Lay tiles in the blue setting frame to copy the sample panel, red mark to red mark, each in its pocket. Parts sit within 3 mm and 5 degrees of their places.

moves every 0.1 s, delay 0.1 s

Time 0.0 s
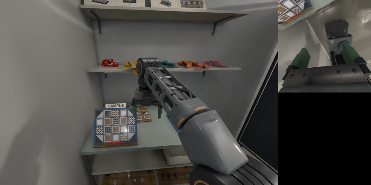C521 R509561341500600500599500486094e537550272

hold
R500498500
R500495500e500495500
R500490500e500489499
R500484500e500483499
R500479500e500480500
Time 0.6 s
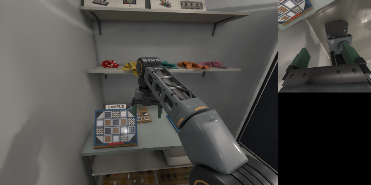C521 R509560341500600500599500486094e537551272

R500475500e499479502
R500473500e499479503
R500476500e499479501
R500478500e500478500
R500479500e500478499
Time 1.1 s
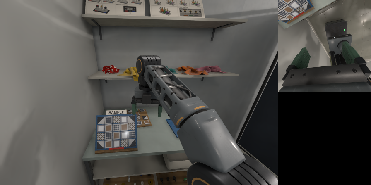C521 R509559341500600500599500486094e536552273

R500478500e500478500
R500478500e500479500
R500479500e500479500
R500479500e500479500
R500480500e500479499
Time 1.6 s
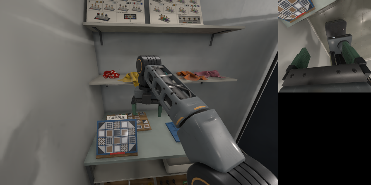C521 R509559341500600500599500486094e536552273

R500479500e500479500
R500479500e500479500
R501479500e500479500
R501479500e500479500
R500479500e500479500
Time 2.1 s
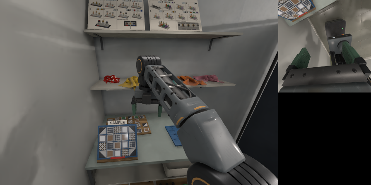C521 R509559341500600500599500486094e536552273

R500480500e500478499
R500480500e500478499
R500479500e500478500
R500478500e500479500
R500479500e500479500
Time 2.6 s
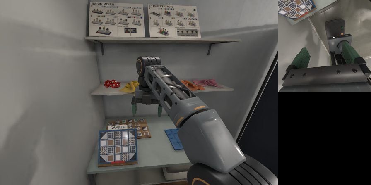C521 R509559341500600500599500486094e536551273

R500482500e501478498
R500487500e502480496
R500493500e501487497
hold
hold
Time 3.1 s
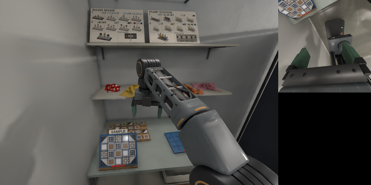C521 R509561341500600500599500486094e537550272

hold
hold
B500500501
B505500509
B514500525
B524501545
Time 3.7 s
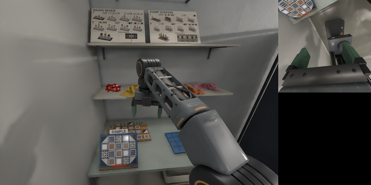C521 R509561341500600500599500486094e537550272

R499500502 B531502560
B534502565
B533502560
R500500500 B528501549
B519501534
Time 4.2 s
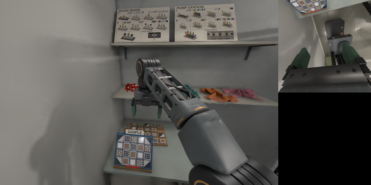C521 R508561341500600500599500486094e537550270

B509500514
R502499498 B511500500
B524500491
B539500487
B545500485
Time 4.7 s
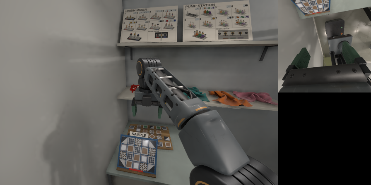C521 R509560341500600501599500486094e536550270

B540500487
R500499498 B527500492
hold
hold
hold
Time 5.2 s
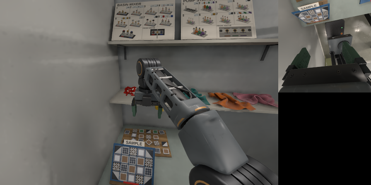C521 R509561341500600500599500486094e537550272

hold
hold
hold
hold
hold
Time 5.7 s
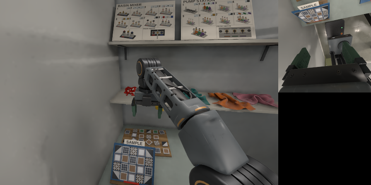C521 R509561341500600500599500486094e537550272

hold
B507500500
B521500500
B537500499
B546500499
B546500498
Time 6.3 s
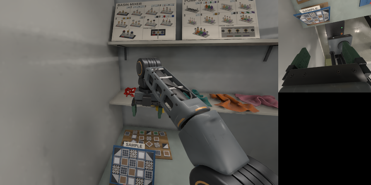C521 R509561341500600500599500486094e537550272

B536500499
B519500499
hold
hold
hold
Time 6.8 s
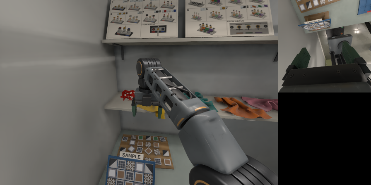C521 R509561341500600500599500486094e537550272

hold
hold
hold
hold
R505510500501497500462
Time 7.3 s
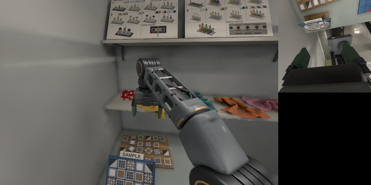C521 R509561341500600500599500486094e537550272

R511522499501493500500
R518534498502489500500
R521541499503487500500
R524546500503485500500
R526548502503484500500
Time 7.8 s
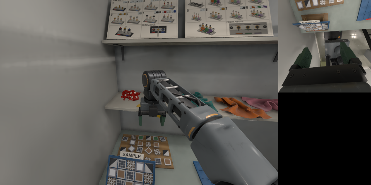C521 R515574341500600503600500500078e541548263

R526549503504483500500
R526549504504483501500
R526549506503483501500
R526549508503483501500
R525550510503482501500
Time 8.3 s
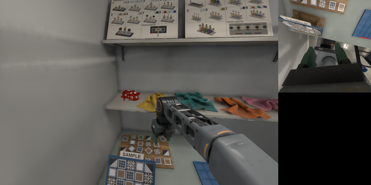C521 R528599343497600508595501530056e545547256

R524549511504481501500
R523548514503481501500
R522549517503481501500
R520548520502481501500
R518548522502481501500
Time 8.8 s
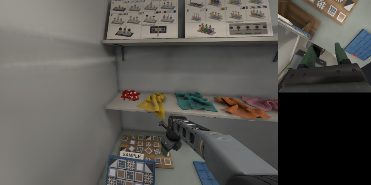C521 R541625350491599512580500560056e545548264

R516547526501481501500
R514546529501481501500
R512545532501481500500
R510543534501481500500
R508542537501481500500
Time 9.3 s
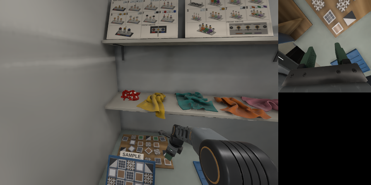C521 R549650363485599509555501583056e549556288

R506540539501482500500
R505539541500482500500
R504537542500483500500
R503534541500484500500
R502529538501486500500
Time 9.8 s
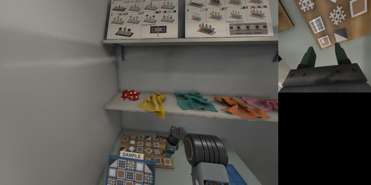C521 R552671383483598504525501597056e552576311

R501522531501489500500
R500516522501492500500
R499508512
R499502505
hold
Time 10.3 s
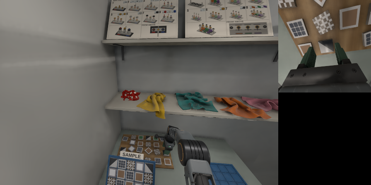C521 R553682397482598501508500600056e553593322

R500499500500499500500
hold
hold
R499505501
R498510501
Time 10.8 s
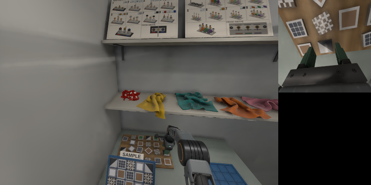C521 R553682397482598501507500600056e553594322

R498515501
R499516500
R500515500
R500511500
R500505500
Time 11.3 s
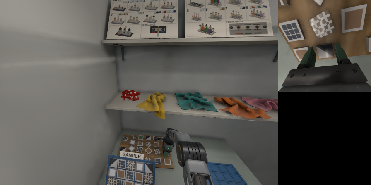C521 R553688398482598501507500600056e553598324

R500502500
hold
R500500500500500500484
hold
hold
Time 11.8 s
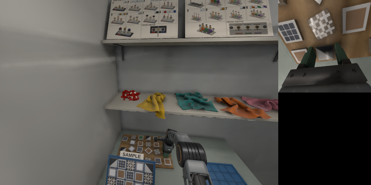C521 R553690398482598501507500600056e553599324

hold
hold
hold
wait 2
R500492500500500500490
R502484500500501500500
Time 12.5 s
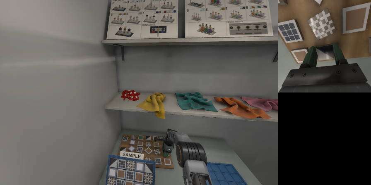C521 R553690398482598501507500600047e553599324

R508480498500506500500
R517483496500511500500
R529490493500515500500
R539496490500518500500
R546499489500519500500
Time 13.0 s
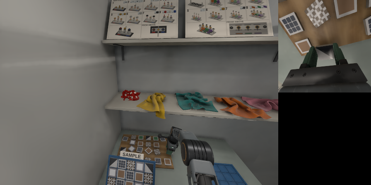C521 R561682396483598504524500597047e556592321

R548499488500519500500
R549499488500519499500
R550500487499520499500
R551500487500520500500
R551500488500519500500
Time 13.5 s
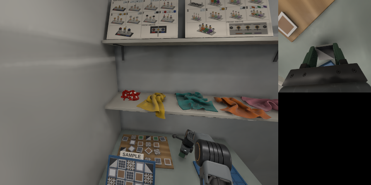C521 R587682389486599509556500583047e568589317

R550500487500519500500
R549500488500519500500
R550500487500519500500
R550500487500519500500
R550500487500519499500
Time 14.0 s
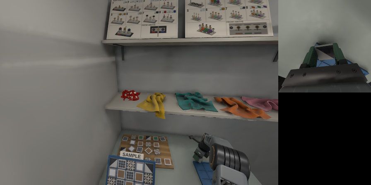C521 R613682383489598514581500559047e580591313

R550500488500519499500
R550500488500519500500
R550500487500519500500
R551500487500519500500
R550500487500519499500
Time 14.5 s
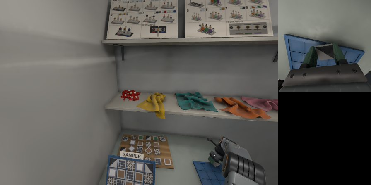C521 R639682376495598517596500527047e591598308

R548502488500519499500
R543503489500519500500
R534505491500516500500
R524506494500513499500
R512504497500507499500
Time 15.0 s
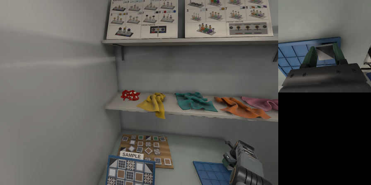C521 R661684370500598517600500496047e601613305

R504501499
hold
R500500500
hold
hold
R500504500
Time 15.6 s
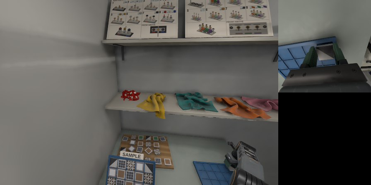C521 R663684370502598517600500492047e602617305

R500507499
R500509499
R500507500
R500506500
R500504500500500500510
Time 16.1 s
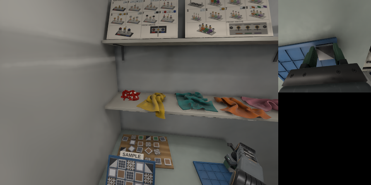C521 R663688369502598517600500492047e602619305

R500502500500500500509
hold
hold
R500500500
hold
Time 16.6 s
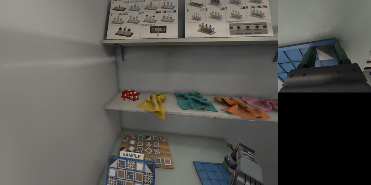C521 R663689370502598517600500492056e602620305

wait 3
R500492500
R499484501
R492481504
R481485507
R468491512501500500500
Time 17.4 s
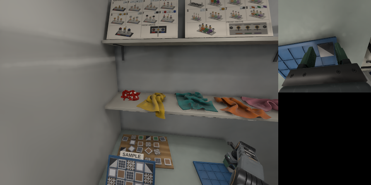C521 R662684370502598518600500492056e602615305

R458496515502500500500
R451499518
R447499519501500500500
R446500520501500500500
R446500519502500500500
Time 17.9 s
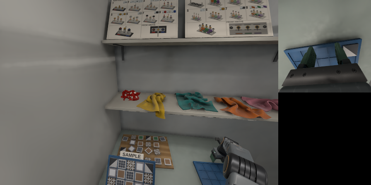C521 R640681378502598520600500492056e591598308

R445500520
R445499520
R445499520501500500500
R446499520502500500500
R446500520502499501500
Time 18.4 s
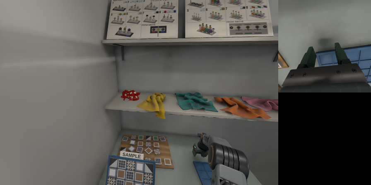C521 R612681389503597522600499491056e577590313

R446500520
R446500520502500500500
R446499520
R446500519502500500500
R446500520
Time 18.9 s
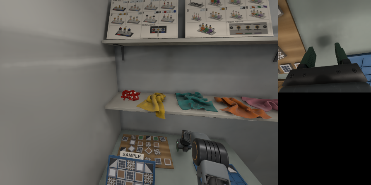C521 R584681399503597525600499492056e563588318

R446500520
R446499520502500500500
R446500520
R446500520502499500500
R446500520
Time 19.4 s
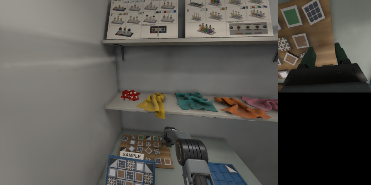C521 R555681410503596528600499492056e549592322

R446500519502500501500
R449502518
R454505517502500500500
R464506514
R474506510
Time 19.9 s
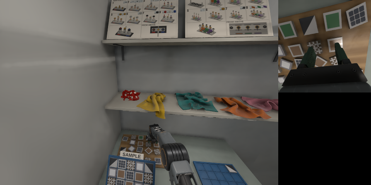C521 R528682419503595530600500492056e536604326

R486504505
hold
hold
hold
hold
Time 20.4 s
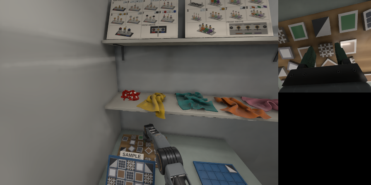C521 R521684422503595531600500492056e533611327

hold
hold
R501500500
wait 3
R500507501
R500514501
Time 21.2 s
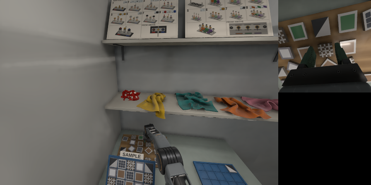C521 R521684422503595531600500492056e533611327

R500515500
R500509500
R500505500
hold
hold
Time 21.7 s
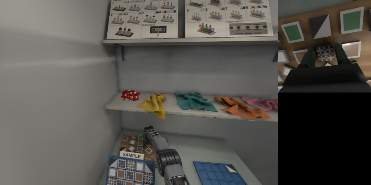C521 R521689422503595531600500492056e533615328

R500499500501500500484
hold
hold
hold
hold
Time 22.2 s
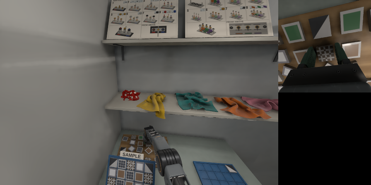C521 R521689422503595532600500492053e533614328

hold
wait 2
R500492500500500500490
R501484499
R508480496
R518484492
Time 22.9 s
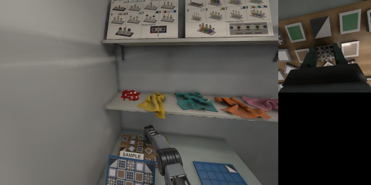C521 R521686422503595532600500492047e533612327

R531490487
R541496483
R548499480
R552499478
R553499477
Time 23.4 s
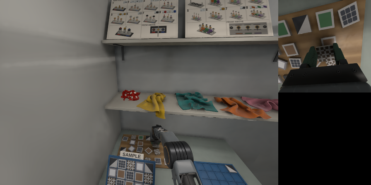C521 R538682415503595532600500492047e541597324

R553499477
R553500478
R553500478
R553500477
R553500477
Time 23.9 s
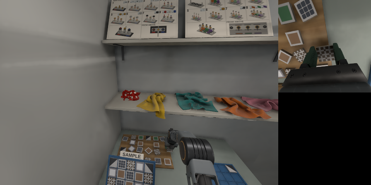C521 R566682403502595532600500492047e555587319

R553500478
R553499478
R553499478
R552500478
R553501477
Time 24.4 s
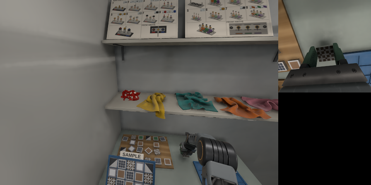C521 R593681392502595532600500492047e569583313

R553500477
R553500478
R552500478
R550501479
R545502481
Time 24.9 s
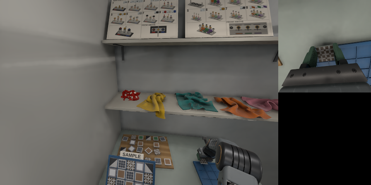C521 R621682380502595531600500492047e582585307

R535505485
R525506489
R513504494
R505502498
hold
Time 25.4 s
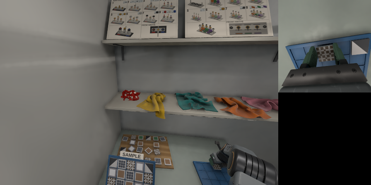C521 R637684373502595531600500492047e591589304

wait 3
R499499500
hold
R499500500
hold
hold
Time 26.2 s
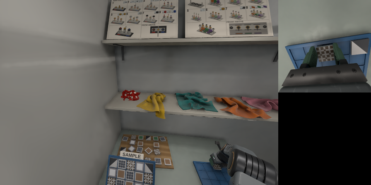C521 R637684373503595531600500492047e591589304

hold
R500503500
R500507499
R500509499
R500508500
R500506501500501500500
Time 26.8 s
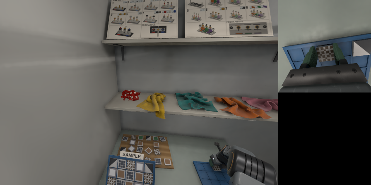C521 R637687372502595531600500492047e591590304

R500504501500501500510
R500502500500500500509
R499502500500500500500
R500501500
hold
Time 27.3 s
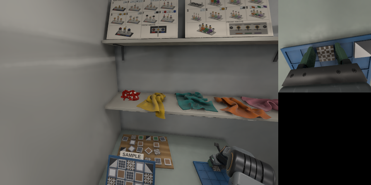C521 R637688373503595531600500492057e591592305

hold
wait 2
R500491500
R498484500500501500500
R491481501499505500500
R481486501498510500500
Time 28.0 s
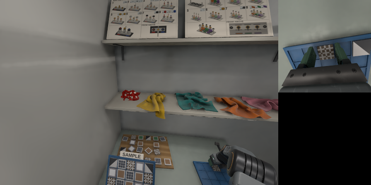C521 R637685373503595532600500491056e591590304

R468491503497514501500
R457497503497516501500
R449500504497517501500
R445501504497517501500
R444500504496517502500
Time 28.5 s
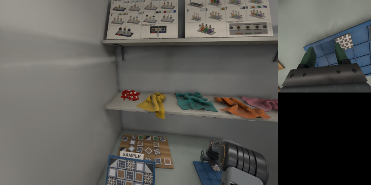C521 R619681374509596526594500467056e580581306

R443501504496518502500
R443501504497518502500
R443501504497518503500
R444500504497518503500
R444500504497518503500
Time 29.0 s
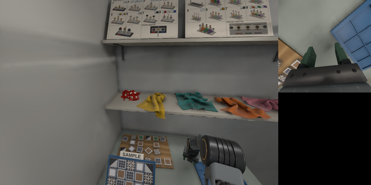C521 R590682376513598516580500440056e564576309

R443501504498518503500
R443501504498518503500
R443501504498517504500
R442501505498517504500
R443501505498518504500
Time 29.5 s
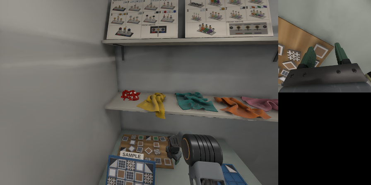C521 R560682378512599508557500418056e550576312

R443500505498518503500
R443500504499517504500
R442501504499517504500
R442501505499518504500
R443501505499518504500
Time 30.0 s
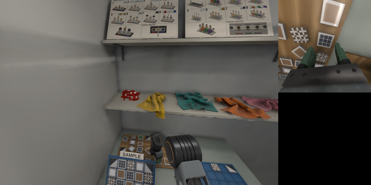C521 R530682381507600503528500404056e536580314

R446502505500517504500
R452504504500517504500
R461506503500515503500
R473506503500511503500
R486504502500506502500
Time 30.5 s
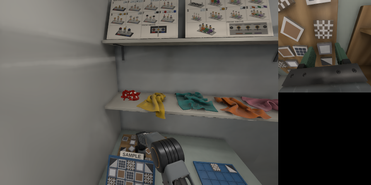C521 R504684383502600500498500400056e524587316

hold
R499500500
hold
R500501500
R501507500
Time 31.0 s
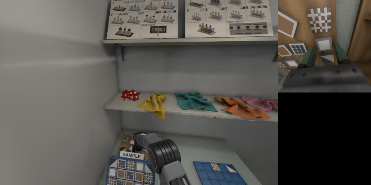C521 R500685383500600500493500400056e523589317

R501513500
R501514500
R501510500
R500505500
hold
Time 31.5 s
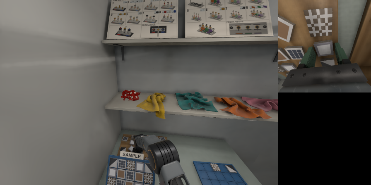C521 R500690383500600500493500400056e522592318

R500500500500499500500
R500499500500499500484
hold
R500500500
hold
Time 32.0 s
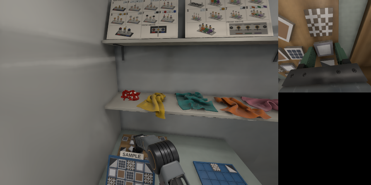C521 R500690383500600500494500400052e522592318

hold
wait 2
R500500500500500499490
hold
hold
R500492500
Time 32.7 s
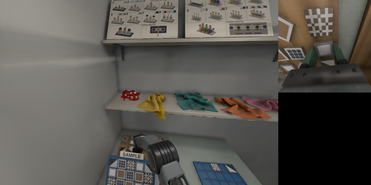C521 R500690383501600500493500400047e522592318

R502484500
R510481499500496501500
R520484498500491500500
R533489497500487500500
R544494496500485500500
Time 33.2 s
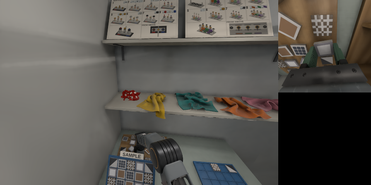C521 R504684383500600500500500400047e525587316

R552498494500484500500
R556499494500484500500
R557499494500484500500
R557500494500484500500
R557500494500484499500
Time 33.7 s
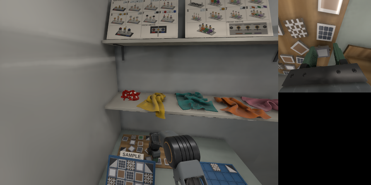C521 R530682380500600501528501404047e538580314

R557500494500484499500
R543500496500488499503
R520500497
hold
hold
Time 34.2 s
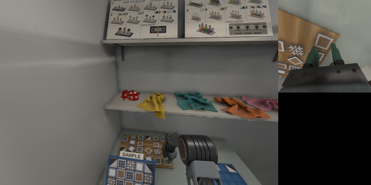C521 R553682378500600501548501412037e549578313

hold
R505492494500502501500
R510483486499503501516
R515472478499506501500
R515466473499507501500
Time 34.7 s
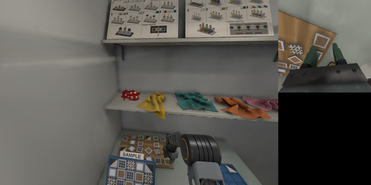C521 R555679375500600500546501411049e550575311

R514461469500508501500
R511460465500509501500
R504461462500509500500
R497462460500507498500
R490464459500505495500
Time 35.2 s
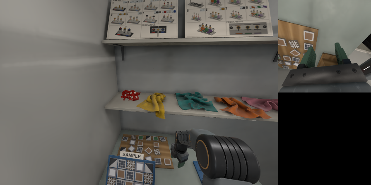C521 R561660358498600501533501406056e552559292

R484467458501504493500
R477472459502503492500
R472475461502501491500
R465479464502501491500
R460483467501501492500
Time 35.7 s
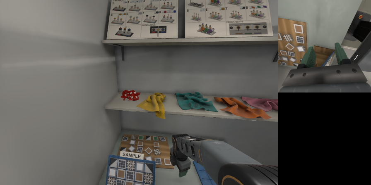C521 R552644337511599504527501404056e546548265

R456487471501501492500
R452491475501502493500
R449494478501503495500
R447497481501504496500
R446499484501504496500
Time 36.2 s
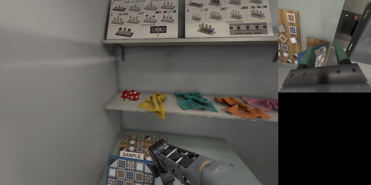C521 R529637323524597506524500403056e545547252

R446501486500504497500
R448503488500505498500
R452504490500505498500
R461503493
R471502495500502499500
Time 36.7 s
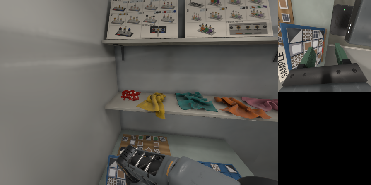C521 R503638316530595505516501401056e537548260

R485501497500502500500
R494501499
hold
hold
R510499503500496501460
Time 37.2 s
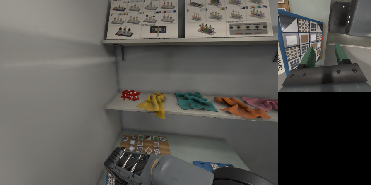C521 R495638314531595505513500401056e533548262

R522498506500492501500
R535497510500488502500
R543497512499485502500
R548498514499483502500
R550499515500483501500
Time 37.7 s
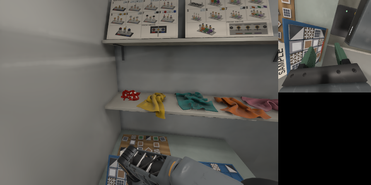C521 R508637318527596508529500404050e541547257

R551502516500482501500
R550505518500482501500
R548509520500482501500
R546513523499482500500
R542518527499482500500
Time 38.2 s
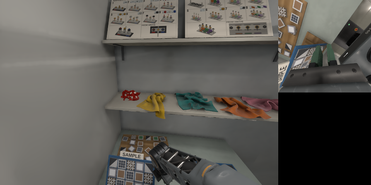C521 R534639327520597515557501418016e545547251

R537523530500482500500
R531528534500482500500
R525532536499482500500
R517535539499482501500
R511536539499483501500
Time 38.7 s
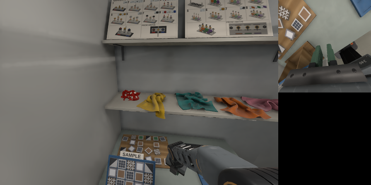C521 R552652342514597519581500441016e545549269

R507537540499483500500
R503537541499483500500
R499536542499483501500
R497536542498483501500
R496533541498484501500
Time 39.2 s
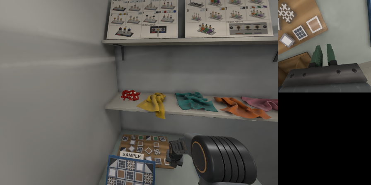C521 R555670363507598519595500468016e548560295

R495530537498485500500
R495523530499487500500
R496516522500491500500
R497508512500495501500
hold
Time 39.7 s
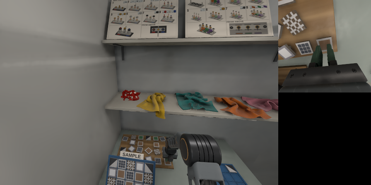C521 R554684380502598517600500492016e549575311

hold
R500500500
R500499499
R500491495500498500500
R499480490499496500540
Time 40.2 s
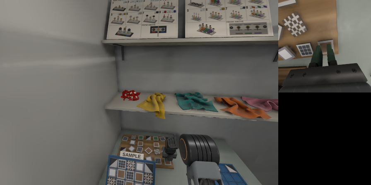C521 R553684380501599517600500494016e549576312

R498471484499494500500
R498467480499493500500
R498465477499493500500
R497464476498493500500
R497464476498493500500
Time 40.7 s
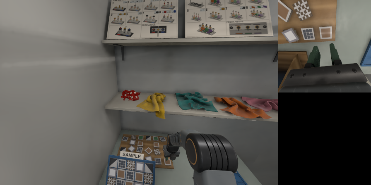C521 R552668371499599516600500505035e549565301

R497464476499492500500
R498464477499492499500
R498465479498493499500
R498469484498494500500
R499475489499495500500
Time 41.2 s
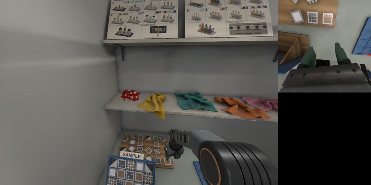C521 R551649359498599513598499518056e548554284

R500486494
hold
R500500500
hold
R501501501
R504509507499504500500
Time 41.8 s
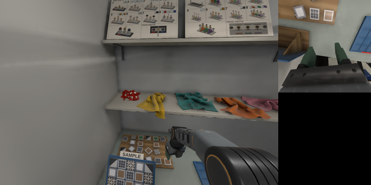C521 R551644357498599513598499522056e547552278

R507518514499509500500
R510526521498513500500
R511530523498517500500
R510530524498519500500
R507528523499520500500
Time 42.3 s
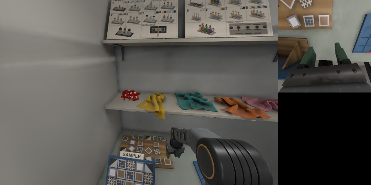C521 R555654364500599510600500504056e549557290

R505525520499520500500
R502522517499520500500
R500519515499521500500
R498516514499521501500
R495513512499520501500
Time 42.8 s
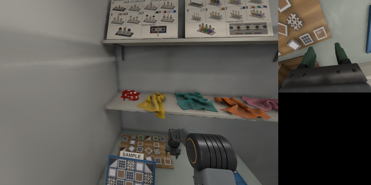C521 R557667375503600507595500468056e550567303

R493512510499520501500
R490510509499520501500
R488509508499520501500
R485508507499520501500
R481508506499520501500
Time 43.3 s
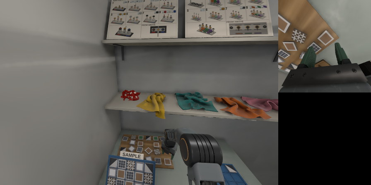C521 R553673380503600504577500436056e548574310

R476509505499521501500
R471510503499521501500
R466510502499520501500
R461510501499520501500
R458510500500519502500
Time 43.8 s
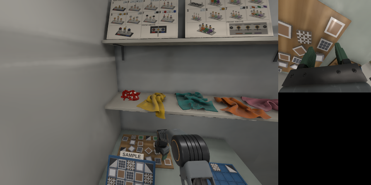C521 R539678382502600501548500412056e542578314

R457510499500517502500
R464508498500514501500
R473506498500510501500
R486504499
R495501500
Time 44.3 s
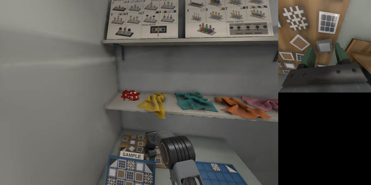C521 R520682382501600500522500403056e533582315

R499500500500500500500
hold
hold
R501507500
R501513500
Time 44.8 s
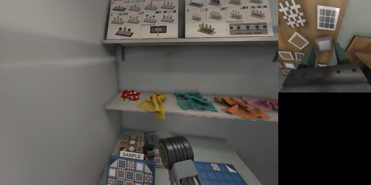C521 R519683382500600500521500402056e532583315

R501514500
R500510500
hold
R500502500
hold
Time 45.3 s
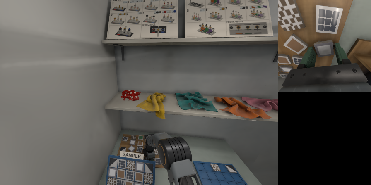C521 R519688382500600500521500402056e532585317

R500500500500500500484
hold
hold
hold
hold
hold
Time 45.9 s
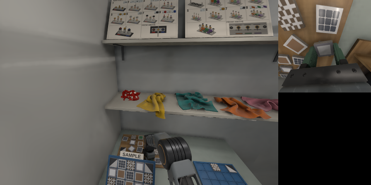C521 R519688382500600500521500402048e532585317

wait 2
R501492500500500500490
R502484500
R509484499500496500500
R518491498500492500500
R532496497500489500500
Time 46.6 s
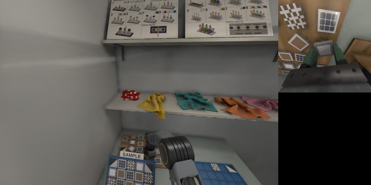C521 R521683382500600500525500403047e533583316

R542498496500487500500
R550500494500486500500
R553500494500486500500
R555500494500486500500
R555500494500486500500
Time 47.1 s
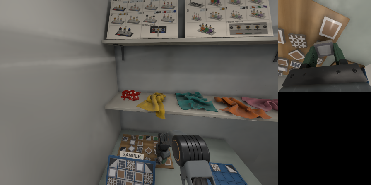C521 R545682379500600500547500412047e544579314

R555499494500485499500
R554499494500485499500
R554500494500486500500
R554500494499486500500
R555500495500486499500
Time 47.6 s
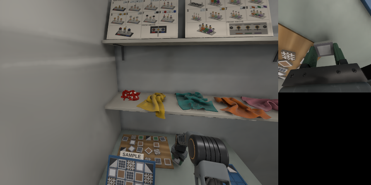C521 R573682376499600500568500427047e558578313

R554500495500486499500
R554500494500486500500
R555500494500486500500
R555500494500485500500
R554500494500485499500
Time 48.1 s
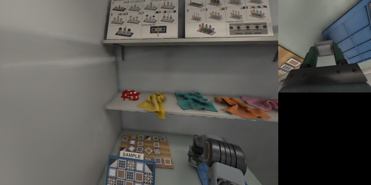C521 R602682373500600500585500447047e572582311

R554500494500486499500
R554500494500486500500
R554500494500486500500
R554500495500486499500
R551502495500486499500
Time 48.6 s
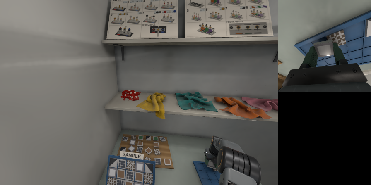C521 R630682370500600500595500470047e586592309

R547504495500486500500
R537505496500488500500
R526506497501491499500
R513504499501495499500
R505501500500498500500
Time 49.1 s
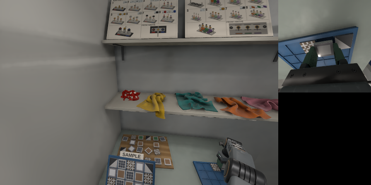C521 R650685368500600500600500491047e596607308

hold
hold
hold
hold
R499504500
R499509499
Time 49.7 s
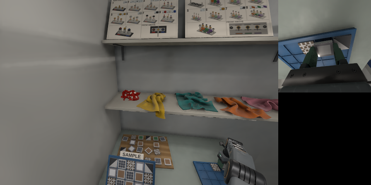C521 R650685368500600500600500492047e597609308

R499510499
R500507500
R500504500
R500502500500500500510
R500501500500500500509
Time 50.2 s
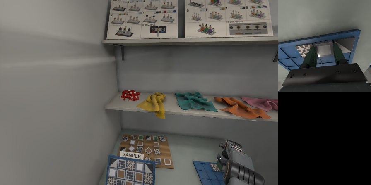C521 R650689367500600500600500492047e597611308

hold
hold
hold
hold
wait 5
R500491500
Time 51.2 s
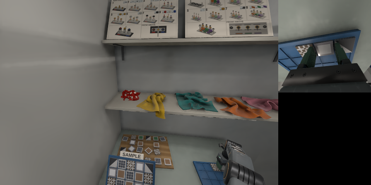C521 R650689368500600500600500491056e597611308

R498484500
R491483501
R480489502
R467495504
R456498506
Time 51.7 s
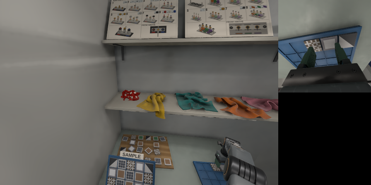C521 R645683368500600500600500491056e594604308

R448499506
R444499506
R443499506
R443500507
R443500507
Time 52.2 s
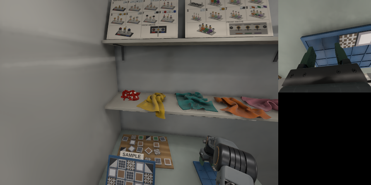C521 R617683371500600500600500492056e582589310

R443500506
R442500506
R443500507
R443500507
R443500506
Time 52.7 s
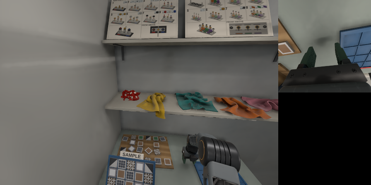C521 R587683375500600500600500491056e567581312

R443499506
R443499507
R443500507
R443500507
R446502506
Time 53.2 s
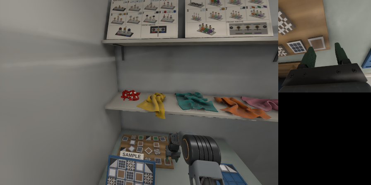C521 R557683378500600500600500492056e552579314

R452503505500499500500
R462505504
R472506503
R485504502
hold
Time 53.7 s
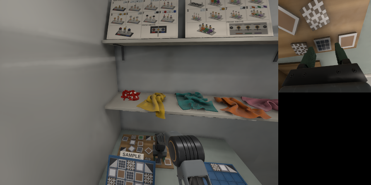C521 R536685381501600500600499492056e541581316

hold
hold
hold
R501508500
R501514500
R500515500
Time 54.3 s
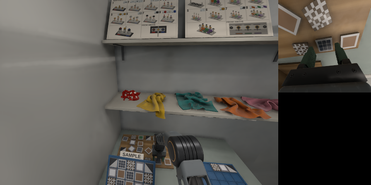C521 R536686381500600500600500492056e540582316

R500510501
R500505500
hold
hold
R500500500500500500484
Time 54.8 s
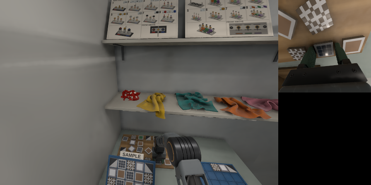C521 R536690381500600500600500492056e540585318

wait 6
R500500500500500500490
hold
hold
hold
hold
hold
R500491500
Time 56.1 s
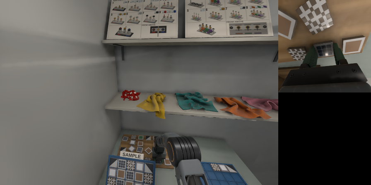C521 R536691381500600500600500492047e540585318

R501483500
R509480499
R520484497
R533490496
R543496495
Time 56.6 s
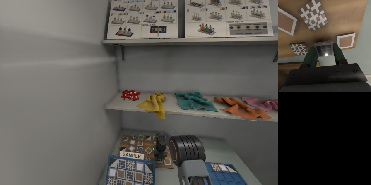C521 R540684380500600500600500492047e543580315

R551499494
R555500493
R556500493
R556500494
R556500494500501500500
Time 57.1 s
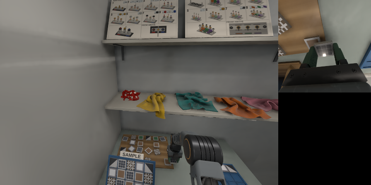C521 R566683377500600500600500492047e555579314

R556500493
R556500492
R556500493
R556500494
R556500493
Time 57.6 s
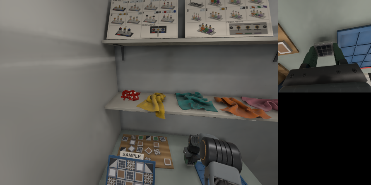C521 R595683374500600500600500492047e570582312

R553501493
R548503494
R538505496
R527506497
R513504498
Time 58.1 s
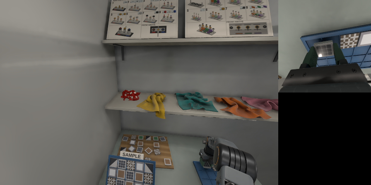C521 R621684370500600499600500492047e583590310

hold
hold
R500500500
hold
R500504500
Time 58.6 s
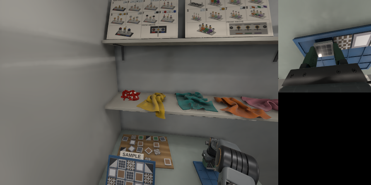C521 R624685370500600500600500492047e584591310

R499508501
R499509501
R499507500
R500503500
hold
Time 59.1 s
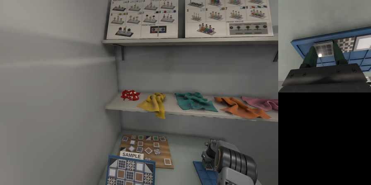C521 R624688370500600499600500492047e585593311

hold
R500500500
R500500500500500500510
R500500500500500500509
hold
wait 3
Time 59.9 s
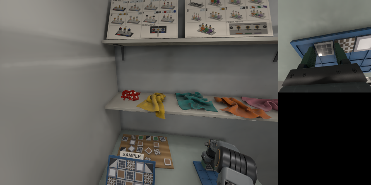C521 R624689370500600500600500492057e585594311

hold
hold
R500492500
R498484500
R491483502
R481489504500501500500
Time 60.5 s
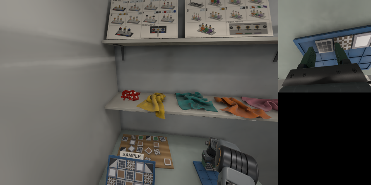C521 R624684370500600500600500492056e584592310

R469495507
R459498508500502500500
R452500510
R448500512500502500500
R447500513500502500500
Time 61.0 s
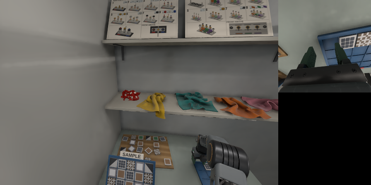C521 R604683374500600500599500489056e576585311

R446500513500502500500
R446500512500502501500
R446500511
R446500511500501500500
R446500510500501500500
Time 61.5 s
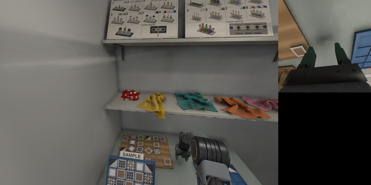C521 R576683381500600500599500486056e562583315

R446500509500502500500
R446500508
R446500506500501501500
R446500504500501501500
R446500502
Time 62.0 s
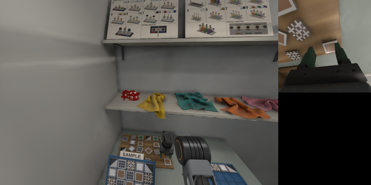C521 R548683385500600500599500483056e548583317

R445500499500501500500
R449502495
R454504493
R464506492500501501500
R474506493
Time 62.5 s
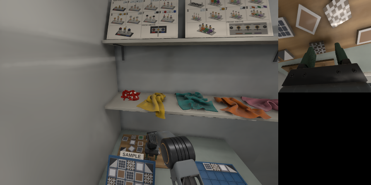C521 R521684383501600500598499482056e534584317

R487504495
hold
hold
hold
hold
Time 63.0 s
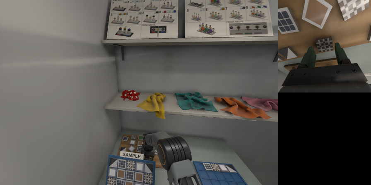C521 R516685381500600500598500481056e531584316

R500507501
R501514501
R501515500
R500510500
R500505500
R500502500
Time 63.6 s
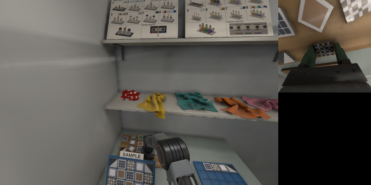C521 R517690382500600500598500481056e531587318

hold
R500500499500500500484
hold
hold
hold
hold
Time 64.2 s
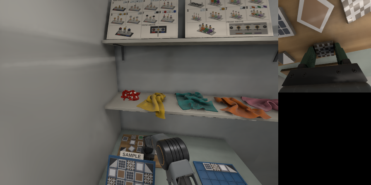C521 R517691382500600500598500481053e531587318

hold
hold
hold
R500491500500500500490
R502483501
R509480502
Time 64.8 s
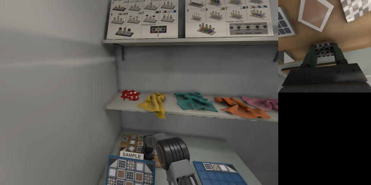C521 R517689382500600500598500481047e531587318

R519484504
R532490506500499500500
R544495507
R552499505
R555500503500499499500
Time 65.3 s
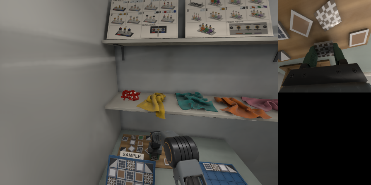C521 R532683384500600500598500482047e537583317

R557500499
R557500497500499500500
R557500494500499500500
R557500492
R556499490500499499500
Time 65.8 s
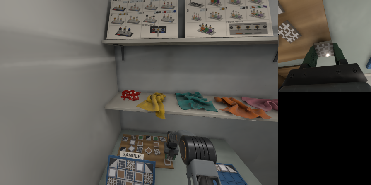C521 R562683383500600500599500484047e552582316

R555499488500499500500
R555500486500498500500
R555500485
R555500484
R554500484500499499500
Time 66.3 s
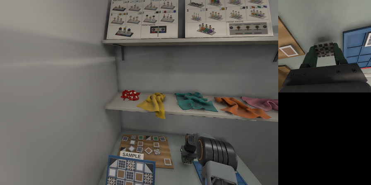C521 R590683376500600500599500486047e566582313

R554500483
R554500482500499500500
R554500482500499500500
R554500482
R554499482500499499500
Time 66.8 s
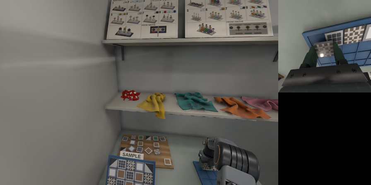C521 R619683367500600500599500488047e580585309

R554500482
R554500483500499500500
R554501484500499500500
R552502485
R547503487500499499500
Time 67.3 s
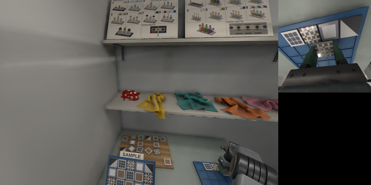C521 R647683358500600500599500490047e594594304

R537505491
R527506494500499500500
R514504496
hold
hold
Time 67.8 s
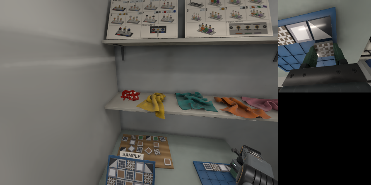C521 R662685354500600500600500491047e602606301

R500500501
hold
hold
R499504500
R499508500
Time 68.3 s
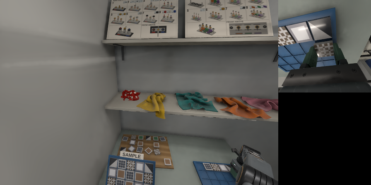C521 R662685354500600500600500491047e602606302

R500510500
R500507500
R500506500
R500504500500500500510
R500503500499500500509
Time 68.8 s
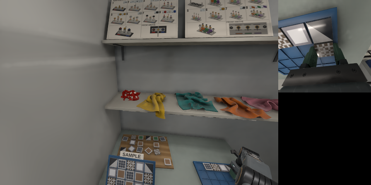C521 R662689354500600500600500491047e603609302

hold
R500501500
hold
hold
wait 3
R500492500
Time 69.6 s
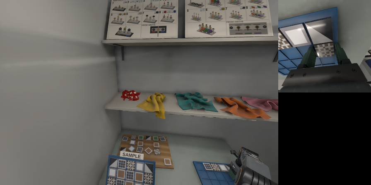C521 R662690354500600499600500491056e603610302

R499484501
R491481503501502500500
R481485506500505500500
R469491511500507500500
R459497515500507500500
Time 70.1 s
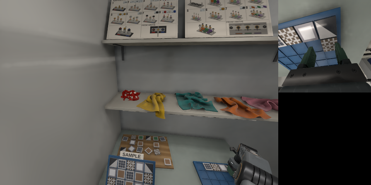C521 R657683356500600499599500487056e600602302

R451500517500507500500
R447499518500508500500
R445499518500508500500
R445500518500508500500
R446500518500508501500
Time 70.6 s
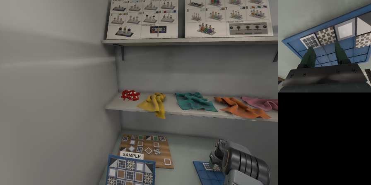C521 R630682365501600500596499473056e588590307

R446500518500508501500
R446500519500508500500
R446499519500507500500
R446500519500507500500
R446500518500508501500
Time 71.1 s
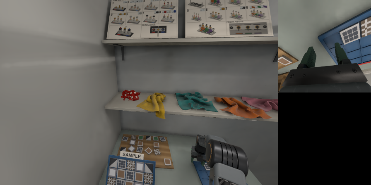C521 R602682375501600500592499460056e574585311

R446500518500508501500
R446499518500508500500
R446500519501508500500
R446500519501508500500
R446500518500507501500
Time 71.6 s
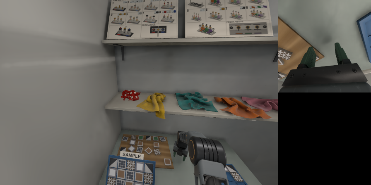C521 R574682384501600500585499447056e560584316

R446500518500507501500
R447500519500508500500
R446500519500508500500
R446500518500508500500
R447501518501507501500
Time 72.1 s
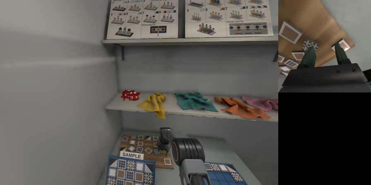C521 R545682394501600500576499435056e547589321

R449502517501507501500
R454504516500507500500
R463505513500507500500
R474506509500505500500
R487504504
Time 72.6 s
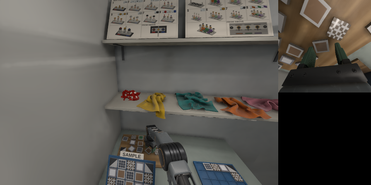C521 R522684402501600500567499426056e535601325

R496502501
hold
hold
R500507500
R501513501
R501515500500501500500
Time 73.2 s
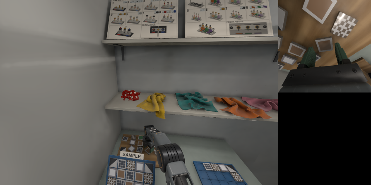C521 R520686403501600500567500426056e533604325

R500510500
R500505499
hold
hold
R500500500500500500484
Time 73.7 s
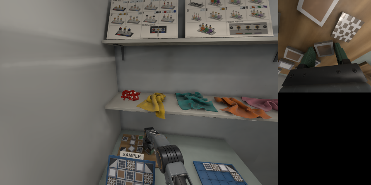C521 R520690403501600500566500425056e533607326

hold
hold
hold
hold
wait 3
R500491500500500500490
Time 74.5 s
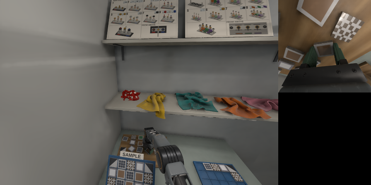C521 R520690403501600500566499425047e533607326

R502483500500499500500
R509480497500497500500
R518484493500495500500
R531490489500494500500
R541496485500493500500
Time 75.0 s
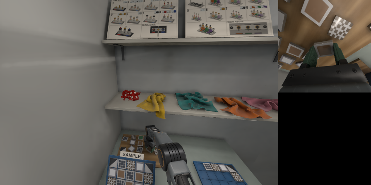C521 R524684401501600500569500428047e534600324

R549499482500492500500
R552500481500491500500
R553499481500491500500
R554500480499492500500
R554499480499492500500
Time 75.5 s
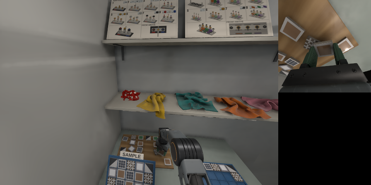C521 R548683392500600501579500439047e547588320

R554500480500492500500
R553499481500491500500
R553500480500491499500
R554500480500492499500
R554500480500492500500
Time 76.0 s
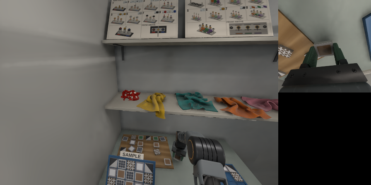C521 R576683382500600500588500452047e561583315

R554499481500492500500
R553500480499491500500
R553500480499491499500
R554500481500492499500
R554499481500492500500
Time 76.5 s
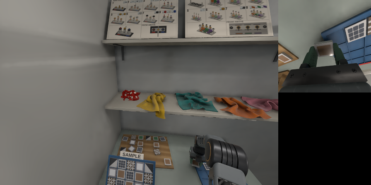C521 R604683371500600500594500466047e574583310

R553500480500492500500
R553500480500492499500
R553500481500491499500
R550502482500491500500
R546503484500492500500
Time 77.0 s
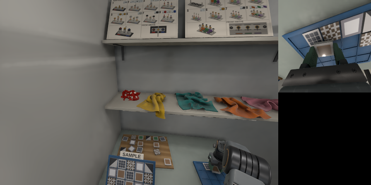C521 R632683361500600500598500480047e588588305

R536505487500493500500
R526506490500495499500
R513504495500497499500
R504501498
hold
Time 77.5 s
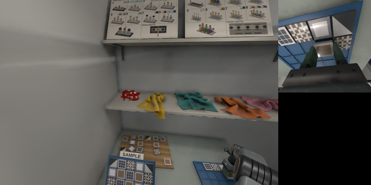C521 R649685355500600500600500491047e596595302

R500500500
hold
R499504501
R499508500
R499509500
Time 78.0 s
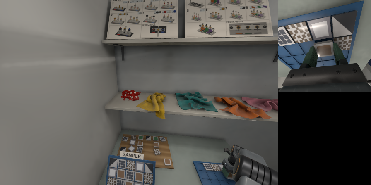C521 R649686355500600500600500492047e597595303

R500507500
R500504500
R500502500500500500510
R500500500500500500509
hold
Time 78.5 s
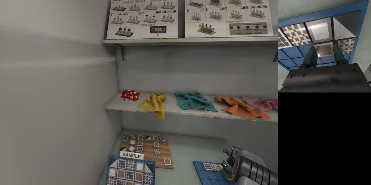C521 R649689355501600500600499492047e597597303

hold
hold
hold
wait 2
R500492500
R499484501
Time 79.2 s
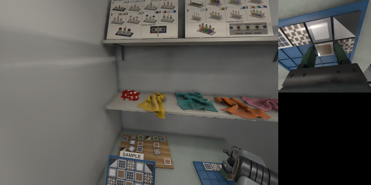C521 R649689355501600500600499492056e597597303

R493483506502499500500
R486488513504498500500
R476493522506498499500
R468496528507498499500
R461499533507497500500
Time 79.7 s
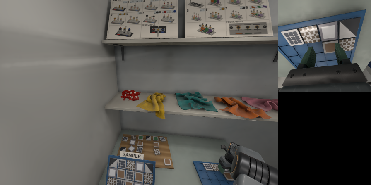C521 R644682360501600505600499494056e593591303

R459499536507497500500
R458499536507497500500
R458498536507497500500
R458499536507497500500
R458499537507497500500
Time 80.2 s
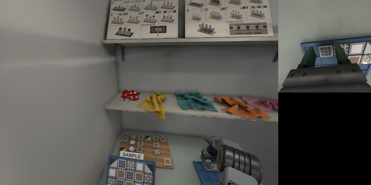C521 R622681378501598517600499499056e583588309

R458499537507497500500
R458499537507497501500
R458499536508497501500
R458499536508497501500
R458499536507497500500
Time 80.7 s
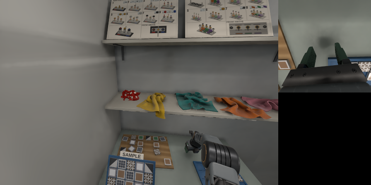C521 R600681398499595530600500504056e573590316

R458499537507497500500
R457499537507497501500
R458498536507497501500
R458499536507497501500
R458500536508497501500
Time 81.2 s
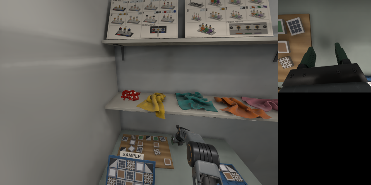C521 R578680417497591541600500509056e562598323

R460502535508497501500
R464503531507497501500
R472505524506498501500
R480506518505498501500
R490504510
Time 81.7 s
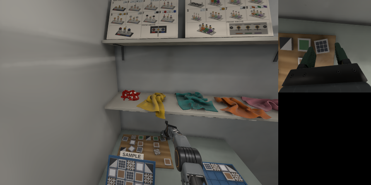C521 R559681433493585552599500514056e554612328

hold
hold
hold
R500500500
hold
R500504500
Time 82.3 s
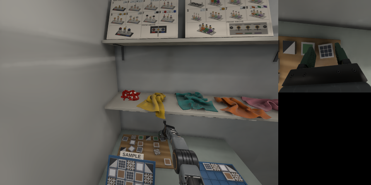C521 R556683436492584554599500515056e552616329

R500511500
R501514500
R501512500
R500508499
hold
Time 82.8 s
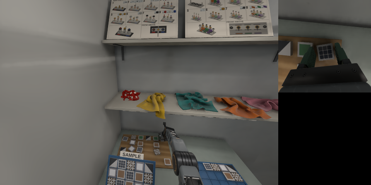C521 R556688436492584554599500515056e553620329

hold
hold
R500500500500500500484
hold
hold
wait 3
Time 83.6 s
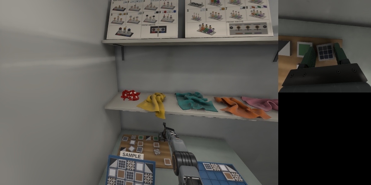C521 R556688436492584554599500515049e552620329

hold
hold
hold
R500500500500500500490
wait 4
R501492500
R502484500
R507480495500501500500
R515484487500502500500
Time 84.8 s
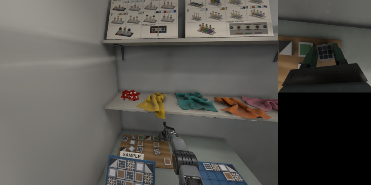C521 R556685436492584554599500515047e553617329

R526489477500502500500
R534495470500502500500
R539499465500503500500
R542500463500503500500
R543500461499503500500
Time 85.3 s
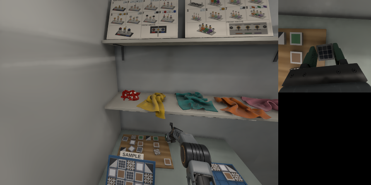C521 R570680424494584555599500511047e559599323

R544500461499502500500
R543500461499502500500
R544500461500503500500
R544500462500503500500
R543500462499503500500
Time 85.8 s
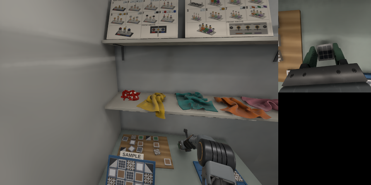C521 R593680403496584555600500507047e570586314

R543500461
R543500461500502499500
R543501462500503499500
R543500462500503500500
R543500462500503500500
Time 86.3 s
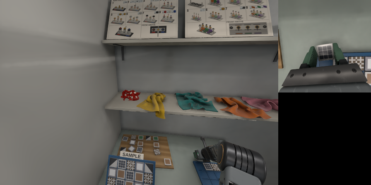C521 R615680383499584555600499502047e581581305

R544500462500503500500
R543500461499502500500
R543500462499502500500
R543500462500503500500
R543501462500503500500
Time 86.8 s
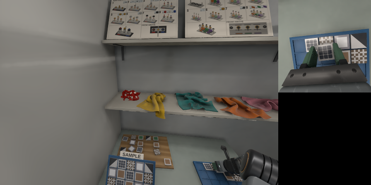C521 R638680363502584554600500498047e592580295

R541501464500503500500
R537503468500503500500
R530505474
R521506481500502500500
R511504490
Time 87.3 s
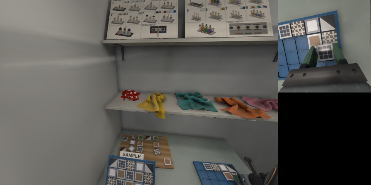C521 R658682346504584555600500493047e602584286

hold
hold
hold
hold
R499504500
R499509500
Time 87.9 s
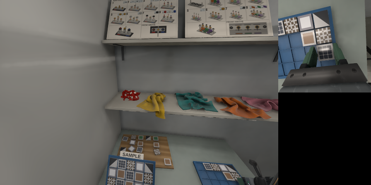C521 R661683343505584554600500492047e604585285

R500510500
R500508500
R500505500
R500504500499500499500
R500503500
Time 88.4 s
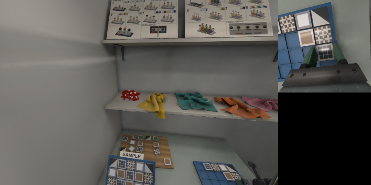C521 R661686343505584554600500492047e605587285

hold
hold
R500500500
hold
hold
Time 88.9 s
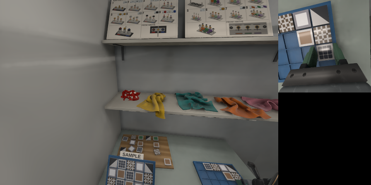C521 R661687343505584554600499492047e605588285

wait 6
R500500500500500500510
R500500500500500500509
hold
hold
hold
hold
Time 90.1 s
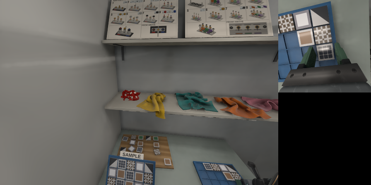C521 R661687343505584554600499492056e605587286

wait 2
R500493500
R498486501
R492482505
R484485510498500500500
R474491517497500500500
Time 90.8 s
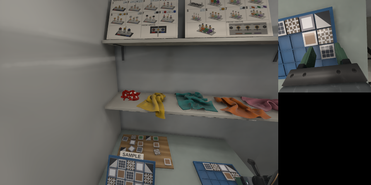C521 R659681345505584554600499492056e603584285

R464497523497500501500
R457500527497500501500
R455500529497499500500
R454501530496499500500
R453500530496500500500
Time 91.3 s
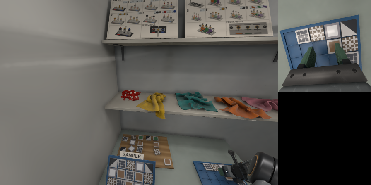C521 R639680357505587549600499492056e593578292

R453500530497500501500
R453500529497500501500
R454501529497500501500
R454501530497500500500
R454500530497500500500
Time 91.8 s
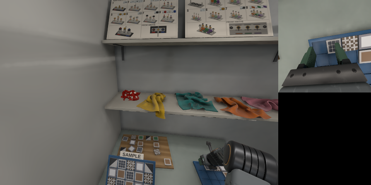C521 R614681373504590543600499492056e580576301

R453500530497500501500
R453500530497500501500
R454501529497500501500
R454500529497500501500
R453500530497500500500
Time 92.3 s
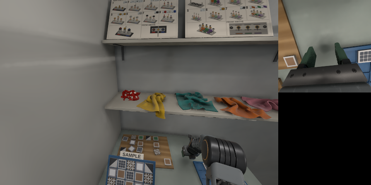C521 R590681388504593537600499492056e568578309

R453500530497500500500
R453501529496500501500
R454501529497500501500
R454501530497500501500
R454501530497500501500
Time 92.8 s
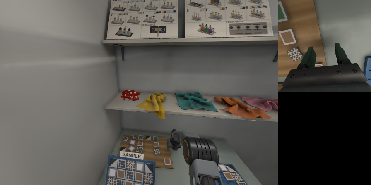C521 R566681404503595532600499492056e556585318

R454501529497500500500
R456503527497500500500
R460505525497500500500
R469507520497500501500
R478507515
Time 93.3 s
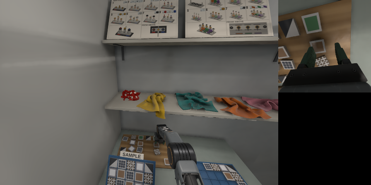C521 R543683418503597525600499492056e544602326

R489504508
R496501503
hold
hold
R501507500
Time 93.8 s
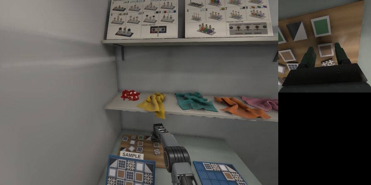C521 R539684421502597525600500492056e542610328

R501514499
R500515499
R500510500
R500504500
hold
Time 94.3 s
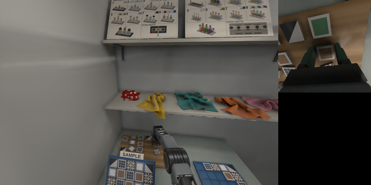C521 R539689421502597525600500492056e542613328

hold
R500500500500500500484
hold
hold
hold
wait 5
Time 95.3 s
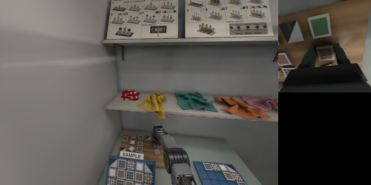C521 R539689420502597525600500492050e542613328

hold
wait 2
R500492500500500500490
R501484499
R507480495
R515483489
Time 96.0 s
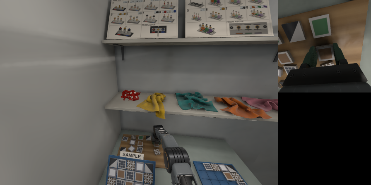C521 R539686420502597525600500492047e542611328

R526490481
R534496474
R540499469499500500500
R543499467
R544499467
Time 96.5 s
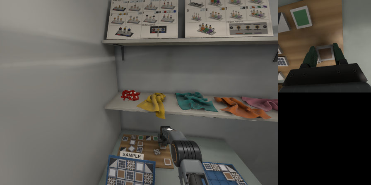C521 R553682410502597525600500492047e548594323

R544499466
R543500466
R544500466
R544500467
R544499467
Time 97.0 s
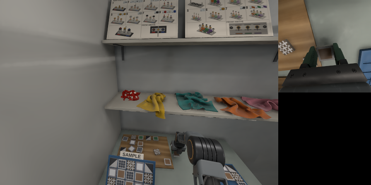C521 R576682392502597524600500492047e560582315

R544500467
R543500467
R543500467
R544500466
R544499467
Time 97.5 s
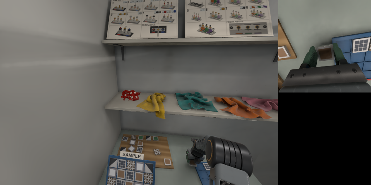C521 R599682375502597524600500492047e571576307

R544499467
R543500467
R543501466
R541502468
R537503471500501500500
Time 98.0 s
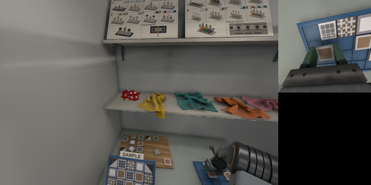C521 R622682357502597524600500492047e583575298

R529505478
R521506484
R511504492
R504501497
hold
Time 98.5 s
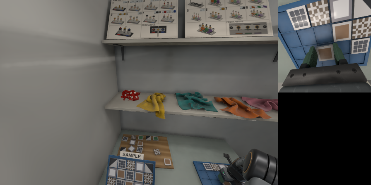C521 R635684347502597525600500492047e590577293

hold
R499504500
R499508500
R499510500
R500508500
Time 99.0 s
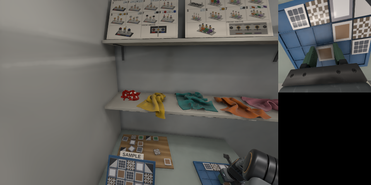C521 R635686347502597524600500492047e591578294

R500505500
R500504500500500500510
R500503500500500500509
hold
hold
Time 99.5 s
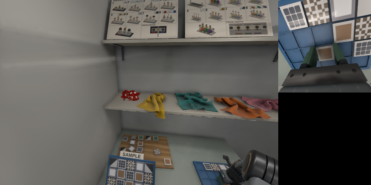C521 R635688347503597525600500492047e592579295

R500500500
hold
hold
hold
R500492500
R499484501
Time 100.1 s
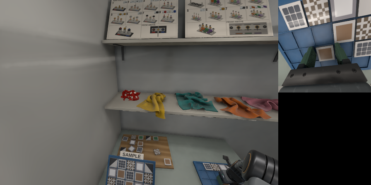C521 R635689347502597524600500492056e592579295

R492481504499499500500
R483484509498498500500
R471491516497497500500
R462497521497497500500
R455500524497496500500
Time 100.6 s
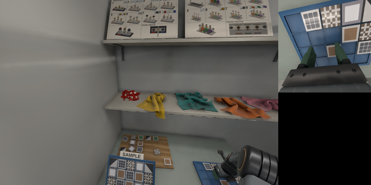C521 R626681351502598522600499495056e586574295

R452500526497496500500
R451501527497496500500
R451501527497496501500
R451501527496496501500
R451500527497496500500
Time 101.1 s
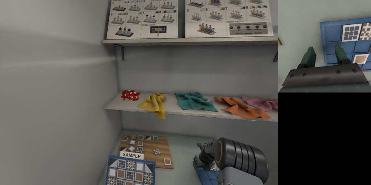C521 R601682365500599516600499502056e574574303

R451501527497497500500
R451500527497497500500
R451501527497496500500
R451501527497496500500
R451501527497496500500
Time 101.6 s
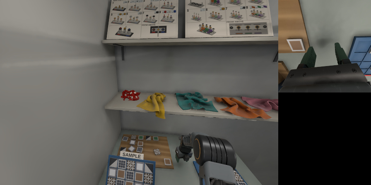C521 R576682379500600510600499508056e562577311

R451501527497496500500
R451501527497496500500
R452501527497496500500
R454502526497497500500
R458505523497497500500
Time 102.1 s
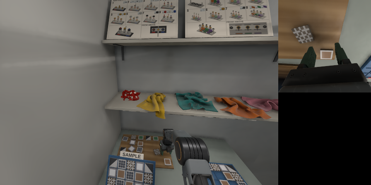C521 R550682393501600504599499515056e549587319

R467507518497497500500
R477507513498497500500
R488504507
hold
R500500500
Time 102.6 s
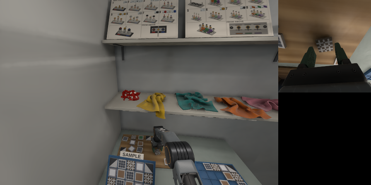C521 R537685400501600500598499519056e541598325

hold
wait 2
R501507500
R501514500
R501515500
R500509500
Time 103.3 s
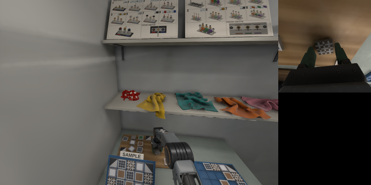C521 R538689400501600500598499519056e541600325

R500504500
hold
hold
R500500499500500500484
hold
R500500500
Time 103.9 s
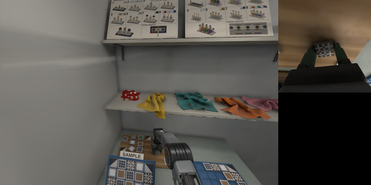C521 R538691400501600500598499519056e541602326

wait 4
R500500500500500500490
hold
hold
R500492500
R501484499
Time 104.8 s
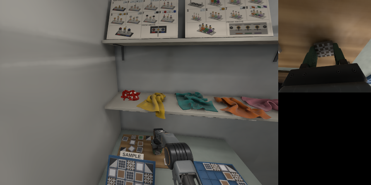C521 R538690400501600500598499519047e541602326

R508480495500501500500
R516483488500503500500
R527490480500504500500
R535495473500504500500
R541499469500504500500
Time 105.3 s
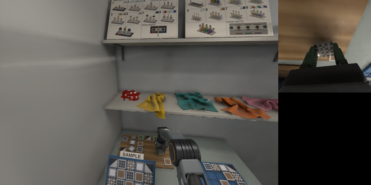C521 R546683394501600500599499515047e544592322

R544499466499505500500
R546500465499505500500
R546500465500504500500
R546500465500504500500
R546499465500505500500
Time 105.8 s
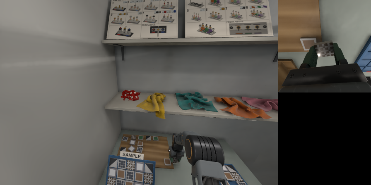C521 R569683376500600500600500507047e556580314

R546499466499505500500
R545500466499505499500
R545500466500505499500
R545500465500504500500
R543501467500504500500
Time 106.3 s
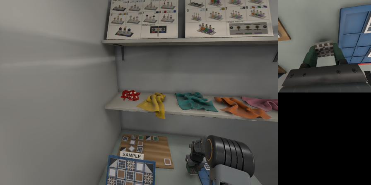C521 R593683358500600500600500498047e568573305

R539503471499504500500
R531504477499504499500
R522506483500503500500
R511504491500502500500
hold
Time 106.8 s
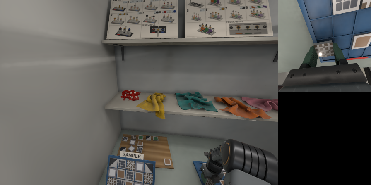C521 R609685346500600500600500492047e577572299

hold
hold
hold
R500504500
R500508500
R501510500
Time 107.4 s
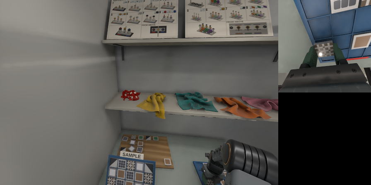C521 R609686346500600500600500492047e578573300

R500508500
R500506500
R499504500500500499510
R500502500500500499509
R500502500500500500500
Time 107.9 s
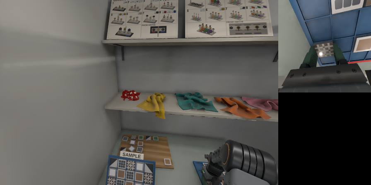C521 R609690346501600500600499491047e579575301

R500500500
hold
hold
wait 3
R500492500
R499484501
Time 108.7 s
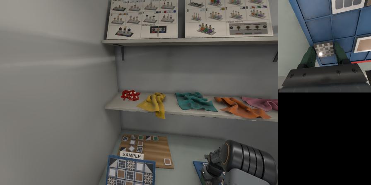C521 R609690346501600500600499491056e579575301

R492481505
R484485510
R473492518
R464497522
R456500526
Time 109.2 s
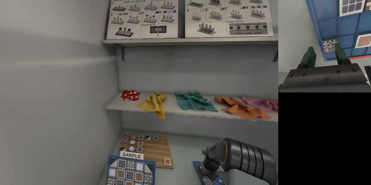C521 R603683350501600500600499491056e574571300

R453500528
R452500530
R453500529500499501500
R452501529
R453501529
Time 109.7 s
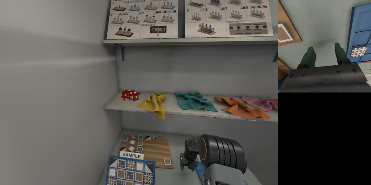C521 R579683364501600500600499492056e562573307

R455502527
R459504525
R468506520
R477507515
R488504507
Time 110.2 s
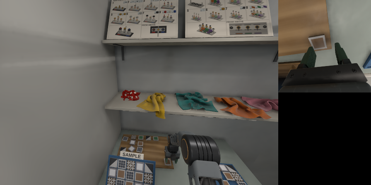C521 R557684378501600500600499492056e551579314

hold
hold
R501500500
hold
hold
R500507500
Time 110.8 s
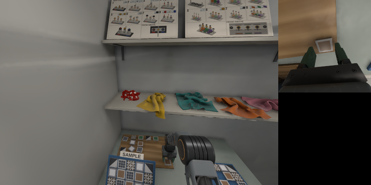C521 R554685379500600500600500492056e550581315

R500514500
R500515500
R500510500
hold
hold
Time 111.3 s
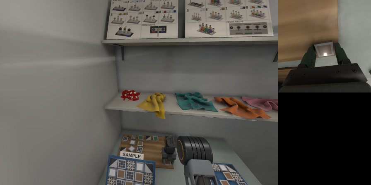C521 R554690379500600500600500492056e550584317

hold
R500500500500500500484
hold
hold
hold
hold
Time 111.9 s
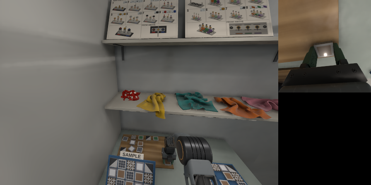C521 R554691379500600500600500492048e550584318

hold
hold
R500500500500500500490
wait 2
R500492500
R502484500
R507480495
R515483490
R525490482
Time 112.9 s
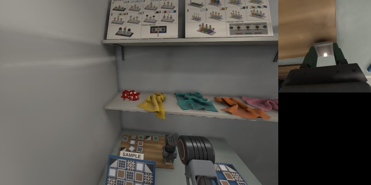C521 R555686379500600500600500492047e550581315

R533496477
R538499473
R541499471
R542500470
R543500470
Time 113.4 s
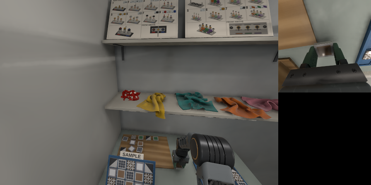C521 R572683367500600500600500492047e559574309

R543500469
R543499469
R543500470
R542500471
R542500470
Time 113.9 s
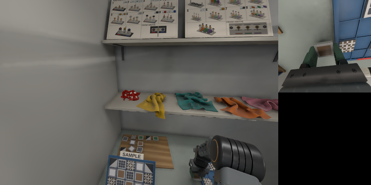C521 R594683351500600500600500492047e570570301

R542500470
R540501471
R536503474
R529505480
R521506486
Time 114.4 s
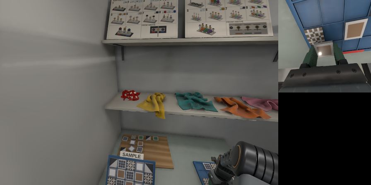C521 R615684336500600500600500492047e581570294

R511504493
hold
hold
R499500500500501500500
hold
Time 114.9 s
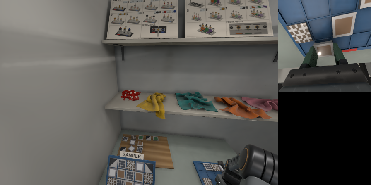C521 R621685332500600500600500492047e584571293

hold
R500504500
R500508500
R500509500
R500507500
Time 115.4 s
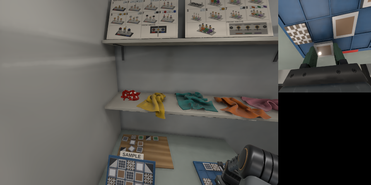C521 R621688332500600500600500492047e585572293

R500505499
R500504499500500500510
R500503499500500500509
hold
hold
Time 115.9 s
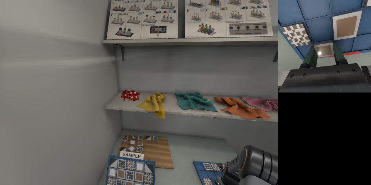C521 R621690332500600500600500492050e586573294

hold
hold
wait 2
R500497500
R500491500e500491500
R500483500e500482501
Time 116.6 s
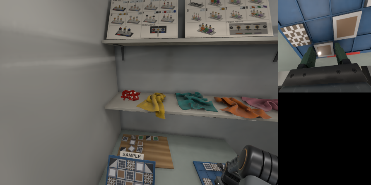C521 R621689332500600500600500492056e586573294

R500478500e500477501
R500480500e500479501
R500485500e500485501
hold
hold
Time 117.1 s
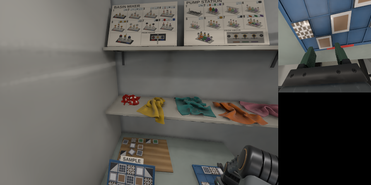C521 R621690332500600500600500492056e586574294

hold
hold
hold
B499500499
B492500493
B481500482
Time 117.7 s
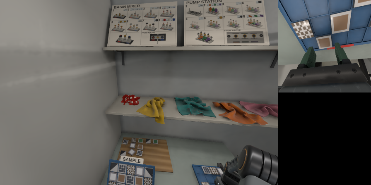C521 R621690332500600500600500492056e586573294

B469501469
B458502458
R501500499 B448502450
B440503445
B436503440
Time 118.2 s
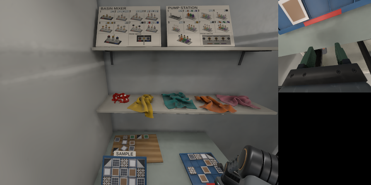C521 R621690331500600500600500492056e585574298

B433504436
B432504436
B433504437
B438504443
B445503449
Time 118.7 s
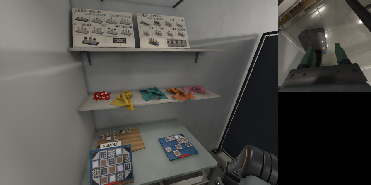C521 R621690332500600500600500492056e585574299

B453502457
B463502467
B474501476
B487501488
R499500502 B496501500
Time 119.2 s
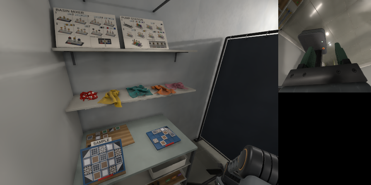C521 R621690332500600500600500492056e586574295

B501501508
B502501518
B502501527
R499500501 B502501536
B503501545
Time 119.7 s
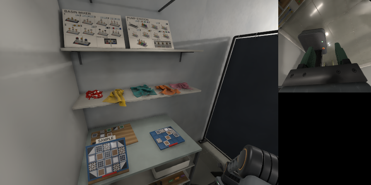C521 R621690332500600500600500492056e586573293

B504501553
B504501559
R499500500 B504501565
B504501572
B505501576
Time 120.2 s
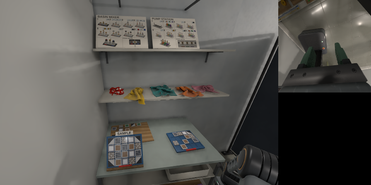C521 R621690332500600500600500492056e587573293

B505501579
B505501582
B505501585
B505501585
R500500501 B505501585
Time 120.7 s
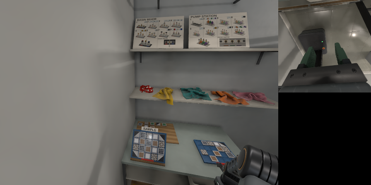C521 R621690332500600500600500492056e587573293

B505501583
B505501581
B505501578
B504501572
R500500499 B504501567
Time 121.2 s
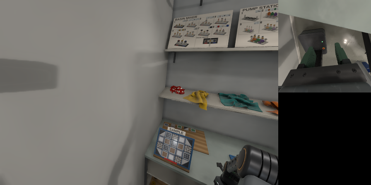C521 R621690332500600500600500492056e587573293

B503501562
B503501556
B502501547
B502501539
R501500500 B502501530
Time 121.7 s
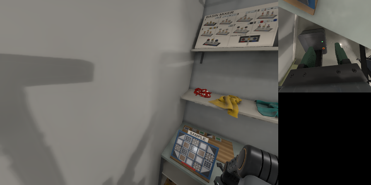C521 R621690332500600500600500492056e586573294

B501501522
B500501512
R501500499 B501501502
B506501490
B515501475
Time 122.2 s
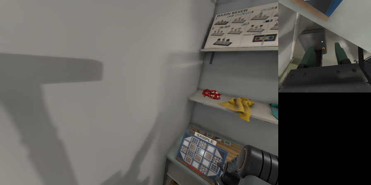C521 R621690332500600500600500492056e586573294

B523500457
R501501500 B531499439
B537498425
R501500499 B542497417
R501500500 B545496412
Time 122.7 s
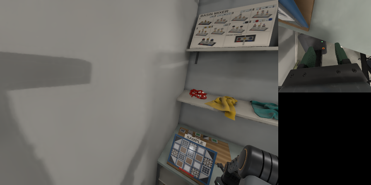C521 R621690332500600500600500492056e584574293

R501500499500501500500 B548495409
B548495410
B547495414
B544495422
R500499500 B540496430
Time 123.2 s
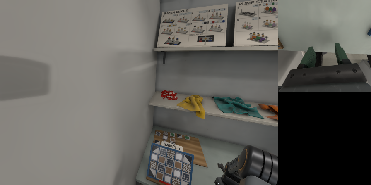C521 R621690331500600500600500491056e584573293

R500500501 B534496442
B527497455
R499500500 B519497470
R499500500500499500500 B510498487
R498499500
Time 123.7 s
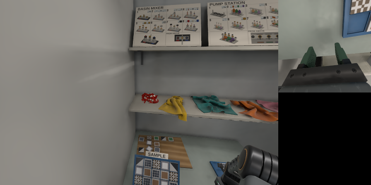C521 R621690331500600500600500491056e585574293

hold
hold
hold
hold
B500500500
B505500499
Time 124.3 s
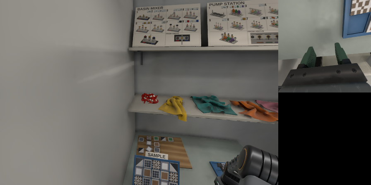C521 R621690332500600500600500492056e586573294

B517500498
B530500498
B534500501
B524500502
hold
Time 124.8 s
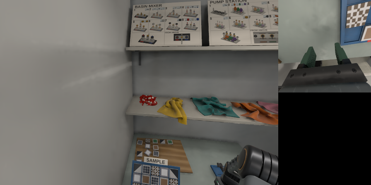C521 R621690331500600500600500492056e585573293

hold
hold
hold
hold
hold
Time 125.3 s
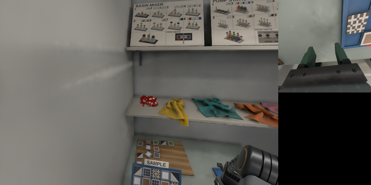C521 R621690332500600500600500492056e586573294

hold
hold
hold
R494504510502500500500
R487508522504500500500
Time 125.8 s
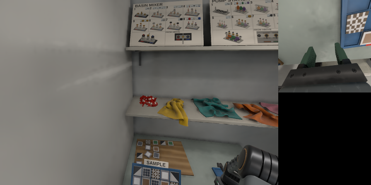C521 R621690332500600500600500492056e586573294

R479506534506500499500
R475501542508500499500
R471499547508500499500
R469499549508500500500
R469499550508500500500
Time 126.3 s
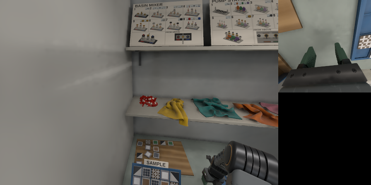C521 R610692350501599510600500492056e580576302

R469498551508500499500
R469498551508500499500
R469498551508499500500
R469499550509499500500
R469499550509500499500
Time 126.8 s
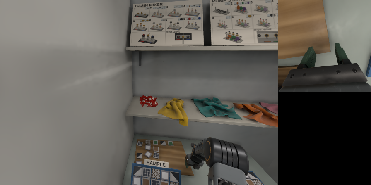C521 R594691376502597524600500492056e571581311

R469499550508500499500
R469498550508500500500
R469499551508500500500
R469499551508500500500
R470499550508499499500
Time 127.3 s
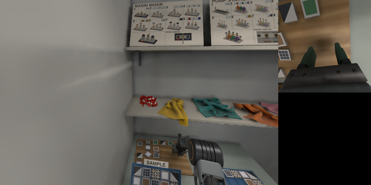C521 R578690402503593537600500492056e561591320

R470498550509499499500
R471499547509500499500
R474499544508500500500
R480499535507500500500
R486499525506500500500
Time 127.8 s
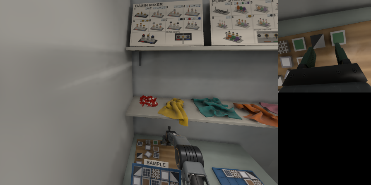C521 R562690427504587550600500493056e553608327

R493499513
hold
hold
hold
hold
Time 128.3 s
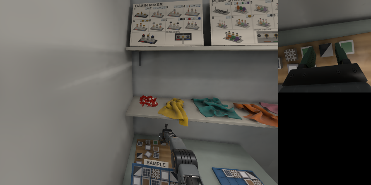C521 R558690433504584554600500493056e551615329

R500505500
R500510500
R499515501
R499515501
R500514500
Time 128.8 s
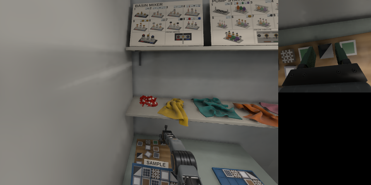C521 R558694434504584554600500493056e551618329

R500510500
R500506500
R500502500
hold
R500500500500500500484
hold
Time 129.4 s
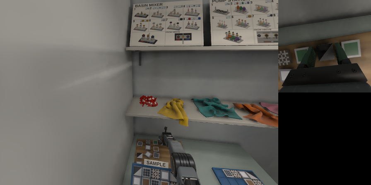C521 R558698434504584554600500493056e551622329

R500500500
hold
hold
hold
hold
hold
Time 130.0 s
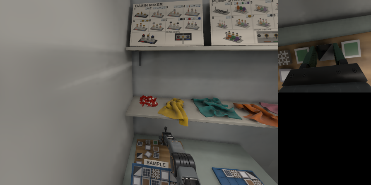C521 R558698434504584554600500493047e551623329

hold
R500500500500500500490
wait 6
R500491500
R502483499
R508480495
R516484488
R526490481
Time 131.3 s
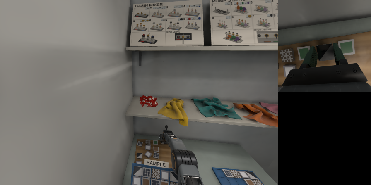C521 R560692432504584554600500493047e551617329

R534495475
R541500470
R544500468
R545500467
R545500467500501499500
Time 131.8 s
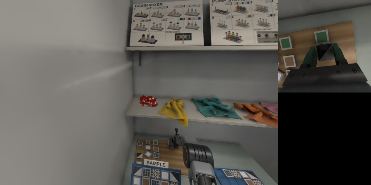C521 R579690418504584555600500493047e561601324

R545500467
R545500467
R545500467
R545500467
R545500467
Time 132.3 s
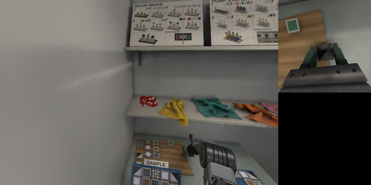C521 R603690401505584555600500492047e573593317

R544500467
R544500467
R545500467
R545500467
R544501467
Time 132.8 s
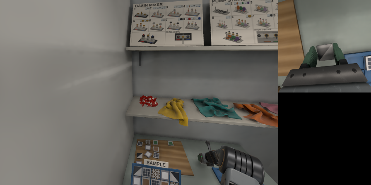C521 R626690384505583555600500492047e586590308

R542502469
R538503472
R530504478
R521506484
R511504492
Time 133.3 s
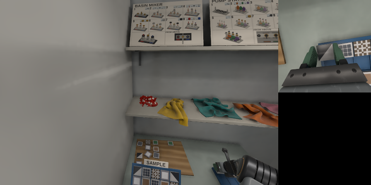C521 R645692370504583555600500492047e597593300

hold
R500500500
hold
R500501500
R499504500
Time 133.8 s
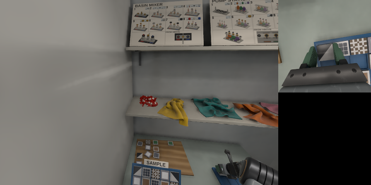C521 R647693368505584555600500492047e599594299

R498508500
R499509500
R500507500
hold
R500501500
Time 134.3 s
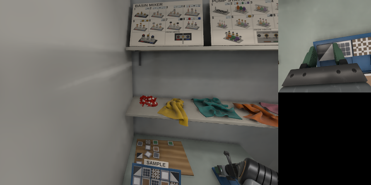C521 R647696368505584555600500492047e599596300

hold
hold
R500500500500500500510
R500500500500500500509
hold
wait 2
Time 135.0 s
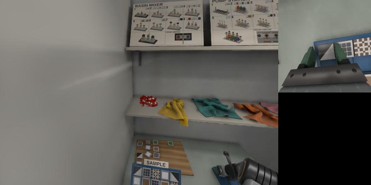C521 R647696368504584555600500492055e600596300

hold
hold
hold
R502491500
R501484501
R494483504498500500500
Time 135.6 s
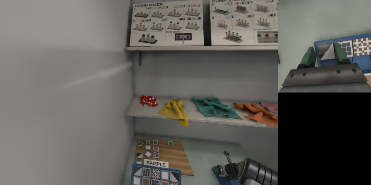C521 R647694368504584555600500492056e599596300

R483490508496499500500
R470495513495498500500
R460499516494497500500
R452500517493498501500
R448501517492499501500
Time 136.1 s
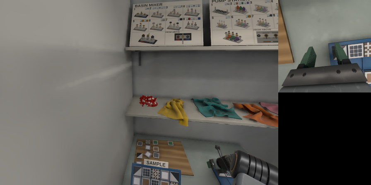C521 R633690374503588548600499495056e592590303

R446501514492499500500
R446501511492500500500
R446501509492502501500
R445501507492503501500
R445501506493504501500
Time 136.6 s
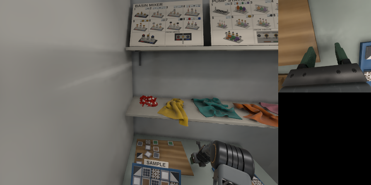C521 R605691380503594534600499494056e578585310

R445501505493505501500
R445501504493506501500
R444501504493506502500
R445501505493508502500
R445501505493509502500
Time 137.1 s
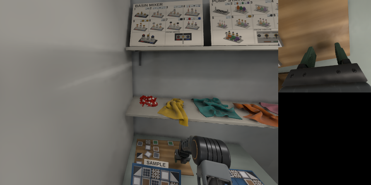C521 R576692383504597522599500485056e562582315

R445501507494510502500
R445501509494511502500
R446502512494512502500
R447502515495513502500
R448501518495514502500
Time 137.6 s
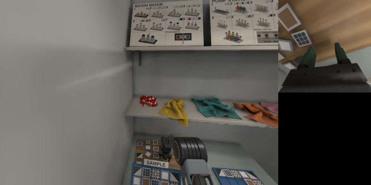C521 R548692388504599510594499466056e547586319

R450501521495514503500
R454503524496514503500
R459506524496514503500
R468507521497512502500
R479507516498509502500
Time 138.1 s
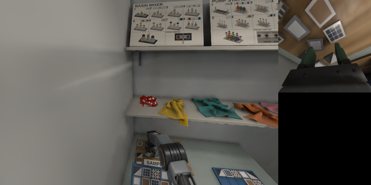C521 R524694399502600501582499443056e535601325

R490504509
hold
R499500501
hold
hold
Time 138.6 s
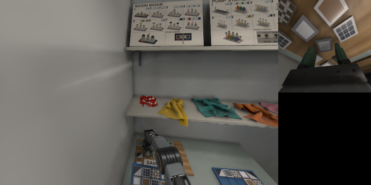C521 R519695402500600500579500438056e532610327

R501506500
R501513500
R500514500
R500510500
R500504500
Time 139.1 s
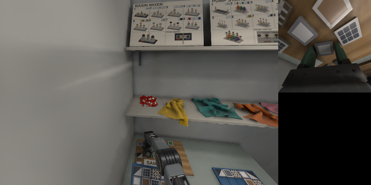C521 R519700402500600500579500439056e532613327

hold
R500500500
R500500500500500500484
hold
hold
hold
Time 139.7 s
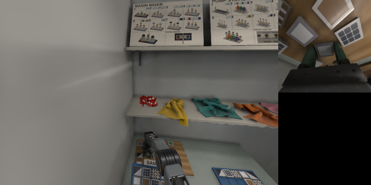C521 R520701402500600500579500439049e532614327

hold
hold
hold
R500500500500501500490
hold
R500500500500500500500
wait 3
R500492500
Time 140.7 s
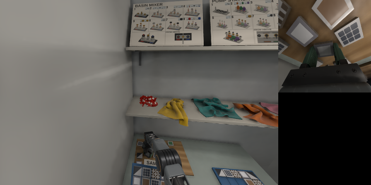C521 R520701402500600500579500438047e532614327

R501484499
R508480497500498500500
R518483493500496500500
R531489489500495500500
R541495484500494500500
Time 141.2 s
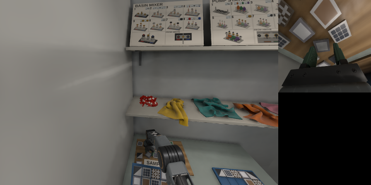C521 R524693400500600500581500441046e534606326

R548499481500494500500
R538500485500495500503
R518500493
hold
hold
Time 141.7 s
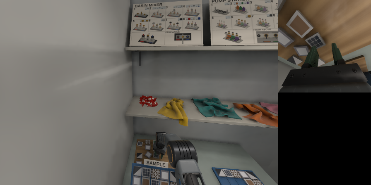C521 R541693394500600500585500448040e543596324

R488500503500502500516
R475500506500504500500
R460502509500505500500
R455504511500505500500
R460506510500505500500
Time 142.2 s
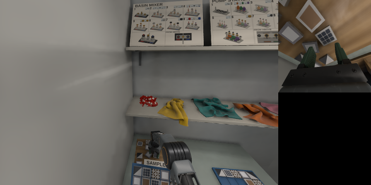C521 R529693397500600501582500443056e538599325

R470506507500504500500
R484504503
hold
hold
hold
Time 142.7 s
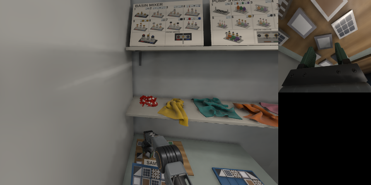C521 R518695399501600500580500439056e532606326

hold
hold
R501500501
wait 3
R500507500500501500500
R500514500
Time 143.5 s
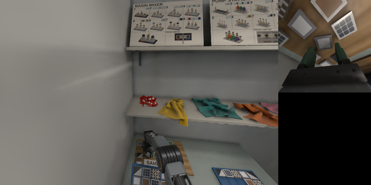C521 R519695400500600500580500439056e532606326

R500514500
R500509500
R500505499
hold
hold
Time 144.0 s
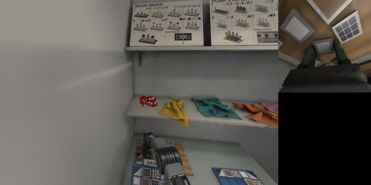C521 R519701399500600500579500439056e532610327

R500499500500500500484
hold
hold
hold
hold
hold
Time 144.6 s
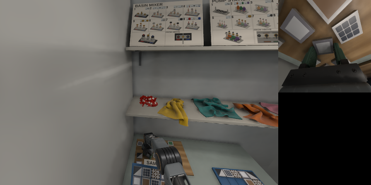C521 R519701399500600500579500439048e532610327

hold
hold
hold
R500500500500500500490
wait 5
R500492500
R502484500
R509481497500499500500
R518484493500497500500
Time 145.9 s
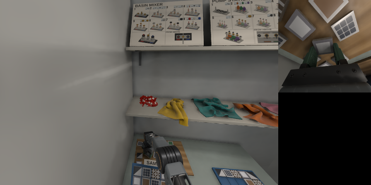C521 R519697399500600500579500439047e532607326

R530489488500495500500
R540494485500494500500
R548498482499493500500
R552499480499493500500
R553500479500494500500
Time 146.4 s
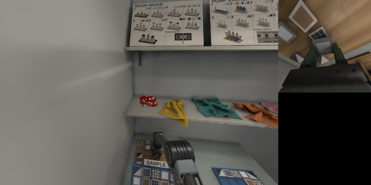C521 R538693392500600500585500447047e540595323

R553500480500494500500
R553500480500494499500
R553499480500494499500
R553499479500493500500
R552500480499493500500
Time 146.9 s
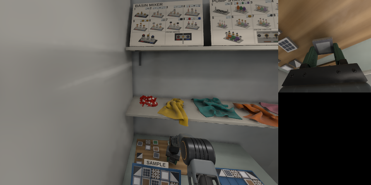C521 R566693381500600501590500457047e555587319

R552500480499494500500
R553500480500494499500
R553500480500494499500
R552500480500494500500
R552500480500494500500
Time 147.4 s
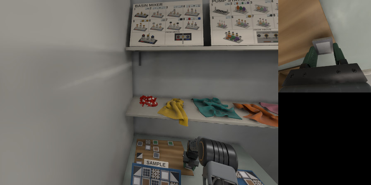C521 R593693371500600500595500468047e569585314

R553500480500493500500
R553500480500493499500
R553500480500494499500
R553499480500494500500
R552500480500494500500
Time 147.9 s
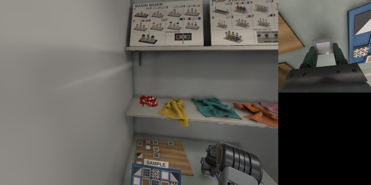C521 R621693360500600500598500479047e583587308

R549502481500494500500
R545503483500494499500
R536505486500494499500
R525506490500496499500
R513504495500498500500
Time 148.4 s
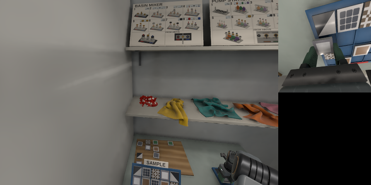C521 R644694351500600500600500490047e595594303

hold
hold
hold
hold
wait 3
R500504500
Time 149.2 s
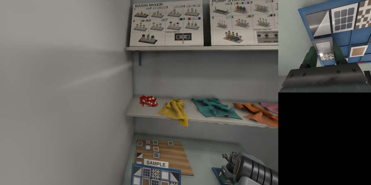C521 R646695351500600500600500491047e597596302

R500508500
R500510500
R500508500
R499505500
R499504500500500499510
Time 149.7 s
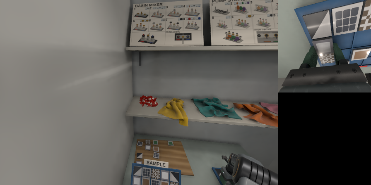C521 R646699351500600500600500491047e598598303

R499503500500500499509
R499503500500500500500
hold
hold
hold
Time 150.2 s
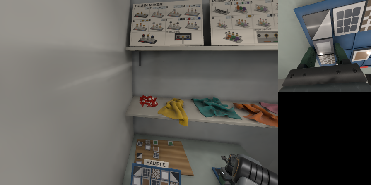C521 R645700351501600500600499491056e598599303

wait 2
R500492500
R499484500
R492481504501500500500
R482485509502500500500
R469491515503500500500
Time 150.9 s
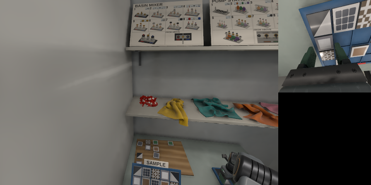C521 R644695351501600501600499491056e596595303

R459496519504500500500
R451498521505500500500
R447499522505500499500
R446499522505500499500
R445499522504500500500
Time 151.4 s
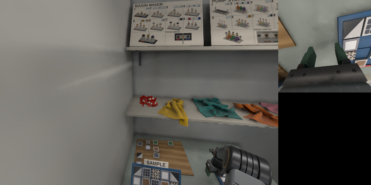C521 R623692361502600508600499491056e585586306

R446499521504499500500
R446499522504499500500
R446499523504500500500
R446500523504500500500
R447500525503500500500
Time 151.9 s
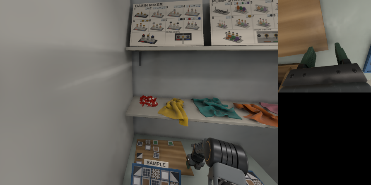C521 R594692372502599516600499491056e571581311

R448500527503500501500
R450500529503499501500
R451499531503499500500
R452499534
R454500537502500500500
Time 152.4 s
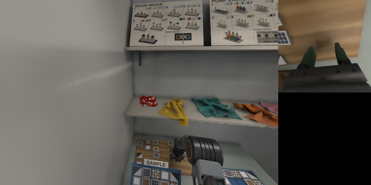C521 R567691387502598521600499492056e556584317

R457500540
R460500542502500500500
R465502542
R470504540501499501500
R478506533501499501500
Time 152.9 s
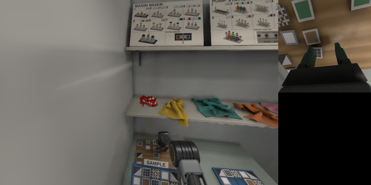C521 R546691408503597523600499492056e545598325

R486506524
R493504513
hold
hold
hold
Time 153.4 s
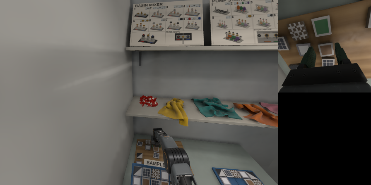C521 R538694418502597524600500493056e541613328

hold
hold
hold
R501500500
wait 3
R500507499
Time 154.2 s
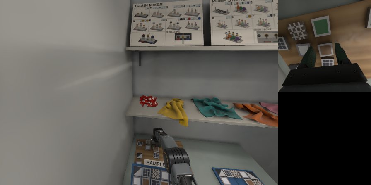C521 R539694418502597524600500493056e542613328

R500514499
R500515500
R500510501
R500505500
hold
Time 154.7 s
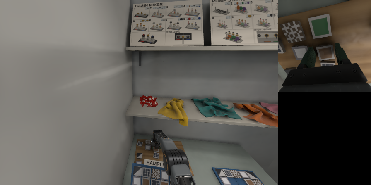C521 R539699418502597524600500493056e541617329

hold
R500499500500500500484
hold
hold
hold
hold
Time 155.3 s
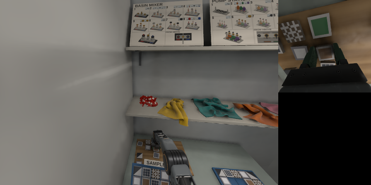C521 R539699418502597524600500493047e541617329

hold
hold
R500500500500500500490
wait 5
R500492500
R502484501
R509480502
R519484504
R531490505
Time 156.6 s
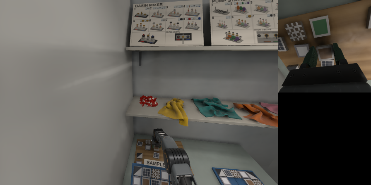C521 R540694418502597524600500493047e542613329

R542495506
R550499504
R554500502
R554500498
R554500494
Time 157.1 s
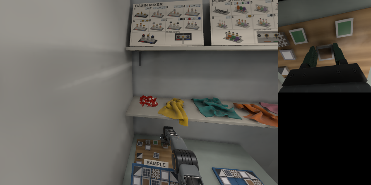C521 R562691421502597524600500493047e553617329

R554500490
R553500486
R551500481
R549499477
R548499473
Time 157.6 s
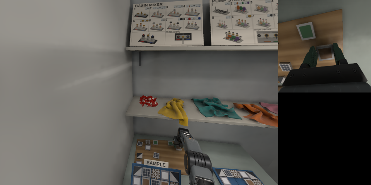C521 R590692415502597524600500493047e567616326

R546499471
R544500468
R542500465
R541500463
R540499462
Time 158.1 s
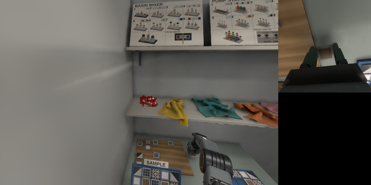C521 R613692399502597524600500493047e579606319

R539499461
R538499461
R537500460
R538500460
R538500461499501499500
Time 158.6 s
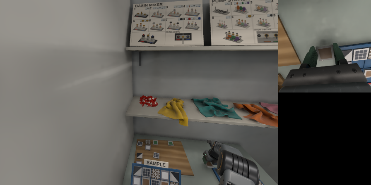C521 R634691379502597524600500493047e590598310

R538500462
R538501465
R535503469
R529505476500500500500
R521506484
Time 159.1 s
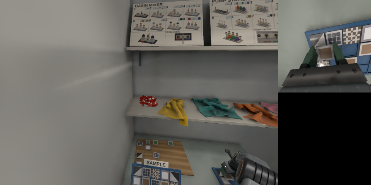C521 R653692360503597523600499492047e600598301

R511504492
hold
hold
hold
hold
R500504500
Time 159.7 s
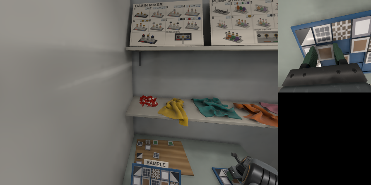C521 R659694355503597523600499492047e603600298

R501508501
R501510501
R500508500
hold
R500501500500500500510
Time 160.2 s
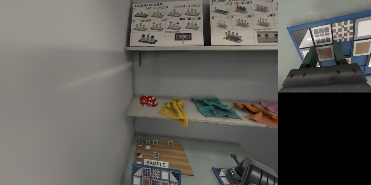C521 R659697355503597523600499492047e603603299

R500500500500500500509
hold
hold
hold
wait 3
R500492500
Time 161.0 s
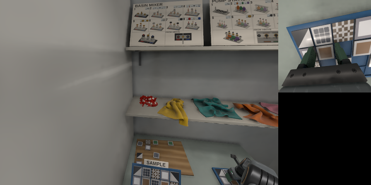C521 R659698355503597523600499492056e603603299

R499484501
R492483504
R482488509501501500500
R469494515
R459497520501501500500
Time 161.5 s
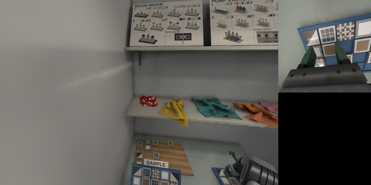C521 R654691358503597524600499491056e601597299

R452500523501500500500
R449500525502501500500
R447500526
R447499526502501500500
R448500525
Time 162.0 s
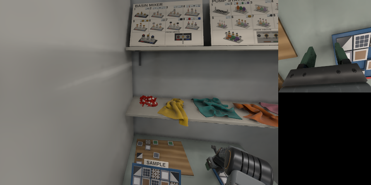C521 R628691370504596527599499490056e589589305

R448499525502500500500
R447500525
R447500526502501500500
R447500526
R447499526
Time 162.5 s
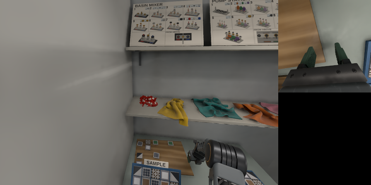C521 R601691384504595530599499488056e575586312

R448499526502500500500
R448500525502501500500
R448500525502501501500
R447500526
R447500526502500500500
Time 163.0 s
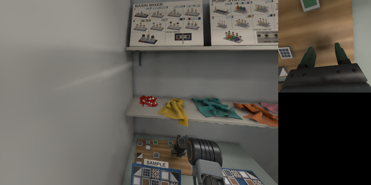C521 R574691397505595532599500487056e560588318

R447500525502501500500
R447500525502501500500
R448500526
R448500526502500500500
R448500525
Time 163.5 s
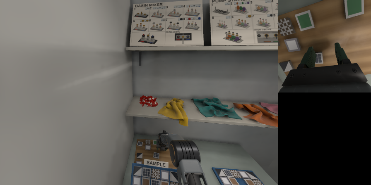C521 R546691411506594534599499486056e546595324

R450501523502501500500
R455503522
R465505517
R475506512501500500500
R487504507
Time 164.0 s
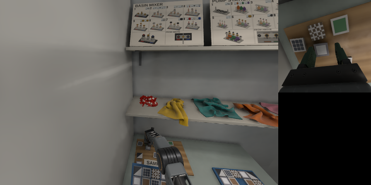C521 R523692421506593536599499485056e533610327

R495502503501500500500
R500500500
hold
hold
R500507501
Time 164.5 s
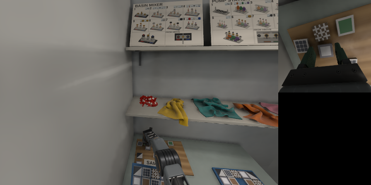C521 R521693422506593537599499484056e532614327

R500514501
R500515501
R500510500
R500504500
hold
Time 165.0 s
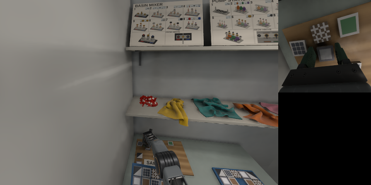C521 R521698423506593537599499484056e531618328

hold
R500500500500500500484
hold
hold
hold
hold
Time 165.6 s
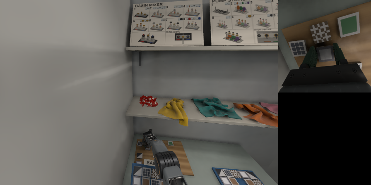C521 R521699423506593537599499484048e531619328

hold
hold
R501500500500500500490
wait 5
R500491500
R501484499
R508480496
R517484491
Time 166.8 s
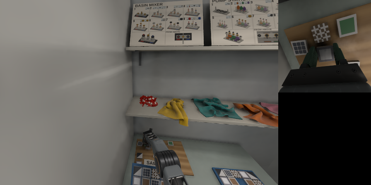C521 R521695423506593537599499484047e532616328

R529489486
R538496481500499500500
R546499477
R549500475
R550499475
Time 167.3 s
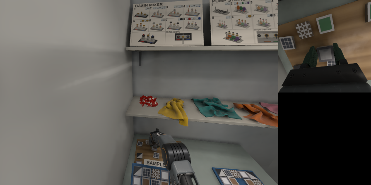C521 R537691415506592538599500485047e540600325

R550500475
R551500475499499500500
R551499475
R551499475
R550500475
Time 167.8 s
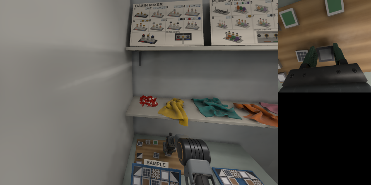C521 R563691402505593537599500487047e553589320

R550500475
R550500475500499500500
R550500474
R550500475
R550499475
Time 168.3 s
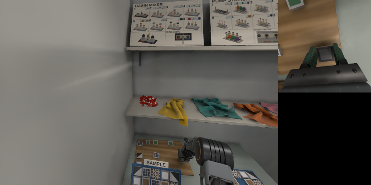C521 R590691388505593537599500487047e568585314

R550500475500499499500
R550500475
R551500475
R551500475
R550500474499499500500
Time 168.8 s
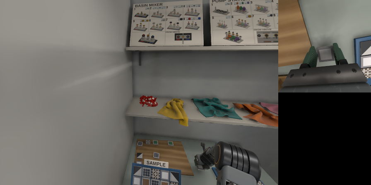C521 R616691375505593537599500488047e582584307

R549500475
R550500475
R550500475500500500500
R550500475
R550501475500499500500
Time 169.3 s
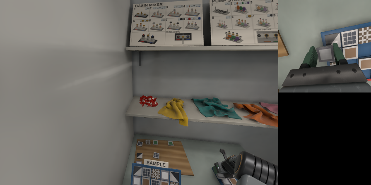C521 R642691362504593537599500490047e595589300

R550500475
R550500475
R549500475
R547502477
R543503479500499500500
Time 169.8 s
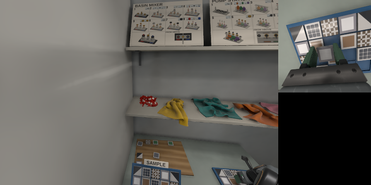C521 R668691349503593537600500491047e607599292

R534505483
R524506488
R513504494500500499500
hold
hold
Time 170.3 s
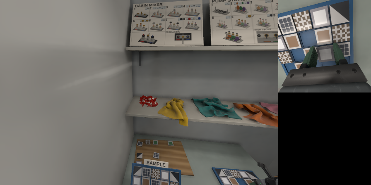C521 R684693341503593537600500492047e614613287

hold
hold
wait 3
R499504500
R499508500
R499509500
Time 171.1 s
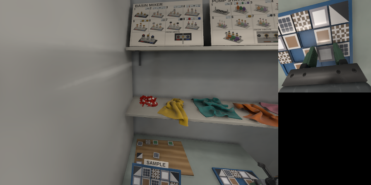C521 R684694341503593537600500492047e614613287

R500507500
R500504500
R500501500501500499510
R500500500501500499509
R500500500500500500500
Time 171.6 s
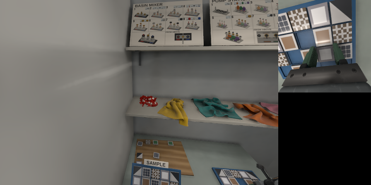C521 R684697341504593537600499492047e614614287

R500500500
hold
hold
R500492500
R499484500
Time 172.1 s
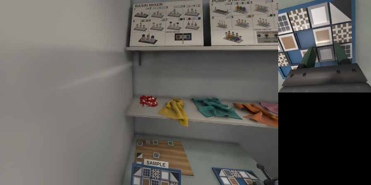C521 R684697341504593537600499492056e614614287

R492483503499500500500
R482489507498501500500
R470496513497501500500
R460499516496501501500
R452500519496501501500
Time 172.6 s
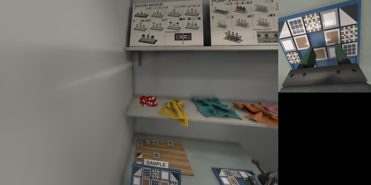C521 R675691345504594534600499491056e611604289

R449500520496502500500
R448500520496501500500
R448500521496501501500
R448500521497501501500
R448501521497502501500
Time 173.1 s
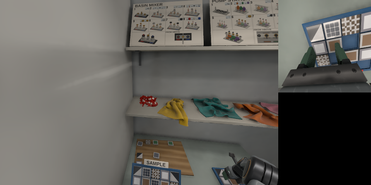C521 R648691355504596528599499488056e599591297

R448501520496501501500
R449500521496501501500
R449500521496501501500
R448500521496501501500
R448501521497501501500
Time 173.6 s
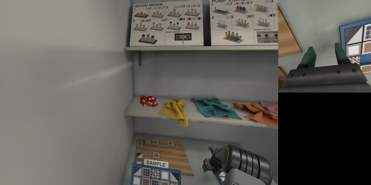C521 R621692366504598521599499486056e585585305

R448500521497502501500
R448501521496502501500
R448501521496501501500
R448501521497501501500
R448500520497501501500
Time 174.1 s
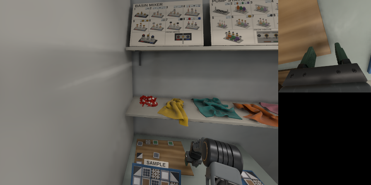C521 R594692377503599514599499483056e571584313

R448500520496501501500
R448501521496501501500
R448501521497502501500
R448501521497502501500
R448501521497501501500
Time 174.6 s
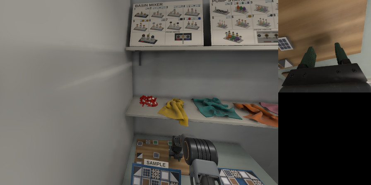C521 R567692388503600508598499480056e557588319

R448501521496501501500
R451502520496501501500
R456504517497501501500
R465506514498501502500
R475506510498501501500
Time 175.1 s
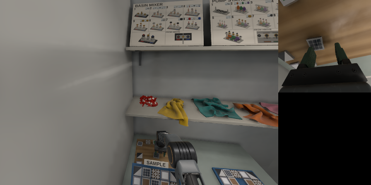C521 R541693398501600502598499478056e544599325

R487504505
hold
hold
hold
hold
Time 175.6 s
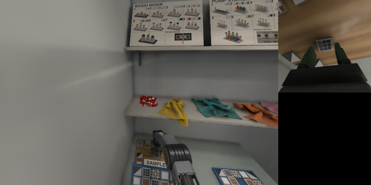C521 R536695400501600500597499478056e540604326

hold
R501508500
R501514500
R501515500
R500510500
hold
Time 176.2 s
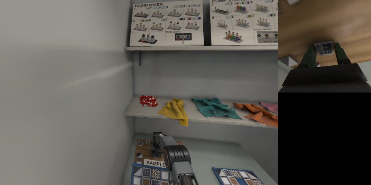C521 R537700400501600500597499478056e541607327

hold
R500500500500500500484
R500500500
hold
hold
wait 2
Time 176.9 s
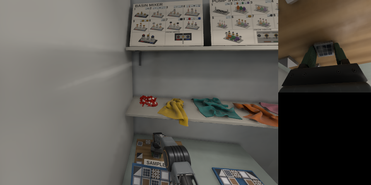C521 R537700400501600500597499478048e541608327

hold
hold
R500492500500500501490
R502484500
R509480496500500500500
R517484491
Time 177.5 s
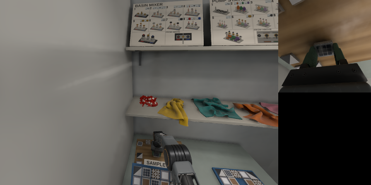C521 R537696400500600500597500478047e541605327

R529489486500499500500
R538495481500498500500
R546499477
R549500475499498500500
R550499475
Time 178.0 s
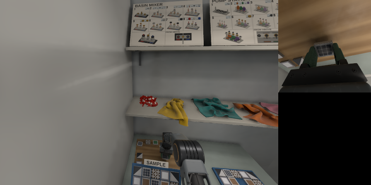C521 R556693391500600500598500480047e549594323

R550499475500499500500
R550500475500499499500
R550500474500498499500
R550499475
R550500475500498500500
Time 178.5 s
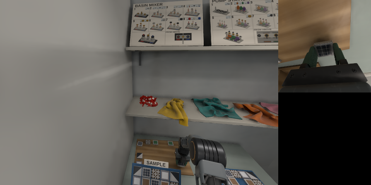C521 R582693377500600500599500483047e563587317

R550500475
R550500475499499500500
R551499475499499500500
R550500475500498500500
R550500475
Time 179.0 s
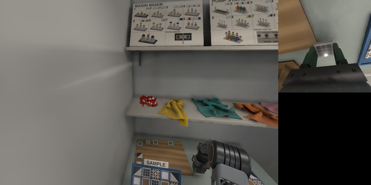C521 R608692364500600500599500485047e577586311

R550500475500498499500
R551500475
R550500475500499500500
R550500475500498500500
R549500475
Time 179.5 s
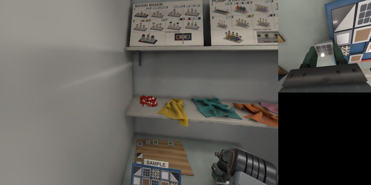C521 R634693351500600500599500488047e590588304

R547501477
R543503479500499499500
R534505483500498499500
R524506488
R512504494
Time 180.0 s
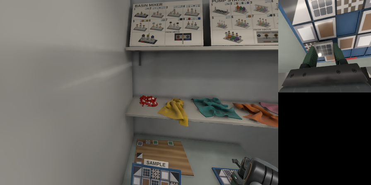C521 R656694340500600500600500491047e601595297

R504501498
R500500500
hold
R500501500
R500504500
R499508500
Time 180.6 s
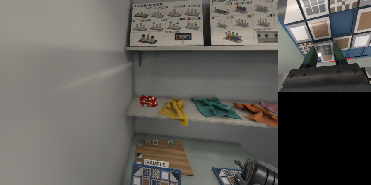C521 R658695339501600500600499491047e603597296

R499509500
R500507500
R500504500
R500501500500500500510
R500500500500500500509
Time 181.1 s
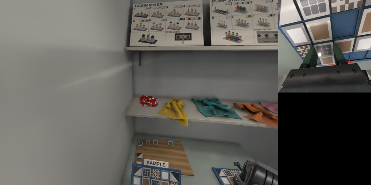C521 R658699339501600500600499491047e604600297

hold
hold
hold
hold
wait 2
R500491500
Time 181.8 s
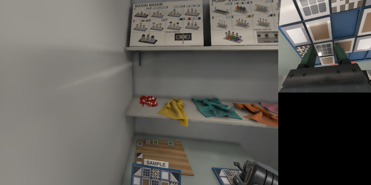C521 R658699339501600500600499491056e604600297

R499484501
R492483506502500500500
R483488512503500500500
R472493520505500499500
R464497526506500499500
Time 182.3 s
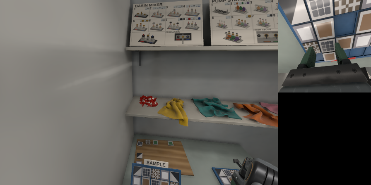C521 R654693342501600502600500491056e601594297

R457499530506500500500
R453499533506499500500
R452499534506500500500
R452498534506500500500
R452499533506500500500
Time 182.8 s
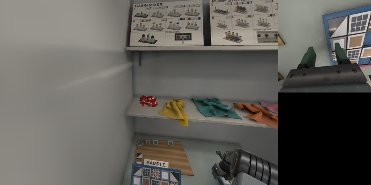C521 R633692357502599513600499491056e590587303

R452499533507500499500
R452499534507500500500
R452498534506499500500
R452499534506499500500
R452499534507500500500
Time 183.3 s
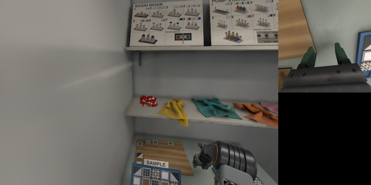C521 R607691375503597524600499492056e577584310

R452499534507500500500
R452499534507500500500
R452499533506500499500
R452499533506500499500
R452499534507500500500
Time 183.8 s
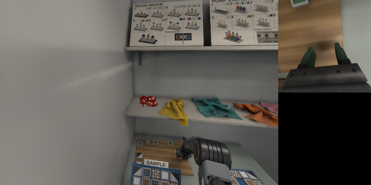C521 R582691393504594535600499492056e564586316

R452499534507499500500
R452499533506499500500
R452499533506500500500
R452499533507500500500
R452499533507500500500
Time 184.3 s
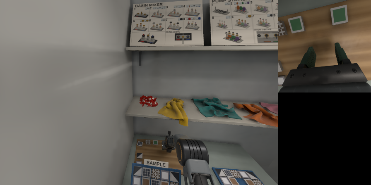C521 R557690410504589545600500492056e550593322

R452499533506500500500
R453500533506500500500
R455502532507499499500
R460504529507499499500
R468505523506500500500
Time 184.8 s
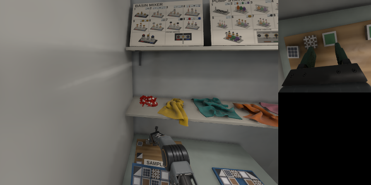C521 R532690427505583555600500492056e537607327

R477506516504500500500
R488504508
R497501503501500500500
hold
hold
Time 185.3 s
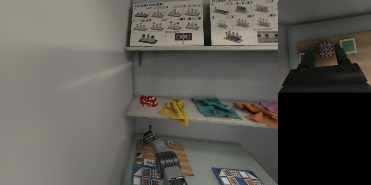C521 R522692435505580560600500492056e532620328

R500507500
R501514500
R501515500
R500510500
R500505500
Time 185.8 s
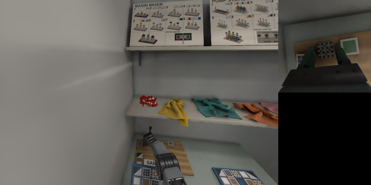C521 R522696435505580560600500492056e532623328

hold
hold
R500499500500500500484
hold
hold
hold
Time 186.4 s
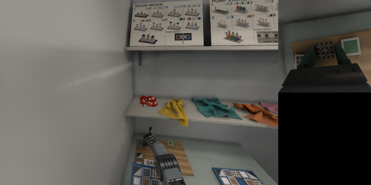C521 R522698435505580560600500492056e532624328

hold
hold
hold
hold
R500492500500500500490
R501484499
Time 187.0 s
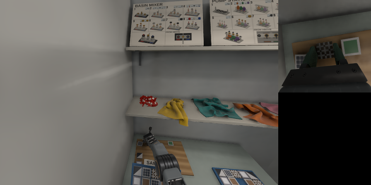C521 R522698435505580560600500492047e532624328

R506480494499500500500
R514483486498500500500
R524489476496500500500
R532495468494500501500
R537498464494500501500
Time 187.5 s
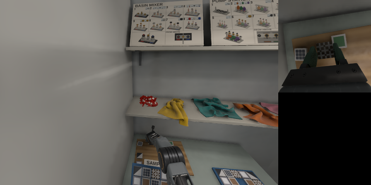C521 R529690428505582557600500492047e535609327

R541499463494500500500
R544499463494500500500
R545499464494500500500
R545499465495500500500
R546500465496500500500
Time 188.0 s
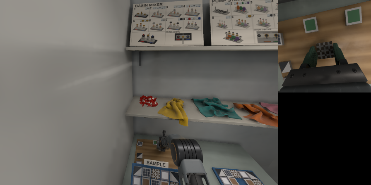C521 R551689409504587549600500492047e546591322

R547500467496500500500
R548499468496500500500
R547499468497501500500
R548499468497500500500
R548500469
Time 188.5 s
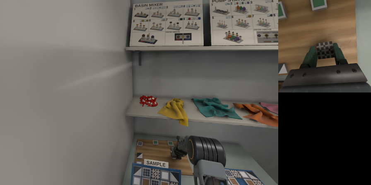C521 R575689391504590543600500492047e559582315

R549500470498500500500
R548500471
R549500470
R548501471
R549501471
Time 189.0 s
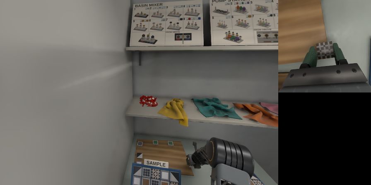C521 R600689376503591542600500492047e573579308

R548500471
R549500471501500500500
R548500472
R549501472502500500500
R549501472502500499500
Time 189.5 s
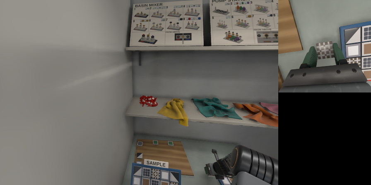C521 R626689361503590543600500492047e586580300

R549500472503500499500
R548500472503500499500
R547501471504501500500
R547501471504501500500
R547501470505500500500
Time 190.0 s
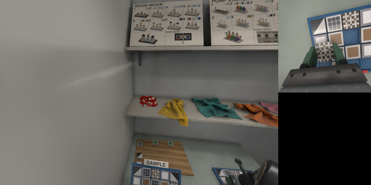C521 R651689346504588548600500492047e600584290

R547501470505500499500
R547501470506500499500
R543502471506500499500
R539504473505501499500
R531506478504501499500
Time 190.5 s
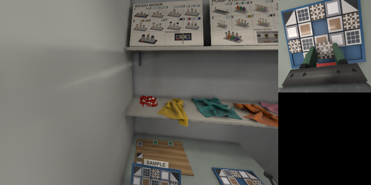C521 R675690331504582557600500492047e612594279

R522506484503500500500
R511504492502500500500
hold
R500500500
hold
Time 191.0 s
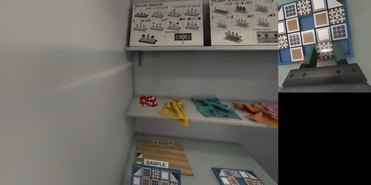C521 R683692325505580560600500492047e616601274

R500501500
R499504500
R499508500
R500509499
R500508500
R500505500
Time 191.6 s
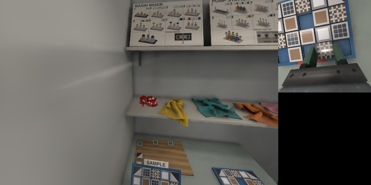C521 R682695325505580560600500492047e617603274

R500504500
hold
hold
R500500500
hold
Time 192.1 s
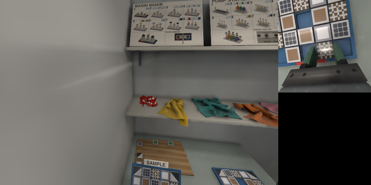C521 R683697325505580560600500492047e617604275

R500500500500500500510
R500500500500500500509
hold
hold
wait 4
R500492500
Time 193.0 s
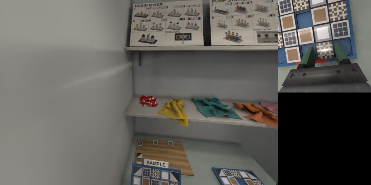C521 R683697325505580560600500492056e617604275

R498484501
R491481503500498500500
R482486507498496500500
R470492512497493500500
R459497517496490500500
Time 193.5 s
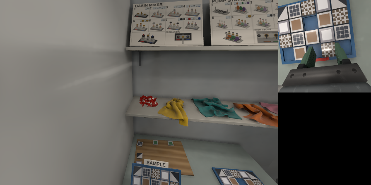C521 R679691326503581559600500494056e615598275

R452500519495488500500
R448501521494487500500
R447501521495486500500
R448501522495486499500
R448501522495487499500
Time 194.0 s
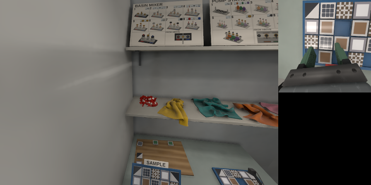C521 R654690336492585551599500515056e606587283

R448500522495487499500
R449500522495487499500
R449501522495487499500
R448501522495487498500
R448501522495486498500
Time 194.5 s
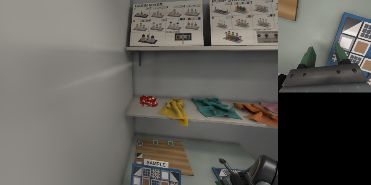C521 R628691347484590541592499538056e595581293

R449500522495486497500
R449501521495487497500
R448500520496487497500
R448500520496487498500
R449501520496487497500
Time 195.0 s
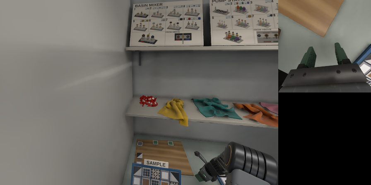C521 R600691359481594528580499559056e581577302

R448501520496487497500
R448501519496487497500
R448501518496487496500
R448501517497487496500
R447500516497487496500
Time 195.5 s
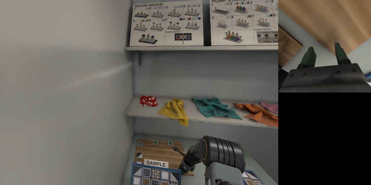C521 R573692369482597516564500577056e565578310

R447500515497487496500
R446500514498487496500
R446501513498487496500
R447501511498486496500
R446501510498486495500
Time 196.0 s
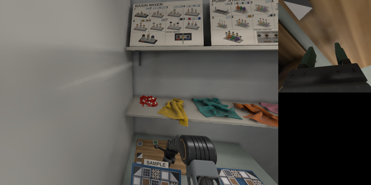C521 R545692376487599507545499590056e549581316

R445501508498487495500
R446501507498487495500
R447501506499487495500
R449502504499488496500
R453504502499489496500
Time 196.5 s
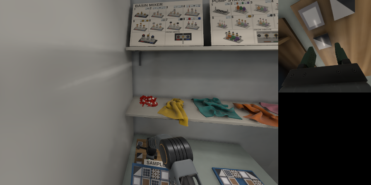C521 R517692380495600501521500598056e532587318

R463506501500491497500
R473506500500493498500
R486504500
hold
hold
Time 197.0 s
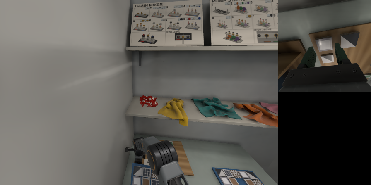C521 R500695381501600500507500600056e521593318

R501500500
hold
hold
R500507500
R500514500
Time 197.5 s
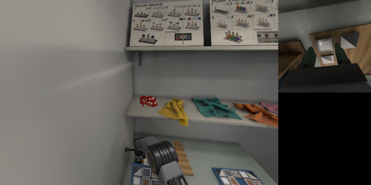C521 R500695381500600500507500600056e522593318

R500515500
R500510500
R500504500
hold
hold
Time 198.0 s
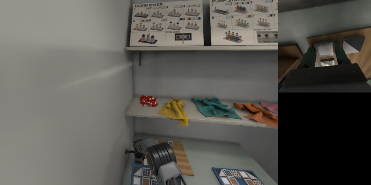C521 R500700381500600500507500600056e521597320

R501500500500500500484
hold
R500500500
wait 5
R500492500500500500490
R502484500
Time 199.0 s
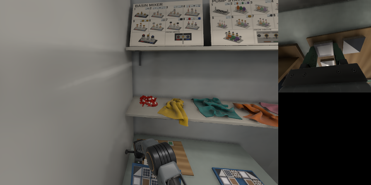C521 R500700381500600500507500600047e521597320

R510480499500502500500
R520483498500505500500
R534490497500509500500
R545495496500512500500
R554498494500514500500
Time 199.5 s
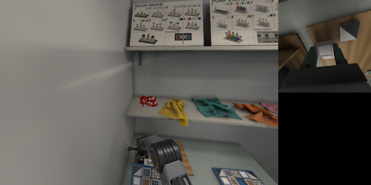C521 R508693380500600500514500599047e526589318

R558499492500514499500
R559500490500514499500
R558500489500515500500
R558499488500515500500
R558500487499515499500
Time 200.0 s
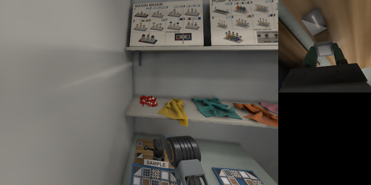C521 R537693376500600501539499592047e541583317

R557500486499515499500
R557500485500515500500
R557499484500515500500
R557499483500515500500
R556500482500515499500
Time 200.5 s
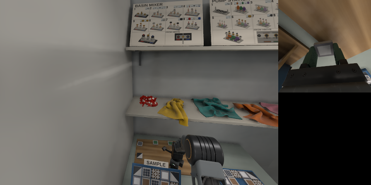C521 R567693369500600500562500578047e557579314

R556500481500515499500
R556500480500515500500
R555500480500515500500
R555500479500515500500
R555500479500515499500
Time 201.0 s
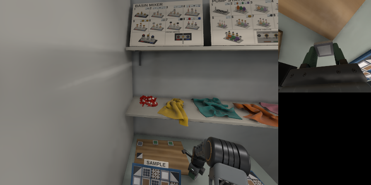C521 R596693358500600500581500558047e573579308

R555500478500515499500
R554500477499515500500
R554500476499515500500
R554500476500515499500
R554500476500515499500
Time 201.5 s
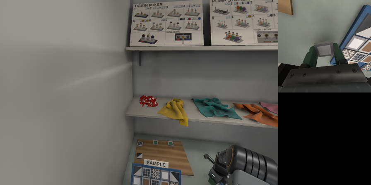C521 R625693347500600500594500534047e587582302

R554500475500515500500
R553500475500515500500
R553500475500514500500
R550501476500514499500
R545503478500513499500
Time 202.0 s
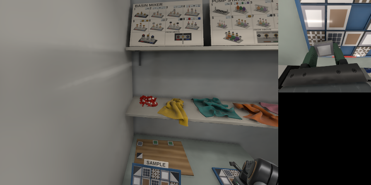C521 R653693334500600500600500508047e601590294

R536505482500510499500
R526506487500507500500
R513504494500504500500
R504501498
hold
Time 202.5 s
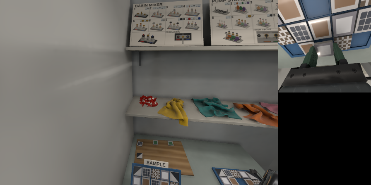C521 R670695325500600500600500491047e609599289

hold
R500504501
R499508501
R499510500
R500507500
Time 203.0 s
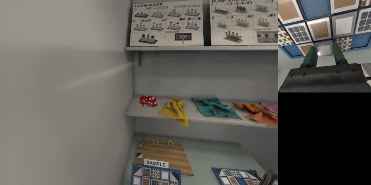C521 R670697325500600500600500491047e609600289

R500504500
R500502500500500500510
R500501500500500500509
R500500500
hold
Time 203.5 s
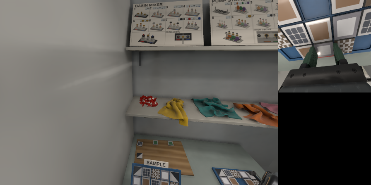C521 R670699325500600500600500492047e610602290

hold
hold
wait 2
R500492500
R499484501
R492483505500502500500
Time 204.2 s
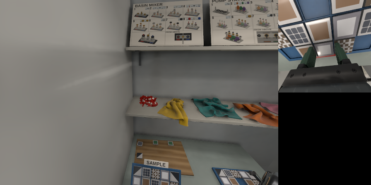C521 R670698325500600500600500491056e609601289

R483489510500506500500
R471495517500510500500
R462498523500512500500
R455500527500514500500
R451500528500516500500
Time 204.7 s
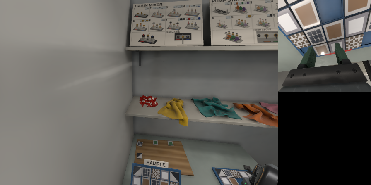C521 R659693332501600500598499479056e603593293

R449500528500516501500
R449499527500516501500
R450500527500516500500
R449500527500516500500
R448500526500516500500
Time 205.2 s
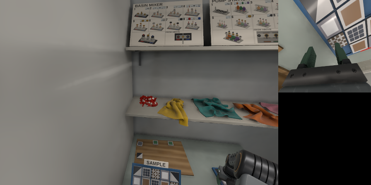C521 R633693346501600500588499452056e591585301

R448499525501516501500
R448500524501516501500
R448500524500516501500
R447500523500516500500
R446500522500516500500
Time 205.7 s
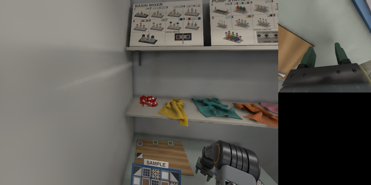C521 R605693360500600500571500429056e577582308

R447500520500516500500
R446500519500516501500
R446500518500516501500
R445500517500516500500
R445500515501516500500
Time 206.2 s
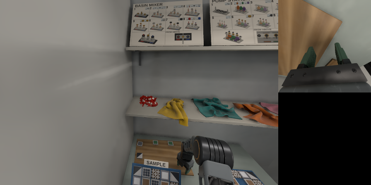C521 R577693370500600500547500412056e562582314

R444500514501515500500
R444500512500515501500
R443500511500516501500
R444500509500516500500
R444500507500515500500
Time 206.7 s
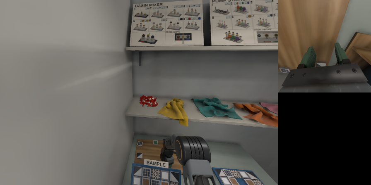C521 R548693377500600500521500402056e546583317

R446501505500515501500
R451503503501514501500
R461505502501511500500
R472506501500507500500
R486504501
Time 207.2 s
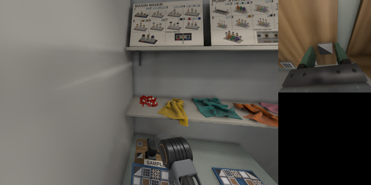C521 R521694380501600501496501400056e533587318

R496502500500501501500
R500500500
hold
R500501500
R501507500
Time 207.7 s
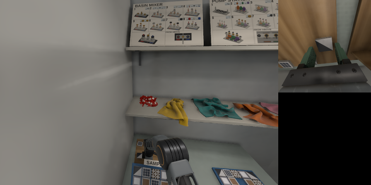C521 R518695380500600500493500400056e531588319

R501513500
R501513500
R500510499
R500505499
R500502500
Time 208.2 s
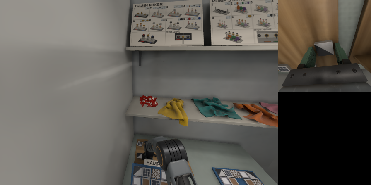C521 R518700380500600500493500400056e531591320

hold
R500500500500500500484
hold
hold
hold
hold
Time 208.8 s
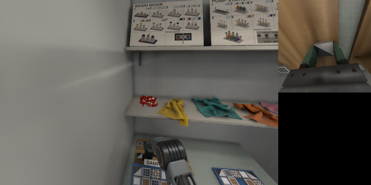C521 R518701380500600501493501400048e530592320

hold
hold
R500500500500500500490
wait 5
R500492500
R502484500
R510480500500497500500
R520483500500494500500
R534489500500490500500
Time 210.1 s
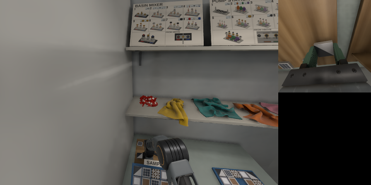C521 R519696380500600501494501400047e532588319

R545495499500486500500
R553498497500483500500
R556500495500482500500
R558500493500482500500
R558500491500482499500
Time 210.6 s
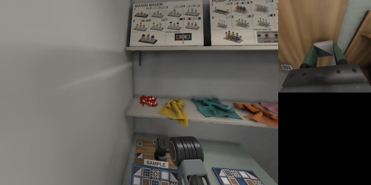C521 R542693378499600501520501402047e544584318

R557499489500482499500
R556500487499481500500
R555500484499481500500
R555500481500481500500
R554499479500482499500
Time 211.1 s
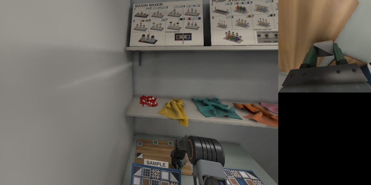C521 R572693372499600500551500414047e560582315

R554499477500482499500
R553500475500481500500
R551500473500481500500
R550500471500481499500
R549500470500481499500
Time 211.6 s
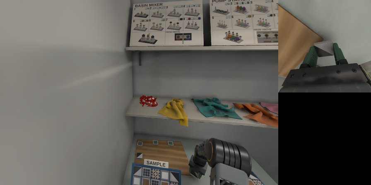C521 R600693360499600500576501435047e574581309

R548500468499481500500
R547499466499481500500
R546499465500481499500
R546500465500481499500
R543502466500482500500
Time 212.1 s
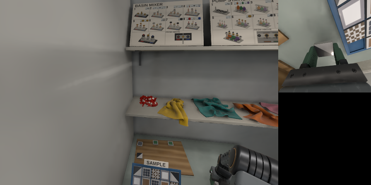C521 R625692343500600500594500465047e588581300

R538503469500484500500
R530505475500487499500
R521506482500490499500
R511504491
hold
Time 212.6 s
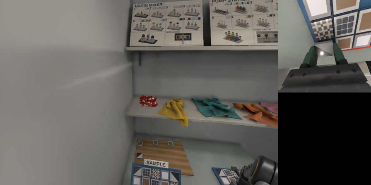C521 R643694328500600500600500490047e597583292

R500500500
hold
hold
R500504501
R500508501
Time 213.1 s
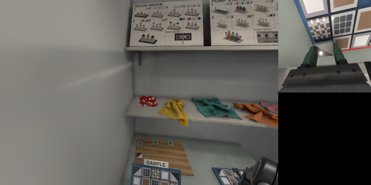C521 R644695327500600500600500491047e598584292

R500510501
R500507500
R499504500
hold
hold
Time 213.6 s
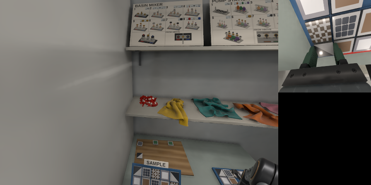C521 R644699328500600500600500491047e599586293

hold
R500500500500500500510
R500500500500500500509
hold
hold
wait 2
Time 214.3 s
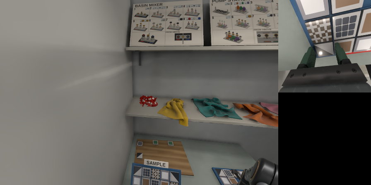C521 R644699328500600500600500491056e599586293

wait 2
R500492500
R499484501500499500500
R492483504500495500500
R483488509501491500500
R470494515502488500500
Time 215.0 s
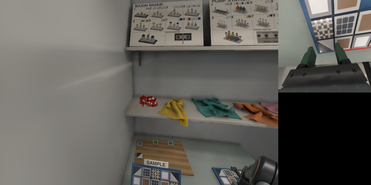C521 R642693329500600500600500496056e597583292

R461497520502486500500
R453500523502485500500
R450500525502485501500
R449499526503485501500
R448499526503485501500
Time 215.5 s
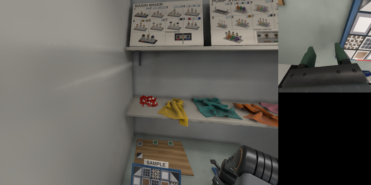C521 R620692340500600504598500521056e587577297

R448500525502484501500
R448500525502484501500
R449500526502485502500
R448499526502485502500
R449499526502485502500
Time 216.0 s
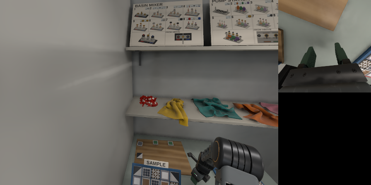C521 R593692353496600507588500547056e573575304

R448499525503485502500
R448500525502485502500
R449500526502485502500
R449500526502485502500
R448500525502485502500
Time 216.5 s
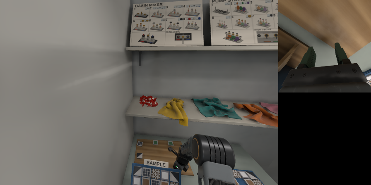C521 R565692367492599509572500570056e560576310

R448499525502485502500
R448500526502484502500
R449499526501484502500
R449500525501485503500
R448500525501485503500
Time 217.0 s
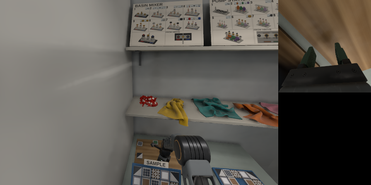C521 R538692380486599508550500587056e546582316

R448500525502485503500
R448499526502485503500
R449500525501485503500
R452502523501485502500
R456504521501485502500
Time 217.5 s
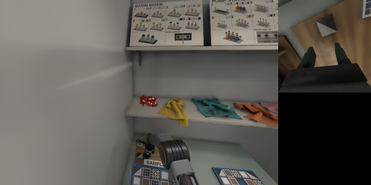C521 R511692393480598505524500597056e534593322

R465505517501487503500
R475506512500490502500
R488504506500495501500
R496501502
hold
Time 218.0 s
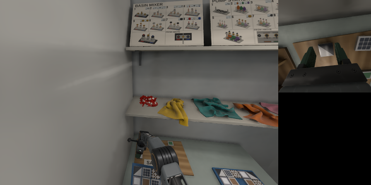C521 R498694399477597501507500600056e527607325

hold
hold
hold
R500507501
R500514501
R500515500
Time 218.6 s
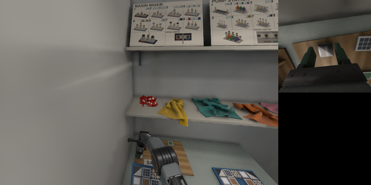C521 R497695400477597502507500600056e527608325

R500510500
R500505500
hold
hold
R501500500500500500484
hold
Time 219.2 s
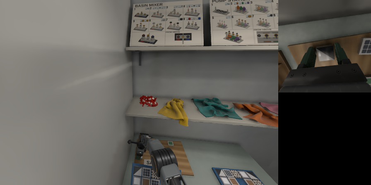C521 R497699399477597502507500600056e527612326

R500500500
hold
hold
hold
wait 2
R500491500500500500490
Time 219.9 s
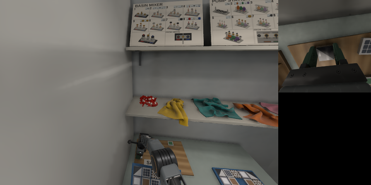C521 R497699399477597502507500600047e527612326

R502483500500501500500
R508480497500506500500
R516484494500511500500
R527489491500516500500
R536495488500519500500
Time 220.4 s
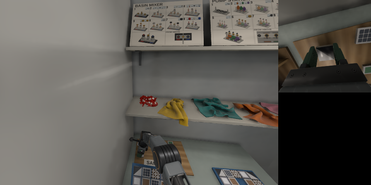C521 R502692398477597505518500598047e529603324

R543498485500520500500
R545499483500520500500
R546499483499520500500
R547500483499520500500
R547500483500520500500
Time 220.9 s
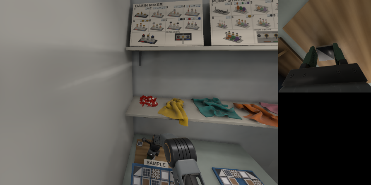C521 R524691390479597512552500586047e539589320

R547500482500521499500
R547499483500520499500
R547500483499520500500
R547500483499520500500
R547500483500520500500
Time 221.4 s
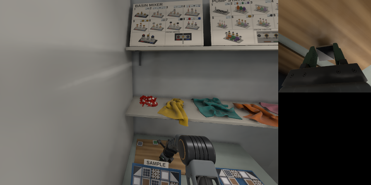C521 R549691381485597519579501561047e550581316

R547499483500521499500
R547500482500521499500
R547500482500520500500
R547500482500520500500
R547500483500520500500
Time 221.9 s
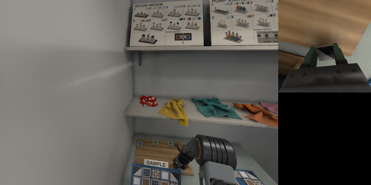C521 R574691372493597523596500528047e561577311

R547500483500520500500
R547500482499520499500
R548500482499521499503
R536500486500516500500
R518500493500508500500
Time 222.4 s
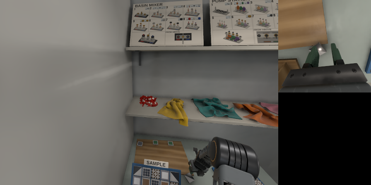C521 R598691363502597524600500492038e573576306

hold
hold
hold
R497500500501495499516
R492501500503491499500
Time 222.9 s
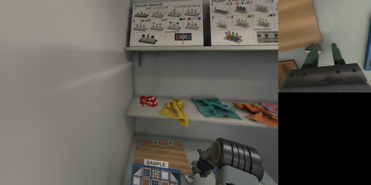C521 R601691362503597524599500488044e574576305

R488500500504487498500
R485499500504485498500
R483498501505484498500
R482499501505483498500
R483502500505483499500
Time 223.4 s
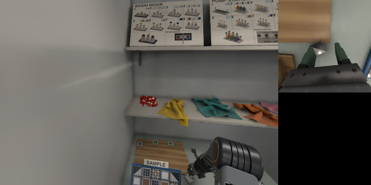C521 R593691362499595531599497513056e573574304

R484505500505484499500
R487507500504486500500
R491507500503489500500
R495504500502493500500
hold
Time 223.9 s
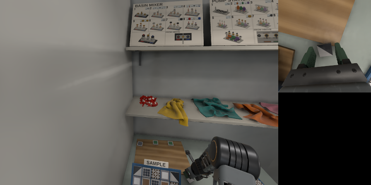C521 R587694362492592537593494536056e572575305

hold
hold
R500508500
R500515501
R500516501
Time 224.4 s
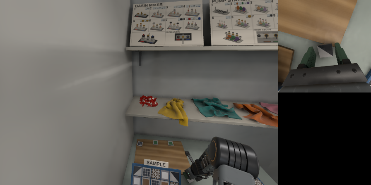C521 R586696362491592537592493537056e572576306

R500511500501501499500
hold
R500502500500500500500
hold
R500500500500500500484
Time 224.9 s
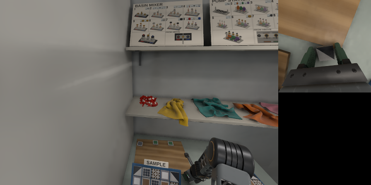C521 R586700362492592538593493537056e573579308

hold
R500500500
hold
hold
hold
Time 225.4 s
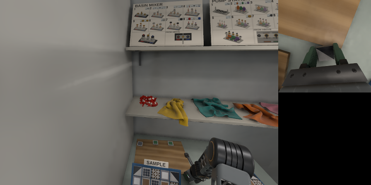C521 R586700362492592538593493537047e573579308

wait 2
R500492500500500500490
R501484500500501500500
R507481498500505500500
R514483495499511500500
R524487493499516501500
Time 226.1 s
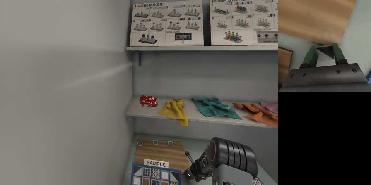C521 R588695362493592538594492534047e572576306

R531490490499519501500
R537493488499519500500
R539495487498519500500
R540498487498520500500
R541500486499520501500
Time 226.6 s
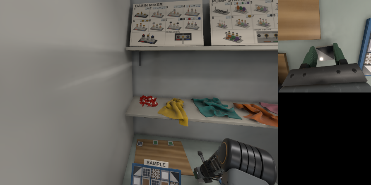C521 R604690357504593536600494504047e577573300

R540501486499520501500
R540501486499520501500
R540501486499520501500
R540501486499520501500
R540500486499520501500
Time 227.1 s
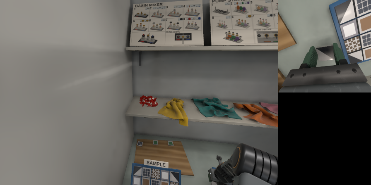C521 R625690349514594531595496468047e585575297

R539501486499520501500
R539500486499520501500
R539501485499520501500
R540500486499520501500
R539501486499520502500
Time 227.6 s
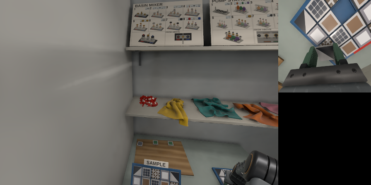C521 R646690342522595522578497437047e593580294

R540500486500520502500
R539500486500519501500
R539500486500519501500
R539501486500520501500
R539501486500520501500
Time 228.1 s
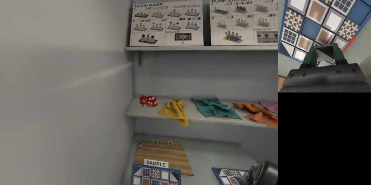C521 R666691335525596513551498414047e602588291

R539501486500519501500
R539500486500519501500
R538501486500520501500
R536502487500520501500
R534504488501519501500
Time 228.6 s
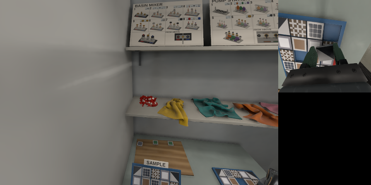C521 R687691327526596504517499402047e610601289

R527505491501516501500
R519506493500512501500
R510504497500507500500
hold
hold
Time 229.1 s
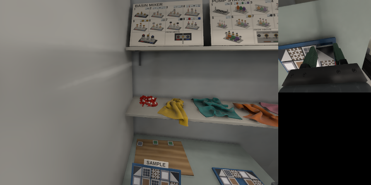C521 R699694322524597498492500400047e615620287

hold
R499504500
R499508501
R499509501
R499507500
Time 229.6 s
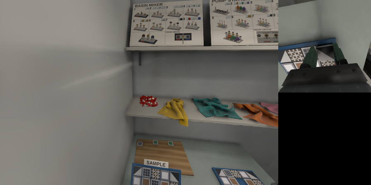C521 R699695323525597498491500400047e615621287

R500504500
R500501500500500500510
R500500500500500500509
hold
hold
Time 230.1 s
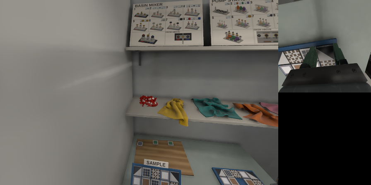C521 R699697323524597498492500400047e615623287

hold
hold
hold
hold
hold
hold
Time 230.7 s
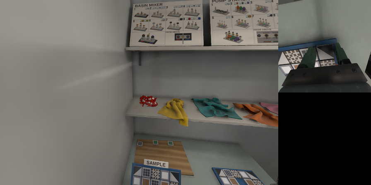C521 R699697323525597498492500400056e615622287

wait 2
R500492500
R499484501500499500460
R493483505500496499500
R483489510500493499500
R471494517500489498500
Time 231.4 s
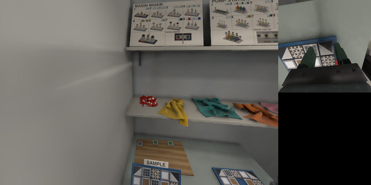C521 R697692324525597499495500400056e614617287

R461497522500487497500
R454499525500487497500
R450499527500487497500
R449499528500486497500
R449499529501486497500
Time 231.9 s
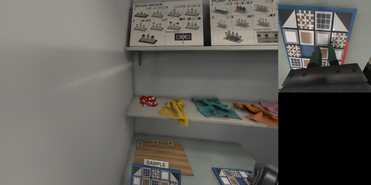C521 R675691336530595505518500402017e605596293

R450500528501487498500
R449500528501487498500
R449500528501486497500
R449500529501486497500
R450500529501487498500
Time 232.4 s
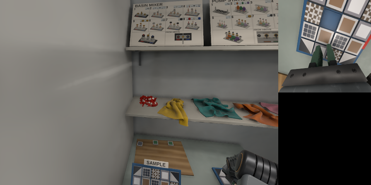C521 R649691351533593515542499409016e592585300

R450499529502487498500
R449499529502487498500
R449499528502486498500
R449500528502486498500
R449500528502487498500
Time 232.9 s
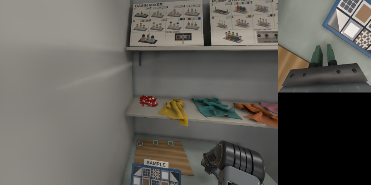C521 R622690366533591526563500422016e579581306

R448500529502487498500
R449500529502486498500
R449500528503486498500
R449500528503486498500
R448500528503486499500
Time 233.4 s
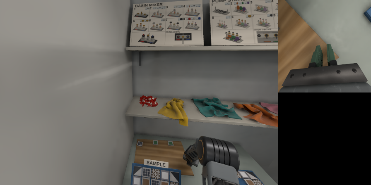C521 R595690381529588537580499439016e566580312

R449499529503487499500
R449499529503487499500
R449500528503486499500
R449500528503486499500
R449500529503486499500
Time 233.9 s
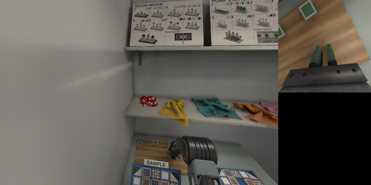C521 R569690396521586547592500461016e553583317

R448499529503487499500
R448499529504487499500
R448499529504486499500
R448500528503486500500
R448499528503486500500
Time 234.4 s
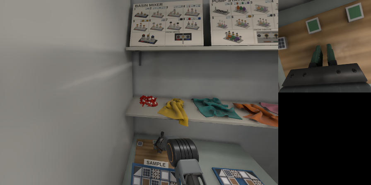C521 R541690412510582556599499484016e542591321

R449499528504486500500
R449499529504486500500
R449500529504487500500
R451500526504487501500
R456500523503487501500
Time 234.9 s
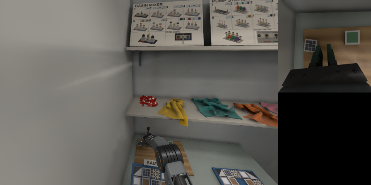C521 R514690426496579561600499508016e531604325

R465502519503488501500
R475505514503491500500
R487504508502495500500
hold
hold
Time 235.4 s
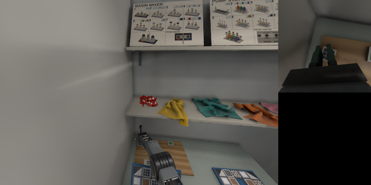C521 R500691434485577563597499524016e526619327

hold
hold
hold
R501507500
R501514499
R501517499
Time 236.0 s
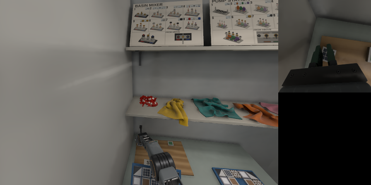C521 R500693434485576563597499524016e526620327

R500513499
R500507500
R500503499499500500500
R503503495496500500500
R507503489493500499500
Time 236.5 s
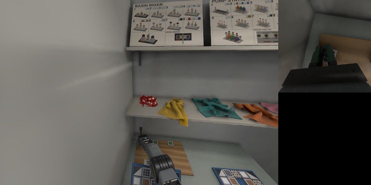C521 R500697433485577562597500524016e526624327

R511504481490500497500
R513504477487500497500
R514504475486500497500
R514505475485500496500
R515505474485500496500
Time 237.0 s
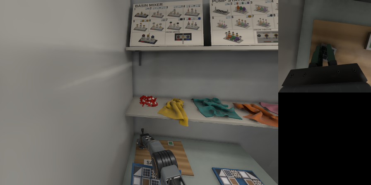C521 R506697424489588547597500524016e528616327

R515505474485500496500
R515505474485500497500
R514505474486500497500
R512504478488500497500
R510504482490500497500
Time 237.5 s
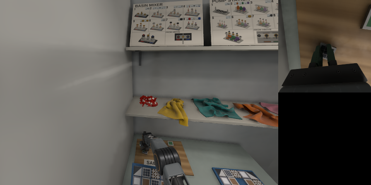C521 R513699411494597524597500524016e530610327

R506503490
hold
R501502499499500500500
hold
R501502499
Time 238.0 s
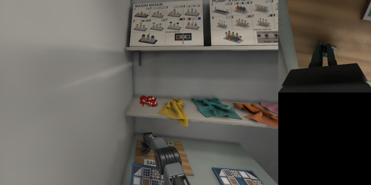C521 R515699408496598517597500524016e531609326

R501501499
R501494499
R500487500500501500540
R500482500499505499500
R500484498497510499500
R500490497495514500500
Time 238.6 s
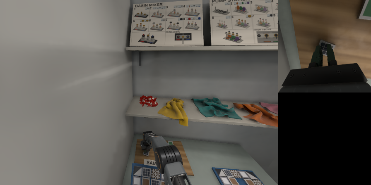C521 R515695407497599517598500521019e531606326

R500497496494516500500
R500500495494518500500
R499501494495518500500
R499502495495518500500
R499504495494517501500
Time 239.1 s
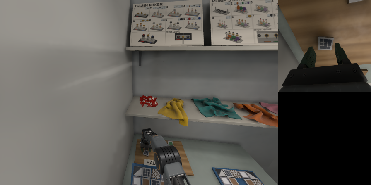C521 R515692405500600508600500492056e530608326

R500507496495515501500
R500507497497511501500
R500505498498506500500
hold
hold
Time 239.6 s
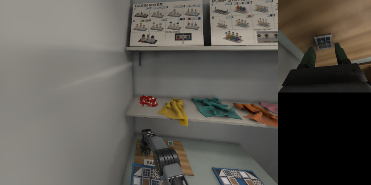C521 R515695403500600500595500469056e530612327

hold
R500507500
R500513500
R500515500
R500510501
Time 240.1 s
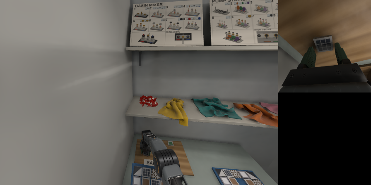C521 R515698403501600500595499469056e530615327

R500505500
hold
hold
R500500500500501501484
hold
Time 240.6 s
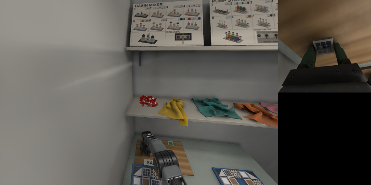C521 R515700403500600500595500469056e530617327

R500500500500500500500
hold
hold
hold
hold
R500500500500500500490
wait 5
R500491500
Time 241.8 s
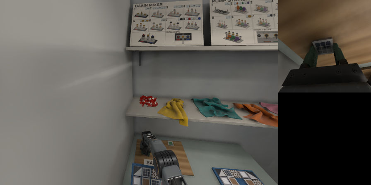C521 R515700403500600500595500469047e530617327

R502483500
R509480497
R519484493500499500500
R533490489500498500500
R543495485500498500500
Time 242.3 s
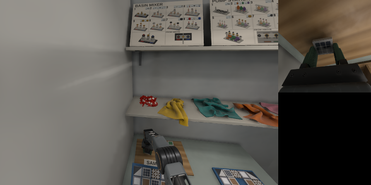C521 R520693402500600500595500470047e532608326

R551498482499498500500
R554499481499498500500
R555499481500498500500
R555500481500498500500
R556500481500497499500
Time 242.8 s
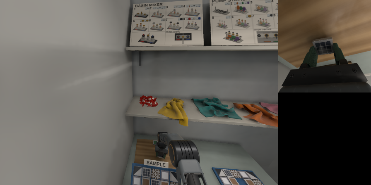C521 R547692392500600500596501473047e545595323

R556500481
R555499481500498500500
R555499481500498500500
R555500480499498500500
R555500480499498499500
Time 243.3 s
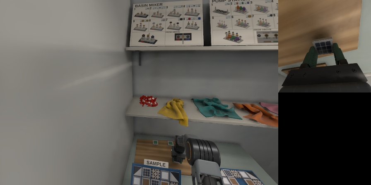C521 R576692382500600500597500477047e560589319

R555499481500498499500
R555499481500498500500
R556500481500497500500
R556501481
R555500481500498499500
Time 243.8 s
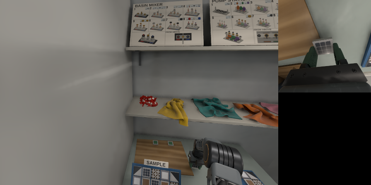C521 R605692372500600500598500482047e575589314

R554500481500498500500
R555500481500498500500
R556500481500498500500
R555500481500498499500
R555500481500497499500
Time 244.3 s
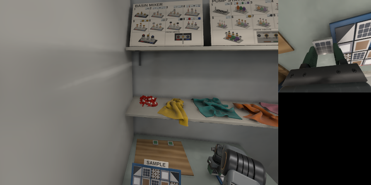C521 R634692362499600500599501485047e589594308

R555500481
R555500481500498500500
R552501482500498500500
R547503483500498500500
R537506487500498499500
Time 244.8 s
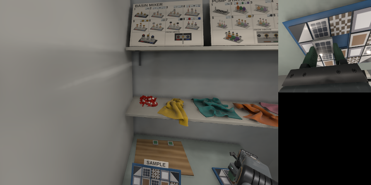C521 R662693352499600500599501490047e602608302

R527506491
R514504496
R505502499
hold
hold
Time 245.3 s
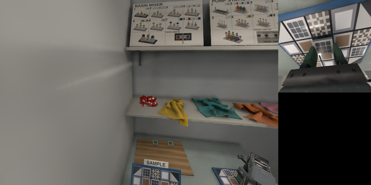C521 R672695349500600499600500491047e607621299

R500503500
R499507500
R499509500
R500508500
hold
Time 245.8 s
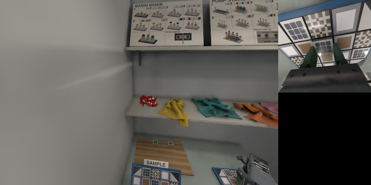C521 R671698349500600500600500491047e607623299

hold
hold
hold
R500500500500499500510
R500500500500499500509
hold
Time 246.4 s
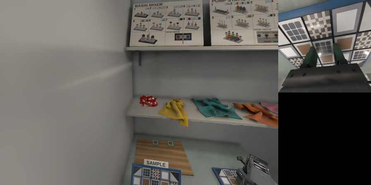C521 R672698349500600500600500491047e607624299

hold
hold
hold
hold
hold
R500490500
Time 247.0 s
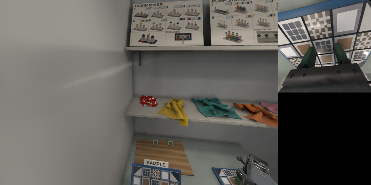C521 R672698349500600500600500492056e607624299

R499480500500500500538
R494470496
R488467490
R480463482
R472464476
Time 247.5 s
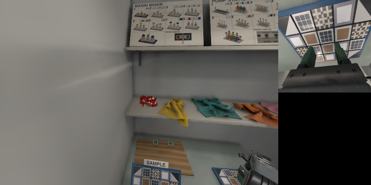C521 R668686346501600500600499492060e606609298

R466468472
R464474470
R464485469
R463494469
R463500470
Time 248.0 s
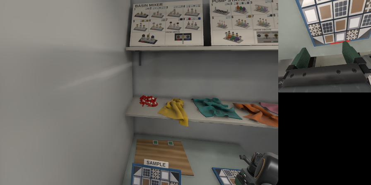C521 R651673331501600500600499492094e596579290

R464500470
R464500469500501501500
R463500469
R463500470
R464500470
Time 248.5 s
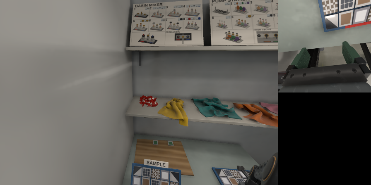C521 R631673315500600500600500491094e585564281

R466500471
R469500474
R476500480
R483500485
R491500492
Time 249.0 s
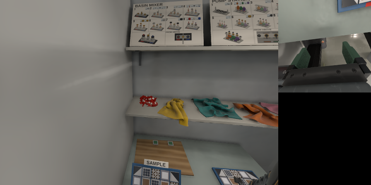C521 R616673302500600500600500491094e576556273

hold
hold
hold
hold
hold
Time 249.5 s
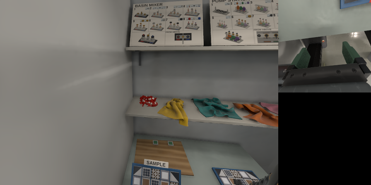C521 R614673301500600500600500491094e574555272

hold
hold
hold
hold
hold
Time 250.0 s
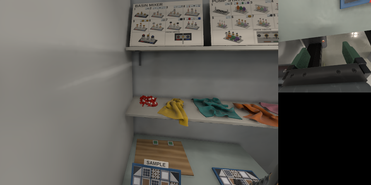C521 R615673301500600500600500491094e574555272

done
